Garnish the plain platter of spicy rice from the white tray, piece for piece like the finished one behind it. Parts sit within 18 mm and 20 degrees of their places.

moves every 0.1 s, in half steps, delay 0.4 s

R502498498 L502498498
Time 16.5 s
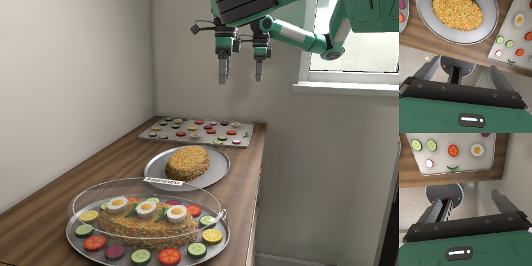C518 R562546569500600501514499599110e647513599 L520536485500600500515500599110e522484392

hold
R496502501500500502500e494512491
R489508504501500504500e494528477
R481514507501500506500e493544461
R476520512503500508500e491554447
R474528515503500506500e489564435
R478536514503500504500e487568423
R484542511e485568413
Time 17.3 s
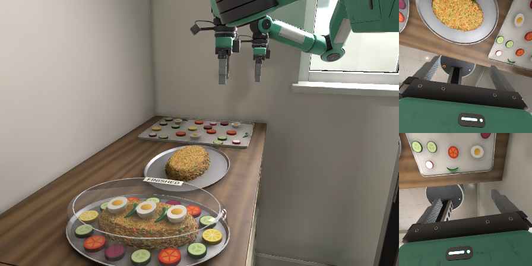C518 R560547570499600500514500599110e647516596 L520536485500600500515500599110e522484392

R491546508e484564409
R498548502499502496500e482556410
R504546497499502494500e481546416
R507540495499500494500e483534428
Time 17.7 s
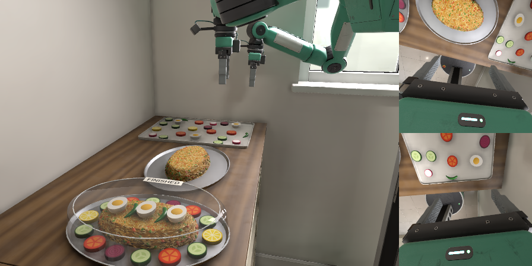C518 R555553573495600502514499599110e645528583 L520536485500600500515500599110e522484392

R507530493499498494500e486524444
R507520493499500496500e488516464
Re493508483
hold
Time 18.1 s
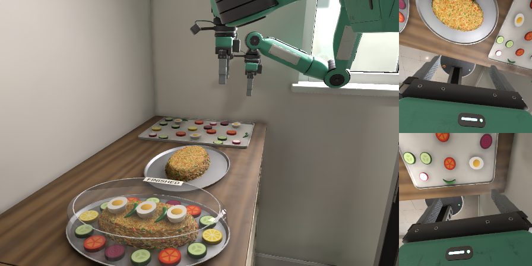C518 R554563574497600501515500599110e643540565 L520536485500600500515500599110e522484392

hold
hold
R502498498
hold
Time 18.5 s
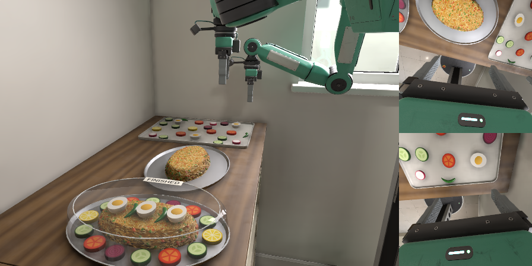C518 R555568573500600500515500599110e642544556 L520536485500600500515500599110e522484392

R503498495
R503496495
hold
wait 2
B500500503
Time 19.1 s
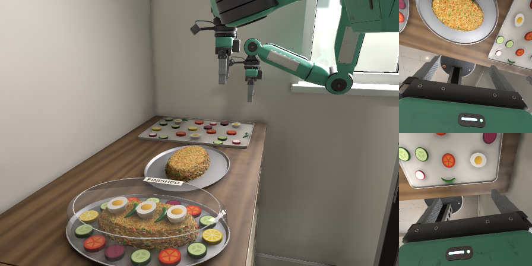C518 R555568573500600500515500599110e642544556 L520536485500600500515500599110e522484392

B501499511
B501499523
B502498535
B503497546
B504497556
B504497565
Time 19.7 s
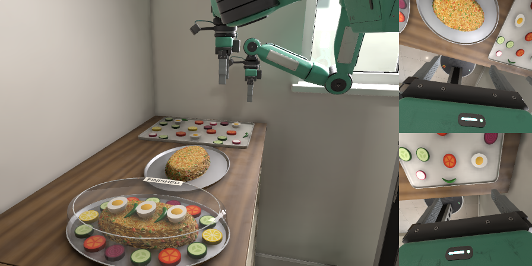C518 R553568572500600500514500599110e640544556 L519536484500600500513500599110e523484391

B504496571
B504495576
B504496580
B505496582
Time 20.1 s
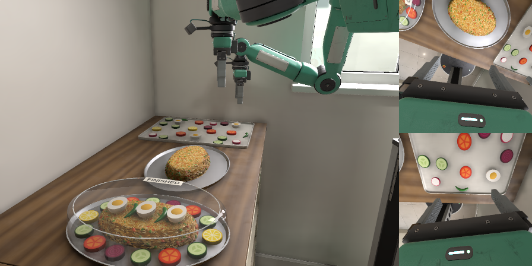C518 R539568561500600500501500600110e627544556 L516536469500600500501500600110e532484377

B505496581
B505496579
B504496575
B504496569
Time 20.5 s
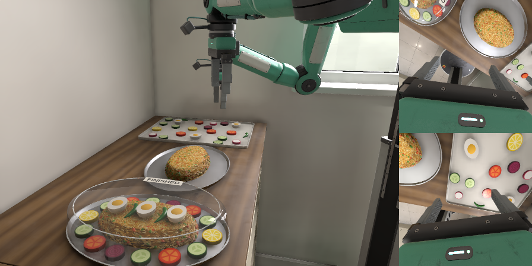C518 R517568538500600500479500598110e605544553 L515536443500600500479500598110e550484357

B504496562
B503497553
B502498543
B502498532
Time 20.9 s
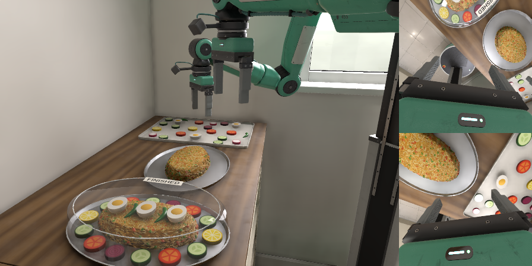C518 R500568509500600500457500591110e582544543 L520536416500600500457500590110e574484340

B501499521
hold
hold
hold
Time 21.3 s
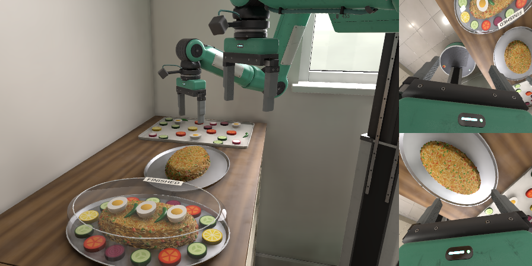C518 R493568487500600500444500583110e568544534 L527536399500600500444500583110e592484332

R502502500 L502502500 B500500501
R502516500e495518497 L502516498e500518500
R504532497e495536497 L504534497e500536500
R504546499e498546498 L504548499e500548500
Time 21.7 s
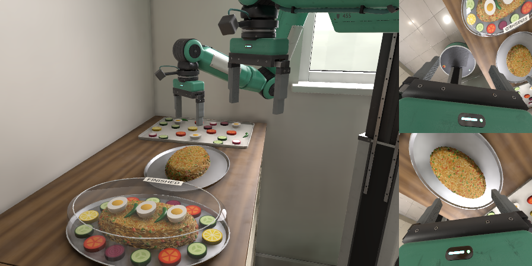C518 R492568482500600500441500580110e565544532 L529536395500600500440500580110e597484331

R502550500e500544498 L502550502e500548502
R502548502e500542498 L502548502e500546502
R502542500e497542496 L504542501e500542500
R504530499e493542497 L504530499e500538498
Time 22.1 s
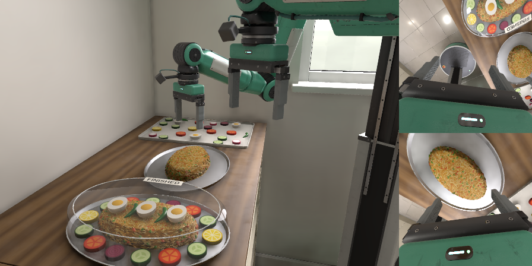C518 R492571482500600500440500580110e565547531 L529540394500600500440500580110e597488331

R504514499e491530497 L504514497e498524498
hold
hold
hold
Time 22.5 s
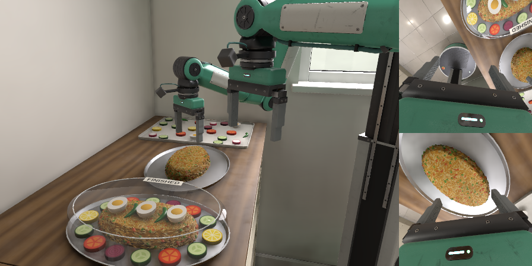C518 R492582482500600500441500580110e566556531 L529550395500600500440500580110e597497331

L504500501
R501498504500500500460 L506500497
R495500539500500500460e488480551 L522500474
R488500581500500500460e480452607 L541498446
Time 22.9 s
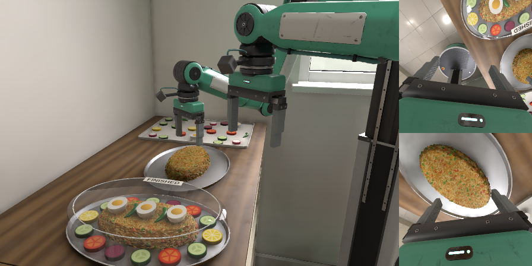C518 R492584482500600500440500580110e565560531 L529552394500600500440500580110e597500331

R484498608500500500461e477430638 L555498432
R485498610e480418633 L557498431502500500500
R484500608e495430602 L557500429
R482500607 L554500426
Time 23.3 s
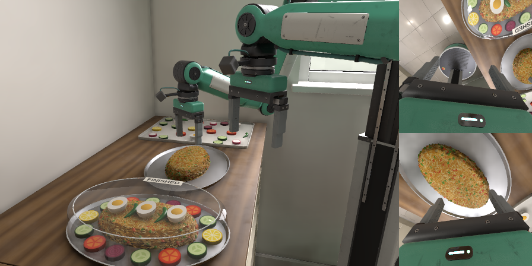C518 R492584483500600500440500580100e565559535 L530552394500600500440500580110e599500329

R482502607 L556500425
R482504607 L556500427
R484504608 L555500430
R484504608502500502500 L551500432
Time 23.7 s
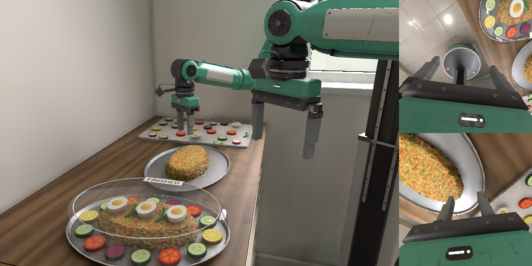C518 R487584507500600500440500580050e562544562 L542552379500600501440499580110e613499319

R482506609 L535498455
R482508609 L517498481
R482512609
R482514607
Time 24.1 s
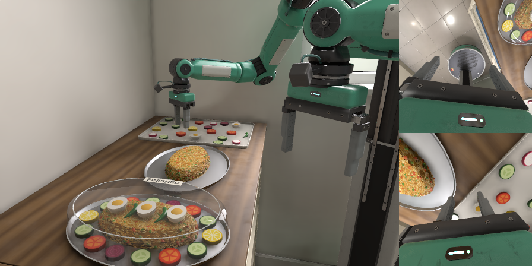C518 R483585529500600499440501580050e567537571 L553552363500600501440499580110e630496311

R482514607
R484516606
R486522604
R485526600
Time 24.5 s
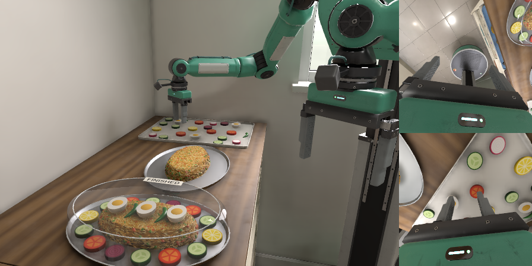C518 R479587552500600500440500580050e569531577 L557552357500600501440500580110e637495309

R487524579
R491520554
R499512527
hold
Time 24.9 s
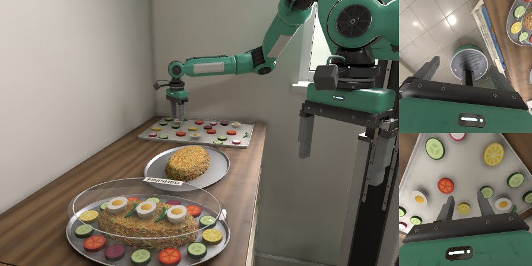C518 R475591574500600500440500580050e568527580 L557552357500600500440500580110e636495309

hold
hold
R502498500
hold
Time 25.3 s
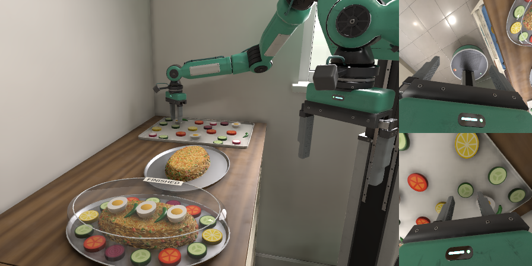C518 R472596587500600500440500580050e565526580 L557552358500600500440500580110e636495309

hold
L504498501
hold
L504498499
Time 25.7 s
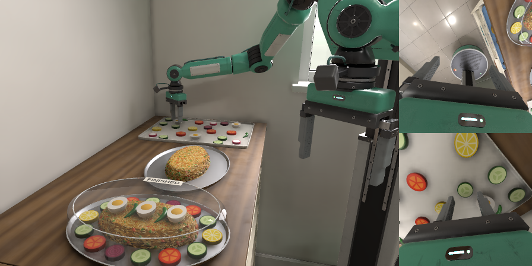C518 R472596587500600500440500580050e565526580 L557552357500600500440500580110e636495309

hold
hold
R502498500
R500502498
R497506496
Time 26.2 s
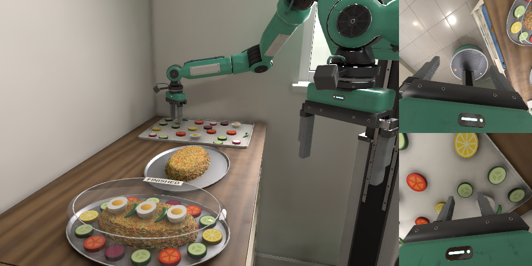C518 R472596587500600500440500580050e565526580 L557552358500600500440500580110e636495309

R495508495
R495506495
R497506496
R502508498
R504510499
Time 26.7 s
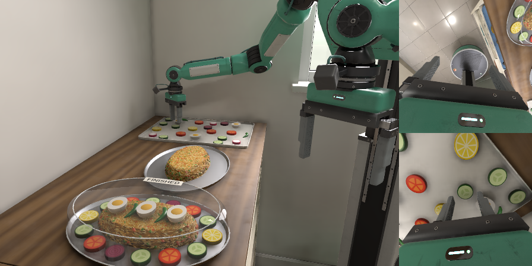C518 R471597586500600500440500580050e564526580 L557552358500600500440500580110e636495309

R504510499
R502510500
R502510500
R502510500
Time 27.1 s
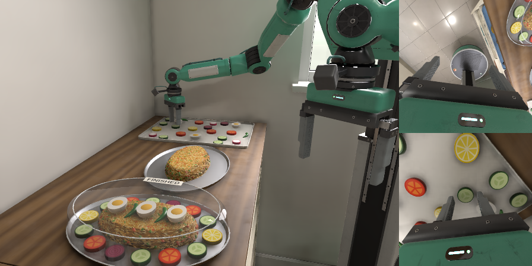C518 R471599586500600500440500580050e563527579 L557552358500600500440500580110e636495309

R502508500
R502508500
R504506499
R504504499
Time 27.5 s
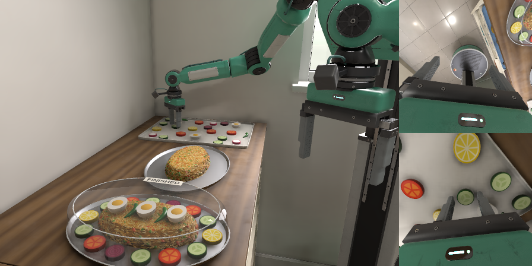C518 R471602586500600500440500580050e562528578 L557552358500600500440500580110e636495309

R502502500
R502502500
R502498500
hold
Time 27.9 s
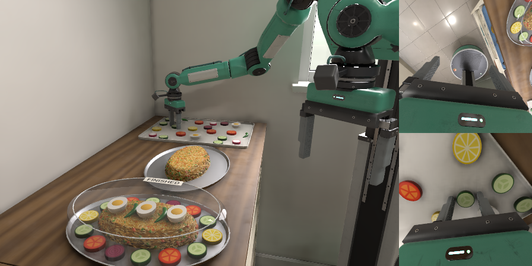C518 R471604586500600500440500580050e562529577 L557552358500600500440500580110e636495309

hold
hold
hold
hold
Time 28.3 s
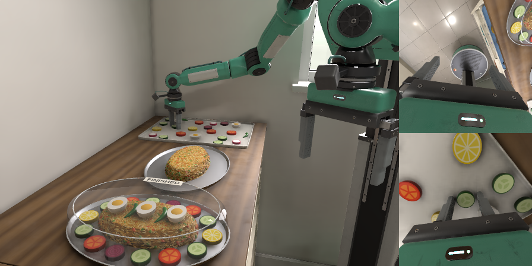C518 R471604586500600500440500580050e562529577 L557552357500600500440500580110e636495309

R504496501500500500497
hold
R502496500500500500497
hold
R502498500500500500497
hold
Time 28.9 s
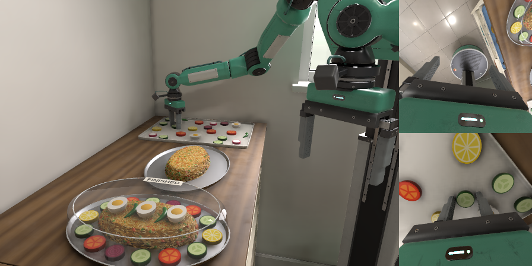C518 R471604586500600500440500580047e562529577 L557552358500600500440500580110e636495309

R502496500500500500497
R502496500
R502498500500500502497
R504498499
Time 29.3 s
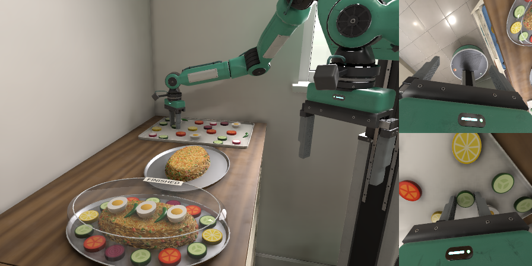C518 R471604586500600500440500580041e562529577 L557552358500600500440500580110e636495309

hold
hold
hold
hold
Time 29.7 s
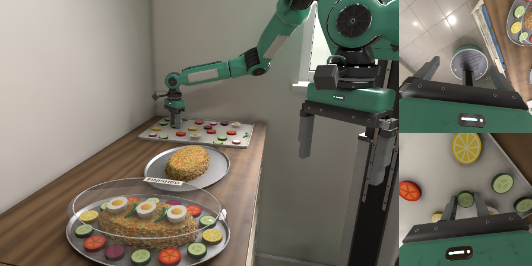C518 R471604586500600500440499580038e562529577 L557552358500600500440500580110e636495309

R502476500498500498500
R505454493
R520446462500502500500
R540454426500504500500
R550464404500506500500
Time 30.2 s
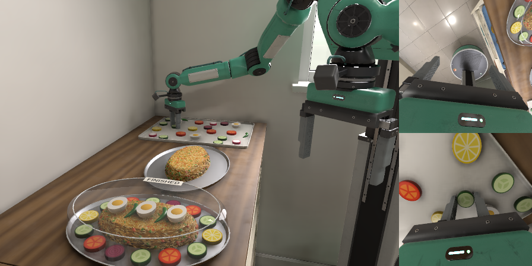C518 R471604586500600500440500580037e562529577 L557552358500600500440500580110e636495309

R553476397500506500500
R555486393500506500500
R553490393498506500500
R553492393498508498500
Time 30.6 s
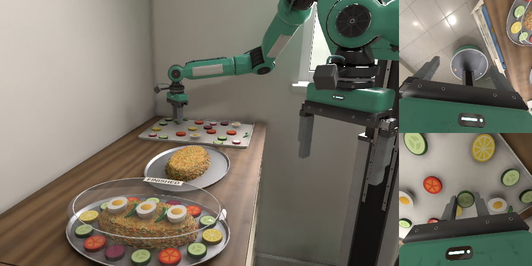C518 R476594576500600500442500581037e567528580 L557552358500600500440500580110e636495309

R555492393498508498500
R555494393500506500500
R555494393500506500500
R553496393498506500500
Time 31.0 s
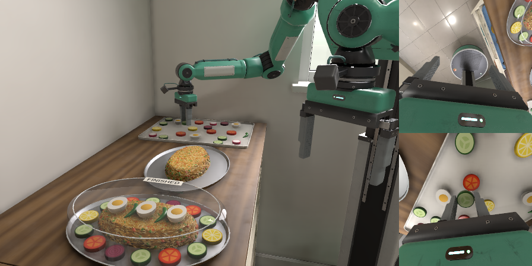C518 R486591554500600500446500584037e577532577 L557552358500600500440500580110e636495309

R553500395498506500500e515538459
R553502395500506500500
R551504398500508498500
R543512420
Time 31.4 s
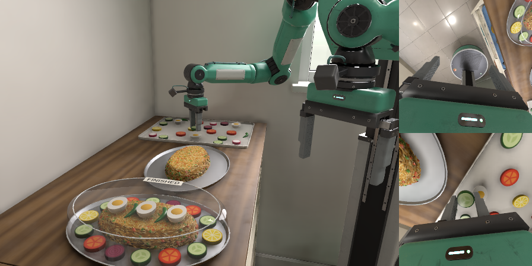C518 R497591532500600500450500587037e582537573 L557552358500600500440500580110e636495309

R531520444498504500500
R517524471
R507526491
R502520502
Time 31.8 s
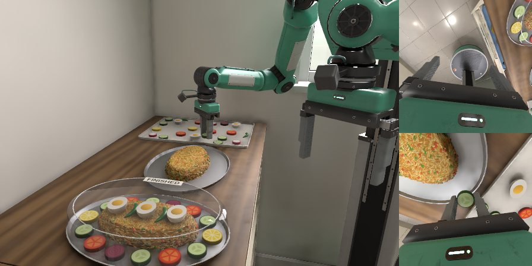C518 R508592511500600500454500589037e585545564 L557552357500600500440500580110e636495309

R502510502
hold
hold
hold
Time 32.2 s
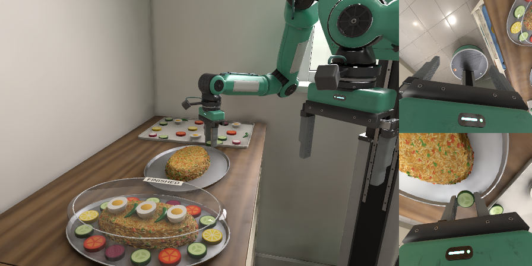C518 R510596505500600500455500590037e587548560 L557552357500600500440500580110e636495309

hold
R500500502
hold
R500498502
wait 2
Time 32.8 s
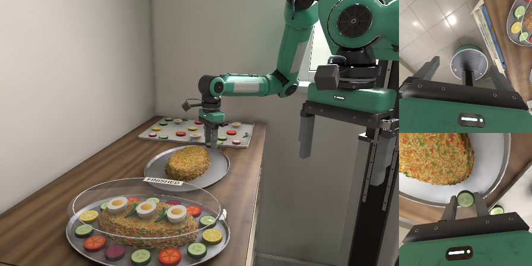C518 R511598505500600499455501589037e587548560 L557552357500600500440500580110e636495309

hold
R502502502
R502506500
R504510497
R504510497
R504510499
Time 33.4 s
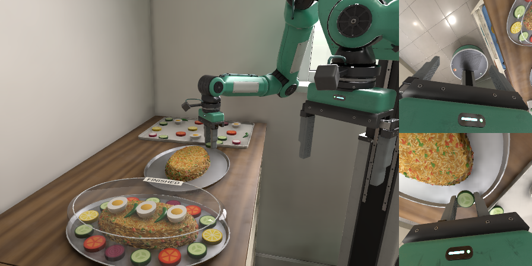C518 R510598506500600499455501589037e587548560 L557552357500600500440500580110e636495309

R502510500
R502510498502500500500
R502510498
R504510497
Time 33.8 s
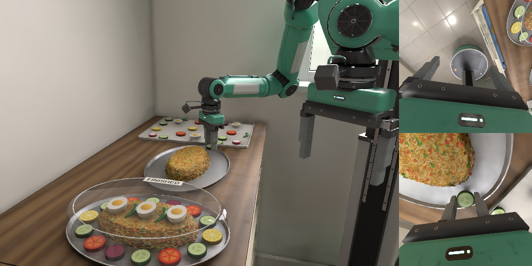C518 R510600505500600499455501589037e587548559 L557552357500600500440500580110e636495309

R504506499
R502504500
R502504502
R502504502
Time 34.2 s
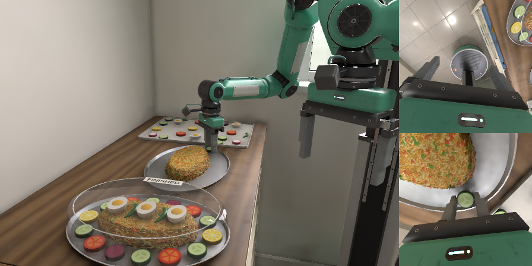C518 R510602505500600500455500589037e587549559 L557552357500600500440500580110e636495309

R502502502
R502502500
R502504500
hold
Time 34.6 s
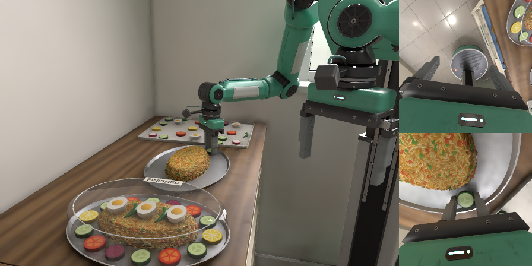C518 R511604505500600500455500589037e587549558 L557552357500600500440500580110e636495309

R500504502
R502498502
hold
hold
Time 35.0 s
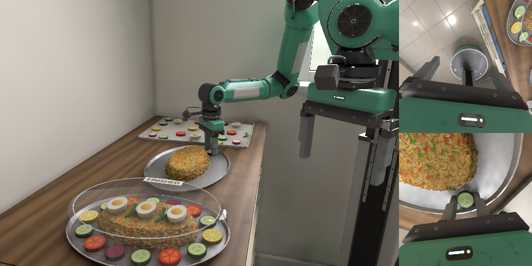C518 R511605505500600500455500589037e587549558 L557552357500600500440500580110e636495309

hold
hold
hold
R500498500500500500506
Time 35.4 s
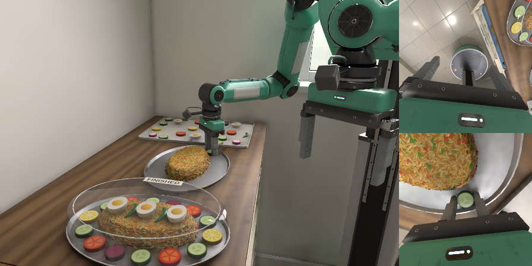C518 R511605505500600500455500589037e587549558 L557552357500600500440500580110e636495309

hold
hold
hold
hold
hold
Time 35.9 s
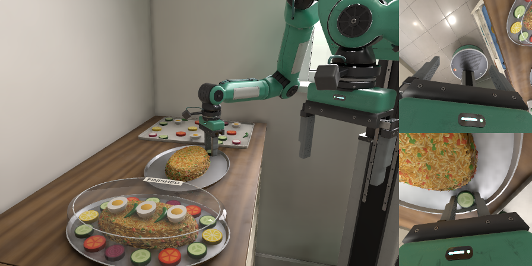C518 R511605505500600500455500589043e587549558 L557552357500600500440500580110e636495309

R502478502
R501458508498502500511
R492452536498510500500
R483460568500520500500
R479472587500530500500
R478484595500536500500
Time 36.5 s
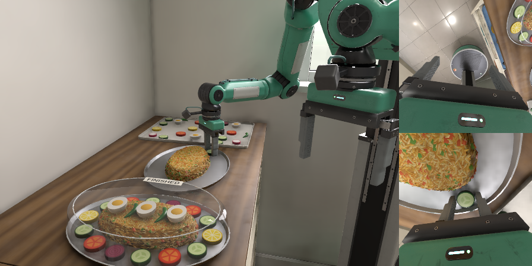C518 R511603505500600500455500589043e587549559 L557552357500600500440500580110e636495309

R476492596500540500500
R476494596502540500500
R476496596502540500500
R476498596502538502500
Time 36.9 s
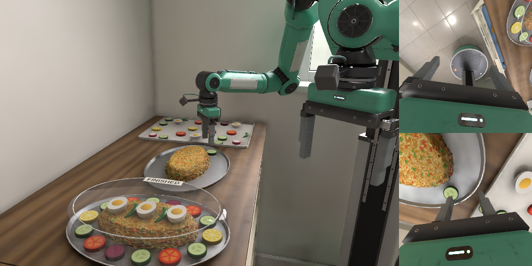C518 R507595516500600499467501595054e589546563 L557552357500600500440500580110e636495309

R478500595500538502500
R478502595500540500500
R476504596502540500500
R476506596502538500500
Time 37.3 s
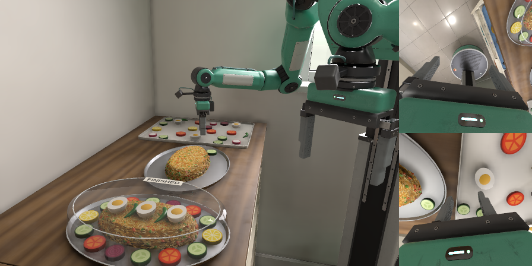C518 R502594536500600499496501600054e591545564 L557552357500600500440500580110e636495309

R476510596502538502500
R477514591502538502500
R482514572500534500500
R488514551500528500500
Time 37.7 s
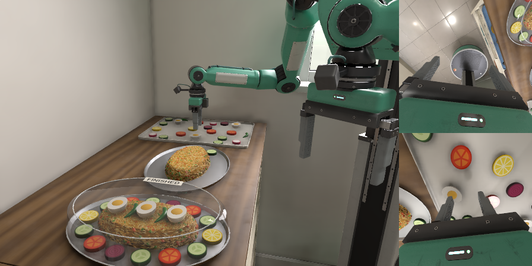C518 R497594556500600499524501597054e590545564 L557552358500600500440500580110e636495309

R496508525
R501500508502506502500
hold
hold
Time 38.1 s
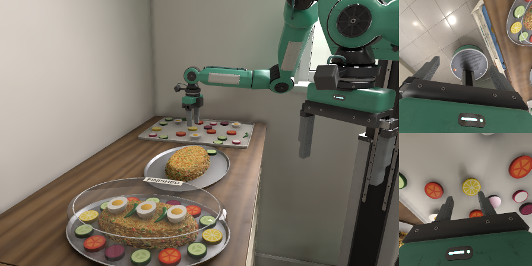C518 R492597573500600499546501589054e585545564 L557552358500600500440500580110e636495309

R502498500
hold
R502508502
R504526501
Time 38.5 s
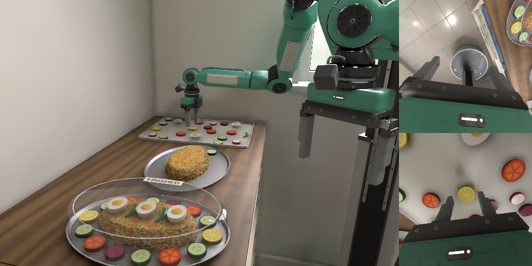C518 R491599578500600499555501583054e584545564 L557552358500600500440500580110e636495309

R506532501500498500497
R504522501502498500496
R502508502
R502500500500500500497
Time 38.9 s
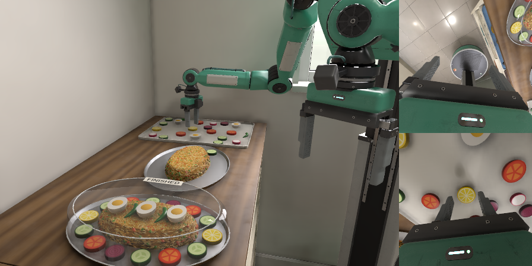C518 R491600578500600499555501583054e584545564 L557552358500600500440500580110e636495309

hold
R502498500500500500497
hold
R502498500500500500497
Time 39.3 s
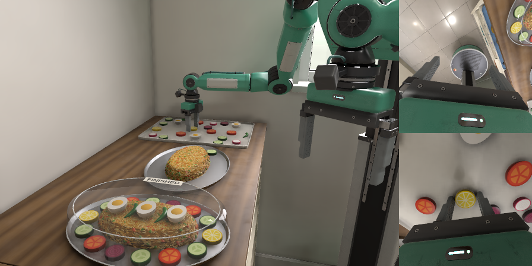C518 R491604578500600500554500584047e584546563 L557552358500600500440500580110e636495309

hold
hold
R502498500500500500497
R504498499
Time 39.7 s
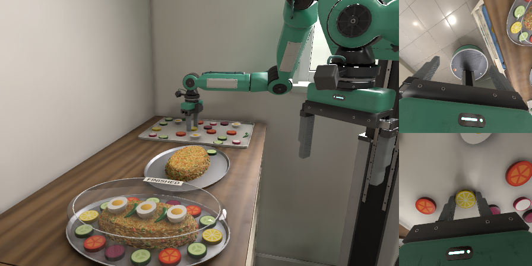C518 R491604578500600500554500584043e583546563 L557552358500600500440500580110e636495309

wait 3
R502474500
R503452493500502502500
R506448462500510502500
R512460427500518500500
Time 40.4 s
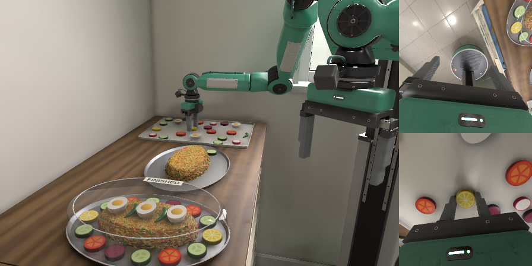C518 R491604578500600500555500584041e584546563 L557552358500600500440500580110e636495309

R514474402500528500500
R513482398500536500500
R514490396500540500500
R513494398500540500500
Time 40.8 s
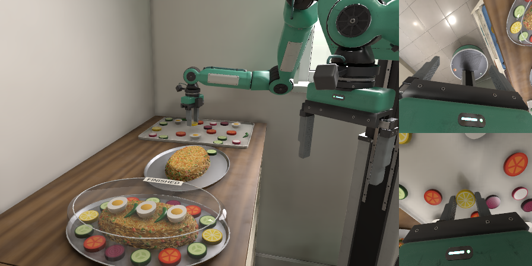C518 R492598575500600500557500582041e585546563 L557552358500600500440500580110e636495309

R515498398498538500500
R515498400498538500500
R515502398500538498500
R513504398500538498500
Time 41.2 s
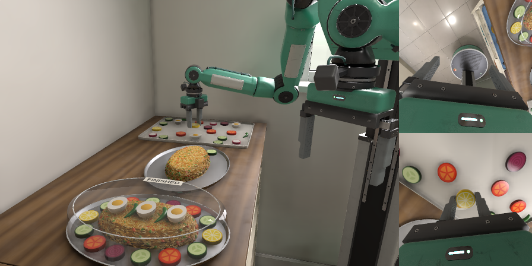C518 R494594555500600501575500566041e587553552 L557552357500600500440500580110e636495309

R513508398500540500500
R514514404500538500500
R512526427500532500500
R508536454500524500500
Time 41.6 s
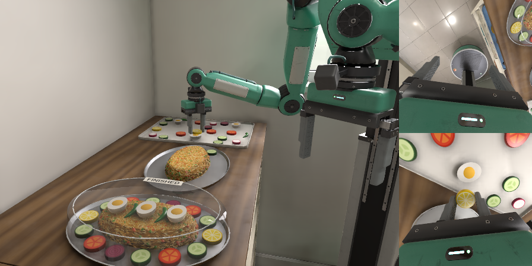C518 R497594531500600500592500540041e588561535 L557552357500600500440500580110e636495309

R505538481
R501532496498504500500
R500520502
R502510502500500500506
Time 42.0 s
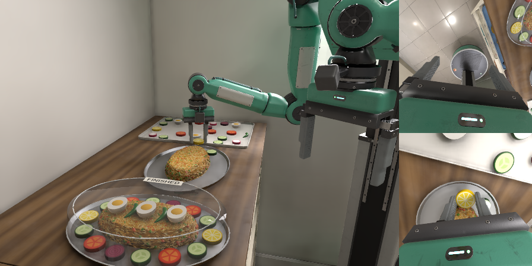C518 R499597514500600500598500518041e590565518 L557552357500600500440500580110e636495309

R502502502
hold
hold
hold
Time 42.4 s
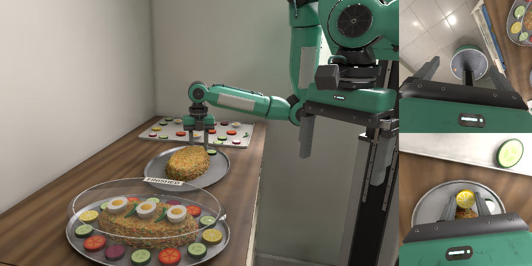C518 R499604512500600500599500512041e592565514 L557552357500600500440500580110e636495309

hold
hold
hold
R500500502
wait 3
R500478502
R497456507500500502503
R482448536500494502500
R467454569500486500500
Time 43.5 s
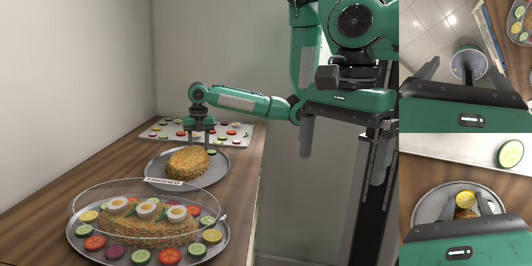C518 R499605512500600500599500512047e592565514 L557552357500600500440500580110e636495309

R455466593500478498500e444486577
R451478602500470500500
R451488604500468500500
R451492602500468500500
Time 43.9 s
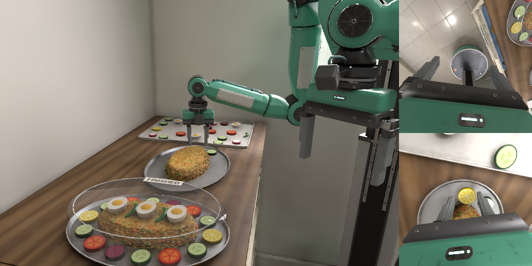C518 R498598514499600500599501513050e589565516 L557552357500600501440500580110e636495309

R452494598500468500500
R452494598500466500500
R450496600500466502500
R451500602500468502500
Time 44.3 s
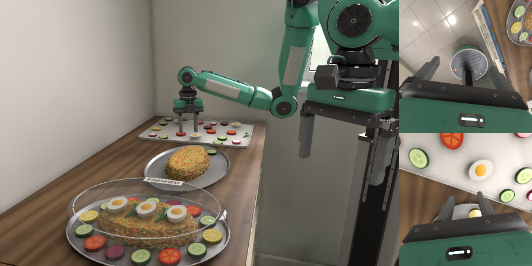C518 R488593534500600500595500532050e578561532 L557552358500600500440500580110e636495309

R452502600500468502500
R452502600500468500500
R452506598500466500500
R450508598500466502500
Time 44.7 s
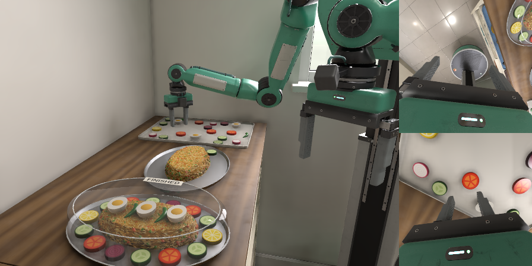C518 R478592552501600500586500552050e569554547 L557552357500600500440500580110e636495309

R452514598500468502500
R453516593500470502500
R466518573502474502500
R478514548502480502500
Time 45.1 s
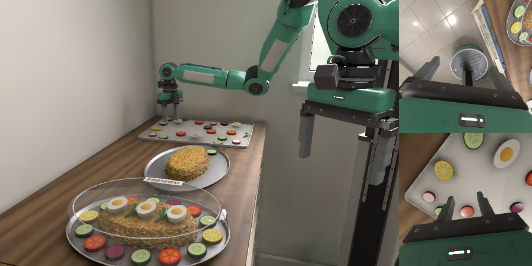C518 R467593573501600500571500570050e558545559 L557552358500600500440500580110e636495309

R492508522
R499500506
hold
R504498499500500500500
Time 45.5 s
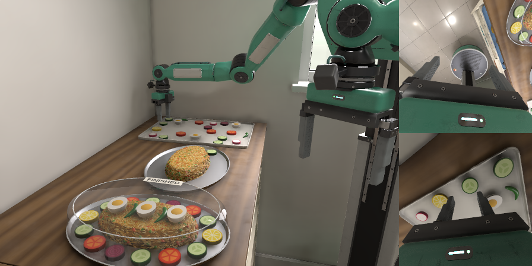C518 R456597595500600499552500586050e545534565 L557552358500600500440500580110e636495309

R502498500
hold
R502500500
R505516503
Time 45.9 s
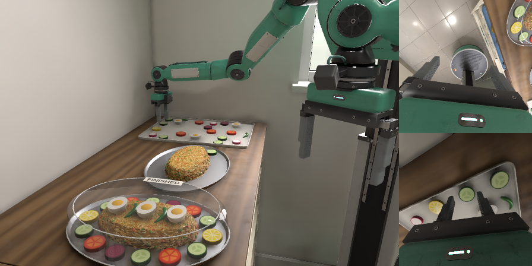C518 R455598598500600500548500588050e542532565 L557552358500600500440500580110e637495309

R505532505500498500497
R505528503
R502514502500500502497
hold
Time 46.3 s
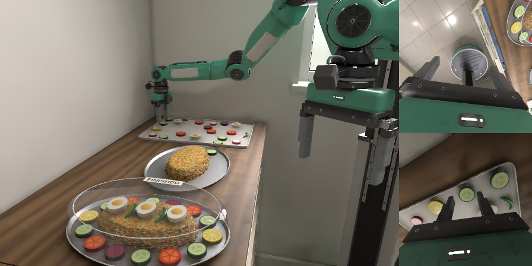C518 R455598598500600500548500588050e542532565 L557552358500600500440500580110e636495309

R504498499500500500497
hold
R502498500500500500497
hold
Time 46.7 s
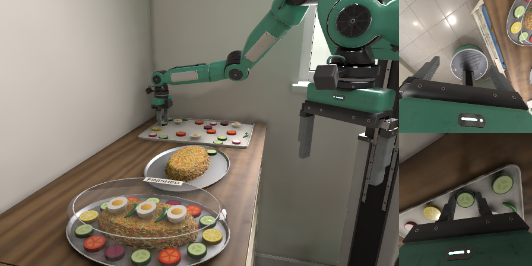C518 R455604599500600500547500588044e540532564 L557552358500600500440500580110e637495309

R502498500500500500497
hold
hold
hold
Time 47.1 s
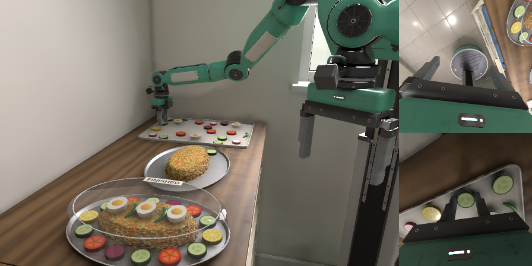C518 R455604599500600500547500588039e540532563 L557552358500600500440500580110e637495309

hold
hold
hold
R504498497
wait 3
R504476499
R505456493
R516446463500502502500
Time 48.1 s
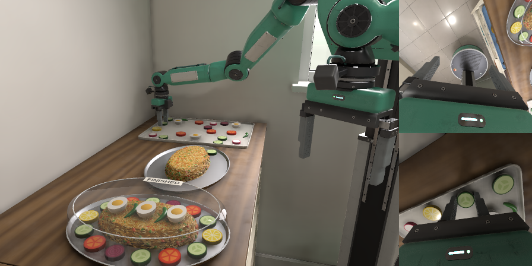C518 R455604599500600500547500588037e540532563 L557552358500600500440500580110e636495309

R530454426500504500500
R538466404500506500500
R537476396500508500500
R538486394500510500500
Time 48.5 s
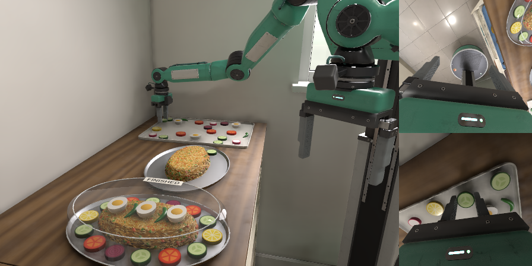C518 R455599597500600500547500588037e542532565 L557552358500600500440500580110e636495309

R537490394500510500500
R538492394498510500500
R540494394498508498500e533534466
R540496394498508498500e528532465
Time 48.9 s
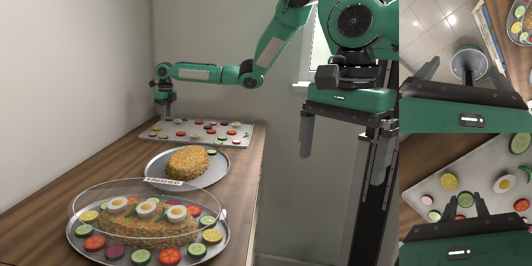C518 R462592578499600500551500586037e554540562 L557552357500600500440500580110e637495309

R538498394500510500500e525532459
R537500394500510500500
R537502394498508500500
R538506394498508500500
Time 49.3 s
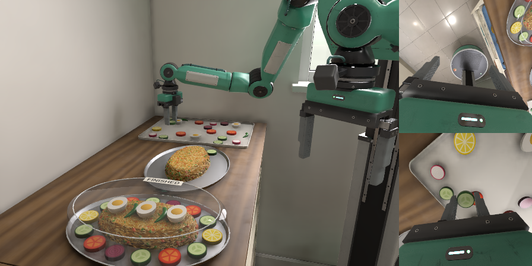C518 R470591556500600500557500582037e562548555 L557552358500600500440500580110e636495309

R539508396500508500500
R537512396500510500500
R534520403498510500500
R528532426
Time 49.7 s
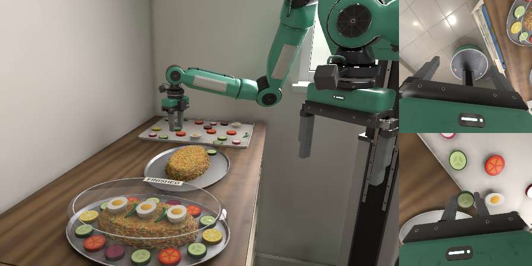C518 R477592534499600500562500578037e568555546 L557552357500600500440500580110e636495309

R519540456500504498500
R509538482
R503532495
R500520502
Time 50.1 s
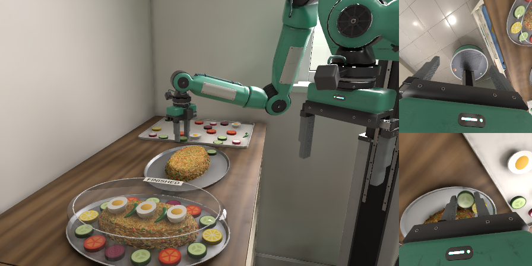C518 R485596513499600500568500574037e574560535 L557552357500600500440500580110e636495309

R502510502500500500506
hold
hold
hold
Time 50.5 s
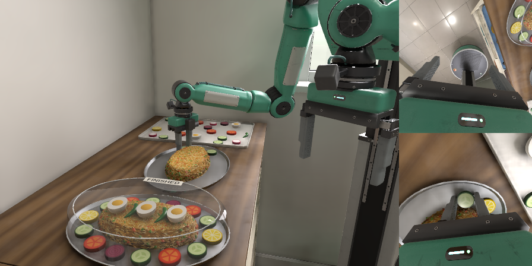C518 R486603509500600500569500573037e576562531 L557552357500600500440500580110e636495309

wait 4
R500498502
hold
hold
hold
R502478502
R501458508500500502511
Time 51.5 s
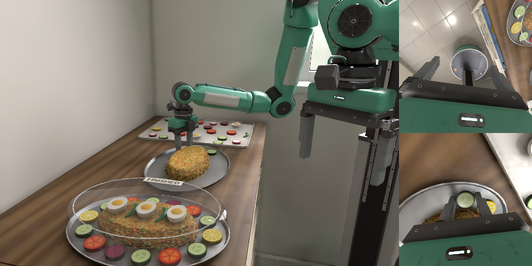C518 R486604509500600500569500573043e576562531 L557552357500600500440500580110e636495309

R495456541500496502500
R492466581500492500500
R488480606500488498500
R487490610498484500500
R487496610500482500500
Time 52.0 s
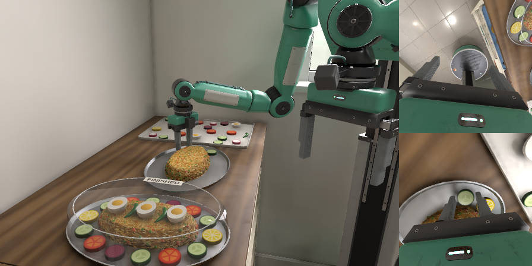C518 R486602510500600500569500573044e576562531 L557552357500600500440500580110e636495309

R489500610500482500500
R488504608500484500500
R489508603500484500500
R492510583500486502500
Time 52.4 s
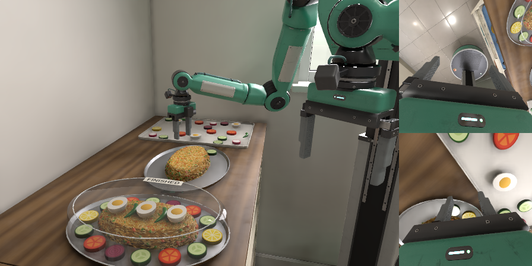C518 R483596529500600500562500578054e575557543 L557552358500600500440500580110e636495309

R495510556500490502500
R499506527502494500500
R501500508502498500500
hold
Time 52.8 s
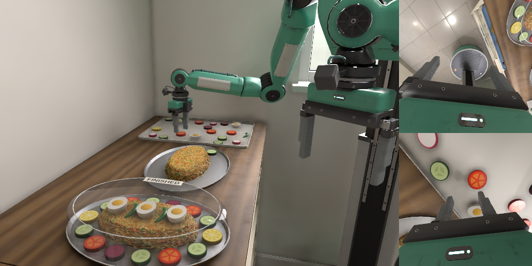C518 R480597551500600499552500585054e573551554 L557552357500600500440500580110e636495309

hold
hold
hold
hold
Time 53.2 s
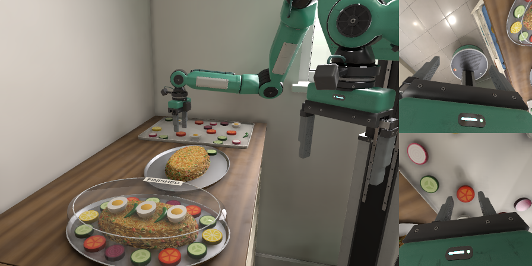C518 R479598559500600500547500588054e573549558 L557552358500600500440500580110e636495309

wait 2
R502516500
R502534502
R504532501
R502514500
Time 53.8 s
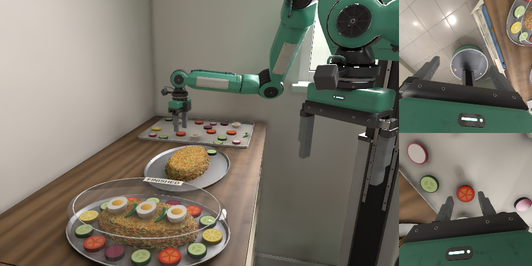C518 R479598559500600500548500588054e573549558 L557552358500600500440500580110e636495309

R502504500
hold
hold
R502498502500500500487
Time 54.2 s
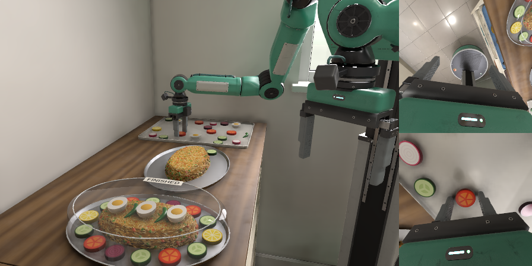C518 R479604559500600500548500588054e573550556 L557552358500600500440500580110e636495309

hold
hold
R502498500
hold
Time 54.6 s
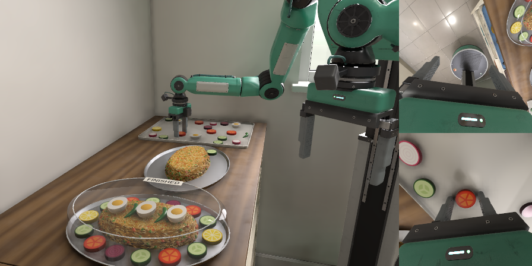C518 R479604559500600500548500588053e573550556 L557552358500600500440500580110e636495309

hold
R502474500
R503452493
R499448460500496500500
R499462421500494500500e488506488
R496476397500490500500
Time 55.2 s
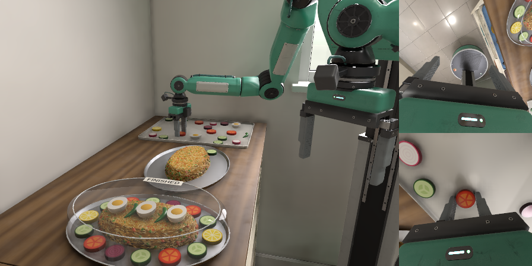C518 R479604559500600500548500588042e573550556 L557552358500600500440500580110e636495309

R496486393500488500500
R496492393500486500500
R496496393500484500500
R496500393498484500500
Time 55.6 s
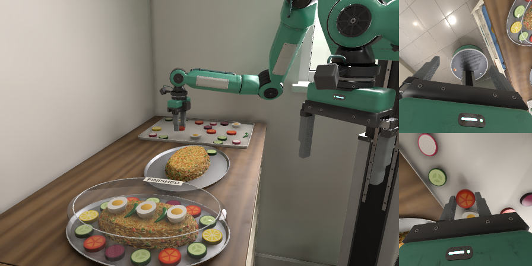C518 R479596551500600500546500589041e572550556 L557552358500600500440500580110e636495309

R496502393498486500500
R496506393498486500500
R497510399500486500500
R499524423500488500500
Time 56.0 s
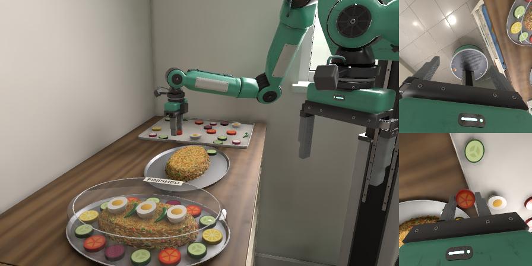C518 R478594532500600501538499592041e568553550 L557552357500600500440500580110e636495309

R500534451498492500500
R501536480498496500500
R501530496
R502518502
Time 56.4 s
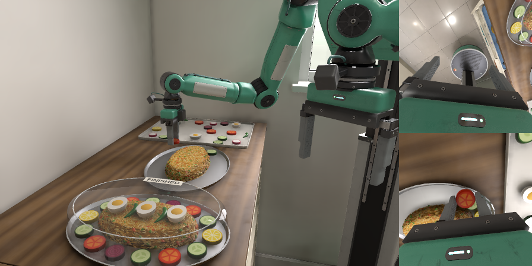C518 R476596507500600501527499596041e562556541 L557552357500600500440500580110e636495309

R502508500
R502502500
hold
hold
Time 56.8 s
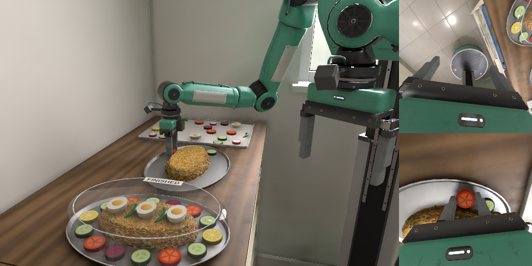C518 R476603500500600500523500597041e562558537 L557552357500600500440500580110e636495309

hold
hold
R502498502
hold
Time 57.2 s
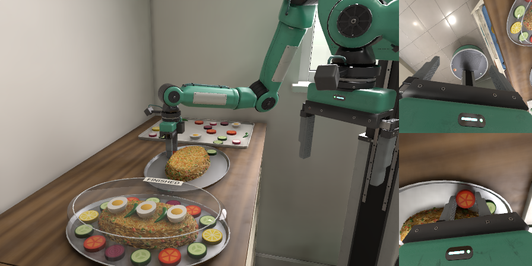C518 R476604500500600500523500597041e562558537 L557552357500600500440500580110e636495309

hold
R500498502
hold
hold
hold
R502498500500500500506
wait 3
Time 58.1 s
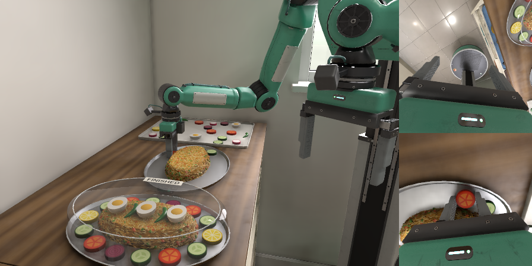C518 R475604501500600500523500597041e562558537 L557552357500600500440500580110e636495309

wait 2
R502458502
R505424507500500500503
R518428544
R535460583500502500500
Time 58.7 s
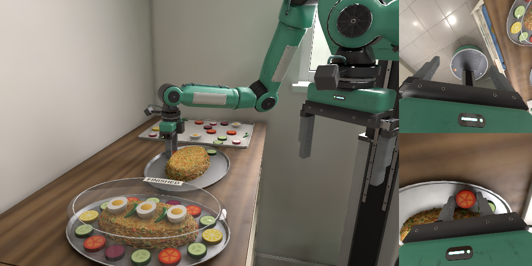C518 R475604500500600500523500597047e562558537 L557552357500600500440500580110e636495309

R545480608
R547490610500504500500
R545494610
R545498608500504500500
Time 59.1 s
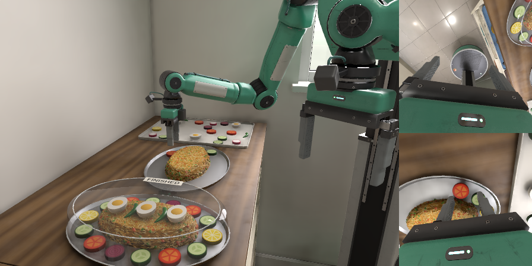C518 R478593506500600500523500597050e562556540 L557552357500600501440500580110e636495309

R545500610
R547502610502504500500
R545502608502504500500
R545504608500504500500
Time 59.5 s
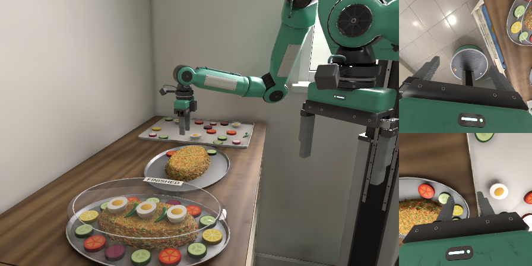C518 R487591529499600500525500597050e575552553 L557552358500600500440500580110e636495309

R545508608500504500500
R547512608
R547516608502504500500
R544520602
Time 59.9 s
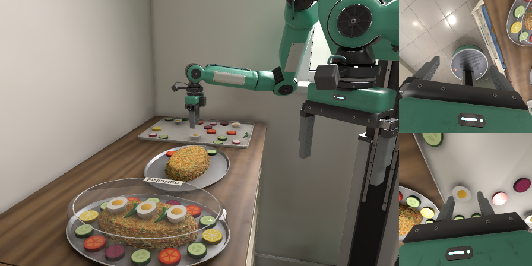C518 R496592551500600500528500596050e587547562 L557552358500600500440500580110e636495309

R534520579
R523518553500502500500
R512510524
hold
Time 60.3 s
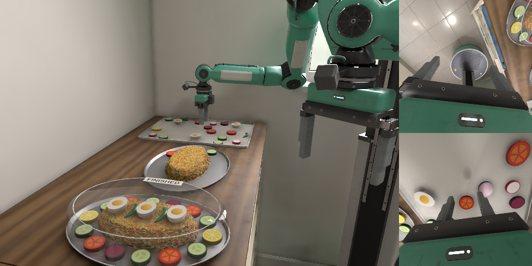C518 R505595574500600500530500595050e598541567 L557552358500600500440500580110e636495309

hold
R502498500
R502502500
R502518500
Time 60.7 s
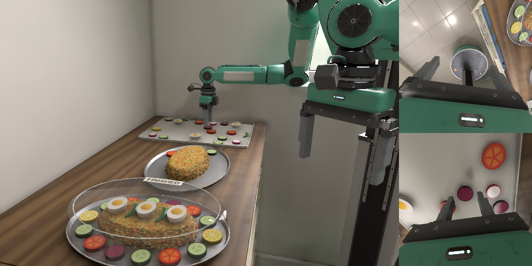C518 R509598583500600499531501595050e601539569 L557552358500600500440500580110e636495309

R502532500
R502530500
R502516500
hold
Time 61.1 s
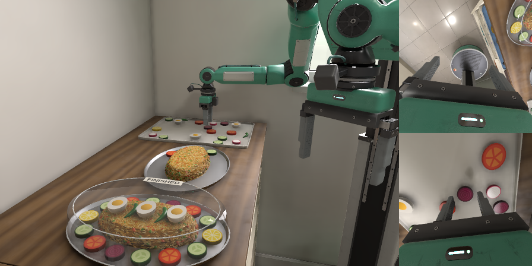C518 R509598583500600500531500595050e601539569 L557552358500600500440500580110e636495309

hold
R502498500500500502487
hold
hold
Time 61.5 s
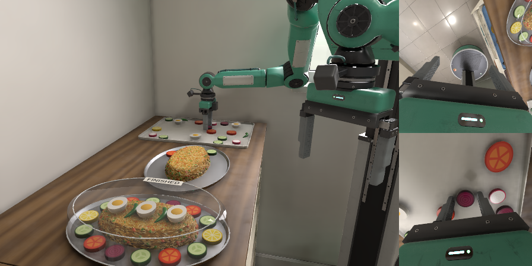C518 R509604583500600500531500595050e601540568 L557552358500600500440500580110e636495309

hold
R502498500500500500497
hold
hold
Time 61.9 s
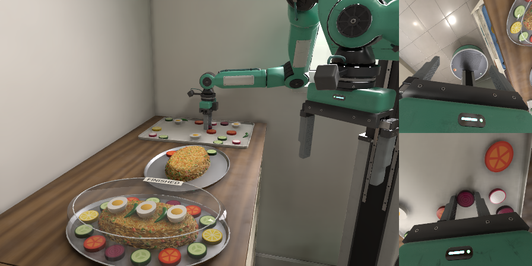C518 R509604583499600500531500595038e601540567 L557552358500600500440500580110e636495309

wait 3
R502476500
R499456494
R485448462500496500500
R471454424500492498500
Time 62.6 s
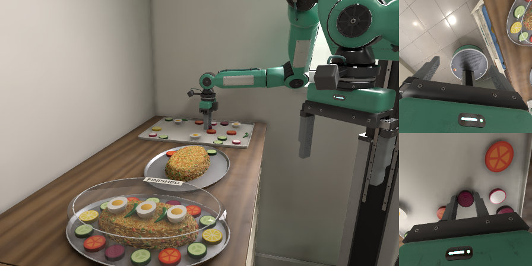C518 R509604583500600500531500595036e601540567 L557552358500600500440500580110e636495309

R460464399500488498500
R457474394500484500500
R457484392500482500500
R457488392500482500500
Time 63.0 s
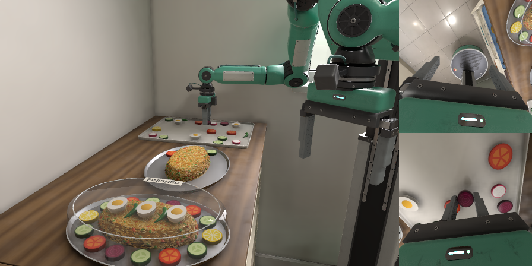C518 R506596578499600500530500596036e601539569 L557552358500600500440500580110e636495309

R457490392498482500500
R457492392498482500500
R455494392500482500500
R457496392500482500500
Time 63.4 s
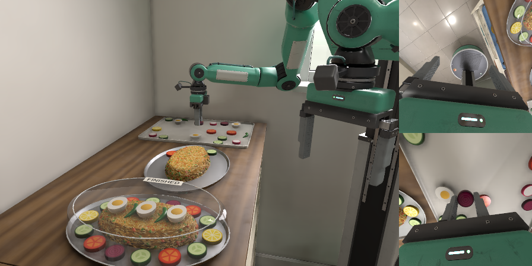C518 R497592556500600501519499598036e592543567 L557552357500600500440500580110e636495309

R457496392498482500500
R457498392498482500500
R457500390498482500500
R457502390498482502500
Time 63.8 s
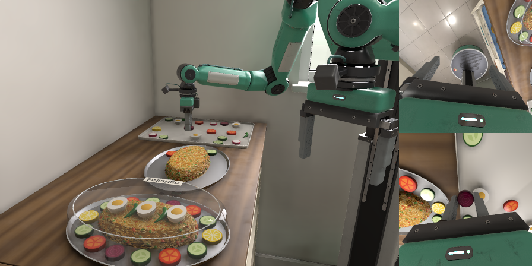C518 R488591533500600501506499600036e578546562 L557552358500600500440500580110e636495309

R457504392498482502500
R458508398500482500500
R467516416500486500500
R478522441498490500500
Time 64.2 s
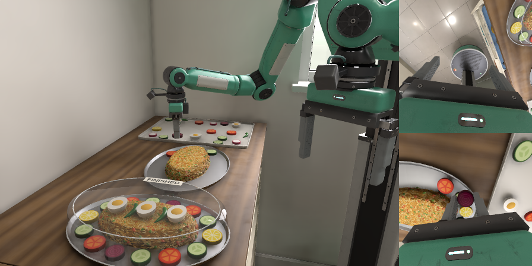C518 R478591511500600500493500600036e563550553 L557552357500600500440500580110e636495309

R493526471
R501526492
R504518501
R502510502
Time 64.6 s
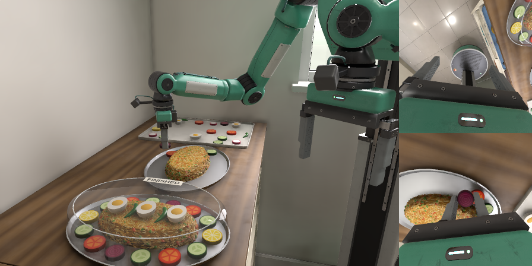C518 R470593493500600501482499598036e549552541 L557552357500600500440500580110e636495309

hold
hold
hold
hold
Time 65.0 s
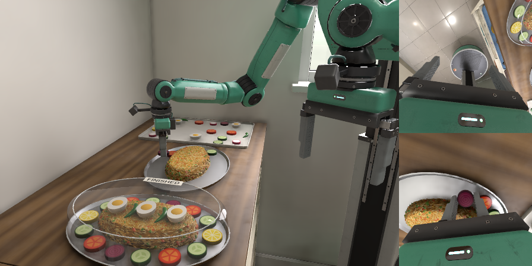C518 R469599489500600500480500598036e548553538 L557552358500600500440500580110e636495309

R500506502
R500516502
R500520502
R502520502
R502514502
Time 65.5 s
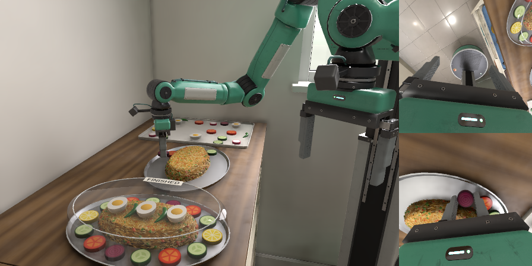C518 R469599489500600500480500598036e549553538 L557552357500600500440500580110e636495309

R502508500500498502507
R502502500
R502500500500500500500
R502500500
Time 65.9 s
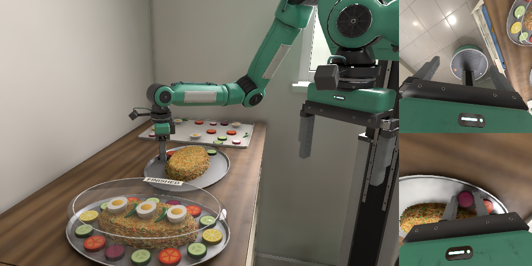C518 R469603489500600500480500598036e549553537 L557552357500600500440500580110e636495309

hold
hold
R502478500
R501458506500498500507
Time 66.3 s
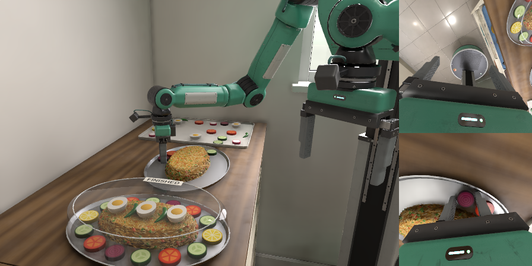C518 R469604489500600500480500598043e549553537 L557552357500600500440500580110e636495309

R497452539500488500500
R493464578500476500500
R489476601500468500500
R490486605500464500500
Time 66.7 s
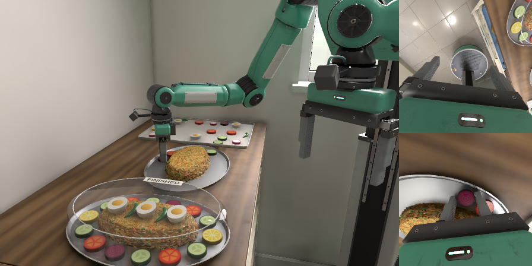C518 R469602489500600500480500598046e549553537 L557552357500600500440500580110e636495309

R490492605500460500500
R489496603500460500500
R489498603500462500500e506460556
R489502603500462500500
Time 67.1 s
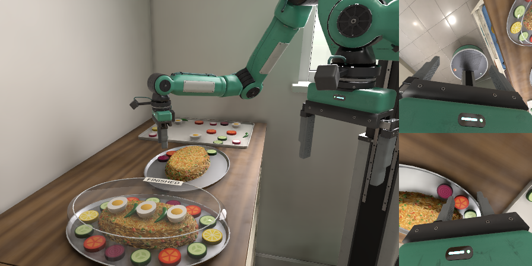C518 R467596502500600500466500594050e549548549 L557552357500600500440500580110e636495308

R489506603500460500500
R491508601500462502500
R494510580500466502500
R495510556500470500500
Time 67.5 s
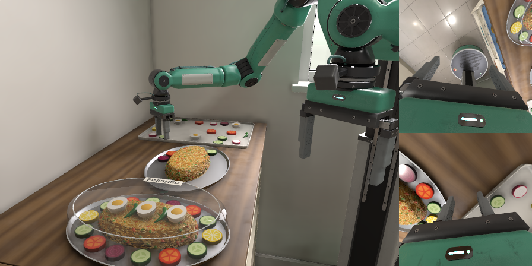C518 R464595524500600500441500581050e550538563 L557552358500600500440500580110e636495309

R499504527500482500500
hold
hold
R502498500
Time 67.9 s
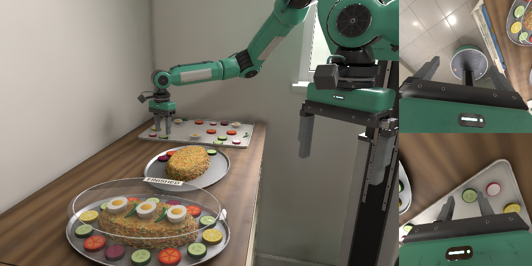C518 R462597545500600500420500560050e551530572 L557552358500600500440500580110e636495309

hold
R502502500
R502516498
R501532496500498500497
R502528498
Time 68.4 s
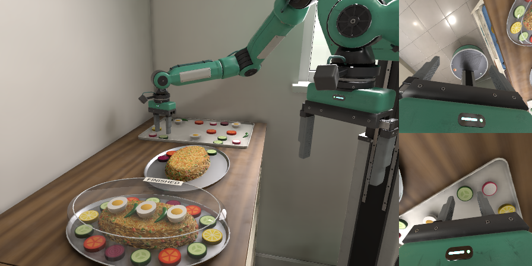C518 R461598547500600500417500555050e551529573 L557552357500600500440500580110e636495308

R502514500500500502497
R502504502
R504500499500500500497
hold
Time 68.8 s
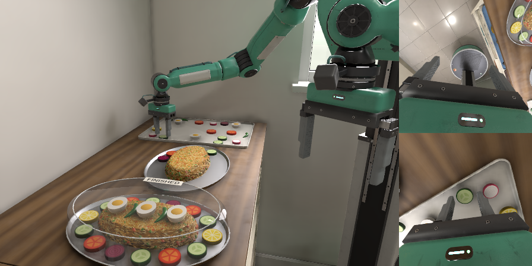C518 R461602547500600500416500555047e550530572 L557552358500600500440500580110e636495309

R502496500500500500497
hold
R502498502500500500497
hold
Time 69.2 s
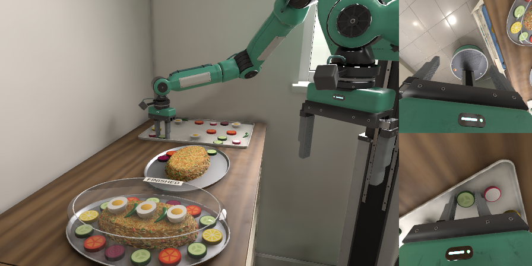C518 R461604547500600500416500555041e550531571 L557552358500600500440500580110e636495309

R504494499
R504476499
R503456491500502500500
R505450457500508502500
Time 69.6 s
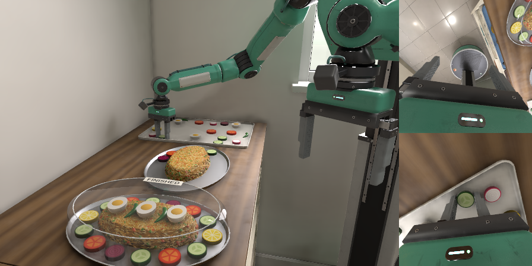C518 R461604547500600500416500555038e550531571 L557552358500600500440500580110e636495309

R508458417500514500500
R510470391500522500500
R509480385500530500500
R509486385500534500500e481546436
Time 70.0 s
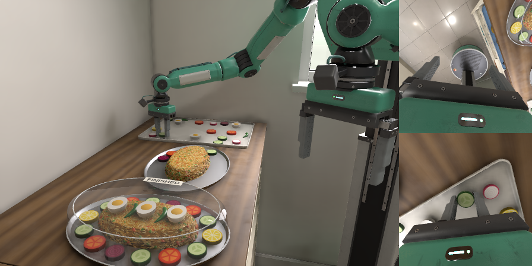C518 R461600547500600500417500555037e550529572 L557552358500600500440500580110e636495309

R510490385500534500500e480548428
R510492385500532500500e479546425
R510494385500532500500
R510494385500534500500
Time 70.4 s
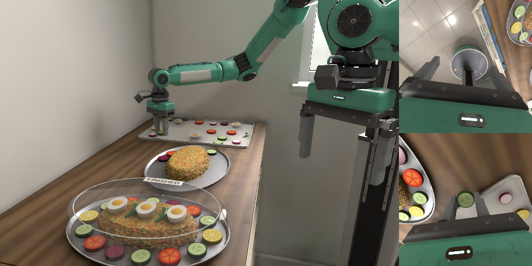C518 R462594530500600500424500565037e548534566 L557552358500600500440500580110e636495309

R510498385498532500500
R510502385498526500500
R510510393500520500500
R506530430
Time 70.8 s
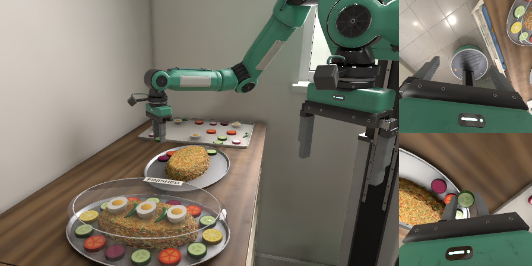C518 R464592503500600501444499583037e544544551 L557552358500600500440500580110e636495309

R505548473
R504548499
R503534504
R502518502
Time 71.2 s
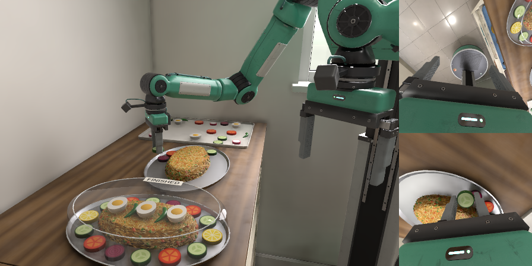C518 R466593479500600500462500592037e541551534 L557552357500600500440500580110e636495309

R502510500500500500506
hold
hold
hold
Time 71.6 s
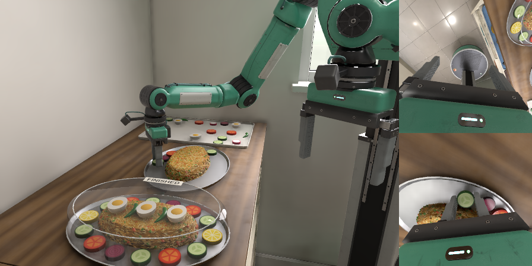C518 R466602476500600500463500593037e542553530 L557552358500600500440500580110e636495309

hold
hold
hold
R502460502
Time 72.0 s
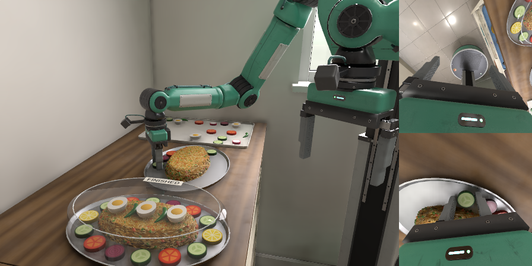C518 R466604475500600500463500593043e542553530 L557552357500600500440500580110e636495309

R503424508500502500511
R511426543500504500500
R522454581500506500500
R529476607500510500500
R529484611500514500500
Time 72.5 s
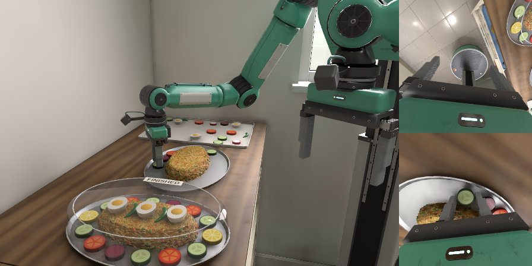C518 R466599476500600500463500593044e542552531 L557552357500600500440500580110e636495309

R529490611500516500500
R529492609500516500500
R529494609500516500500e556488553
R529496611502514500500e555486547
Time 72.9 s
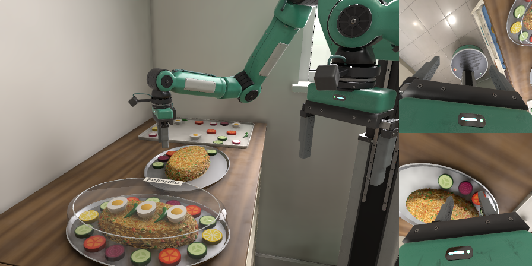C518 R470590492500600500468500595054e546550542 L557552358500600500440500580110e636495309

R529498611502514500500
R529498611502516500500
R529500611500516500500
R531502608500516500500
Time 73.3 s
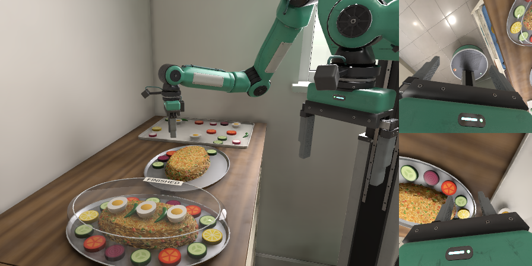C518 R476589515500600500479500598054e558547556 L557552357500600501440500580110e636495309

R531502608502516500500
R531502608502516500500
R529504609500514500500
R529506609500514500500
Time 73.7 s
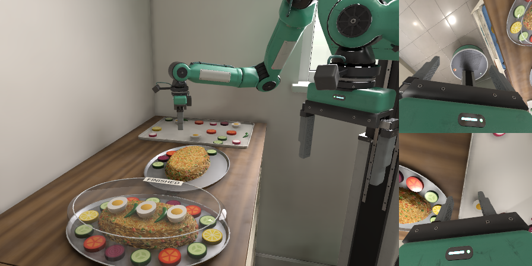C518 R481589535500600500489500599054e570543565 L557552358500600500440500580110e636495309

R529508609502516500500
R529510609502516502500
R531512606502514502500
R531514606502514500500
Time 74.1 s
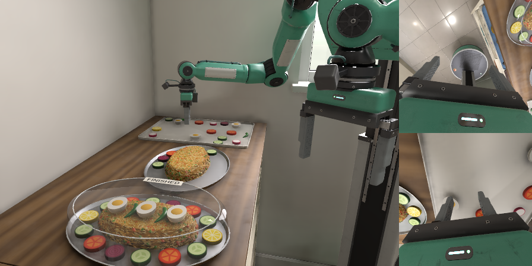C518 R487590561500600499501501600054e580539571 L557552358500600500440500580110e636495309

R531518606500516500500
R528522601500516500500
R524522579502512500500
R515516554502508500500
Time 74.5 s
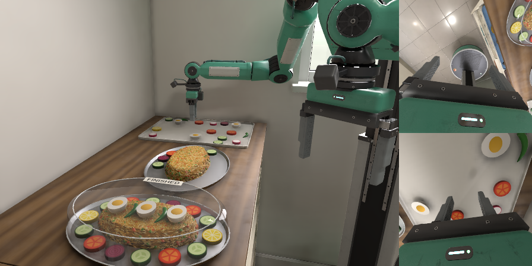C518 R493593583500600500512500599054e586536574 L557552358500600500440500580110e636495309

R508508525
hold
R502498500
hold
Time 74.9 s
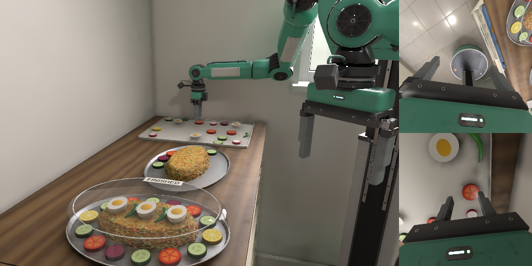C518 R498598602500600500522500598054e587533576 L557552358500600500440500580110e636495309

hold
Re494524479
Re489546457
Re485552448
R502498498e479546449
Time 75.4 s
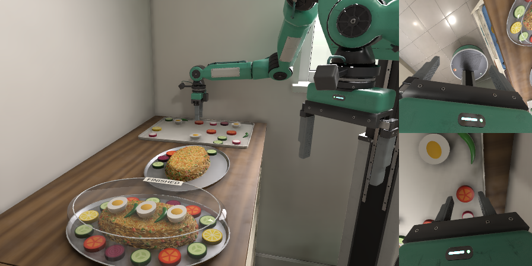C518 R498599604500600500523500597054e587533577 L557552357500600500440500580110e636495309

Re477542447
Re481530461
hold
hold
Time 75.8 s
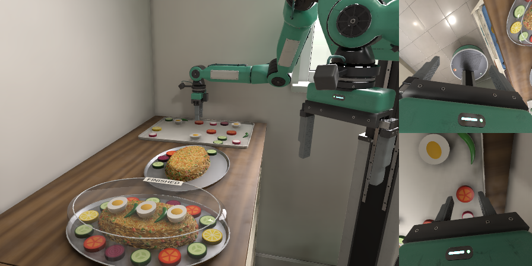C518 R498598605500600500523500597054e585540570 L557552358500600500440500580110e636495309

R502500500
R502516500
R504532499
R504530499
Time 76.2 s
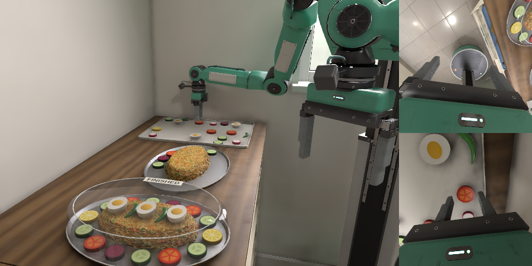C518 R498599604500600500523500597054e582546562 L557552357500600500440500580110e636495309

R504516499
hold
hold
R502498500500502502487
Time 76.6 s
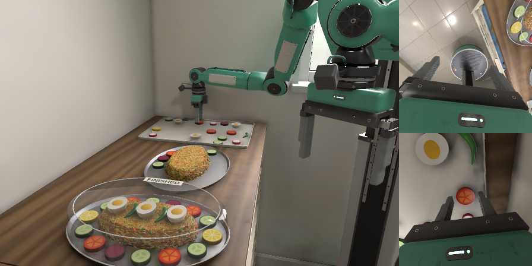C518 R498602605500600500523500597054e581547562 L557552358500600500440500580110e636495309

hold
R502498500500500500500
hold
hold
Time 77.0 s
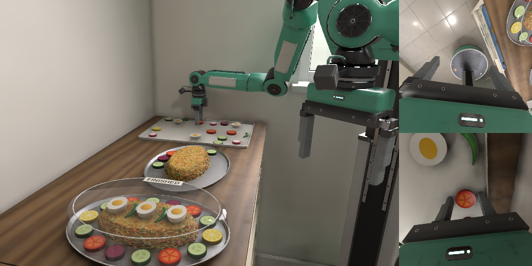C518 R498604604500600500523500597054e581547561 L557552358500600500440500580110e636495309

hold
R504476499
R501456494
R493446459500494500500
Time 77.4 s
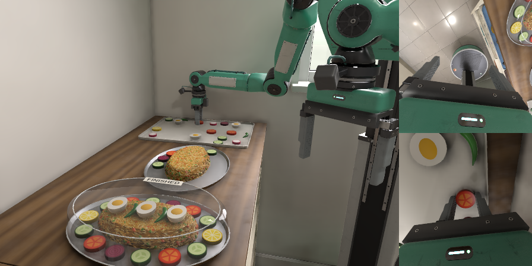C518 R498604604500600500523500597042e581547561 L557552358500600500440500580110e636495309

R484452420500490500500
R478464394500486500500
R476474386500480500500
R478482384500478500500
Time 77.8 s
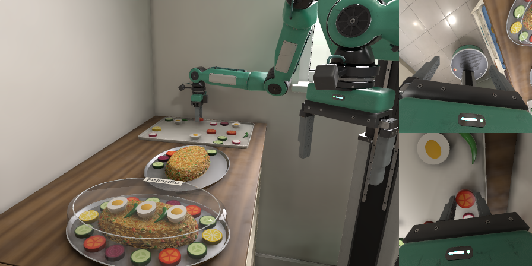C518 R498599603500600500523500597041e582547562 L557552358500600500440500580110e636495309

R476486386498478500500
R476488386498478500500
R476490386498478500500
R476492384498478500500
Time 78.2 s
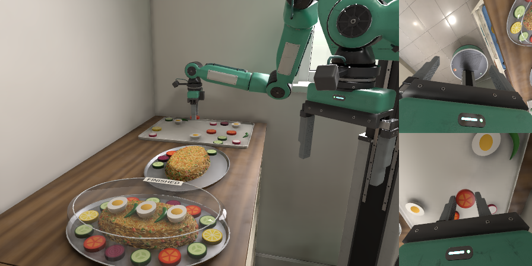C518 R493592582500600501511499599041e583550558 L557552357500600500440500580110e636495309

R476494384500478500500
R476494384500478500500
R476494386498478500500e463516462
R478496386498478500500
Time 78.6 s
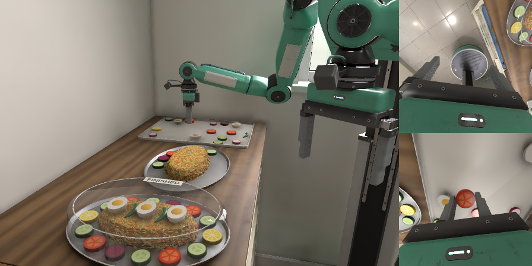C518 R488590561500600501497499600041e580553552 L557552358500600500440500580110e636495309

R478496384498478500500
R476498386500478500500
R476498386500478500500
R476500386498480500500
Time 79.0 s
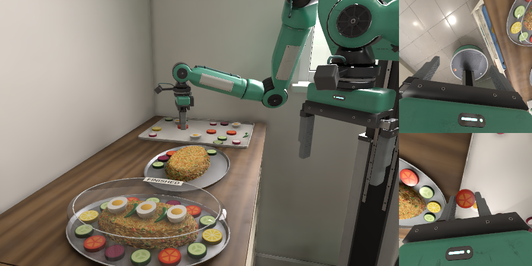C518 R483590537500600501481499598041e574556546 L557552357500600500440500580110e636495309

R476500386498480500500
R476502386498478500500
R478502384498478500500
R478504384498478500500
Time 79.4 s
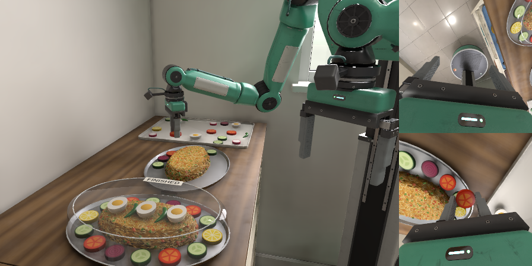C518 R477589510500600501464499593041e565558538 L557552357500600500440500580110e636495309

R476506386500478500500
R477512388500482500500
R480520396498488500500
R488538433498494500500
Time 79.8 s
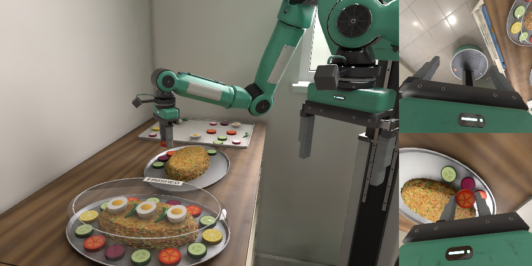C518 R472590489500600500452500588041e555559527 L557552357500600500440500580110e636495309

R496550474
R502548500
R503534504
R503520504
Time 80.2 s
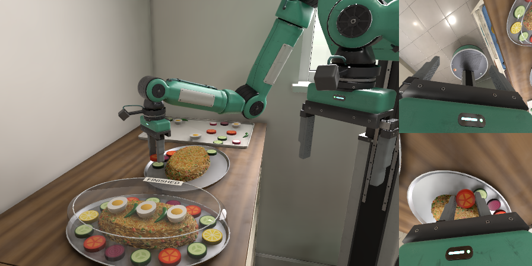C518 R467594463500600500441500581041e545558513 L557552357500600500440500580110e636495309

R502508502
R502502500
hold
R500498502
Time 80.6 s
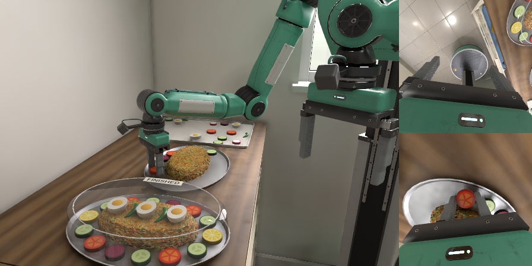C518 R467603462500600500441500580041e546559510 L557552358500600500440500580110e636495308

hold
hold
hold
R502498502500500502506
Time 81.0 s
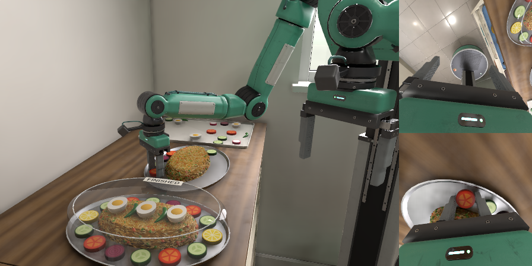C518 R467604462500600500441500580041e546559510 L557552357500600500440500580110e636495309

hold
hold
hold
hold
hold
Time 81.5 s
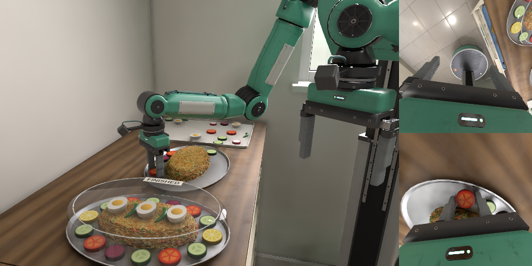C518 R466604462500600500441500580047e546559511 L557552357500600500440500580110e636495308

R502458500
R505422507500500500503e489496496
R525426538
R551460572500504498500
R565480596500506498500
R568490600500508500500
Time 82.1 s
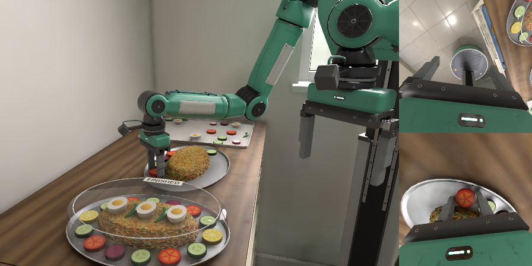C518 R467602462500600500441499580047e546559511 L557552357500600500440500580110e636495308

R568494600500510500500
R567498596500510500500
R565500596500508500500
R565500596502508498500
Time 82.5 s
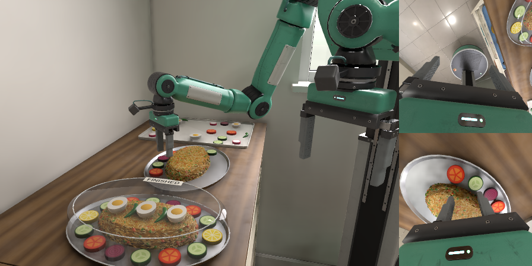C518 R475591474500600500442500582050e553560520 L557552357500600501440500580110e636495308

R568502598502510498500e582488551
R568504598500510500500e587484546
R568506598500510500500e589480544
R567508596502508500500
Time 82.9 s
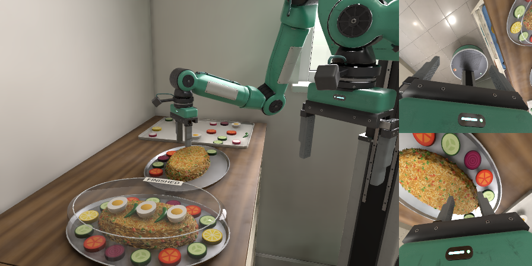C518 R488591494499600499448500585050e570560535 L557552357500600500440500580110e636495309

R567512596502508500500
R565514596500510500500
R565518594500510500500
R562522591500508500500
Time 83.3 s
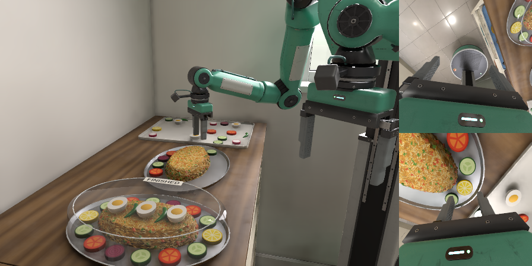C518 R502591515500600499454500589050e589556546 L557552357500600500440500580110e636495309

R551522570502506500500
R533520547502506500500
R516512522
hold
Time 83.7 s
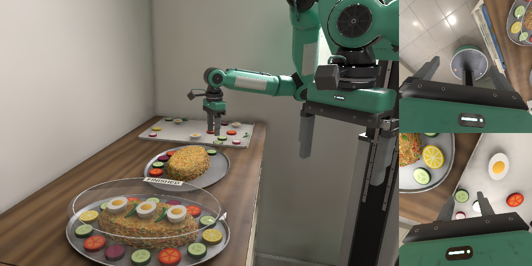C518 R515595535500600500460500591050e607549553 L557552357500600500440500580110e636495309

hold
hold
R502518498
R504534497500500500497e501510484
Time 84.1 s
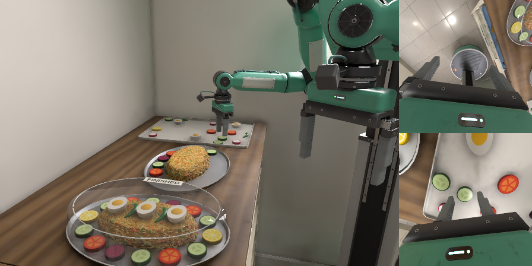C518 R523599545500600500463500593050e616545555 L557552357500600500440500580110e636495309

R504532497
R502516498500500500497
R502506500
R502500502500500500497
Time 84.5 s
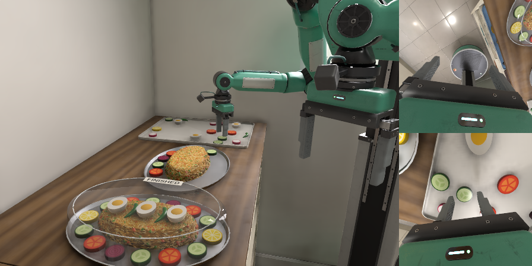C518 R523599545500600500463500593050e616545555 L557552357500600500440500580110e636495309

hold
R502498500500500500497
hold
R500498500500500502497
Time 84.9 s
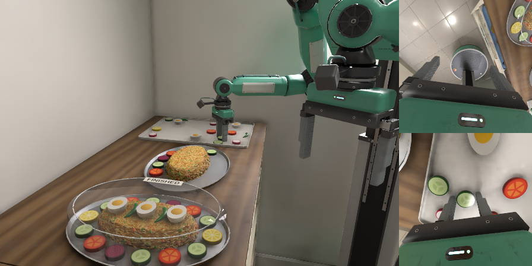C518 R523605545500600500463500593044e616547553 L557552357500600500440500580110e636495309

hold
R502500502
R502496502
R502478502
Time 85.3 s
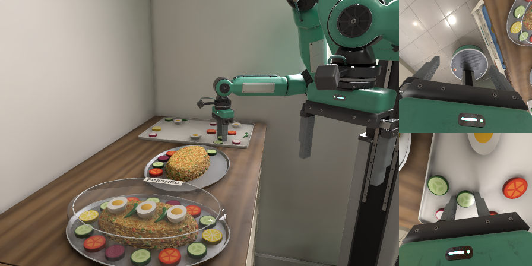C518 R523605545500600500463500593039e616546553 L557552357500600500440500580110e636495309

R499458494
R482450465500494500500
R463452429498488500500
R449462407500482498500
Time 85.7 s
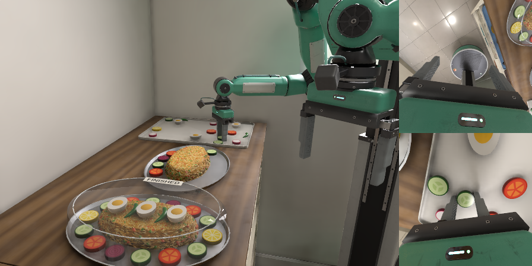C518 R523605545500600500463499593037e616546553 L557552357500600500440500580110e636495309

R446476402500476498500
R446484400500472500500
R448488399498472500500
R448488399498474500500e409528465
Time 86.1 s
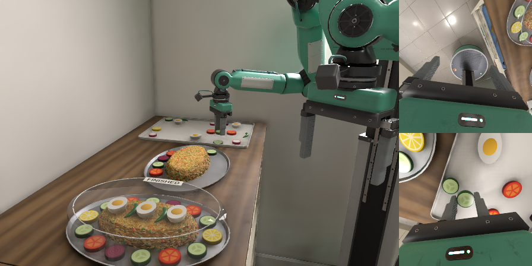C518 R519596538499600500459500591037e611548554 L558552357500600500440500580110e636495309

R446490398498474500500e407526457
R446492398500472500500e407520455
R446494398500472500500
R448496397498474500500
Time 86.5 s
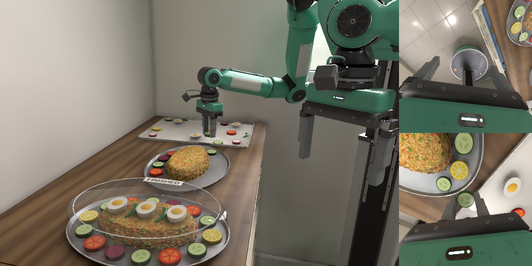C518 R508592517500600500443500582037e593553551 L557552357500600500440500580110e636495309

R448498397498474500500
R448498399498472502500
R448500399498472502500
R448502399498474500500
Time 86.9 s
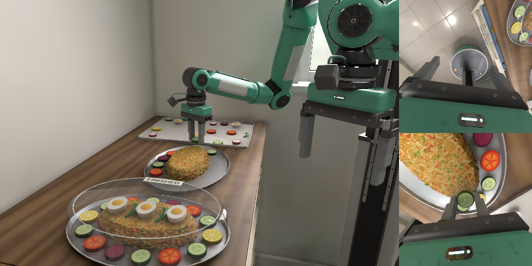C518 R496590495500600501428500570037e574557542 L557552357500600500440500580110e636495309

R448504397498474500500
R448508399498478500500
R451518407500484500500e445492416
R469536440
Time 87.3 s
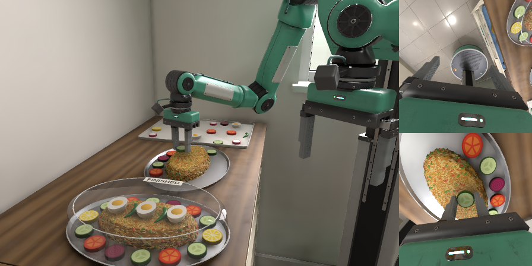C518 R485591474500600501416500554037e556558530 L557552357500600500440500580110e636495309

R490550475498498502500
R502548500
R505534503
R503520504
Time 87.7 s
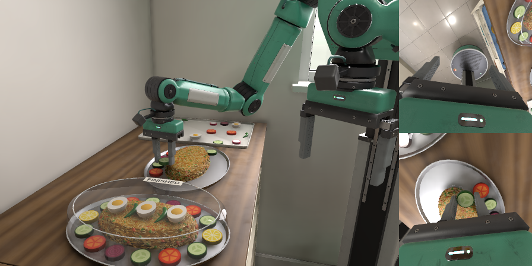C518 R473593453501600501409500541037e542556514 L557552357500600500440500580110e636495309

R502510502500500500506
hold
hold
hold
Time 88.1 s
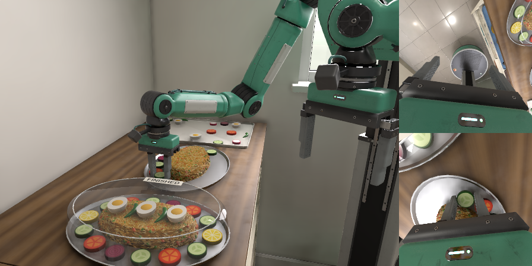C518 R472602450500600500408500540037e542557511 L557552358500600500440500580110e637495308

hold
R500460502
R499426508500500500511
R493426540500506500500
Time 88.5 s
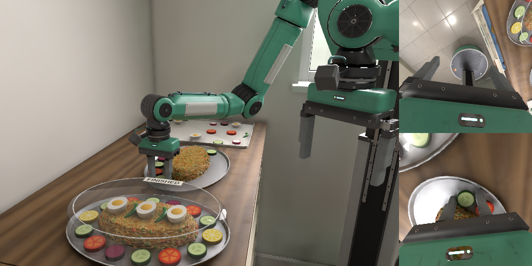C518 R472604450500600500408500540043e543557511 L557552357500600501440500580110e636495309

R489454579500514500500
R486474604500522500500
R484482608500526500500
R482490609500530500500
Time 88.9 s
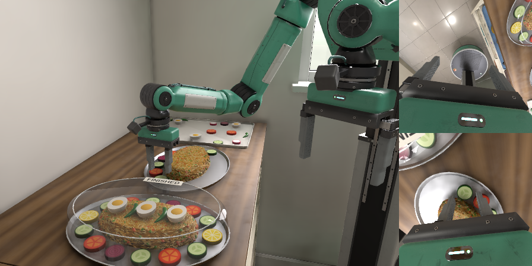C518 R472594451500600500408500540054e541556512 L557552357500600501440500580110e636495308

R482492609500530500500e517496542
R484494608500530500500
R484496608502530500500
R484498608502532500500
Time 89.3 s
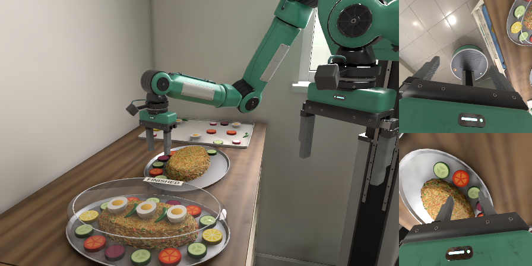C518 R468589472500600500416500554054e543555523 L557552358500600500440500580110e637495308

R484498608500532500500
R484500608500530500500
R482500609502530500500
R484502606502530500500
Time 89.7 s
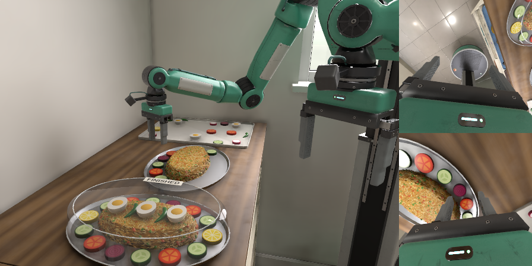C518 R464588494500600500430500571054e547554533 L557552357500600500440500580110e636495309

R484502606502530500500
R484504606500530500500
R484504606500530502500
R484508608502530502500
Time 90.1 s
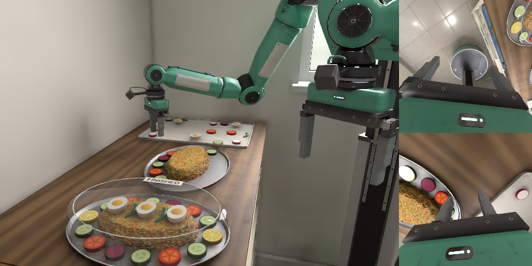C518 R460589517500600500448500585054e549552541 L557552358500600500440500580110e636495309

R486510608502530500500
R484510606502532500500e482484513
R484514604502532502500
R484518604502530502500
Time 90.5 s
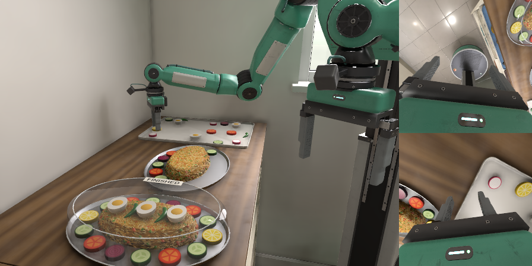C518 R457590536500600499465501594054e549549547 L557552358500600500440500580110e636495309

R487520600500528500500
R489520579500524500500
R493518552502518502500
R498508525502510502500
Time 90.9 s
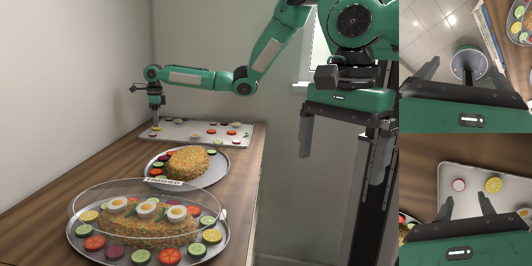C518 R453593562500600500490500599054e546546550 L557552358500600500440500580110e636495309

hold
hold
hold
R502498500
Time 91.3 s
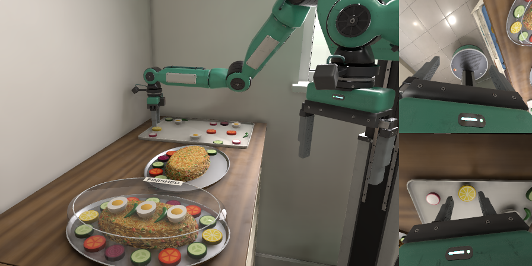C518 R450598577500600500506500600054e541541553 L557552358500600500440500580110e636495309

hold
R502508500
R504526501
R504532501500500500497
R502522502
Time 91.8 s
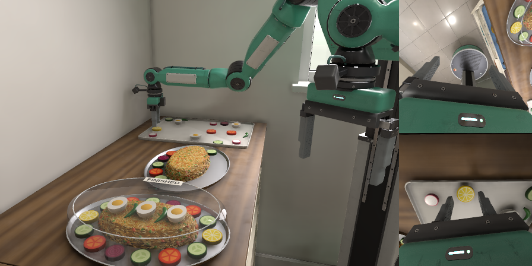C518 R450598577500600500506500600054e541541553 L557552358500600500440500580110e636495309

R502508500500500500497
hold
R504498499500500502497
hold
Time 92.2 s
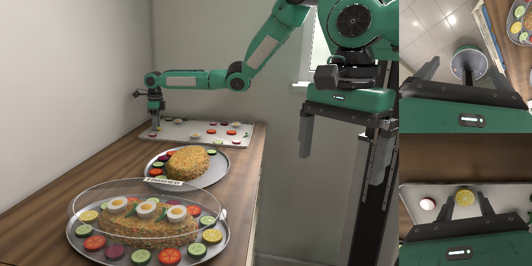C518 R450603577500600500506500600051e541541552 L557552358500600500440500580110e636495309

R502498500500500500497
hold
R502496500500500500497
hold
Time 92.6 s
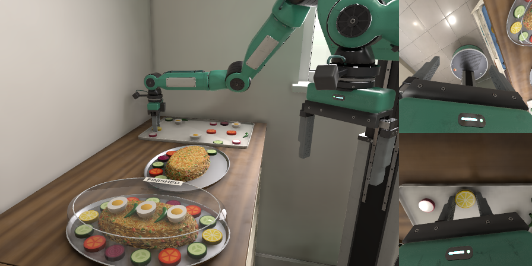C518 R450604577500600500506500600045e540541552 L557552358500600500440500580110e636495309

R504494499
R504476499
R505456493500498500500
R510446462500486500500
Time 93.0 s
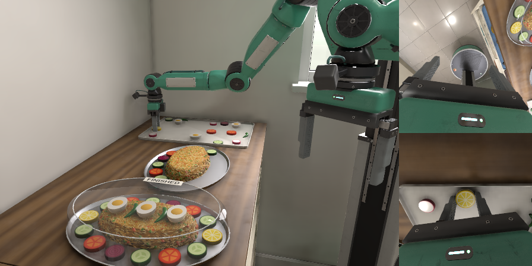C518 R450604577500600500506500600042e540541552 L557552358500600500440500580110e636495309

R519452424500474500500
R527464400500466500500
R528472394500464500500
R528482390498462500500
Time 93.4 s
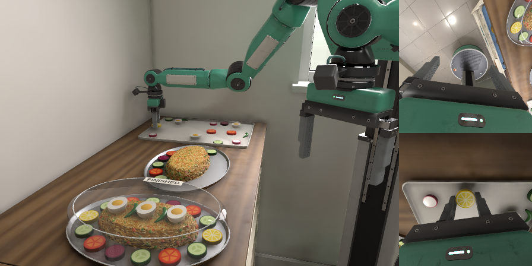C518 R450600577500600500506500600041e541541553 L557552358500600500440500580110e636495309

R528486390498460500500
R528488390498460500500
R528490390500460498500
R528492390500460498500
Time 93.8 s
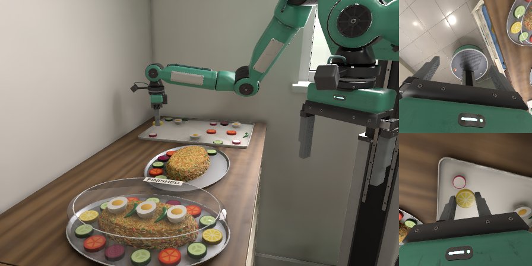C518 R455591556500600501481499598041e548546551 L557552357500600500440500580110e636495309

R528492390498460500500e501514473
R528492390498460500500e499514470
R528494390498460500500
R528496390498460500500
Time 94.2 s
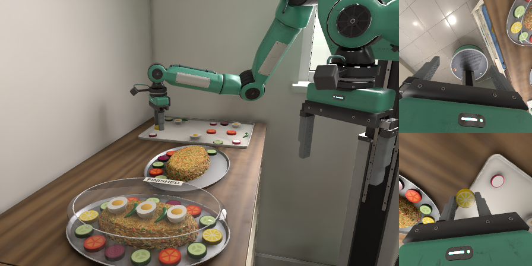C518 R461590533500600501453499588041e552549548 L557552358500600500440500580110e636495309

R528496390498462500500
R528496392500462500500
R528498392500460500500
R528500392498460500500
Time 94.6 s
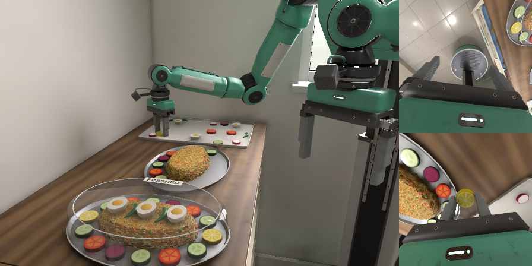C518 R466589510500600500430500571041e552552543 L557552357500600500440500580110e636495309

R528500390498462498500
R528502390498462498500e474508446
R526502392500460500500e476508443
R528504392500460500500
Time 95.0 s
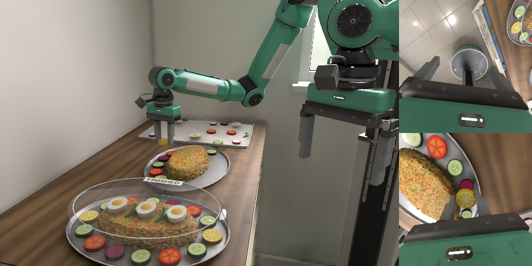C518 R471589490500600501415499552041e549553537 L557552357500600500440500580110e636495309

R528506392498462500500
R528514394498464500500
R526522402498470500500
R516538438498482500500
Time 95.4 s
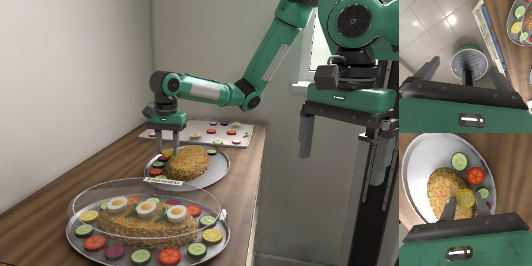C518 R477590464500600501402500522041e545555527 L557552357500600500440500580110e636495309

R508552476
R504550499
R501534504
R501518504
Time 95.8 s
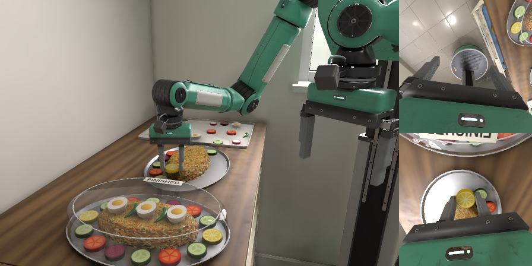C518 R482594443500600500400500498041e540555515 L557552357500600500440500580110e636495309

R502510502500500500506
hold
hold
hold
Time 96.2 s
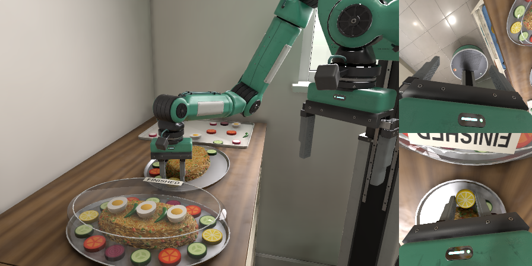C518 R482603442500600500400500497041e542556513 L557552357500600500440500580110e636495309

R500498502
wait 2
R500458502
R503424506500502502503
R510430525500514502500e504500510
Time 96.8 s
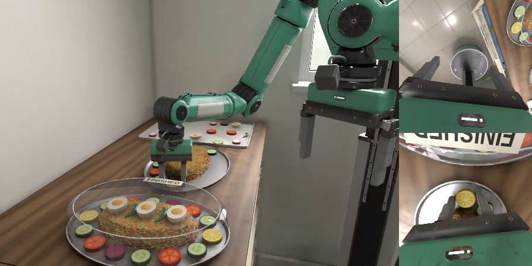C518 R482604441500600500400500497047e542556513 L557552357500600500440500580110e636495309

R523464549500530500500e530510521
R529484562500548498500e547518524
R530492566500562498500
R527496564502570500500
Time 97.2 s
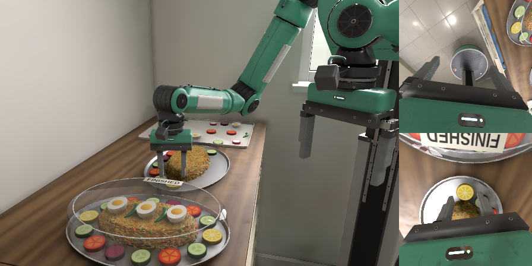C518 R482596442499600500400499498050e540556514 L557552357500600501440500580110e636495309

R527496564502570500500
R529496564502570500500
R527496564500570500500
R527498564500570500500
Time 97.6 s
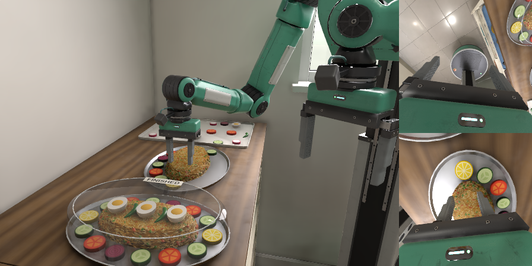C518 R487591455500600499406500535050e550559519 L557552357500600500440500580110e636495309

R528500566502570500500e567514486
R527500564502570500500
R527500562502570500500
R527500564500570500500
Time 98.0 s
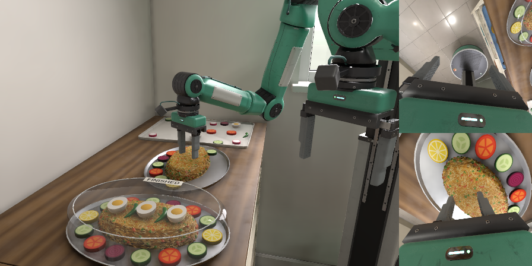C518 R493591468500600499436500576050e563562522 L557552357500600501440500580110e636495308

R528500566500570500500
R527500564502570500500
R527502564502568500500
R527504564502568500500
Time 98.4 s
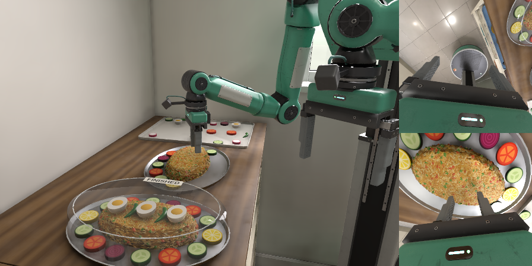C518 R498591481500600500481500598050e578565519 L557552357500600501440500580110e636495309

R527504564500570500500
R527504562500570500500
R527506564502570500500
R527506564502570500500
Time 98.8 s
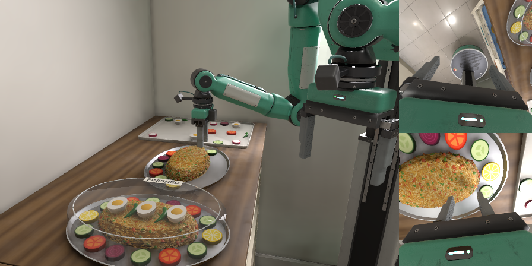C518 R504591495500600500531500595050e590566514 L557552357500600500440500580110e636495309

R527508564502570500500
R527510562502568500500
R527510562502568500500
R527512562500570500500e509496482
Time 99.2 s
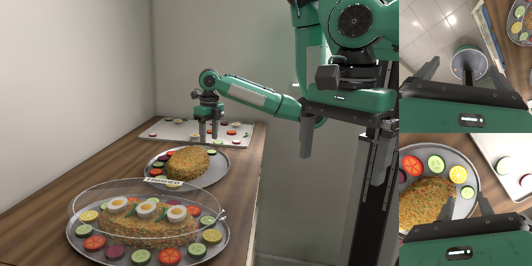C518 R509593508500600500574500567050e598565506 L557552357500600501440500580110e636495309

R525516563500568500500e511498502
R524518557502556500500e509498503
R520518545502540500500e509500505
R510510525500522500500e507500507
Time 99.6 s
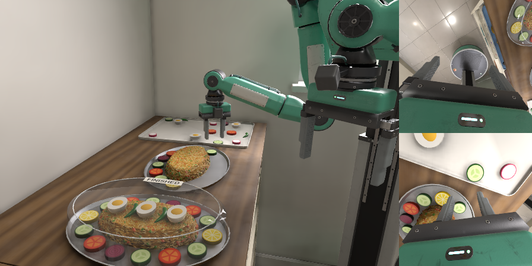C518 R514595519500600500596500529050e601565497 L557552357500600501440500580110e636495309

R504504510
hold
hold
hold
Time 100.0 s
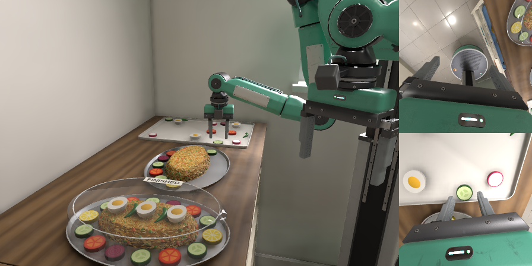C518 R519599531500600500599500486050e604564497 L557552357500600500440500580110e636495309

hold
R500518500
R500534498500500500497e510498510
R500532498e511498514
R500516502500500502497
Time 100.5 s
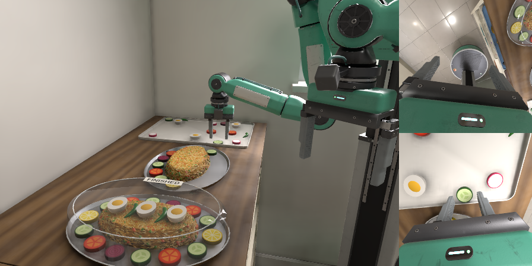C518 R519599531500600500599500485050e604564498 L557552357500600501440500580110e636495309

hold
R502500500500500500497
hold
R500500500500500500497
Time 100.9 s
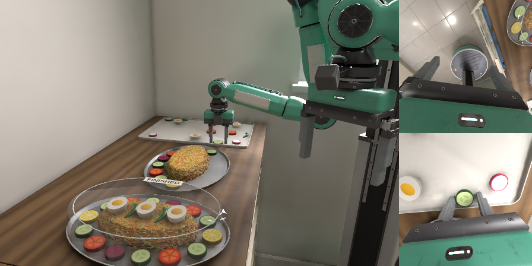C518 R519604531500600500599500485045e606564500 L557552357500600500440500580110e636495309

hold
R502500502500500500497
hold
hold
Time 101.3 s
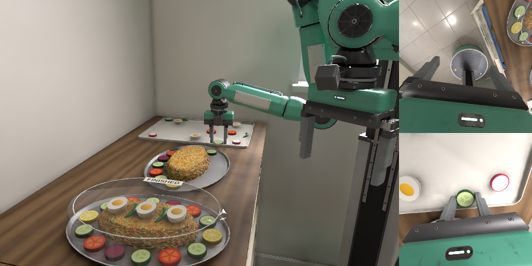C518 R519605531500600500599500485039e606564499 L557552357500600501440500580110e636495309

hold
R501502504
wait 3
R502480502
R499460496500498500500
R490450463500492500500
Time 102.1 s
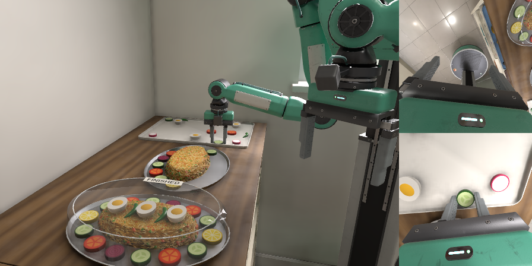C518 R519605531500600500599500485037e606564500 L558552357500600501440500580110e636495309

R481456426500484500500
R475468401500474500500
R472478395500466500500
R472486395498462500500e482502487
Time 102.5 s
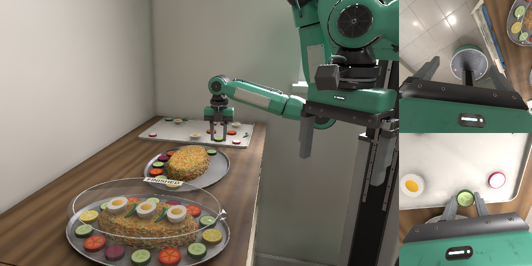C518 R519601531500600500599500485037e605564500 L557552357500600500440500580110e636495309

R472488395498462500500e478504488
R472492395498462500500e473504484
R472494395498462500500e468502481
R472496395498462500500e464502480
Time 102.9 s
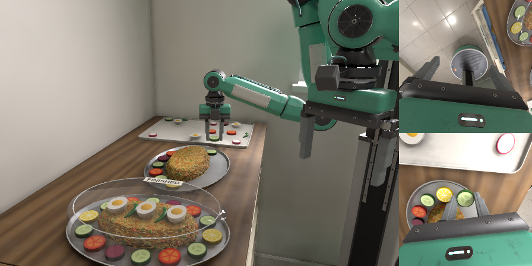C518 R513593509500600501600500506037e602564495 L557552357500600501440500580110e636495309

R474496395500462500500e460502479
R474498395500462500500
R472498395498464500500
R472500395498464500500
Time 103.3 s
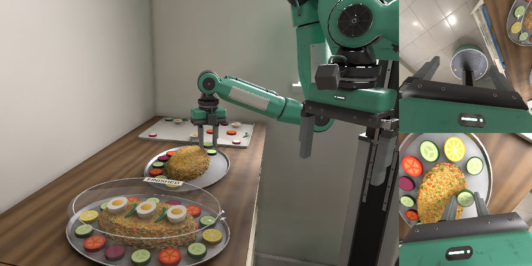C518 R507592487500600500594500533037e597565492 L557552357500600500440500580110e636495309

R472502395498464500500
R472508395498470500500
R475514403498478500500
R485534438498488500500
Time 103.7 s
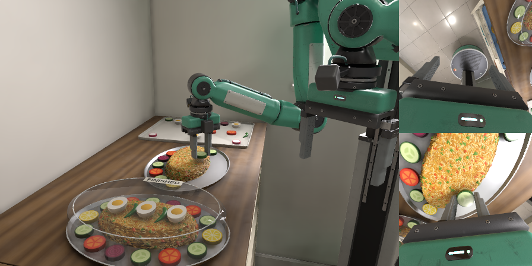C518 R502592468500600501584500555037e589565487 L557552357500600501440500580110e636495309

R496550478
R502550502
R503534506
R501520504
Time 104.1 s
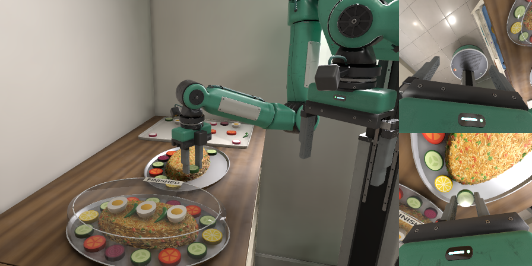C518 R495595444500600500569500572037e580564479 L557552357500600501440500580110e636495309

R500510502500500500506e493502507
R500504502
hold
hold
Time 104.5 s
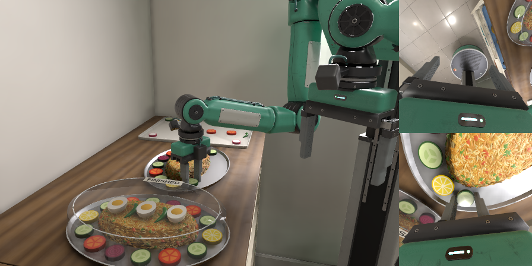C518 R495604443500600500569500573037e580564479 L558552357500600500440500580110e636495308

R500458502
R502420510500500500510
R506422546
R513452589
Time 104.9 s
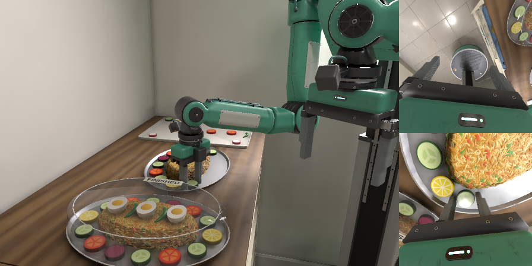C518 R495605443500600500569500573044e580564480 L557552357500600501440500580110e636495308

R518474615
R517484621
R517492621
R517494619
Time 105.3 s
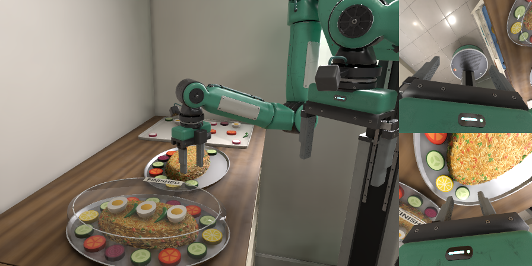C518 R496592448500600500569500573054e579564480 L557552357500600501440500580110e636495309

R516496617
R516498617e520500572
R518500619
R519500621
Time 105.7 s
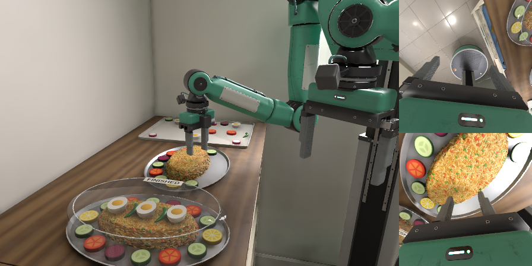C518 R499589473500600500569500573054e584566493 L557552357500600500440500580110e636495308

R517502619
R516504617
R518504617
R518506617
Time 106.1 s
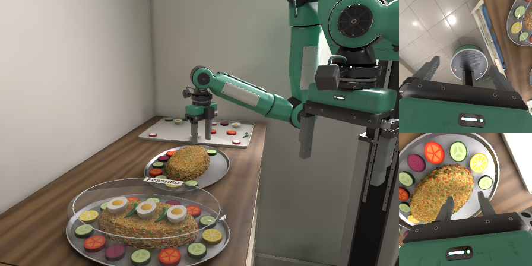C518 R503589497500600500569500573054e589566508 L557552357500600501440500580110e636495309

R518508617
R518512617
R518512617
R518516617
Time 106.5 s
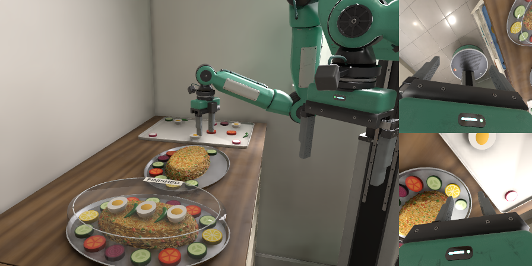C518 R506590522500600500569500573054e595564520 L557552357500600501440500580110e636495309

R518520615
R519524608
R515524585
R510520557
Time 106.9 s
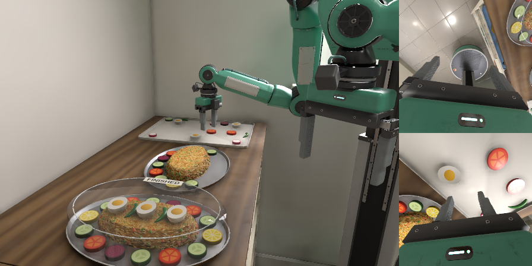C518 R509593546500600500569500573054e599561532 L557552357500600500440500580110e636495309

R507512527
hold
hold
hold
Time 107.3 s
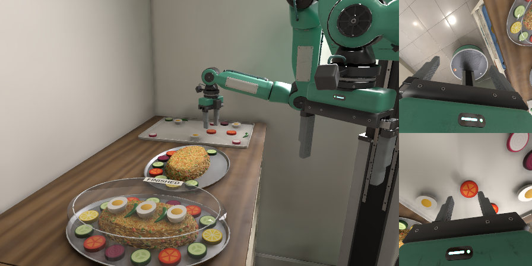C518 R512598566500600500569500573054e601557541 L557552358500600500440500580110e636495309

hold
hold
R500498500
R500496498
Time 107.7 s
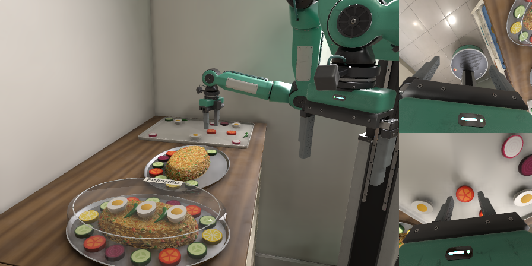C518 R513599568500600500569500573054e602557542 L557552357500600500440500580110e636495309

hold
R502498500
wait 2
R502518500
R504534499
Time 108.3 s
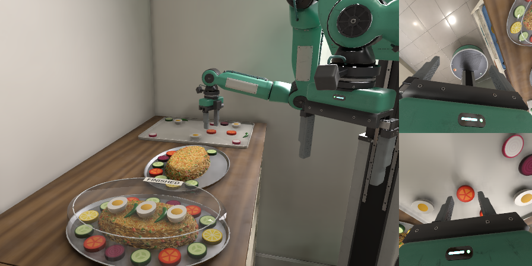C518 R512598568500600500569500573054e601557542 L557552357500600500440500580110e636495309

R504532499
R502516500
hold
hold
R502500500500500500487
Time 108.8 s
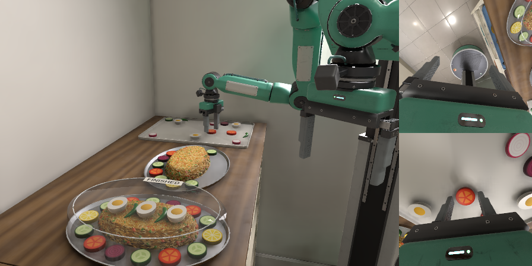C518 R513603568500600500569500573054e602557541 L557552357500600500440500580110e636495309

hold
hold
hold
hold
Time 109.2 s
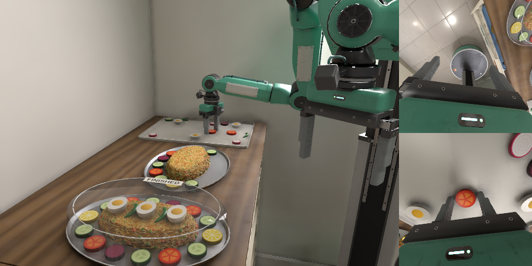C518 R512604568500600500569500573053e602557540 L557552357500600500440500580110e636495309

hold
R502474502
R501450494
R499442462500496500500
R497448423500492500500
R495462399500488500500
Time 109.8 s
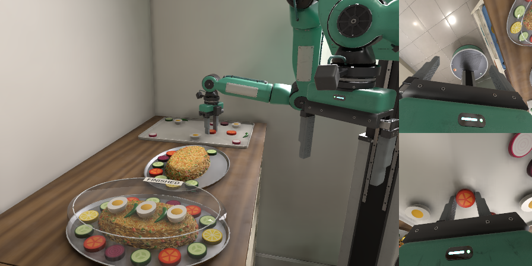C518 R512604567500600500569500573041e602557540 L557552357500600500440500580110e636495309

R493474392498484500500
R495482389498482500500
R495486387500482500500
R495490389500480500500
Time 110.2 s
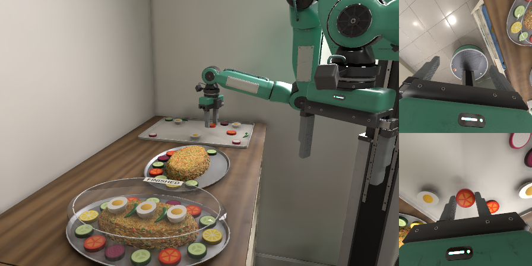C518 R512594560500600500566500575041e602558539 L557552358500600500440500580110e636495309

R493490390498480500500
R493492390498482500500
R493494388498482500500
R495496387498482500500
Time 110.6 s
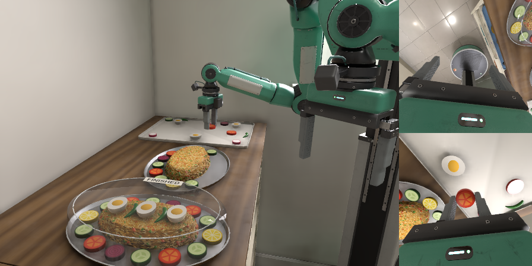C518 R511590537500600501557500582041e601560533 L557552357500600500440500580110e636495309

R495498387500480500500
R495500389500480500500
R493500390498482500500
R493500390498482500500
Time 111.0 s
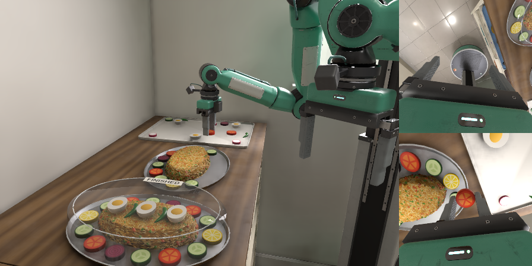C518 R509589513500600500545500589041e597563526 L557552357500600500440500580110e636495309

R493502388498482500500
R495506389498482500500
R495508389498482500500
R495516391500484500500e463502450
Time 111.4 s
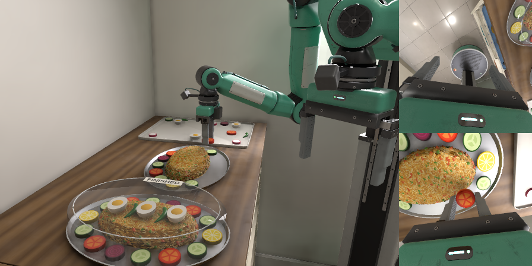C518 R507589490500600501533500595041e592565517 L557552357500600500440500580110e636495309

R495524401500488500500
R495542438
R500554478
R502550500
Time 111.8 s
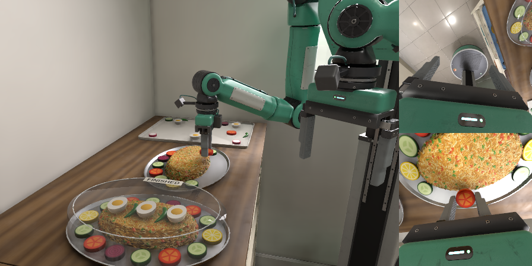C518 R506590469500600500521500598041e585566506 L557552357500600500440500580110e636495309

R503534506
R501520504
R500510502
hold
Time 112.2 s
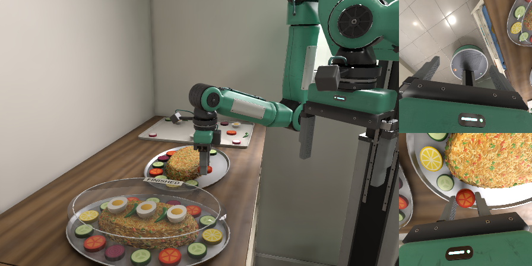C518 R505597452500600501515499599041e582566500 L557552357500600501440500580110e636495309

R500500502
hold
hold
hold
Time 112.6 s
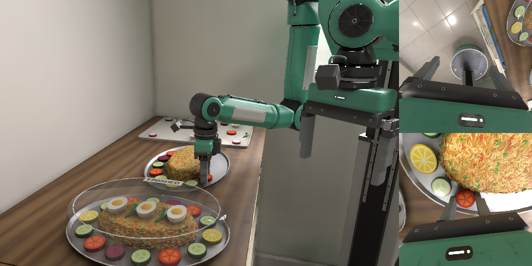C518 R505604452500600500515500599041e583566501 L558552357500600500440500580110e636495309

hold
hold
R501498504
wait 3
R500498502500500500506
hold
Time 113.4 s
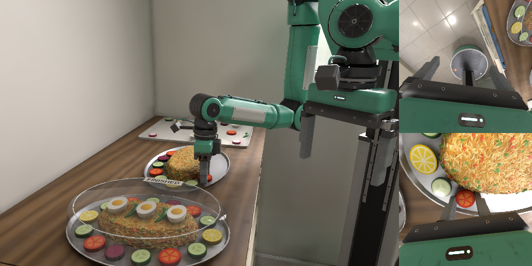C518 R505604452500600500515500599041e583566501 L557552357500600501440500580110e636495309

hold
hold
hold
hold
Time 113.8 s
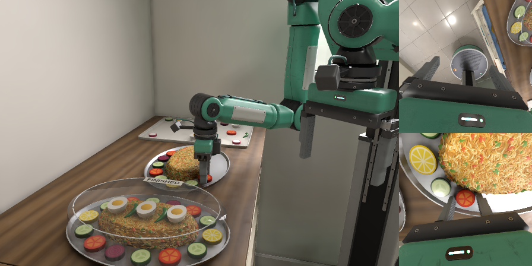C518 R505604452500600500515500599046e583566501 L557552357500600501440500580110e636495309

R502460500
R503424508500500500503
R508426545498506500500
R515456589500514500500
R520476614500522498500
R520486618500528500500
R520492618500532500500
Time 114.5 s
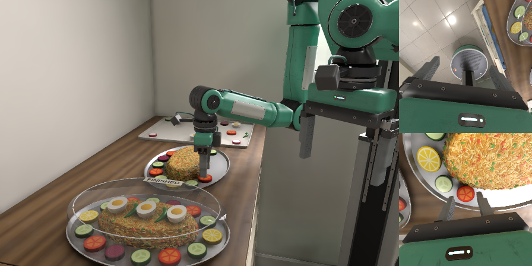C518 R505596452500600500515500599050e582566500 L557552357500600501440500580110e636495309

R520494616502532500500
R520496616502532500500
R520496616502532500500
R520498616500532500500
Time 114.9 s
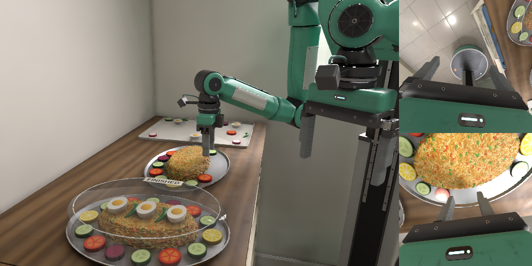C518 R508590473500600499529501596050e589566509 L558552357500600500440500580110e636495308

R520498616500532500500
R520500616502532500500
R520502616502532500500
R522504616502532500500
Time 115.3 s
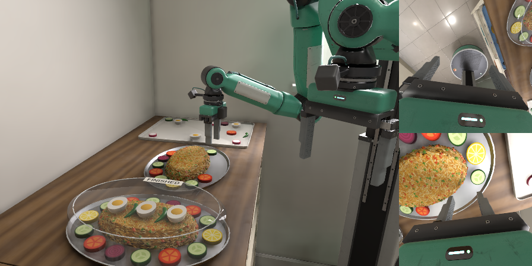C518 R512589497500600500550500586050e599564516 L557552357500600501440500580110e636495309

R522504616500532500500e517490528
R520504616500532500500
R520504616502532500500
R522506614502532500500
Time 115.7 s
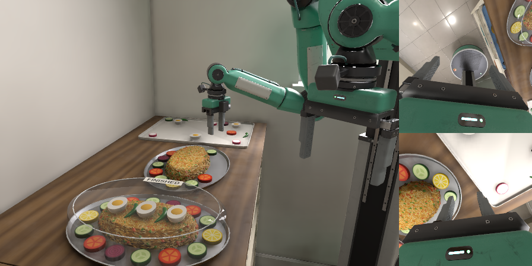C518 R516589521500600500569500573050e605562521 L557552357500600501440500580110e636495309

R522506614502532500500
R520508614502532500500
R520510614502532500500
R522514614500532500500
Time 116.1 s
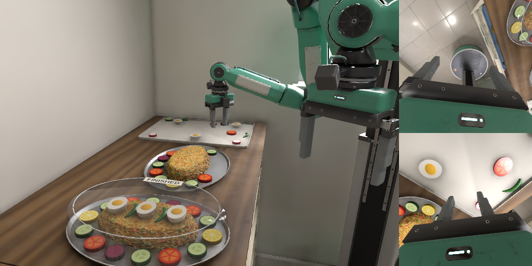C518 R520590545500600499584500555050e608560527 L557552357500600501440500580110e636495309

R522516614500532500500
R520520614502532500500
R519522608502530500500
R517520584502524502500
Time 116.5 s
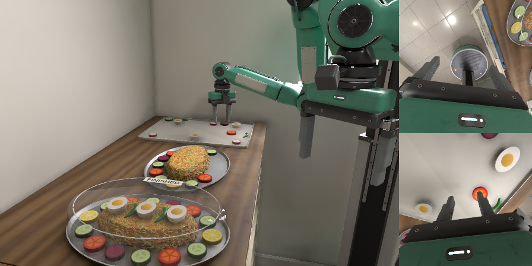C518 R524592566500600500593500536050e607559532 L557552357500600501440500580110e636495309

R512516557502518502500
R507510527502510500500
hold
hold
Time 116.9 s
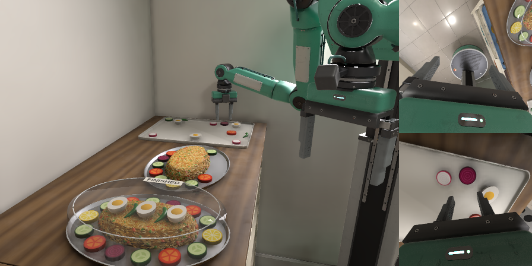C518 R528596592500600499599500511050e603558539 L557552357500600500440500580110e636495309

hold
R502498500
hold
hold
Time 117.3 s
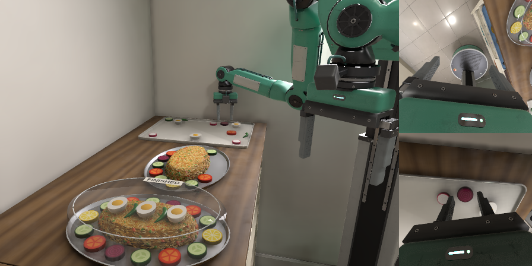C518 R529599600500600500600500503050e601557542 L557552358500600500440500580110e636495309

R504498499
hold
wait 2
R504508499
R506516499
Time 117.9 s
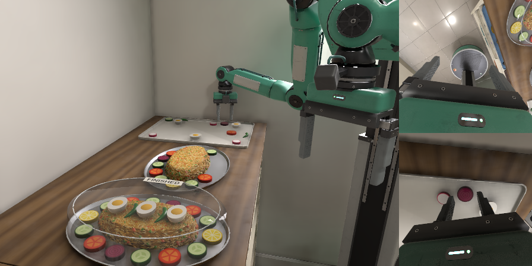C518 R529599600500600500600500503050e601557541 L557552358500600500440500580110e636495309

R506522499
R504524499
R502518500
R502512500
hold
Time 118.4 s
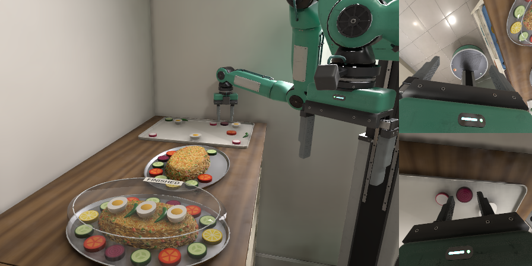C518 R530600600500600500600500503050e601557541 L557552357500600500440500580110e636495309

hold
hold
R502498500500500500487
hold
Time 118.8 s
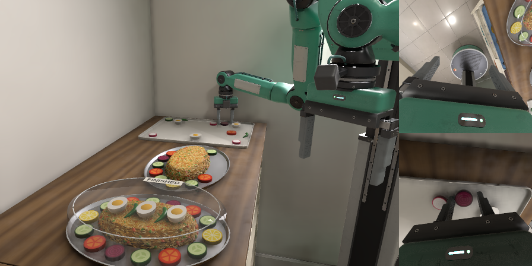C518 R530604600500600500600500503050e601558540 L557552357500600500440500580110e636495309

hold
hold
hold
hold
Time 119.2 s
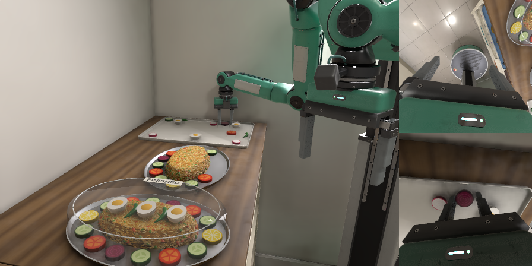C518 R530605599500600500600500503039e601558540 L557552357500600500440500580110e636495309

R502474500
R501452494500498502500
R495444462500488502500
R493452424500476500500
R489464400500466498500
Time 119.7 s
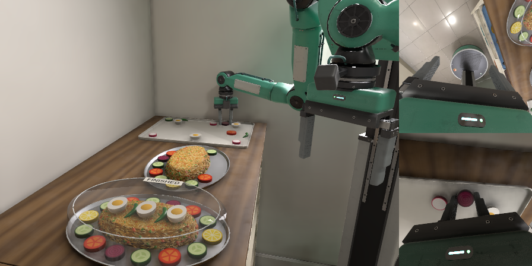C518 R530605599500600500600500503037e601558540 L557552357500600500440500580110e636495309

R490474394500462498500
R488482393498460500500
R487488391498460500500
R487490391498460500500
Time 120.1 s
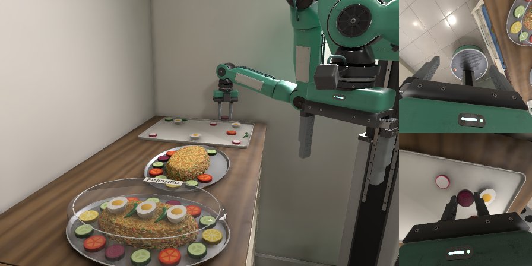C518 R529594589500600501599500514037e604558538 L557552358500600500440500580110e636495309

R487492391498460500500
R487492391498460500500e512500488
R487494391498462500500
R487494391498462500500
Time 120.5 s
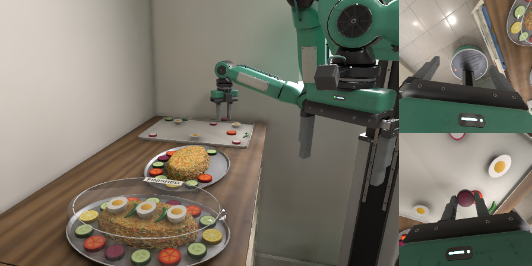C518 R526590566500600501591500542037e609558533 L557552357500600500440500580110e636495309

R485496391498460500500
R485498391498460500500
R487498391500460500500
R487498391500460500500
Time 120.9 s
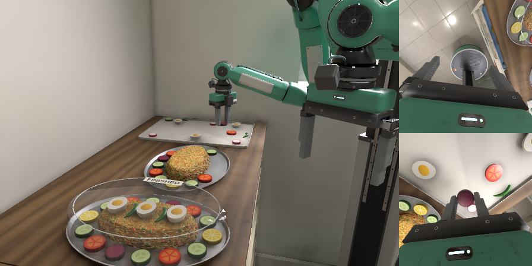C518 R523589543500600500576500565037e612559529 L557552357500600500440500580110e636495309

R488498393498462500500
R486500393498462500500
R487502391498460500500
R487502391498460500500
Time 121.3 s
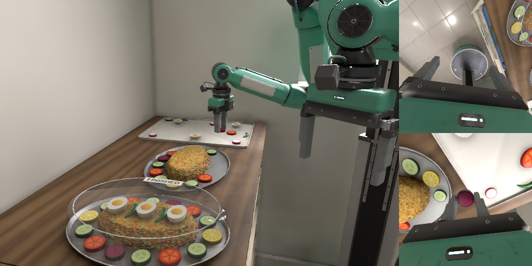C518 R520589523500600501557500582037e610560527 L557552357500600500440500580110e636495309

R488504393498462500500
R486506393498462500500
R488508393498460500500
R488514393498464500500
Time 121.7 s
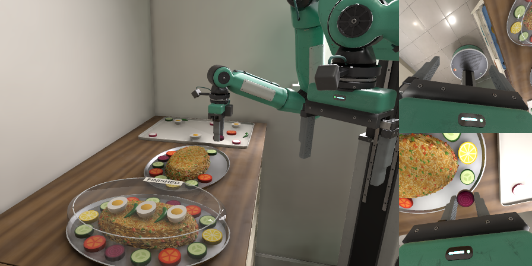C518 R517589500500600501531499595037e603562524 L557552357500600500440500580110e636495309

R489524402498470500500
R493540438500482500500
R498554478
R502550502
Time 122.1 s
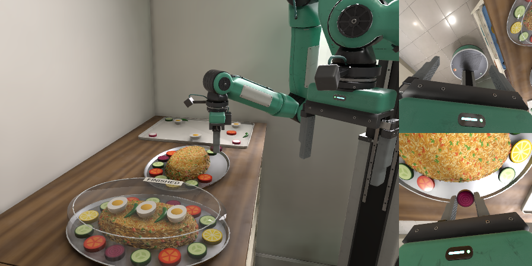C518 R514591475500600500500500600037e593565519 L557552357500600500440500580110e636495309

R503534506498500500500
R501520504
R500510500
hold
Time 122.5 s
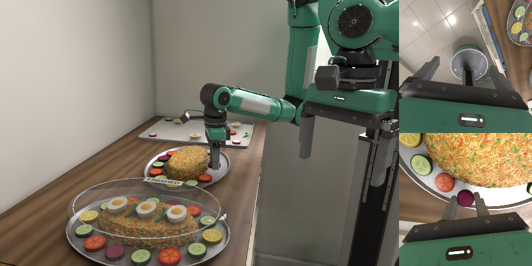C518 R512598463500600501489499599037e588566514 L557552357500600501440500580110e636495309

hold
hold
hold
hold
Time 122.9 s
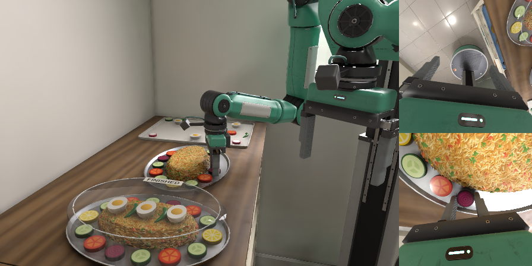C518 R512604464500600500488500599037e589566515 L557552357500600500440500580110e636495309

R501500504
hold
hold
R500498502
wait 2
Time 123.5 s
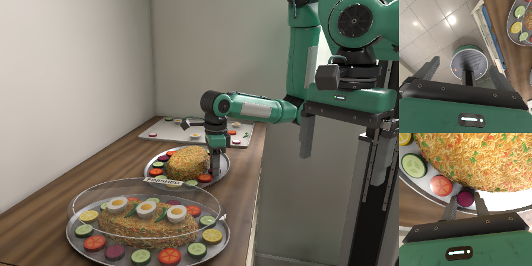C518 R512604464500600500489500599037e589566515 L557552357500600501440500580110e636495309

R500498502500500500506
hold
hold
hold
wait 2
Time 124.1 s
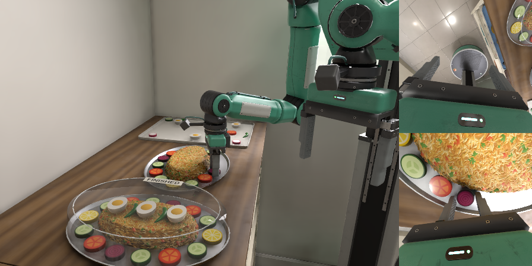C518 R512604464500600500489500599043e589566515 L557552357500600501440500580110e636495309

R502458502
R499424508500500500503
R485426543500504500500
R474456584500510498500
R466476607500518500500
R465486612500522500500
R465492612500524500500
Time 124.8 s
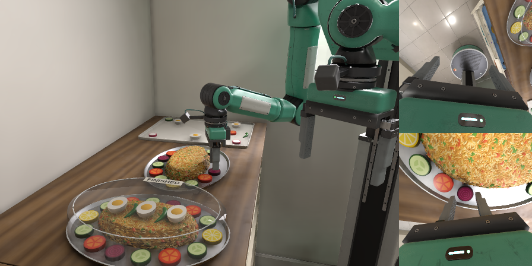C518 R512599464500600500489500599043e588566515 L557552357500600501440500580110e636495309

R465494612500524500500
R465494612502524500500
R464496610502524500500
R465498612500524500500
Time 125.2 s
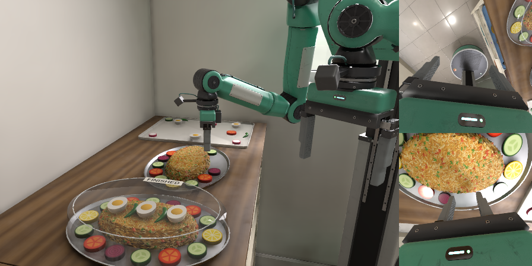C518 R507590481500600500498500600046e586565522 L557552357500600501440500580110e636495309

R465498612500524502500
R465498612502524502500
R466500609502524500500
R464500610500524500500
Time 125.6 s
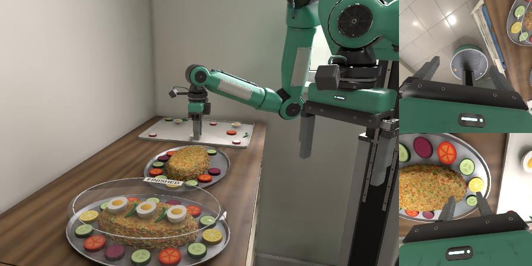C518 R498589507500600500517500599046e584563529 L557552357500600501440500580110e636495309

R464500610500524502500
R464500610502524502500
R466502609502524500500
R466504609502524500500
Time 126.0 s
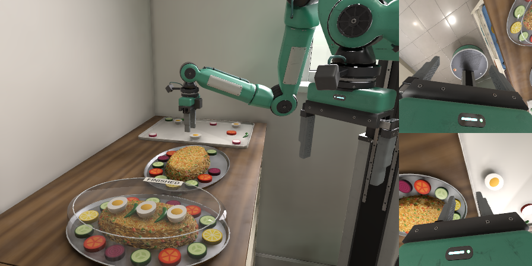C518 R490589530500600500534500594046e580561535 L557552357500600500440500580110e636495309

R466504609502524500500
R466504609502524502500
R464506610500524502500
R466508609500522502500
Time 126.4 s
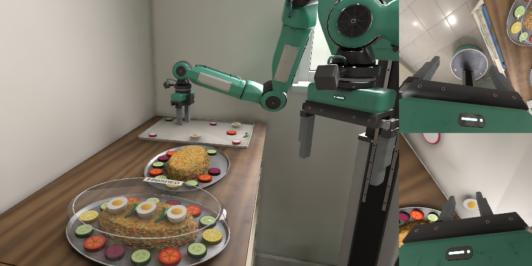C518 R482589553500600499550500587046e572558542 L557552357500600500440500580110e636495309

R466508609502522500500
R466512607502524500500
R466514607502524500500
R466518607502524502500
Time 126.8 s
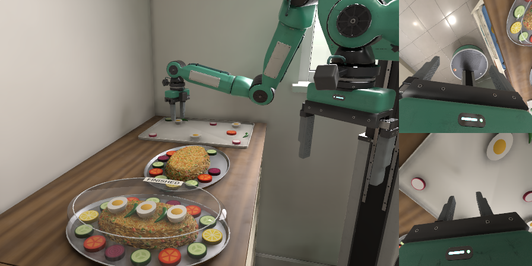C518 R474591576500600499564501577046e563552549 L557552358500600500440500580110e636495309

R467520603502522502500
R476518581502520502500
R485514555502514500500
R494508525
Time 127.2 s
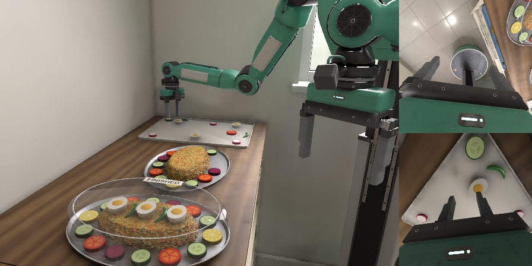C518 R467594598500600499576500565046e550543556 L557552358500600500440500580110e636495309

R499500508502502502500
hold
hold
hold
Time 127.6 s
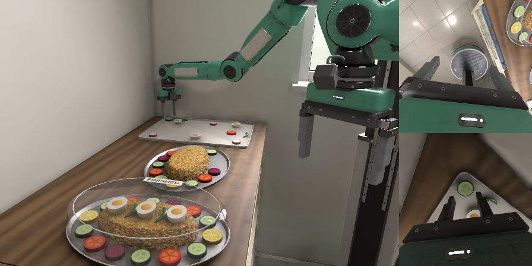C518 R461598615500600499584501554046e537531562 L557552358500600500440500580110e637495309

hold
R504496497
hold
R504496497
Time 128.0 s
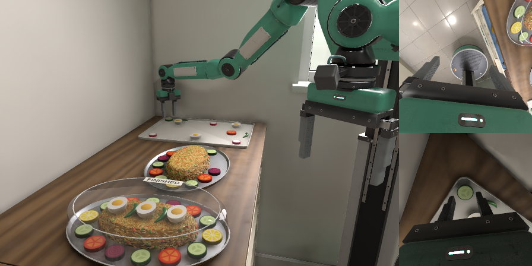C518 R461598617500600500585501552046e536530562 L557552358500600500440500580110e637495308

hold
hold
R504500499
R504504499
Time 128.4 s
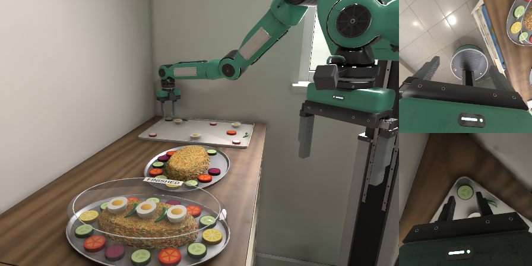C518 R461598616500600500585500552046e536531562 L557552358500600500440500580110e637495309

R504508499
R504508499
R504508499
R504508497
R504506499
R502504500
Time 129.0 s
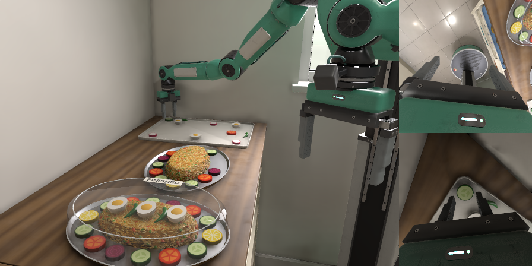C518 R461600616500600500585500552046e536531562 L557552358500600500440500580110e637495309

R502504500
R502504500
R504504499
R504502499
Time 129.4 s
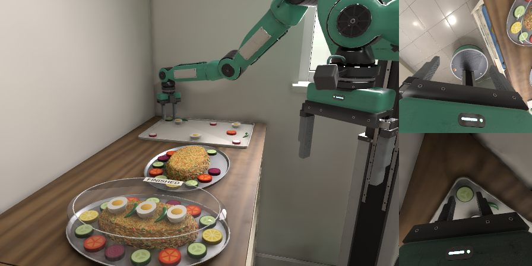C518 R461602616500600500585500552046e536531562 L557552358500600500440500580110e637495309

R504504499
R502502500
hold
hold
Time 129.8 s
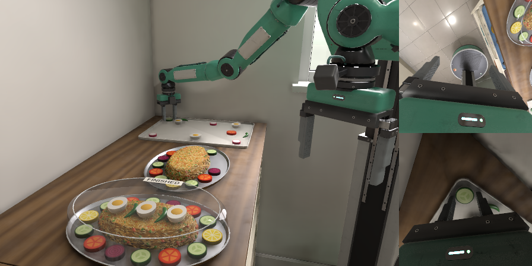C518 R461603616500600500585500552046e535530562 L557552358500600500440500580110e637495309

hold
R504498499500500500497
R504498499500500500496
hold
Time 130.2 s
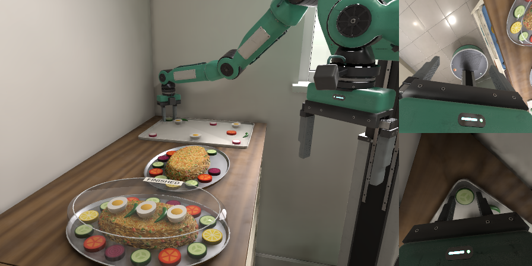C518 R461604616500600500585500552046e534530562 L557552358500600500440500580110e637495308

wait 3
R504498499500500500497
hold
R504498499500500500497
hold
hold
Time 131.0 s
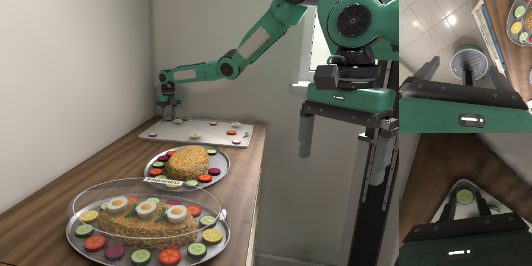C518 R461604616500600500585500552042e534530562 L557552358500600500440500580110e637495308

hold
R504474499
R505450493
R516442463500494500500
R532450425500488500500
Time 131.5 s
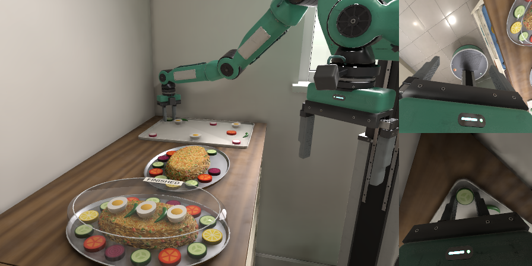C518 R461604616500600500585500552038e535530562 L557552358500600500440500580110e637495309

R542464403500482500500
R545472397500478500500
R545482395498474498500
R542486393498474498500
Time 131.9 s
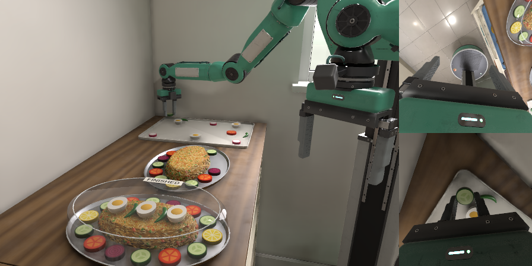C518 R463596611500600500584500555038e540534561 L557552358500600500440500580110e637495308

R543490395498474500500
R544492393498474500500
R546492393498472500500
R544492393498472500500
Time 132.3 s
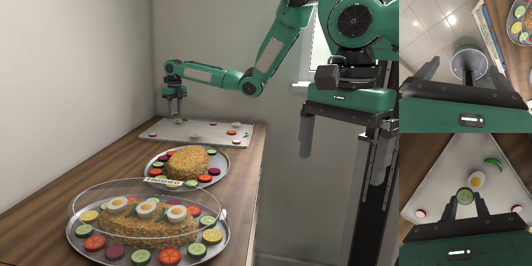C518 R470591593500600501576500566038e555547554 L557552357500600500440500580110e636495309

R544494393498474500500
R542496393498474498500e547516476
R542496393500472498500
R545496395500472500500
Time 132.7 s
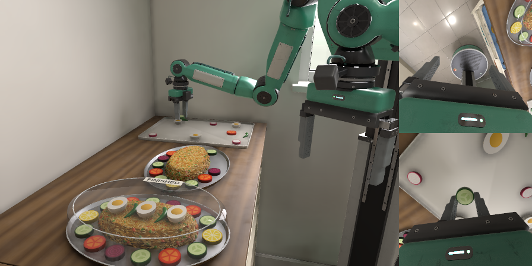C518 R480589569499600500560500580038e568554547 L557552358500600500440500580110e636495309

R545498395498474500500
R545498395498474500500
R543498395498474498500
R543500395498474498500
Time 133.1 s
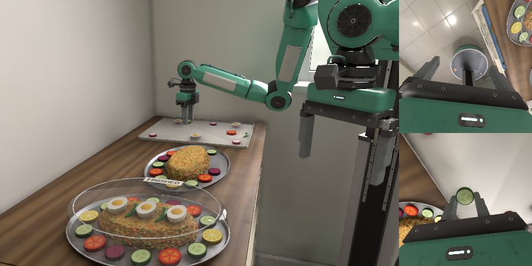C518 R489588547500600501543499590038e578558542 L557552358500600500440500580110e636495309

R543502397498474500500
R545502397500474500500
R543502397500474500500
R543504397498474500500
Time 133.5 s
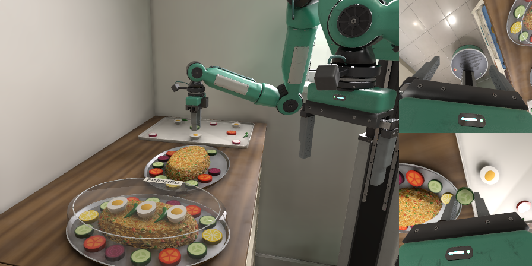C518 R497588528500600500528500596038e586560536 L557552357500600500440500580110e636495309

R543506397498474500500
R543508397498474498500
R541516399498480498500
R539526408498486500500
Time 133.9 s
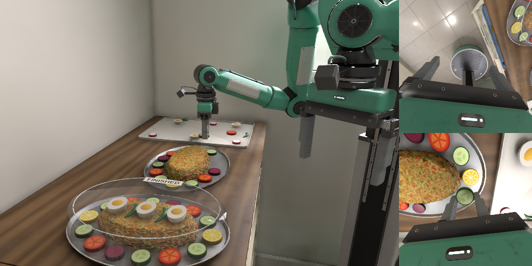C518 R506589506500600501510499600038e591562532 L557552357500600500440500580110e636495309

R527542443500492500500
R511554480
R502550500
R501534504498500500500
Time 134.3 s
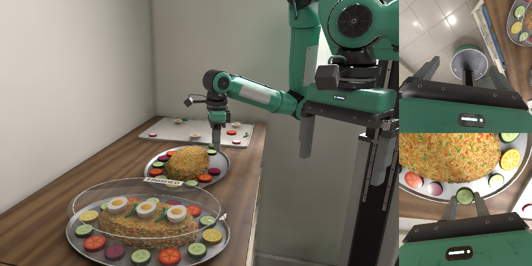C518 R514591485500600500492500600038e594563526 L557552357500600500440500580110e636495309

R501520504
R500510502500500500505
hold
hold
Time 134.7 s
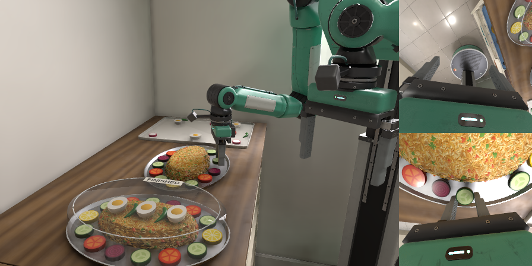C518 R518601477500600501489499599038e597563523 L557552357500600501440500580110e636495309

hold
hold
hold
R502500502
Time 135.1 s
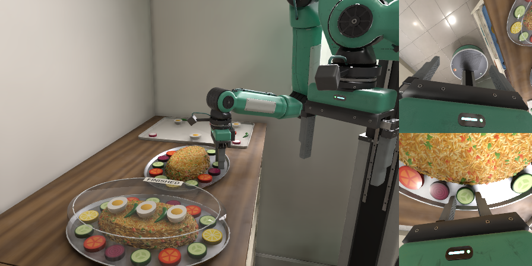C518 R517604477500600500488500599043e597563523 L557552357500600501440500580110e636495309

R502492502
R502458502
R501426508498502500511
R506434548498508500500
R513464589500516500500
R519486612502526500500
R520494616500534500500
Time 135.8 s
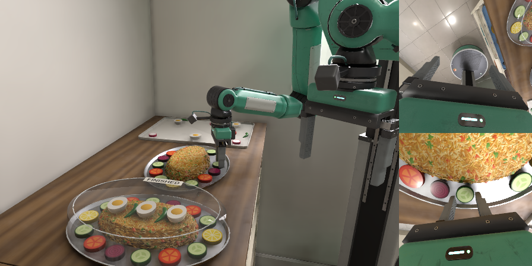C518 R518603477500600501488500599043e597563523 L557552357500600501440500580110e636495309

R520496616500538500500
R522498616502538500500
R522502614502538500500
R524504614502538500500
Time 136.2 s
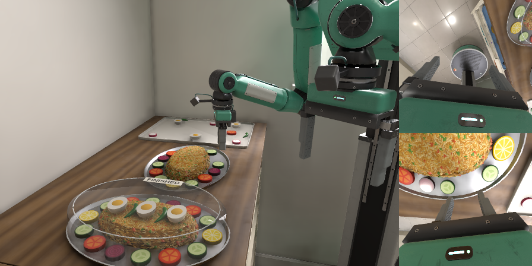C518 R520591492500600500499500600054e602561529 L557552357500600501440500580110e636495309

R524506616502536500500
R526506615500536500500
R526510613500538500500
R528512613502538500500
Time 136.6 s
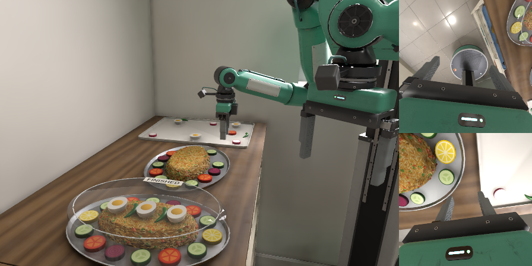C518 R524591516500600500526500596054e613557533 L557552357500600501440500580110e636495309

R527516611502538502500
R526520605502536502500
R523522583502530500500
R516520556502522500500
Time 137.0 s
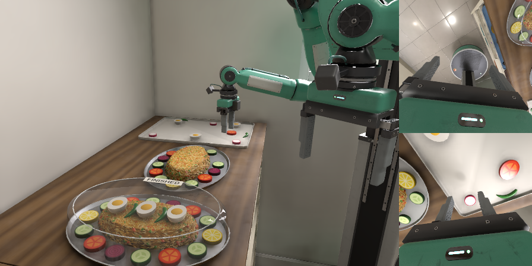C518 R529593539500600499551501586054e621553535 L557552357500600501440500580110e636495309

R509512527500512500500
R503502508
hold
hold
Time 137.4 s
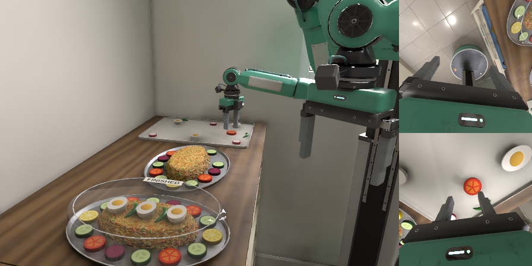C518 R534597560500600500571500570054e623552536 L557552357500600500440500580110e636495309

R502520502
R504536501
R502532502
R502516502
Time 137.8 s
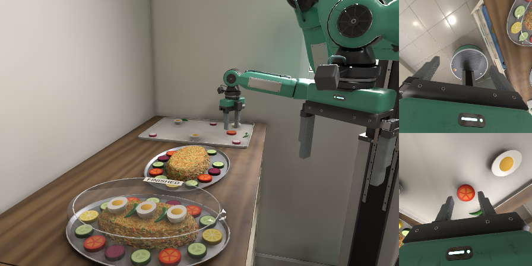C518 R534598564500600499575500566054e623552536 L557552357500600500440500580110e636495309

hold
hold
R502500500500500500487
hold
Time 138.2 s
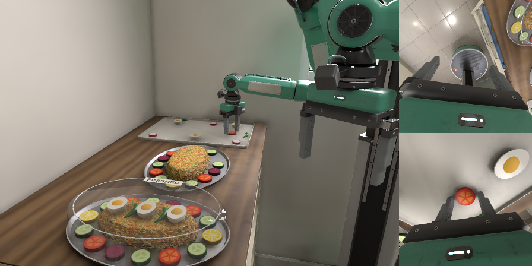C518 R535604564500600500575500566054e623552535 L557552357500600500440500580110e636495309

hold
R500498502
hold
hold
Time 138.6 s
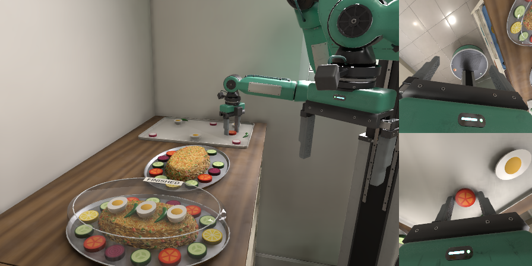C518 R535604564500600500575500566052e624552535 L557552357500600500440500580110e636495309

hold
hold
hold
hold
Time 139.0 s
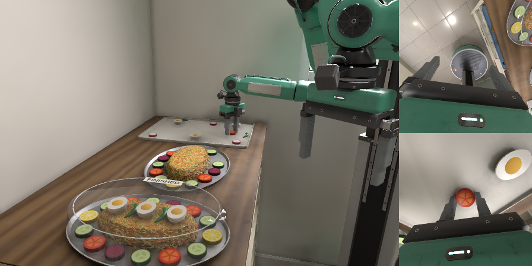C518 R535604564500600500575500566041e623552535 L557552357500600500440500580110e636495309

hold
R502478502
R499458494
R489452459500494500500
R480460420500486500500
R476472397500478500500
R473482391500472500500
R473490389500468500500
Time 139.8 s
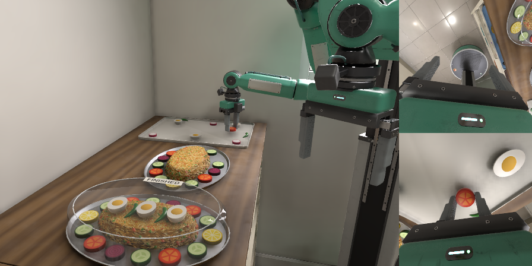C518 R534599563500600500575500567041e623552536 L557552357500600500440500580110e636495309

R473494391498468500500
R473496389498468500500
R473498389498468500500
R471502389498468500500
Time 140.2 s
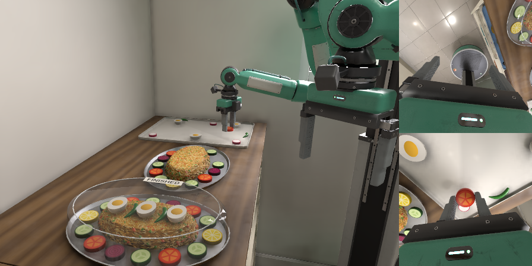C518 R529594541500600501562500578041e621554532 L557552357500600501440500580110e636495309

R471504391498468500500
R473508391500468500500
R474514397498468500500
R482526422498474500500
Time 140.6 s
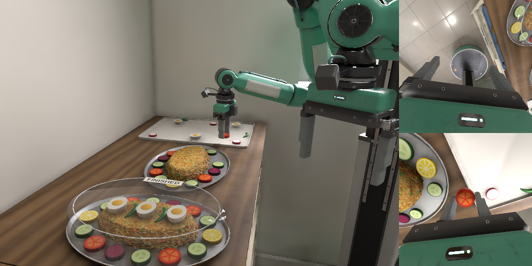C518 R523593518500600500542500591041e615558529 L557552357500600500440500580110e636495309

R490536453498482500500
R497536480500490500500
R499530496
R502520502
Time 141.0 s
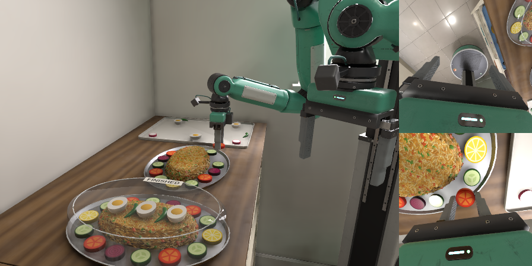C518 R517596496500600500521500598041e605562525 L557552357500600500440500580110e636495309

R502510502
hold
R500500502
R500500502
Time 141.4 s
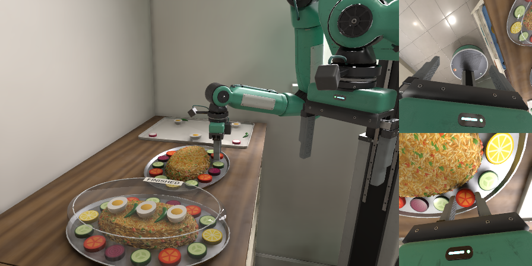C518 R516603492500600501514499599041e603562524 L557552357500600500440500580110e636495309

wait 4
R501500504
hold
hold
hold
R502498500498500500506
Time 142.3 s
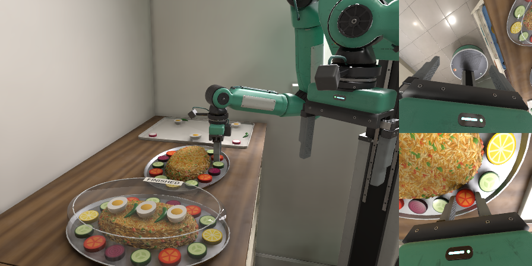C518 R516604491500600500515500599041e603562524 L557552357500600500440500580110e636495309

hold
hold
hold
hold
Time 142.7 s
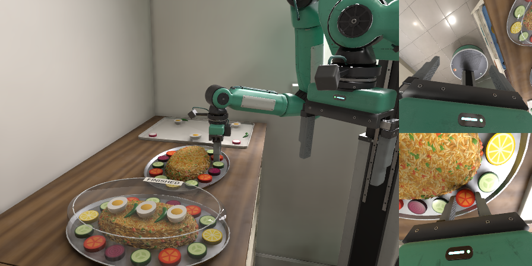C518 R516604492500600500515500599041e603562524 L557552357500600500440500580110e636495309

hold
R500478502
R501458508500500500517
R509452543
R522460581500502500500
R532472604
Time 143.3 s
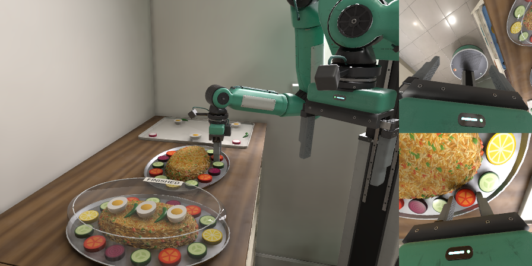C518 R516604492500600500515500599047e603562524 L557552357500600500440500580110e636495309

R537484607500504500500
R541492607
R542494604502504500500
R548498603502504500500
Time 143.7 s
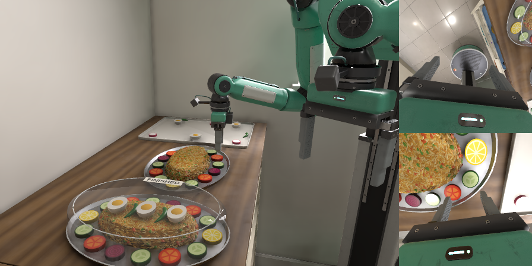C518 R518596500500600500515500599064e605561529 L557552357500600501440500580110e636495309

R554502600500504500500
R559504597500504500500
R563508595
R567512592502504500500
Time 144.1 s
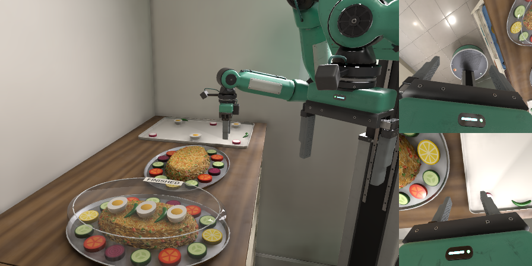C518 R526593522500600500517500599064e617553539 L557552357500600500440500580110e636495309

R566516586
R554518566500504502500
R538516544
R520510521
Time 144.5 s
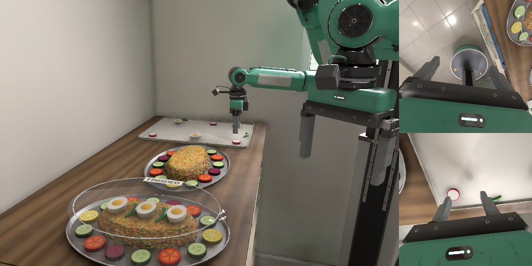C518 R537594542500600499520501598064e631543546 L557552357500600500440500580110e636495309

hold
R502500502
hold
hold
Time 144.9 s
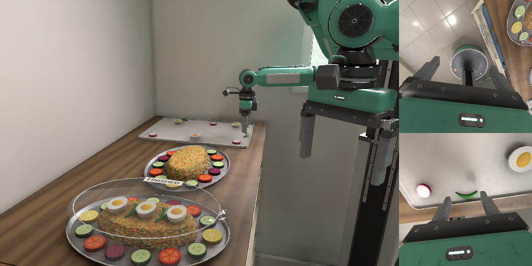C518 R548598556499600500522501598064e641535547 L557552357500600500440500580110e636495309

R500504500
R500508500
R500512500
R502512500
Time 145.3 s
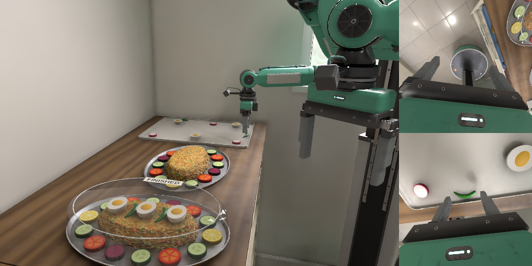C518 R549599557500600500522500598064e642535547 L557552357500600501440500580110e636495309

R502512500
R502510500
R502510500
R502512500
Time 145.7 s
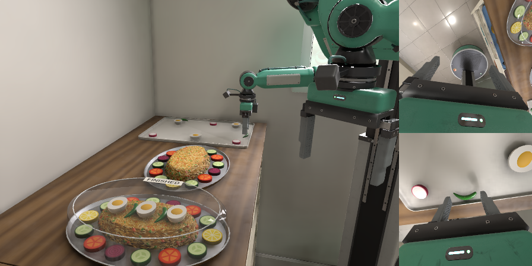C518 R549600557500600500522500598064e642535546 L557552357500600500440500580110e636495309

R502510500
R500506502
R500504502
R500504502
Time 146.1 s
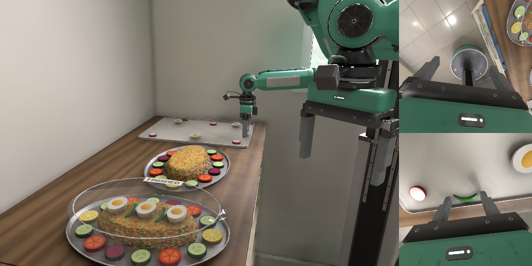C518 R549603557500600500522500598064e641536546 L557552357500600500440500580110e636495309

R502504502
R502504500
R502504500
R502500502
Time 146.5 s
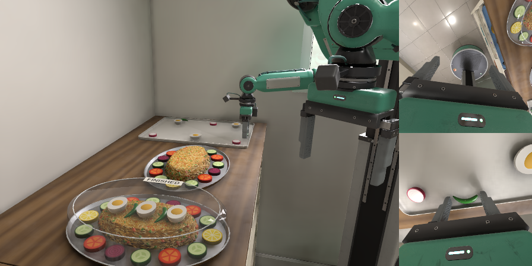C518 R549604557500600500522500598064e641536545 L557552357500600500440500580110e636495309

hold
hold
hold
hold
hold
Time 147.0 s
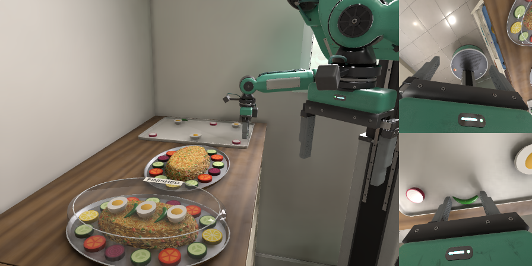C518 R549605557499600500522500598064e641536545 L557552357500600500440500580110e636495309

R500498500500500500497
hold
R500500500500500500497
R502500502
R502500502500500500497
hold
R502498500500500500497
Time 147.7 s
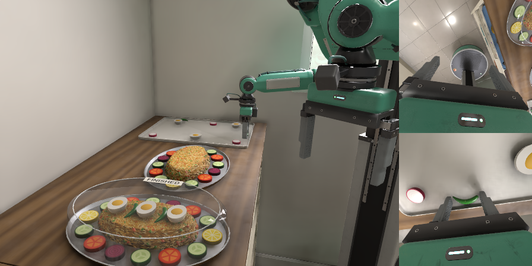C518 R549605557500600500522500598058e641536545 L557552357500600500440500580110e636495309

hold
hold
R500500502500500500497
hold
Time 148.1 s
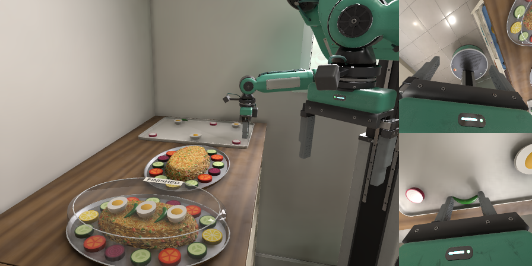C518 R549605557500600500522500598053e641536545 L557552357500600500440500580110e636495309

hold
hold
hold
hold
hold
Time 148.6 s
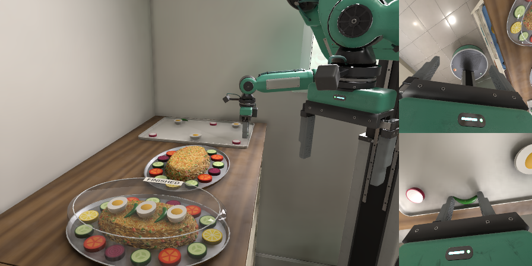C518 R549605557500600500522500598052e641537545 L557552357500600500440500580110e636495309

R502478500
R499458496498498500500
R482450477498488500500
R464454456500476500500
R449464440500466500500
R446474432500462498500
R445480430498460500500
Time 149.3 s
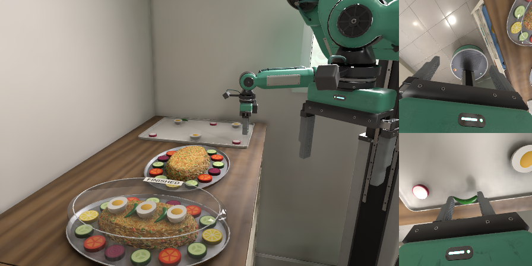C518 R549601556500600500521500598051e641535546 L557552357500600500440500580110e636495309

R447484430498460500500
R449486428498460500500
R449486428500460500500
R449488428500460500500
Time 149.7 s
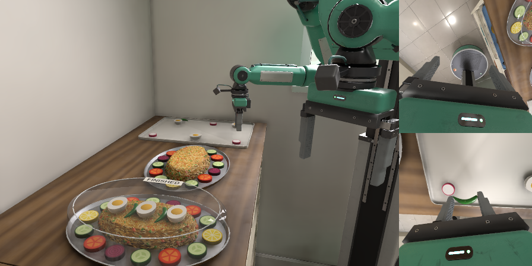C518 R538593543500600500496500600051e632538553 L557552357500600500440500580110e636495309

R449490426498462500500
R451492425498462500500e411526499
R451492425498460500500e408526494
R451492425498460500500
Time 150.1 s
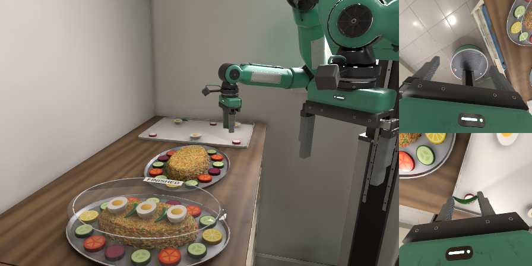C518 R527590527500600500468500595051e617542559 L557552357500600500440500580110e636495309

R453492425498462500500
R452492423500462500500
R452494423500460500500
R454494423498460500500
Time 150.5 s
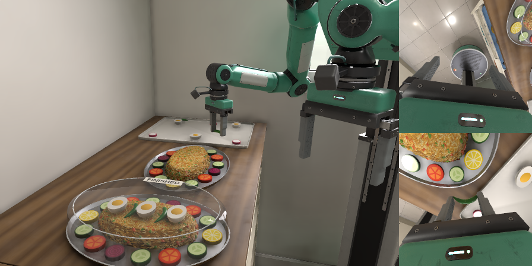C518 R517588514500600500445500584051e598547559 L557552357500600500440500580110e636495309

R456496422498460500500
R456496422498462502500
R456496422498462502500e420506451
R456500420498460500500e423506444
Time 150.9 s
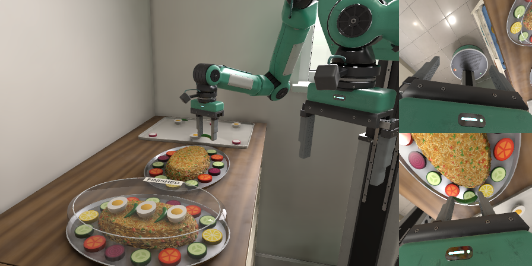C518 R506587496501600500422500562051e577551556 L557552357500600500440500580110e636495309

R458504422498460500500
R469516438498464500500
R481526459498470500500
R491530481498482500500
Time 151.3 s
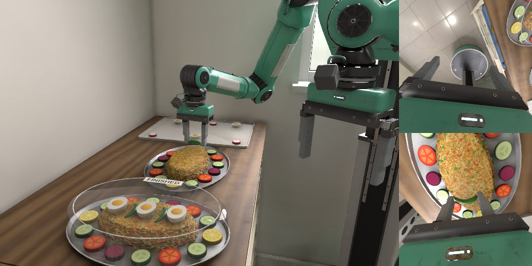C518 R496587479500600500407500538051e560552548 L557552357500600500440500580110e636495309

R499526496
R502518502
R502510502500500502509
hold
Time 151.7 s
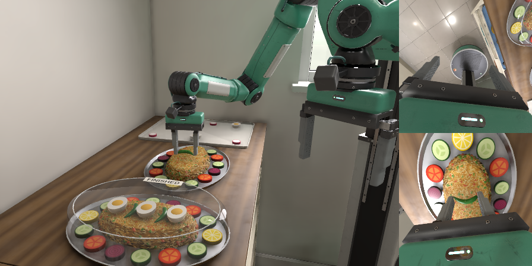C518 R490591468501600500401501514051e548552540 L557552357500600500440500580110e636495309

hold
R502498500
hold
hold
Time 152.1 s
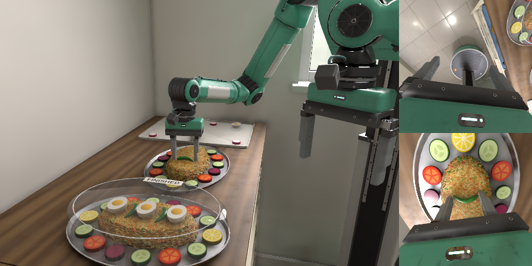C518 R489595468500600500401500513060e548552540 L557552357500600500440500580110e636495309

hold
R502476502
R501458508500502500504
R498458547500514500500
R495474588500530500500
R493486613500550500500e549494550
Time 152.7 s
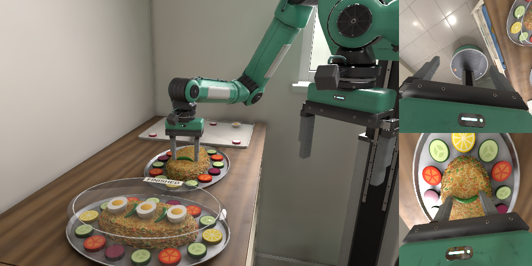C518 R489595467500600500401500513060e548552540 L557552357500600500440500580110e636495309

R492492617500564500500e557500537
R494498617502572498500e559504526
R493498615502574500500e554504521
R493500615502574500500e553506513
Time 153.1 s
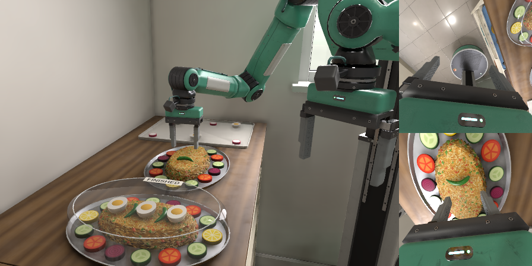C518 R488587479500600499404500527064e550550546 L557552357500600501440500580110e636495309

R493500615502572500500e548506506
R494502617502572500500
R494504617502572500500
R493504615502572500500
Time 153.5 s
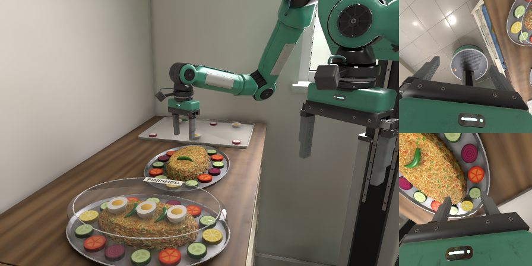C518 R487587503500600499430501571064e563550553 L557552357500600500440500580110e636495309

R491504613502574500500
R493506613502574500500
R493506615502572500500
R493506615502572500500
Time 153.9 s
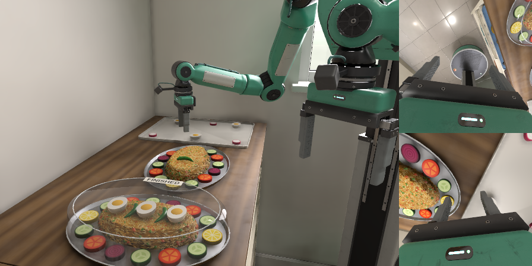C518 R485587527500600499474501597064e572551554 L557552358500600500440500580110e636495309

R491506615502572500500
R491508613502572500500
R493510613502572500500
R493512613502572500500
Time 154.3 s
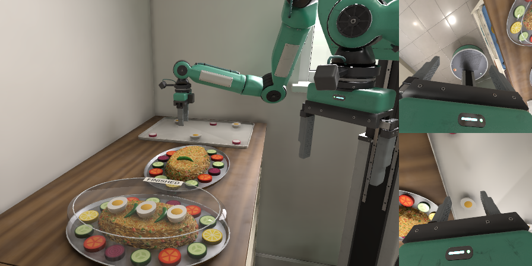C518 R483588551500600499526501596064e575552552 L557552357500600500440500580110e636495309

R493512613502572500500
R491514613502572500500
R491518613502574500500
R491520611502574500500
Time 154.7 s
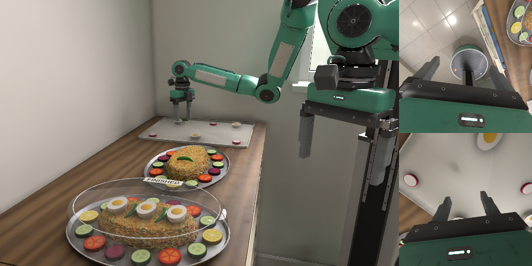C518 R481590572500600499566500575064e571553551 L557552358500600500440500580110e636495309

R492522605502570502500
R494522582504556501500
R497518555504542499500
R499508527502522500500
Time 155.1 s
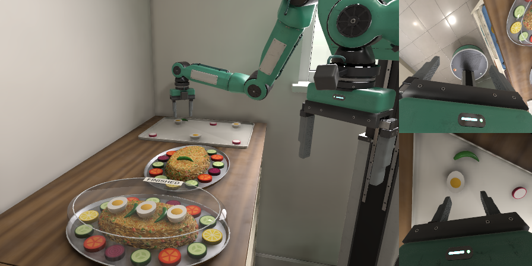C518 R479594599501600499597500525064e561549553 L557552358500600500440500580110e636495309

hold
R502498500
hold
hold
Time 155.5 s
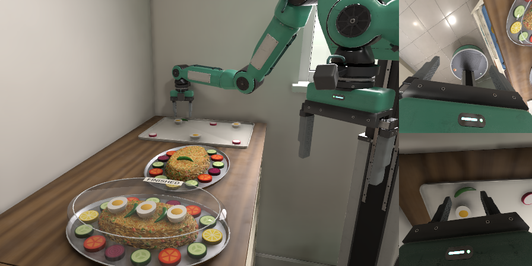C518 R478599615501600499599499487064e551544556 L557552358500600500440500580110e636495309

hold
R504496499500502500500
hold
hold
hold
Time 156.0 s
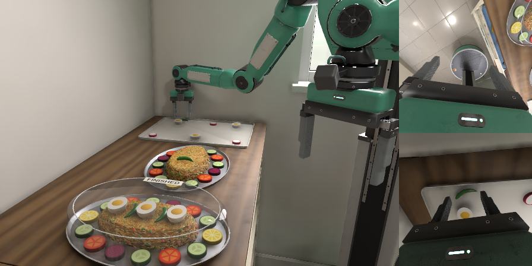C518 R477599615500600500599500487064e550543556 L557552358500600500440500580110e636495309

R502500500
R502506500
R502508500
R504508499
R504508499
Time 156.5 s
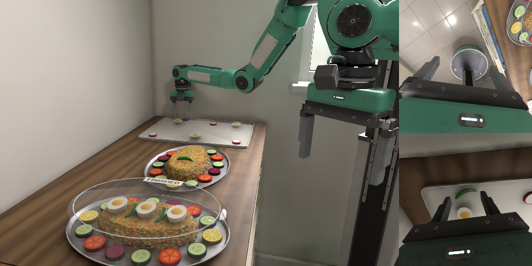C518 R478599615500600500599500486064e550543556 L557552358500600500440500580110e636495309

R502510500
R502510500
R502510500
R502508500
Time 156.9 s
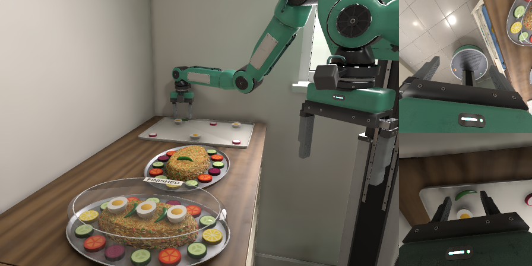C518 R478601615500600499599500486064e550543556 L557552358500600500440500580110e636495309

R502504500
R502502500
R504502499
R504502499
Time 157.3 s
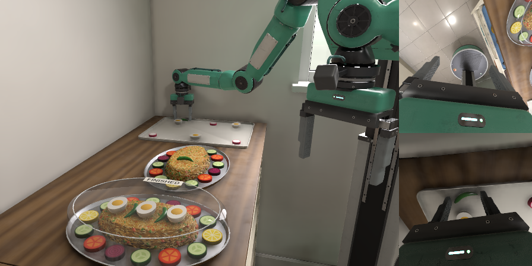C518 R478604615500600499599499486064e550543556 L557552358500600500440500580110e636495309

R502498500
hold
hold
hold
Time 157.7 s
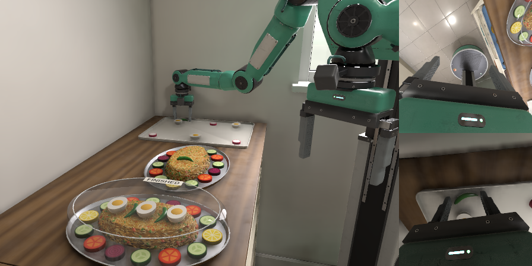C518 R478604615500600500599500486064e550543556 L557552358500600500440500580110e636495309

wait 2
R504498499500500500497
hold
R504496499500500500497
hold
R502498500500500500497
R502498500
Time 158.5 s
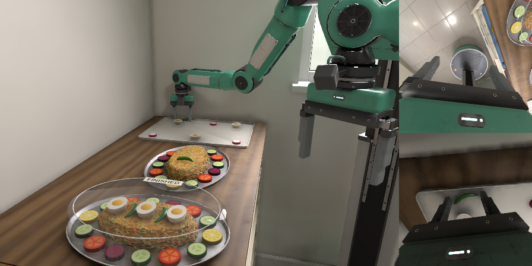C518 R478604615500600500599500486061e550543556 L557552358500600500440500580110e636495309

R502496500500500502497
hold
R502498500500500500497
hold
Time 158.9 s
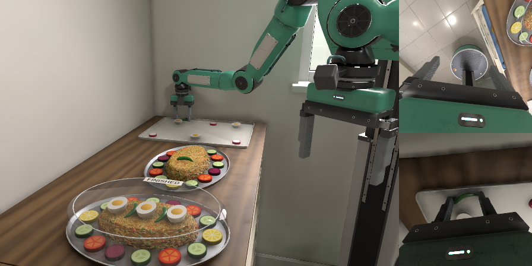C518 R478604615500600500599500486055e550544556 L557552358500600500440500580110e636495309

hold
hold
hold
hold
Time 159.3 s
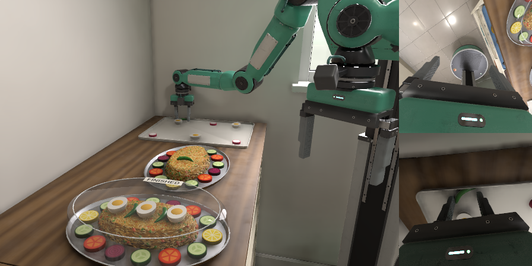C518 R478604615500600500599500486049e550544556 L557552358500600500440500580110e636495309

R504498499500500500497
R504498499500500500496
hold
hold
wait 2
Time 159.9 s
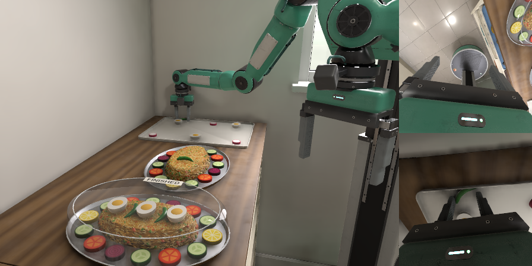C518 R478604615500600500599500486045e550544556 L557552358500600500440500580110e636495309

R502498500500500500497
R502496500500500500496
hold
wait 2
R502486500
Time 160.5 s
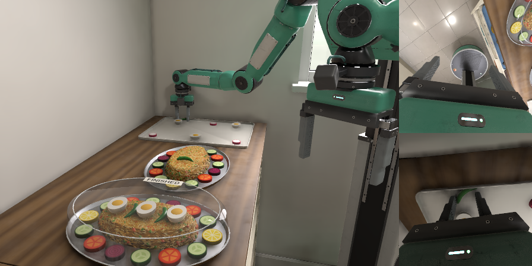C518 R478604615500600500599500486042e550544556 L557552358500600500440500580110e636495309

R502474500502502502497
R500478500502512502500
R498490500500524500497
R496496501500532500500
R496496501500534500497
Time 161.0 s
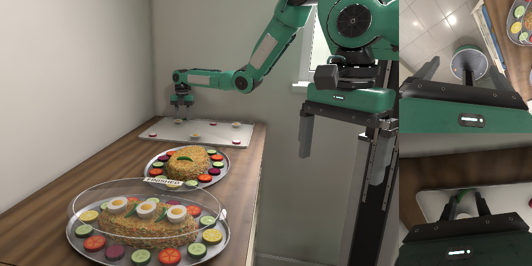C518 R478603615501600500599499486041e550543556 L557552358500600500440500580110e636495309

R496498501500534500500
R496496501500534500497
R496496501500532502500
R498498500500532502497
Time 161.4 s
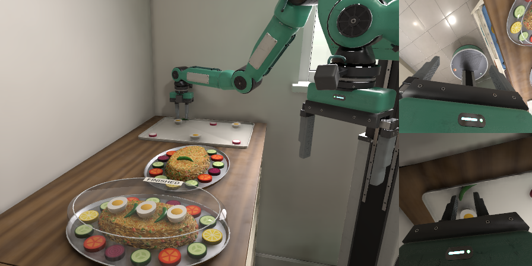C518 R477601615500600500596500472035e549544555 L557552358500600500440500580110e636495309

R496498501500534500500
R496498503500532500497
R498506500500520500500
R502516500502506500497
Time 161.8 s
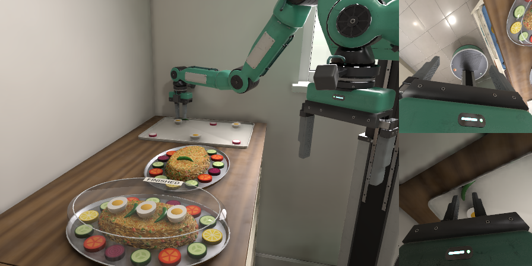C518 R476601615500600500586500449029e546543553 L557552358500600500440500580110e636495309

R504516499
R504510499500500500500
hold
hold
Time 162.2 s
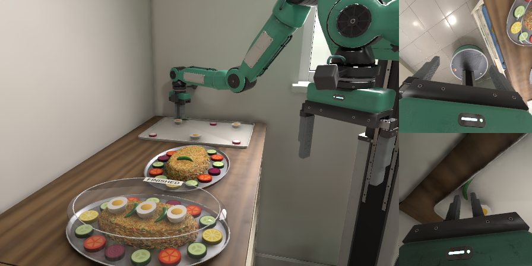C518 R474601615500600500574500433023e543543552 L557552358500600500440500580110e636495309

hold
R502498500500500502497
hold
hold
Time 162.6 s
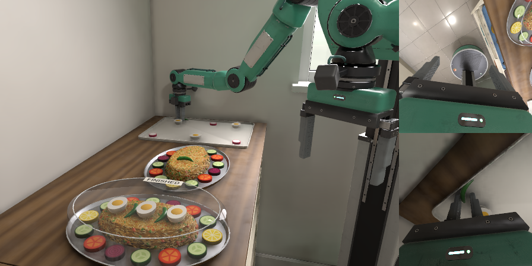C518 R475604615500600500574500432020e543543551 L557552357500600500440500580110e636495309

hold
R502496502500500500497
hold
hold
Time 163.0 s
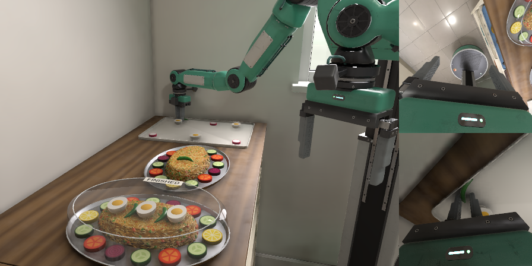C518 R474604615499600500574500432018e543543551 L557552358500600500440500580110e636495309

hold
hold
hold
hold
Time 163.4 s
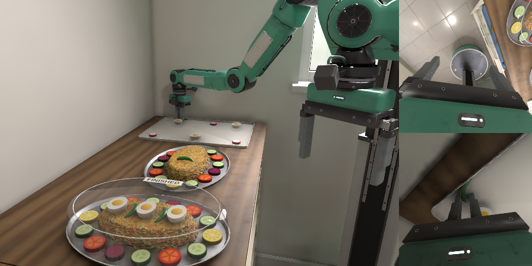C518 R474604615500600500573500432017e543543551 L557552357500600500440500580110e636495309

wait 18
R509498494
R516496487502498498500
R525496479
R526496475500500500500
R519496482
hold
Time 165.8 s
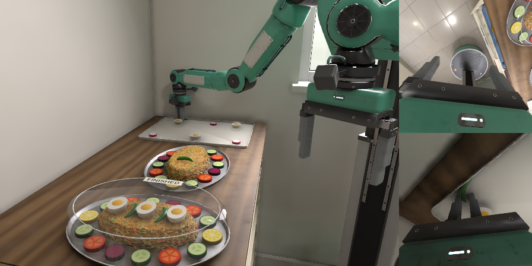C518 R475604615499600500573500432017e543543551 L557552358500600500440500580110e636495309

hold
hold
hold
hold
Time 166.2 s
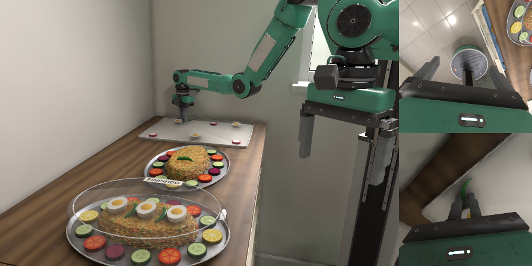C518 R479604611500600500574500432017e548548547 L557552358500600500440500580110e636495309

Re476500478
R502496500e452500456
Re440496445
Re436490448
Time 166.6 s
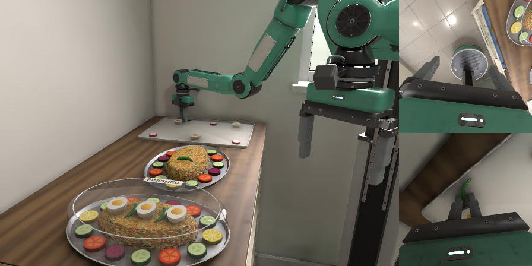C518 R479604611500600500574500432017e548548547 L557552358500600500440500580110e636495309

Re435482450
R502498500e433476455
R502496500e432468459
Re433462465
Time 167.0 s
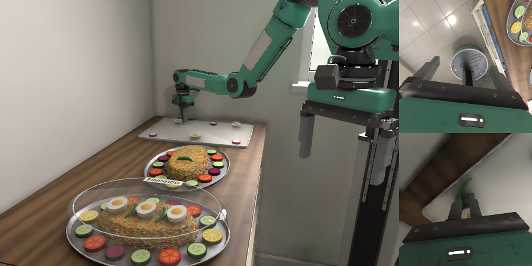C518 R479604611500600500574500432017e540548540 L557552358500600500440500580110e636495309

Re434456471
Re437450474
Re438444480
R502496500e441440488
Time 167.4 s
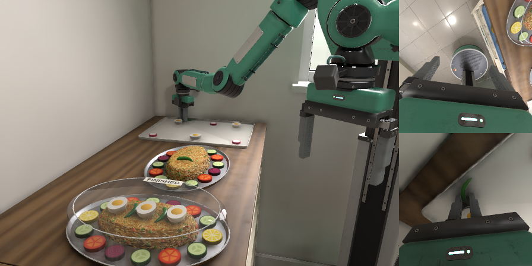C518 R479604611500600500574500432017e527543531 L557552358500600500440500580110e636495309

Re444436493
Re447432499
Re452430506
R502488500e463438506
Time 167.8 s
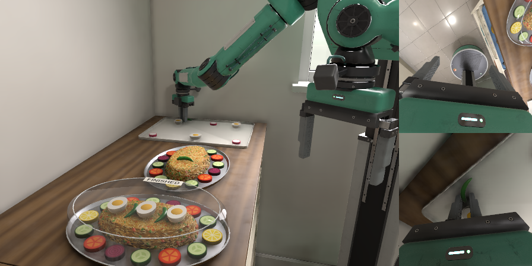C518 R479604611500600500574500432017e514533526 L557552358500600500440500580110e636495309

R502462500e473458495
R502442487
R506438450500504500500
R507446412500508500500
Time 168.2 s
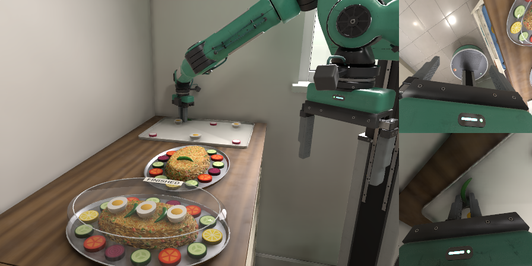C518 R479604611500600500574500432017e503519526 L557552358500600500440500580110e637495309

R509460389500512500500
R512474382500516500500
R512482382500518500500
R512486384500518500500
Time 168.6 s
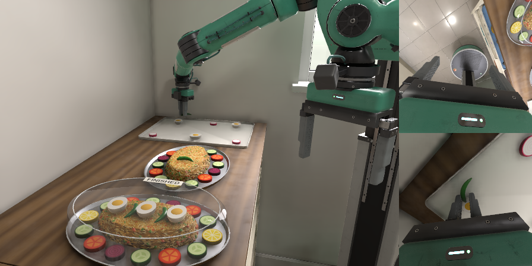C518 R479595607500600500573500432017e497511520 L557552358500600500440500580110e637495308

R512490384500518498500e503468390
R514492382500518498500
R512492382500518500500
R512494382500516500500
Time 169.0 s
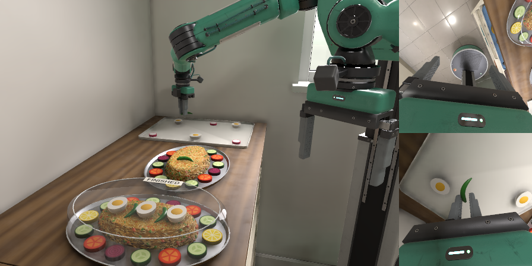C518 R481589583500600500565501424017e493506495 L557552357500600500440500580110e636495308

R512496382500516500500
R514498382500518500500
R512498384500518500500
R512500384498518500500
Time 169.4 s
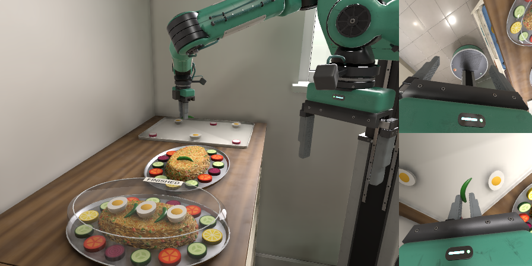C518 R483587559500600501555500416017e495500473 L557552358500600500440500580110e636495309

R512502384498518500500
R512502384500518500500
R512504384500516498500
R510506385500516498500e550450435
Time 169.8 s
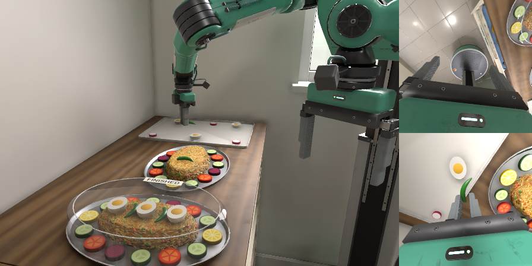C518 R485587534500600501544501410017e502493452 L557552357500600500440500580110e636495309

R510508385500518500500e547444443
R510510393498516500500
R508510419498512500500
R506510450500510500500
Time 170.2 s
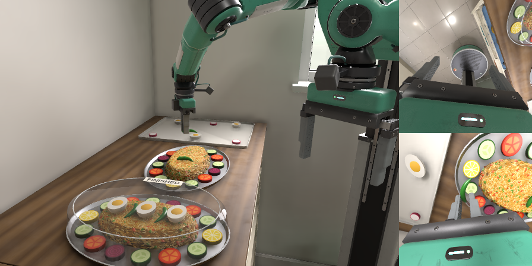C518 R487587513500600501533501406017e513485434 L557552357500600500440500580110e636495309

R502504477
hold
hold
R503500504
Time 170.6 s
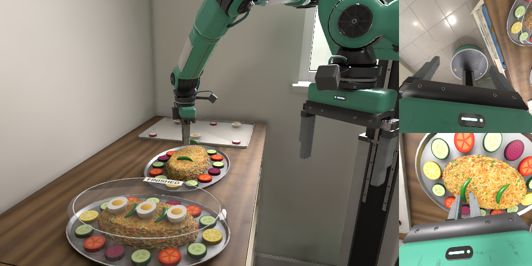C518 R489590488500600500521500402017e522476424 L557552357500600501440500580110e636495309

hold
R502500502
R502504500
R502508500
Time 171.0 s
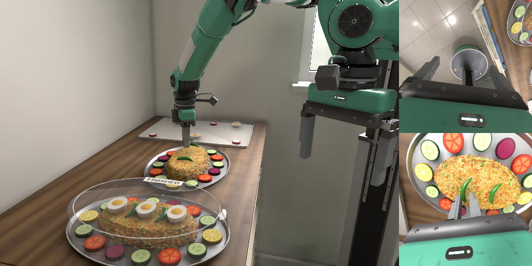C518 R490590485500600501519501402017e524475423 L557552357500600501440500580110e637495309

R502510500
R502510500
R502512502
R502512502
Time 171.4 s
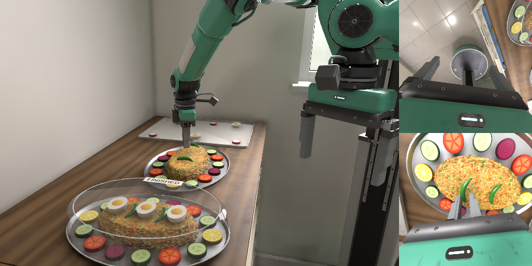C518 R490591485500600501519501402017e524476423 L557552357500600501440500580110e637495309

R502508502
R502504502
R502504502
R502504502
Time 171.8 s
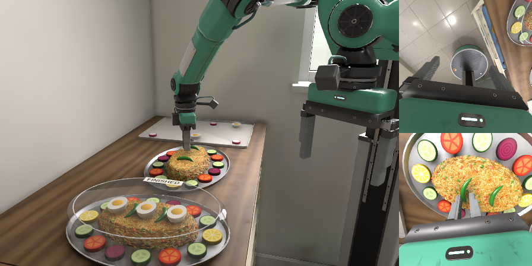C518 R490593484500600501519501402017e524478423 L557552357500600501440500580110e637495309

R500504502
R500504502
R502504502
R502504502
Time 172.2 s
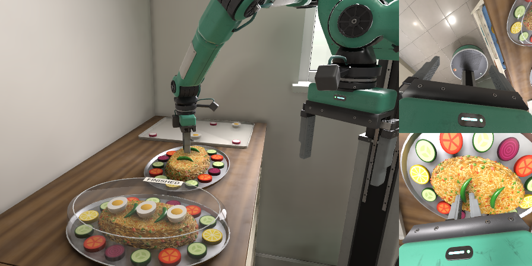C518 R490595484500600501519501402017e524479423 L557552357500600501440500580110e637495309

R502498502
hold
hold
R500500502
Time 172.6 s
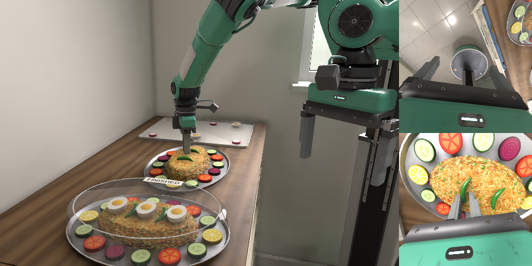C518 R490596484500600501519501402017e524479423 L557552357500600501440500580110e637495309

hold
hold
R500498502500500500507
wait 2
R502500502
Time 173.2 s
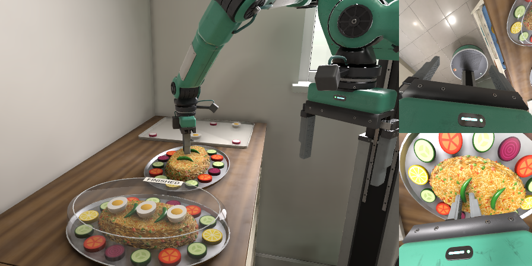C518 R490596484500600501519501402017e524479423 L557552357500600501440500580110e637495309

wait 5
R501498504
hold
R501500504
hold
hold
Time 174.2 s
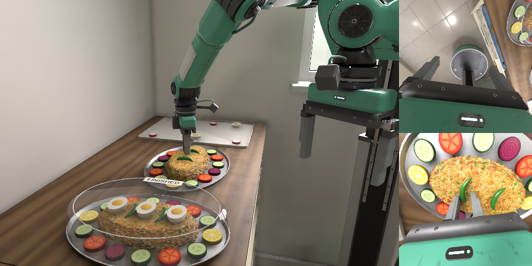C518 R490596484500600501519501402024e524479423 L557552357500600501440500580110e637495309

R502478502498500500500
R499458508498500500540
R493458544498502502540
R490472585498502500535
R486486608498504500500
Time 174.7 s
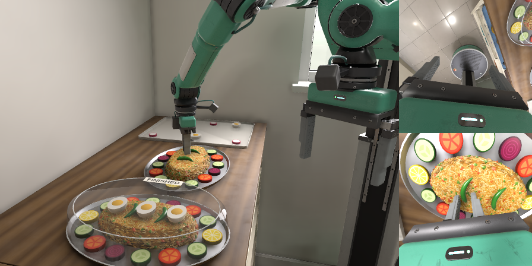C518 R490596485500600501519501402024e524480423 L557552357500600501440500580110e637495309

R483494613500504500500
R485498612500506500500
R487496612
R487498610500504500500
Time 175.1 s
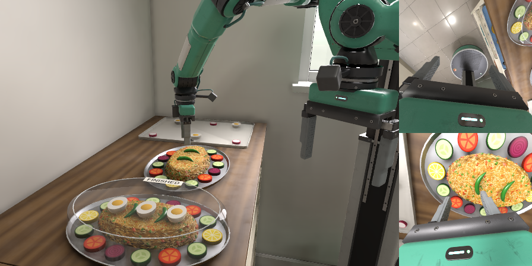C518 R489588496500600499518499402065e519477427 L558552357500600501440499580110e637495309

R487500610500506500500
R486502608500506500500
R486502608500506500500
R487504610
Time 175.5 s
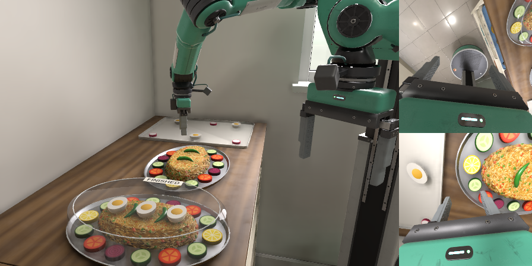C518 R485588519500600499515499401065e506482442 L557552357500600500440500580110e637495309

R487506610502504502500
R486506608502506502500
R486506606500506502500
R488508608500506500500e483522600
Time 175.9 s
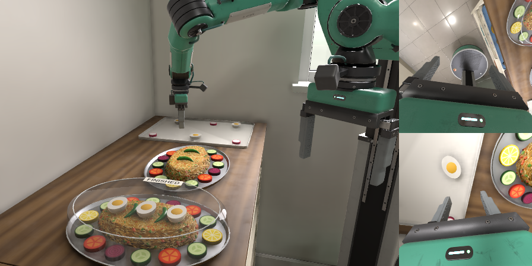C518 R482588541500600499510499401065e496488459 L557552357500600500440500580110e637495309

R488512608500506500500
R486514606
R488516606500504502500
R488520606500506502500
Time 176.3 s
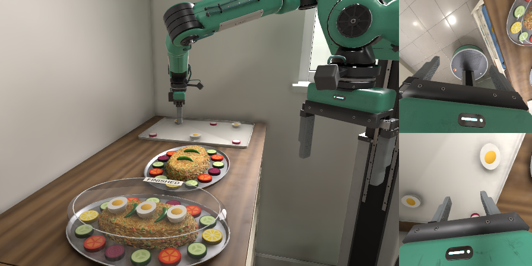C518 R478590564500600499507499400065e491494479 L557552357500600500440500580110e637495309

R489524601502506502500
R491522579502504500500
R497518551
R500510522500502502500
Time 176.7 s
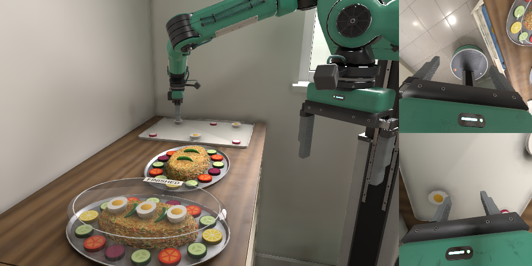C518 R475594587500600499503499400065e490500501 L557552358500600500440500580110e637495309

R501502506
hold
hold
hold
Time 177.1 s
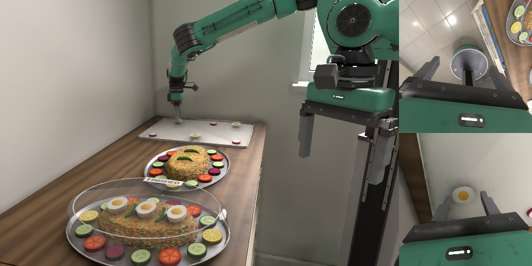C518 R473599602501600499501499400065e494506518 L557552358500600500440500580110e637495309

hold
R504498499
R506496497
hold
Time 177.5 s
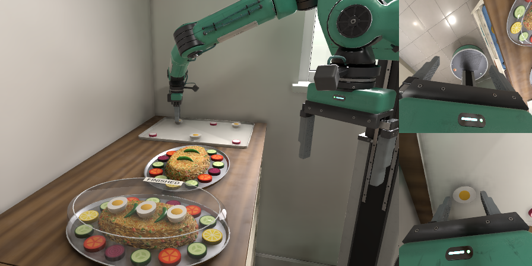C518 R473599602500600499500499400065e494506520 L557552357500600500440500580110e637495309

hold
R502498500
hold
R502506500
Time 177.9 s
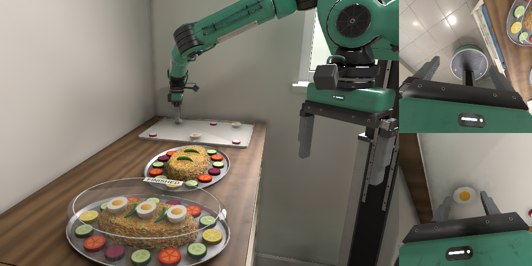C518 R473599601500600499500499400065e494506519 L557552358500600500440500580110e637495309

R502520500
R502524500500498500497
R502516502
R504508499500500500497
hold
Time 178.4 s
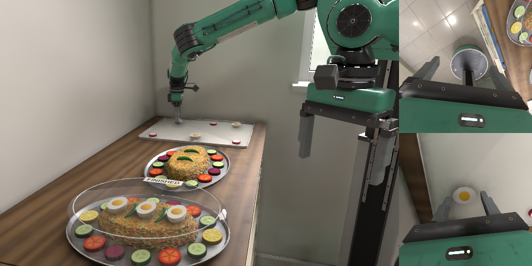C518 R473599601500600499500499400065e494506519 L557552358500600500440500580110e637495309

R502498498500500500497
hold
R502496500500500500497
hold
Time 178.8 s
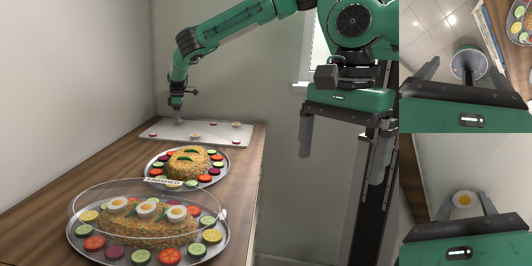C518 R473604602500600499501499400059e496509521 L557552358500600500440500580110e637495309

R502498500500500502497
Re498494500
hold
hold
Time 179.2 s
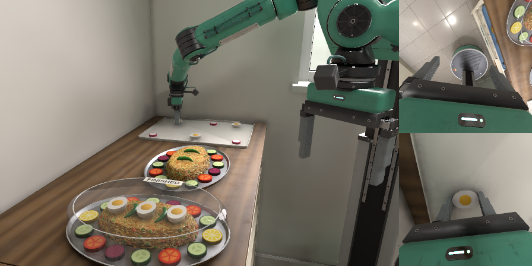C518 R473604601500600499501499400053e496509521 L557552358500600500440500580110e637495309

hold
R502476502
R503454495502498500500
R507446460502494500500
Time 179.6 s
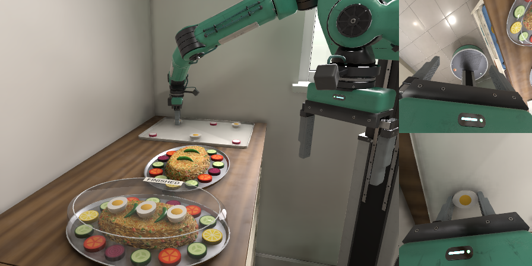C518 R473604601500600500501500400051e495508521 L557552358500600500440500580110e637495309

R510450419500488500500
R512460394500478500500
R513470390500472498500e489474390
R513480388500470498500e496474393
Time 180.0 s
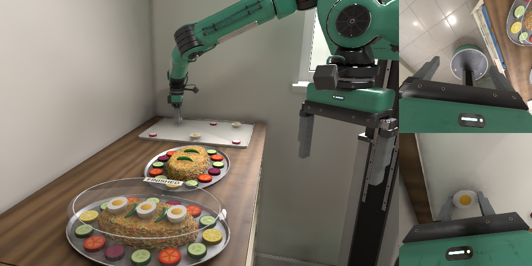C518 R473600601500600500501500400051e494506519 L557552358500600500440500580110e636495309

R513484390500470500500
R515486390500470500500
R515488390498470498500
R515490388498470498500
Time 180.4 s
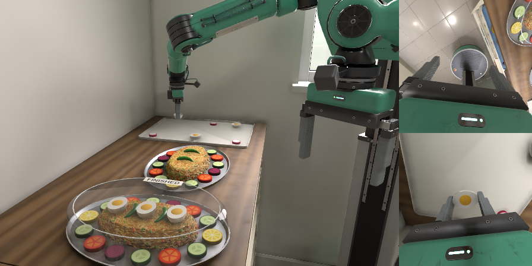C518 R475591582500600500515500401051e490500498 L557552357500600500440500580110e637495309

R513490386500470500500
R513492388500470500500
R513492388500468498500
R515494390498470498500
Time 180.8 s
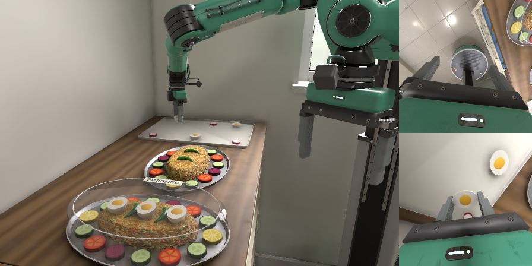C518 R477589562500600501534501406051e492495476 L557552358500600500440500580110e636495309

R513494388498470500500
R513494390498470500500e556474413
R515496390500470500500e561474418
R513496390500470500500
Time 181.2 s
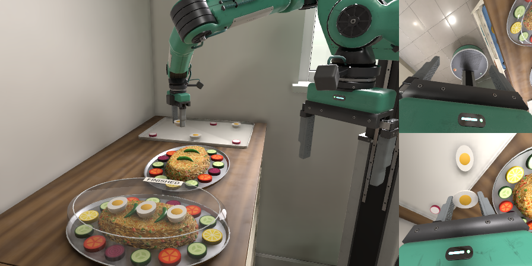C518 R480587535500600501556500417051e500492454 L557552357500600500440500580110e636495309

R513498388500470500500
R513498388498470500500
R513500390498470498500e571478439
R513500390500470498500e553456454
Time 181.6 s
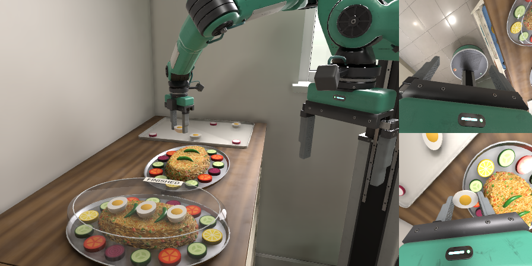C518 R482586512500600500573500431051e512487436 L557552357500600500440500580110e636495309

R511502390500468500500e533430468
R511502390498470500500e511412484
R513508396498470500500e503422493
R509518421500476500500e500458498
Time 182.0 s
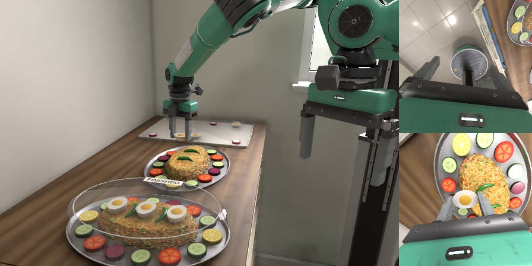C518 R485586488500600500586500449051e527483422 L557552357500600501440500580110e636495309

R506530450500482500500e498494500
R504534479e496518503
R501528496e491518506
R501518504e491514506
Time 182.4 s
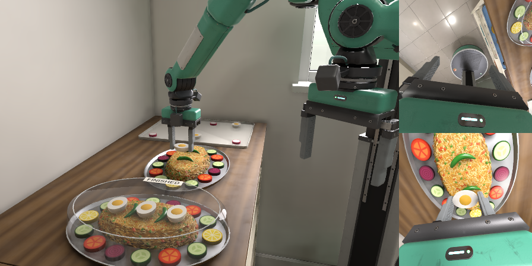C518 R487587465500600500595500469051e532467417 L558552357500600501440500580110e637494309

R501510504500500500508
hold
hold
R500500502
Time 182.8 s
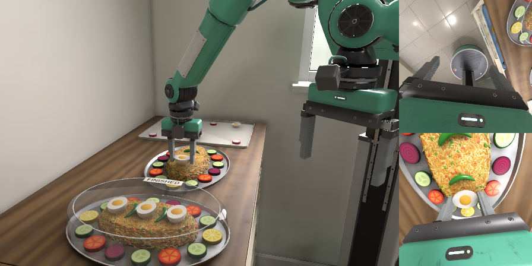C518 R488594458500600500597500477051e532467417 L557552357500600501440500580110e637494309

hold
hold
hold
hold
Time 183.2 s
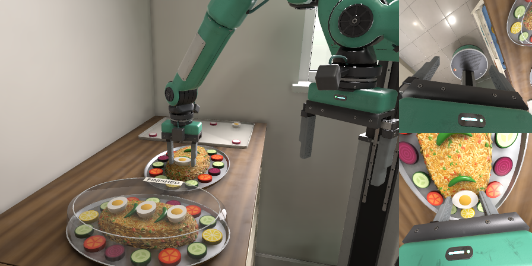C518 R488595458500600501597500477059e531469417 L557552357500600501440500580110e637495308

hold
R499498504
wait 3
R503478504
R502458510498498500506
R504460548498492500500
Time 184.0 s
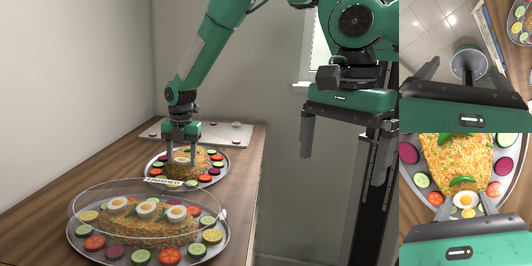C518 R488595458500600501597500477059e531469417 L557552357500600501440500580110e637495308

R510478592500486498500
R512494616500478498500
R508500618500472500500
R510504618500468500500e448538541
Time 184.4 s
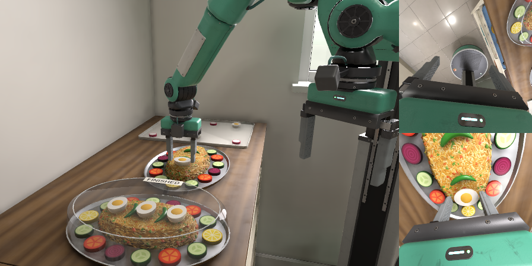C518 R488592459500600500597500477059e532466417 L557552357500600501440500580110e637495308

R512504616500466500500
R512506618500466500500
R512508618500466500500
R512510616500468500500
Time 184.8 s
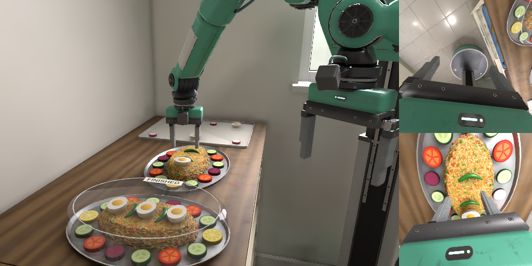C518 R489588477500600500599500489065e524469422 L558552357500600501440500580110e637495308

R512512616500468500500
R512514616500466500500
R512516614500466500500
R512520614500468500500e469564578
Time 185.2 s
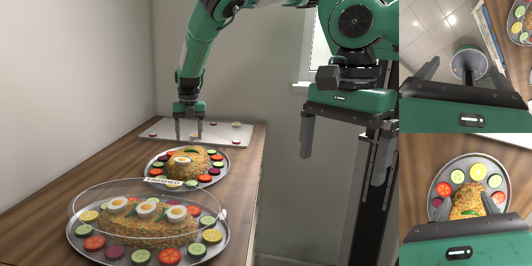C518 R492590504500600500599500517065e513480433 L558552357500600501440500580110e637495309

R511524608500468500500e474562582
R509522586500474500500
R508518556500480502500
R504510526
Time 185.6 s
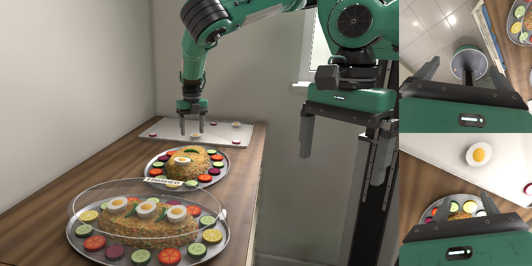C518 R494593528501600500592500540065e505494447 L557552357500600500440500580110e637495309

hold
R502498498500500500500
hold
R502502500
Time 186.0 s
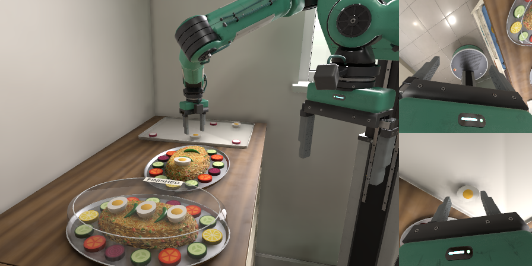C518 R495598546500600500583500556065e501505461 L557552358500600500440500580110e637495308

R506516499
R510528496500500500497
R508526497
R504514499500500500497
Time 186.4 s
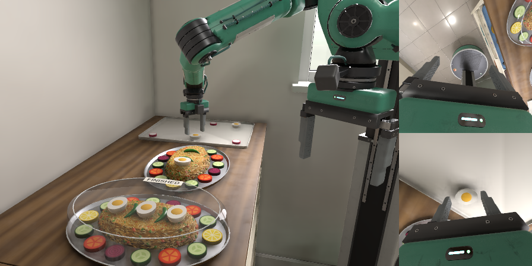C518 R495598546500600500582500558065e501506462 L557552357500600500440500580110e636495309

R502506500
R502500500500500500497
hold
R502498502500500500497
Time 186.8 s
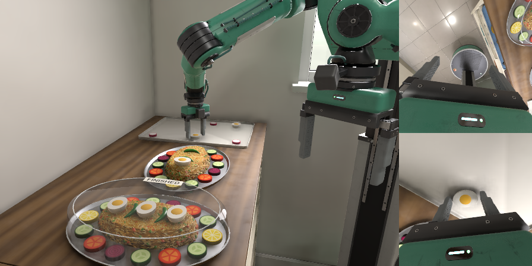C518 R496603546500600500582500558062e503509462 L557552357500600500440500580110e636495309

hold
R502498502500500500497
R502498500
hold
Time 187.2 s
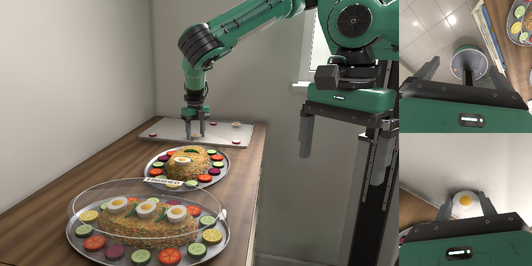C518 R496604546500600500582500558057e503509462 L557552357500600500440500580110e636495309

R502498498500500500497
R504498497
R504498497500500500496
R502498500500500500509
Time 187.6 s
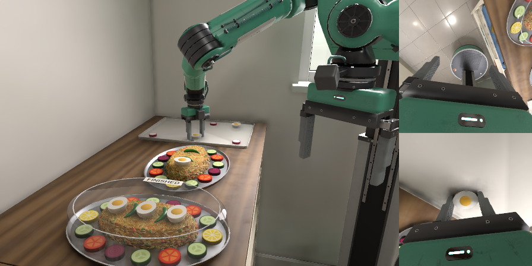C518 R496604546500600500582500558052e503509463 L557552357500600500440500580110e636495309

R500498502500500502490
R502498502500500502509
R502498502500500500500
R502498500
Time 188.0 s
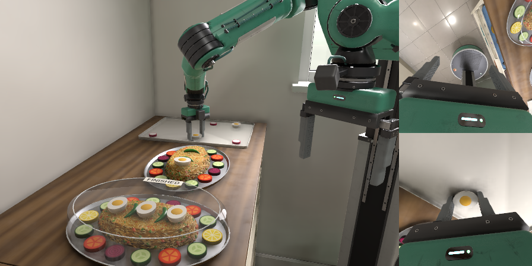C518 R496604545501600500582500558051e503509462 L557552357500600500440500580110e636495309

hold
hold
hold
R502478500
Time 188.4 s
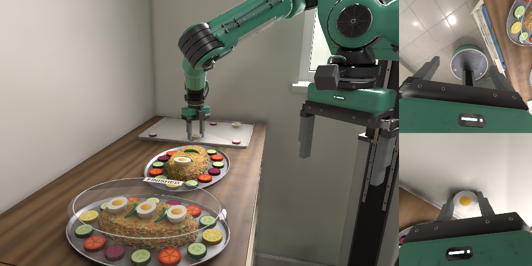C518 R496604545500600500582500558050e503509462 L557552357500600500440500580110e636495309

R501456496
R501452473500508502500
R501460447500518502500
R502470429500528500500
R503476424500534500500
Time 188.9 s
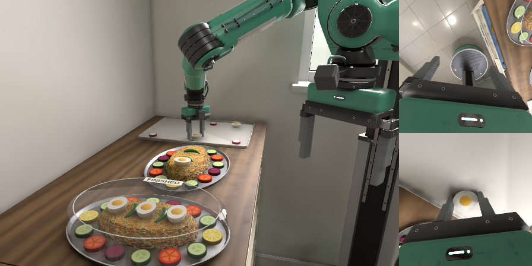C518 R496602545500600500582500558051e503508462 L557552357500600500440500580110e636495309

R503482424500538500500
R501484425500540500500
R501484425500540500500e518436450
R501484423498538500500
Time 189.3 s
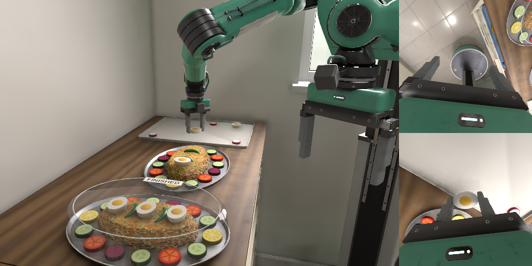C518 R496594536500600500588500548051e504499453 L557552357500600500440500580110e636495309

R501486423498538500500
R503488424500540500500
R501490423500540500500
R501494425500538500500
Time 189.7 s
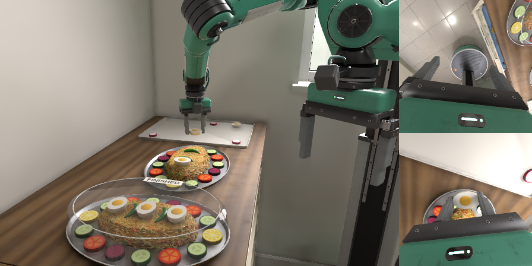C518 R496591520500600501598500521051e507487442 L557552357500600500440500580110e636495309

R502506439500530500500
R503520457498522500500
R500528478498512500500
R501528494
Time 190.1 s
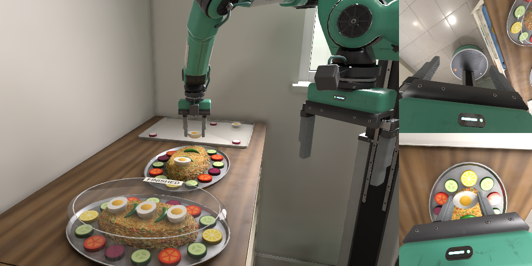C518 R496588503500600500600500493051e513475433 L557552357500600500440500580110e636495309

R502520502
R501510504500500500508
R500502502
hold
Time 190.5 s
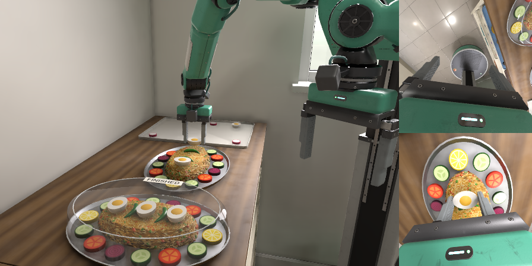C518 R496591493500600500597500476051e516473429 L557552357500600501440500580110e636495309

hold
hold
hold
hold
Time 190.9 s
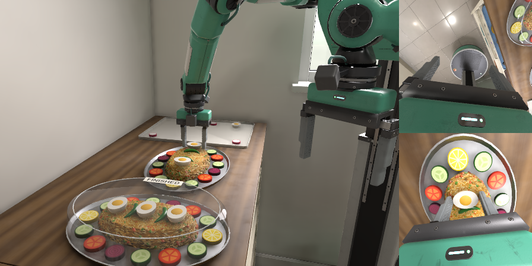C518 R496594493500600500597500476059e516475430 L557552357500600500440500580110e637495309

hold
R501500504
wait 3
R502478502
R506458509500500500506
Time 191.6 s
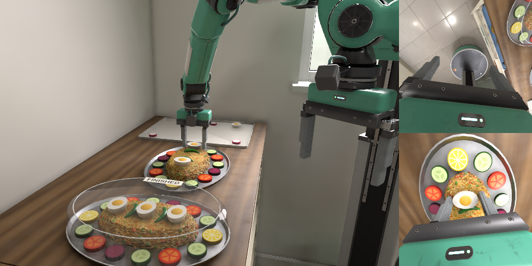C518 R496595493500600500597500476059e516475430 L557552357500600501440500580110e637495308

R519458539500492500500
R538476577500482498500e476516524
R547490597500472498500
R548496601498464500500
R548500599498462500500
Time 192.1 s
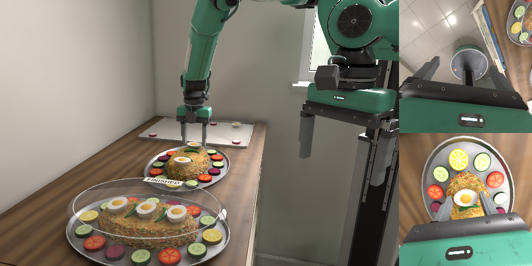C518 R496591494500600500597500476060e516472429 L557552357500600501440500580110e637495309

R549502597500462500500
R549502597500460500500
R549504597500460500500
R550506599500460500500
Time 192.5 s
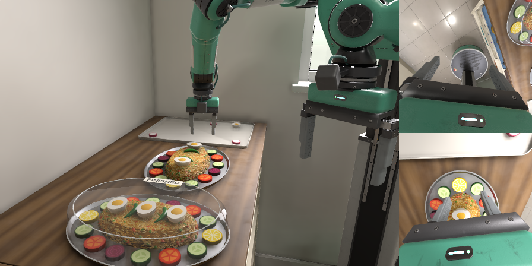C518 R504587509500600500600500491065e511480436 L557552357500600501440500580110e637495309

R550508599500460500500
R549508597500460500500
R547508597500462500500e502578581
R549510597500462500500e507576586
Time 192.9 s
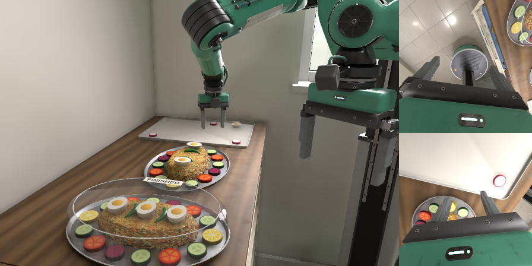C518 R515588531500600499597500522065e507497447 L557552357500600501440500580110e637495309

R549512597500460500500e515576587
R549516595500460500500e523574587
R549518595500462502500
R549522593500462500500
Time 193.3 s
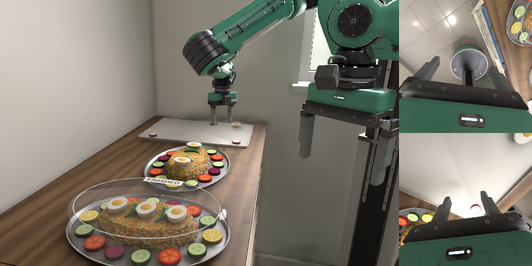C518 R524590552500600500587500549065e506515464 L557552357500600500440500580110e637495309

R546524589500462500500
R537522571500468500500
R527518548500476500500
R514512522
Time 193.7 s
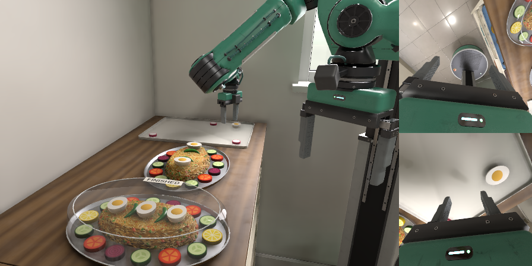C518 R534593572500600500570500572065e510531483 L557552357500600500440500580110e636495309

R505504507502496502500
R502498500
hold
hold
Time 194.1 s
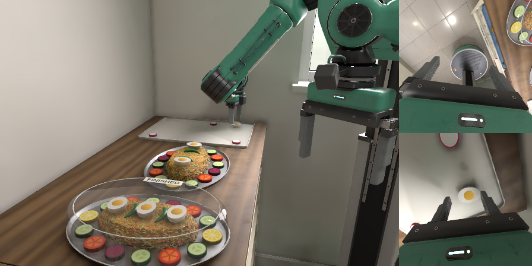C518 R541598586500600499553501585065e519542498 L557552358500600500440500580110e636495309

hold
hold
hold
hold
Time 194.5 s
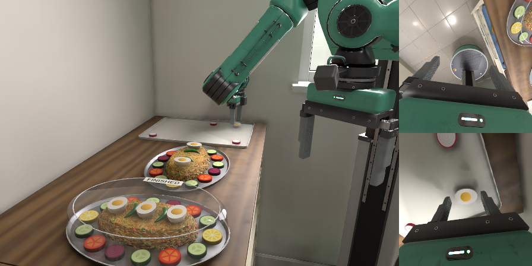C518 R542599588500600500549500587065e519542498 L557552357500600500440500580110e636495309

R506516499
R508530499500500500497
R506528499
R502514500500500500497
R502506500
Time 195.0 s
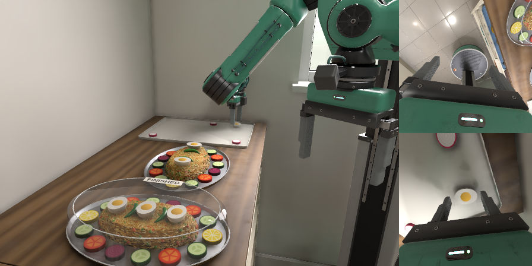C518 R542599588500600500550500587065e519542498 L557552357500600500440500580110e636495309

R502500500500500500497
hold
R502498502500500500497
hold
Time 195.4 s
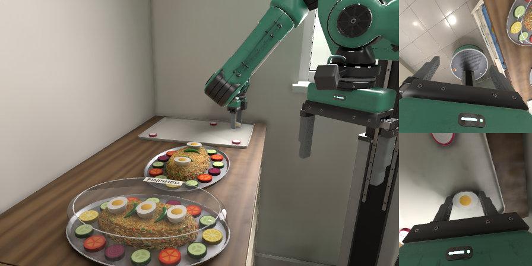C518 R543604588500600500549500587059e521544498 L557552358500600500440500580110e636495309

R502500502500500500497
hold
hold
hold
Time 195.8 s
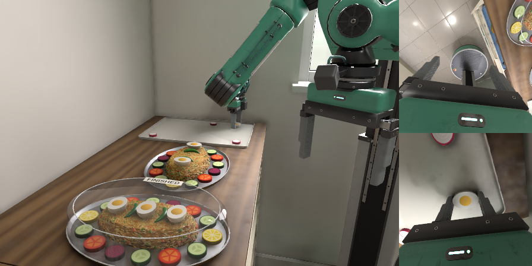C518 R543604588500600500549500587053e521544498 L557552357500600500440500580110e636495309

hold
R502478500e488490500
R499456494500502500500
R484446464500508500500
R469448428500514500500
R459458404500524500500
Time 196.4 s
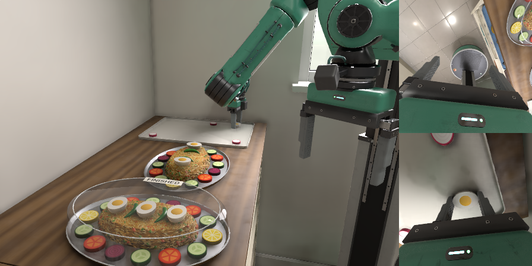C518 R543604588500600500549500587052e521544498 L557552357500600500440500580110e636495309

R456470398500532500500
R454478396500534500500e465424394
R454482398500534500500
R454486398500536500500
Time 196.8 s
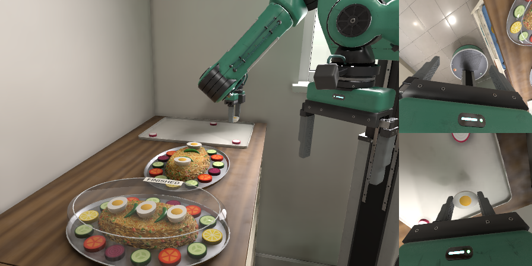C518 R538593578500600500556500583052e516539491 L557552358500600500440500580110e636495309

R456488396500536500500
R453490394500534502500
R456490396498534502500
R454492396498534500500
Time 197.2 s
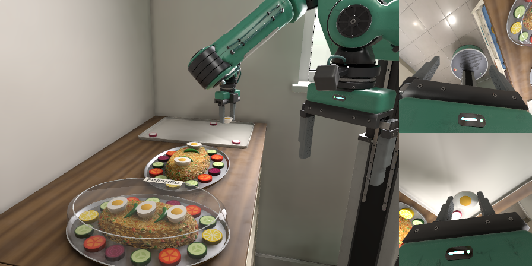C518 R529589559500600500572499569052e509524469 L557552357500600500440500580110e636495309

R454494396500534500500e517402422
R454494396500534500500e524404427
R454494396500536500500e529410434
R454496396500536500500e531416444
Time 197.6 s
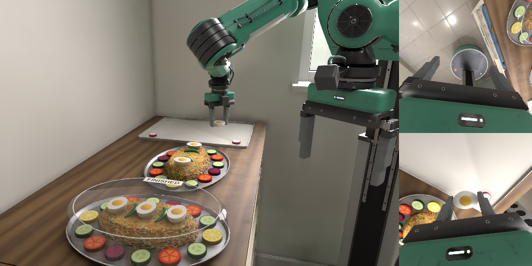C518 R519587534500600500589500545052e510507449 L557552357500600500440500580110e636495309

R454498396498536500500
R454498396498534500500
R454500398500534500500
R454504396500536500500
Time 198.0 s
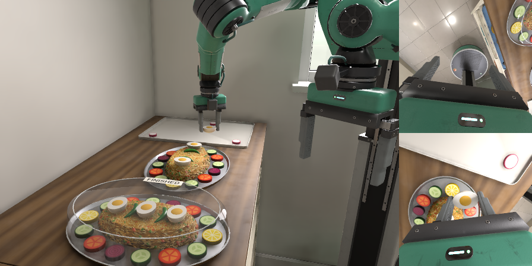C518 R508586512500600500598500522052e514488434 L557552357500600500440500580110e636495309

R457508402500534502500
R467518425498528502500
R480530453498520500500
R491534481500512500500
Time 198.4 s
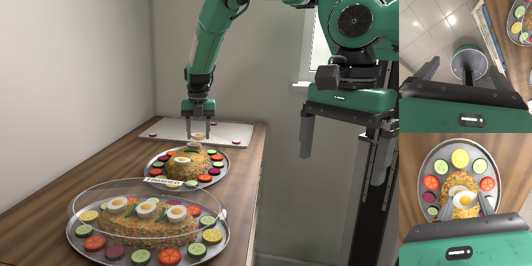C518 R498586490500600500600500497052e521472425 L557552357500600500440500580110e636495309

R498528498
R501518504
R503510504500500500508
R502504502
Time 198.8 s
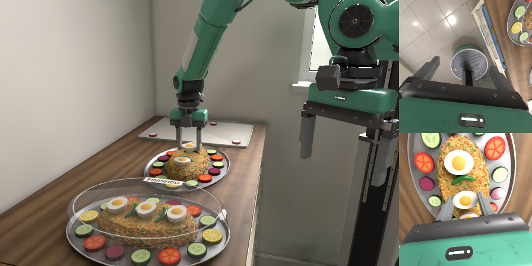C518 R492591476500600500598500479052e524467422 L558552357500600501440500580110e636495309

hold
hold
hold
hold
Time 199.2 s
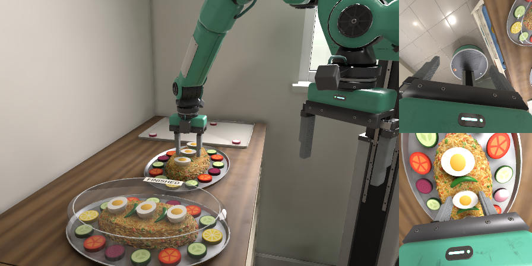C518 R492595476500600500597500478060e524471422 L557552357500600501440500580110e637495308

hold
hold
hold
R501498504
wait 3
R500478502e494476503
R501456508498500500520e496462501
R506442537
R512444571
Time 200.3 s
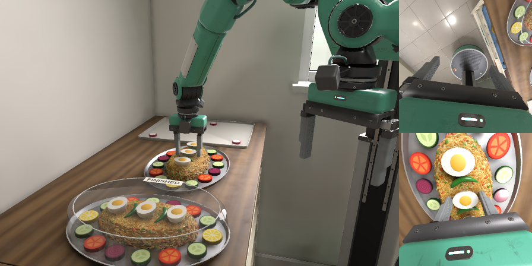C518 R492595476500600500597500478060e524471422 L557552357500600501440500580110e637495308

R514452595
R516464603
R516472607
R514476607
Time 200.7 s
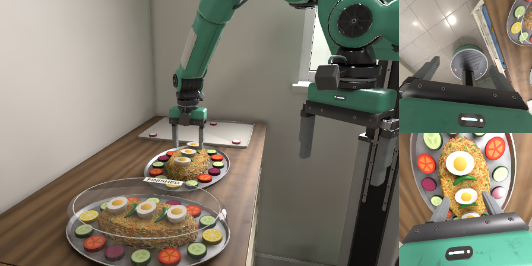C518 R492587479500600500598500478080e523465423 L557552357500600501440500580110e637495308

R516478607
R519478608e445518566
R519480608e445516570
R517482609
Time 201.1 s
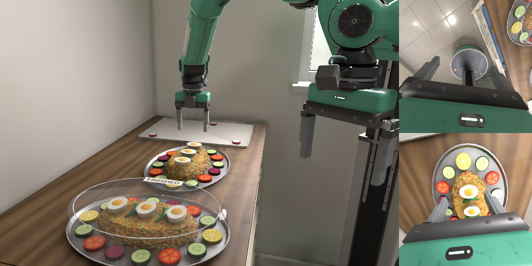C518 R495579499500600499597500478080e514465431 L557552357500600501440500580110e637495308

R517484609
R516486607
R516486607
R518486606
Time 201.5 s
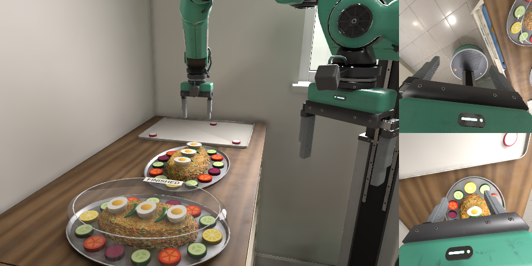C518 R499575521500600499597500478080e502469445 L557552357500600501440500580110e637495309

R518488606
R518490606
R517492609502500500500
R518494606
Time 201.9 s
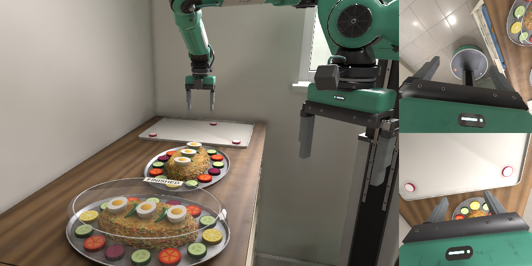C518 R502572543500600499598500478080e493474462 L557552357500600500440500580110e637495309

R518496606
R518500602
R514502583
R512504557
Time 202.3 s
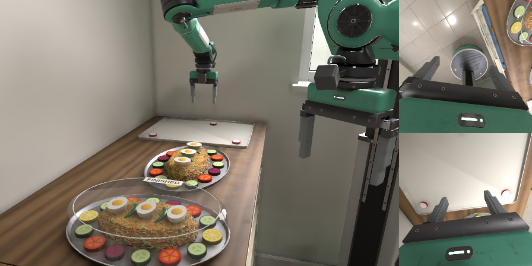C518 R505570566500600499597500478080e487480483 L557552358500600500440500580110e637494309

R507502527
hold
hold
hold
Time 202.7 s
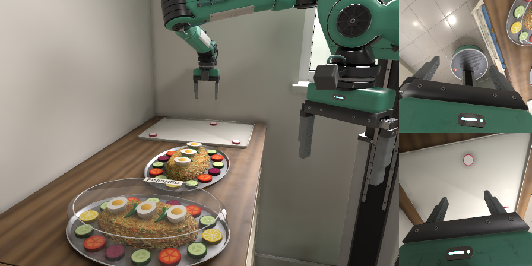C518 R508571587500600500598500478080e486485502 L557552358500600500440500580110e637494309

hold
hold
R504498499
hold
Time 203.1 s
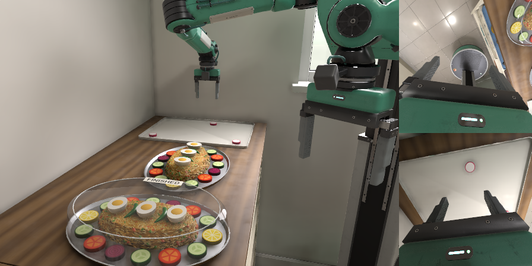C518 R509571590500600500598500478080e486486506 L557552358500600500440500580110e637494309

R504498497
hold
hold
hold
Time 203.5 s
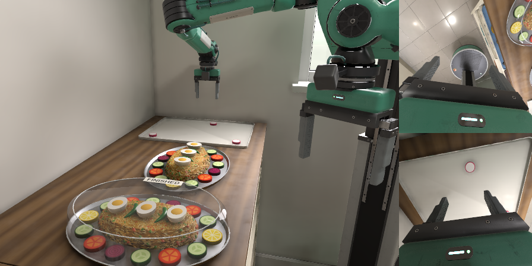C518 R509571590500600500598500478080e486486506 L557552358500600500440500580110e636495309

hold
hold
hold
hold
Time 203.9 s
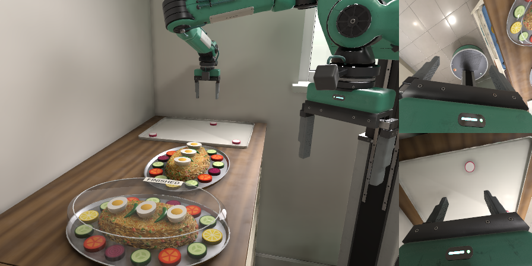C518 R509571590500600500598500478080e486486505 L557552358500600500440500580110e636494309

hold
hold
hold
hold
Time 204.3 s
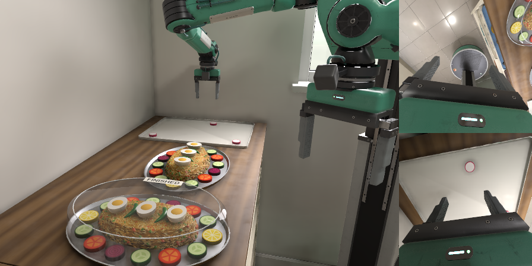C518 R509571590500600500598500478080e486486505 L557552358500600500440500580110e636494309

hold
hold
hold
hold
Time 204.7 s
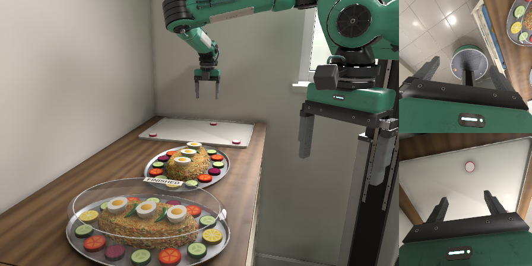C518 R509571590500600500598500478080e486486505 L557552358500600500440500580110e636494309

done
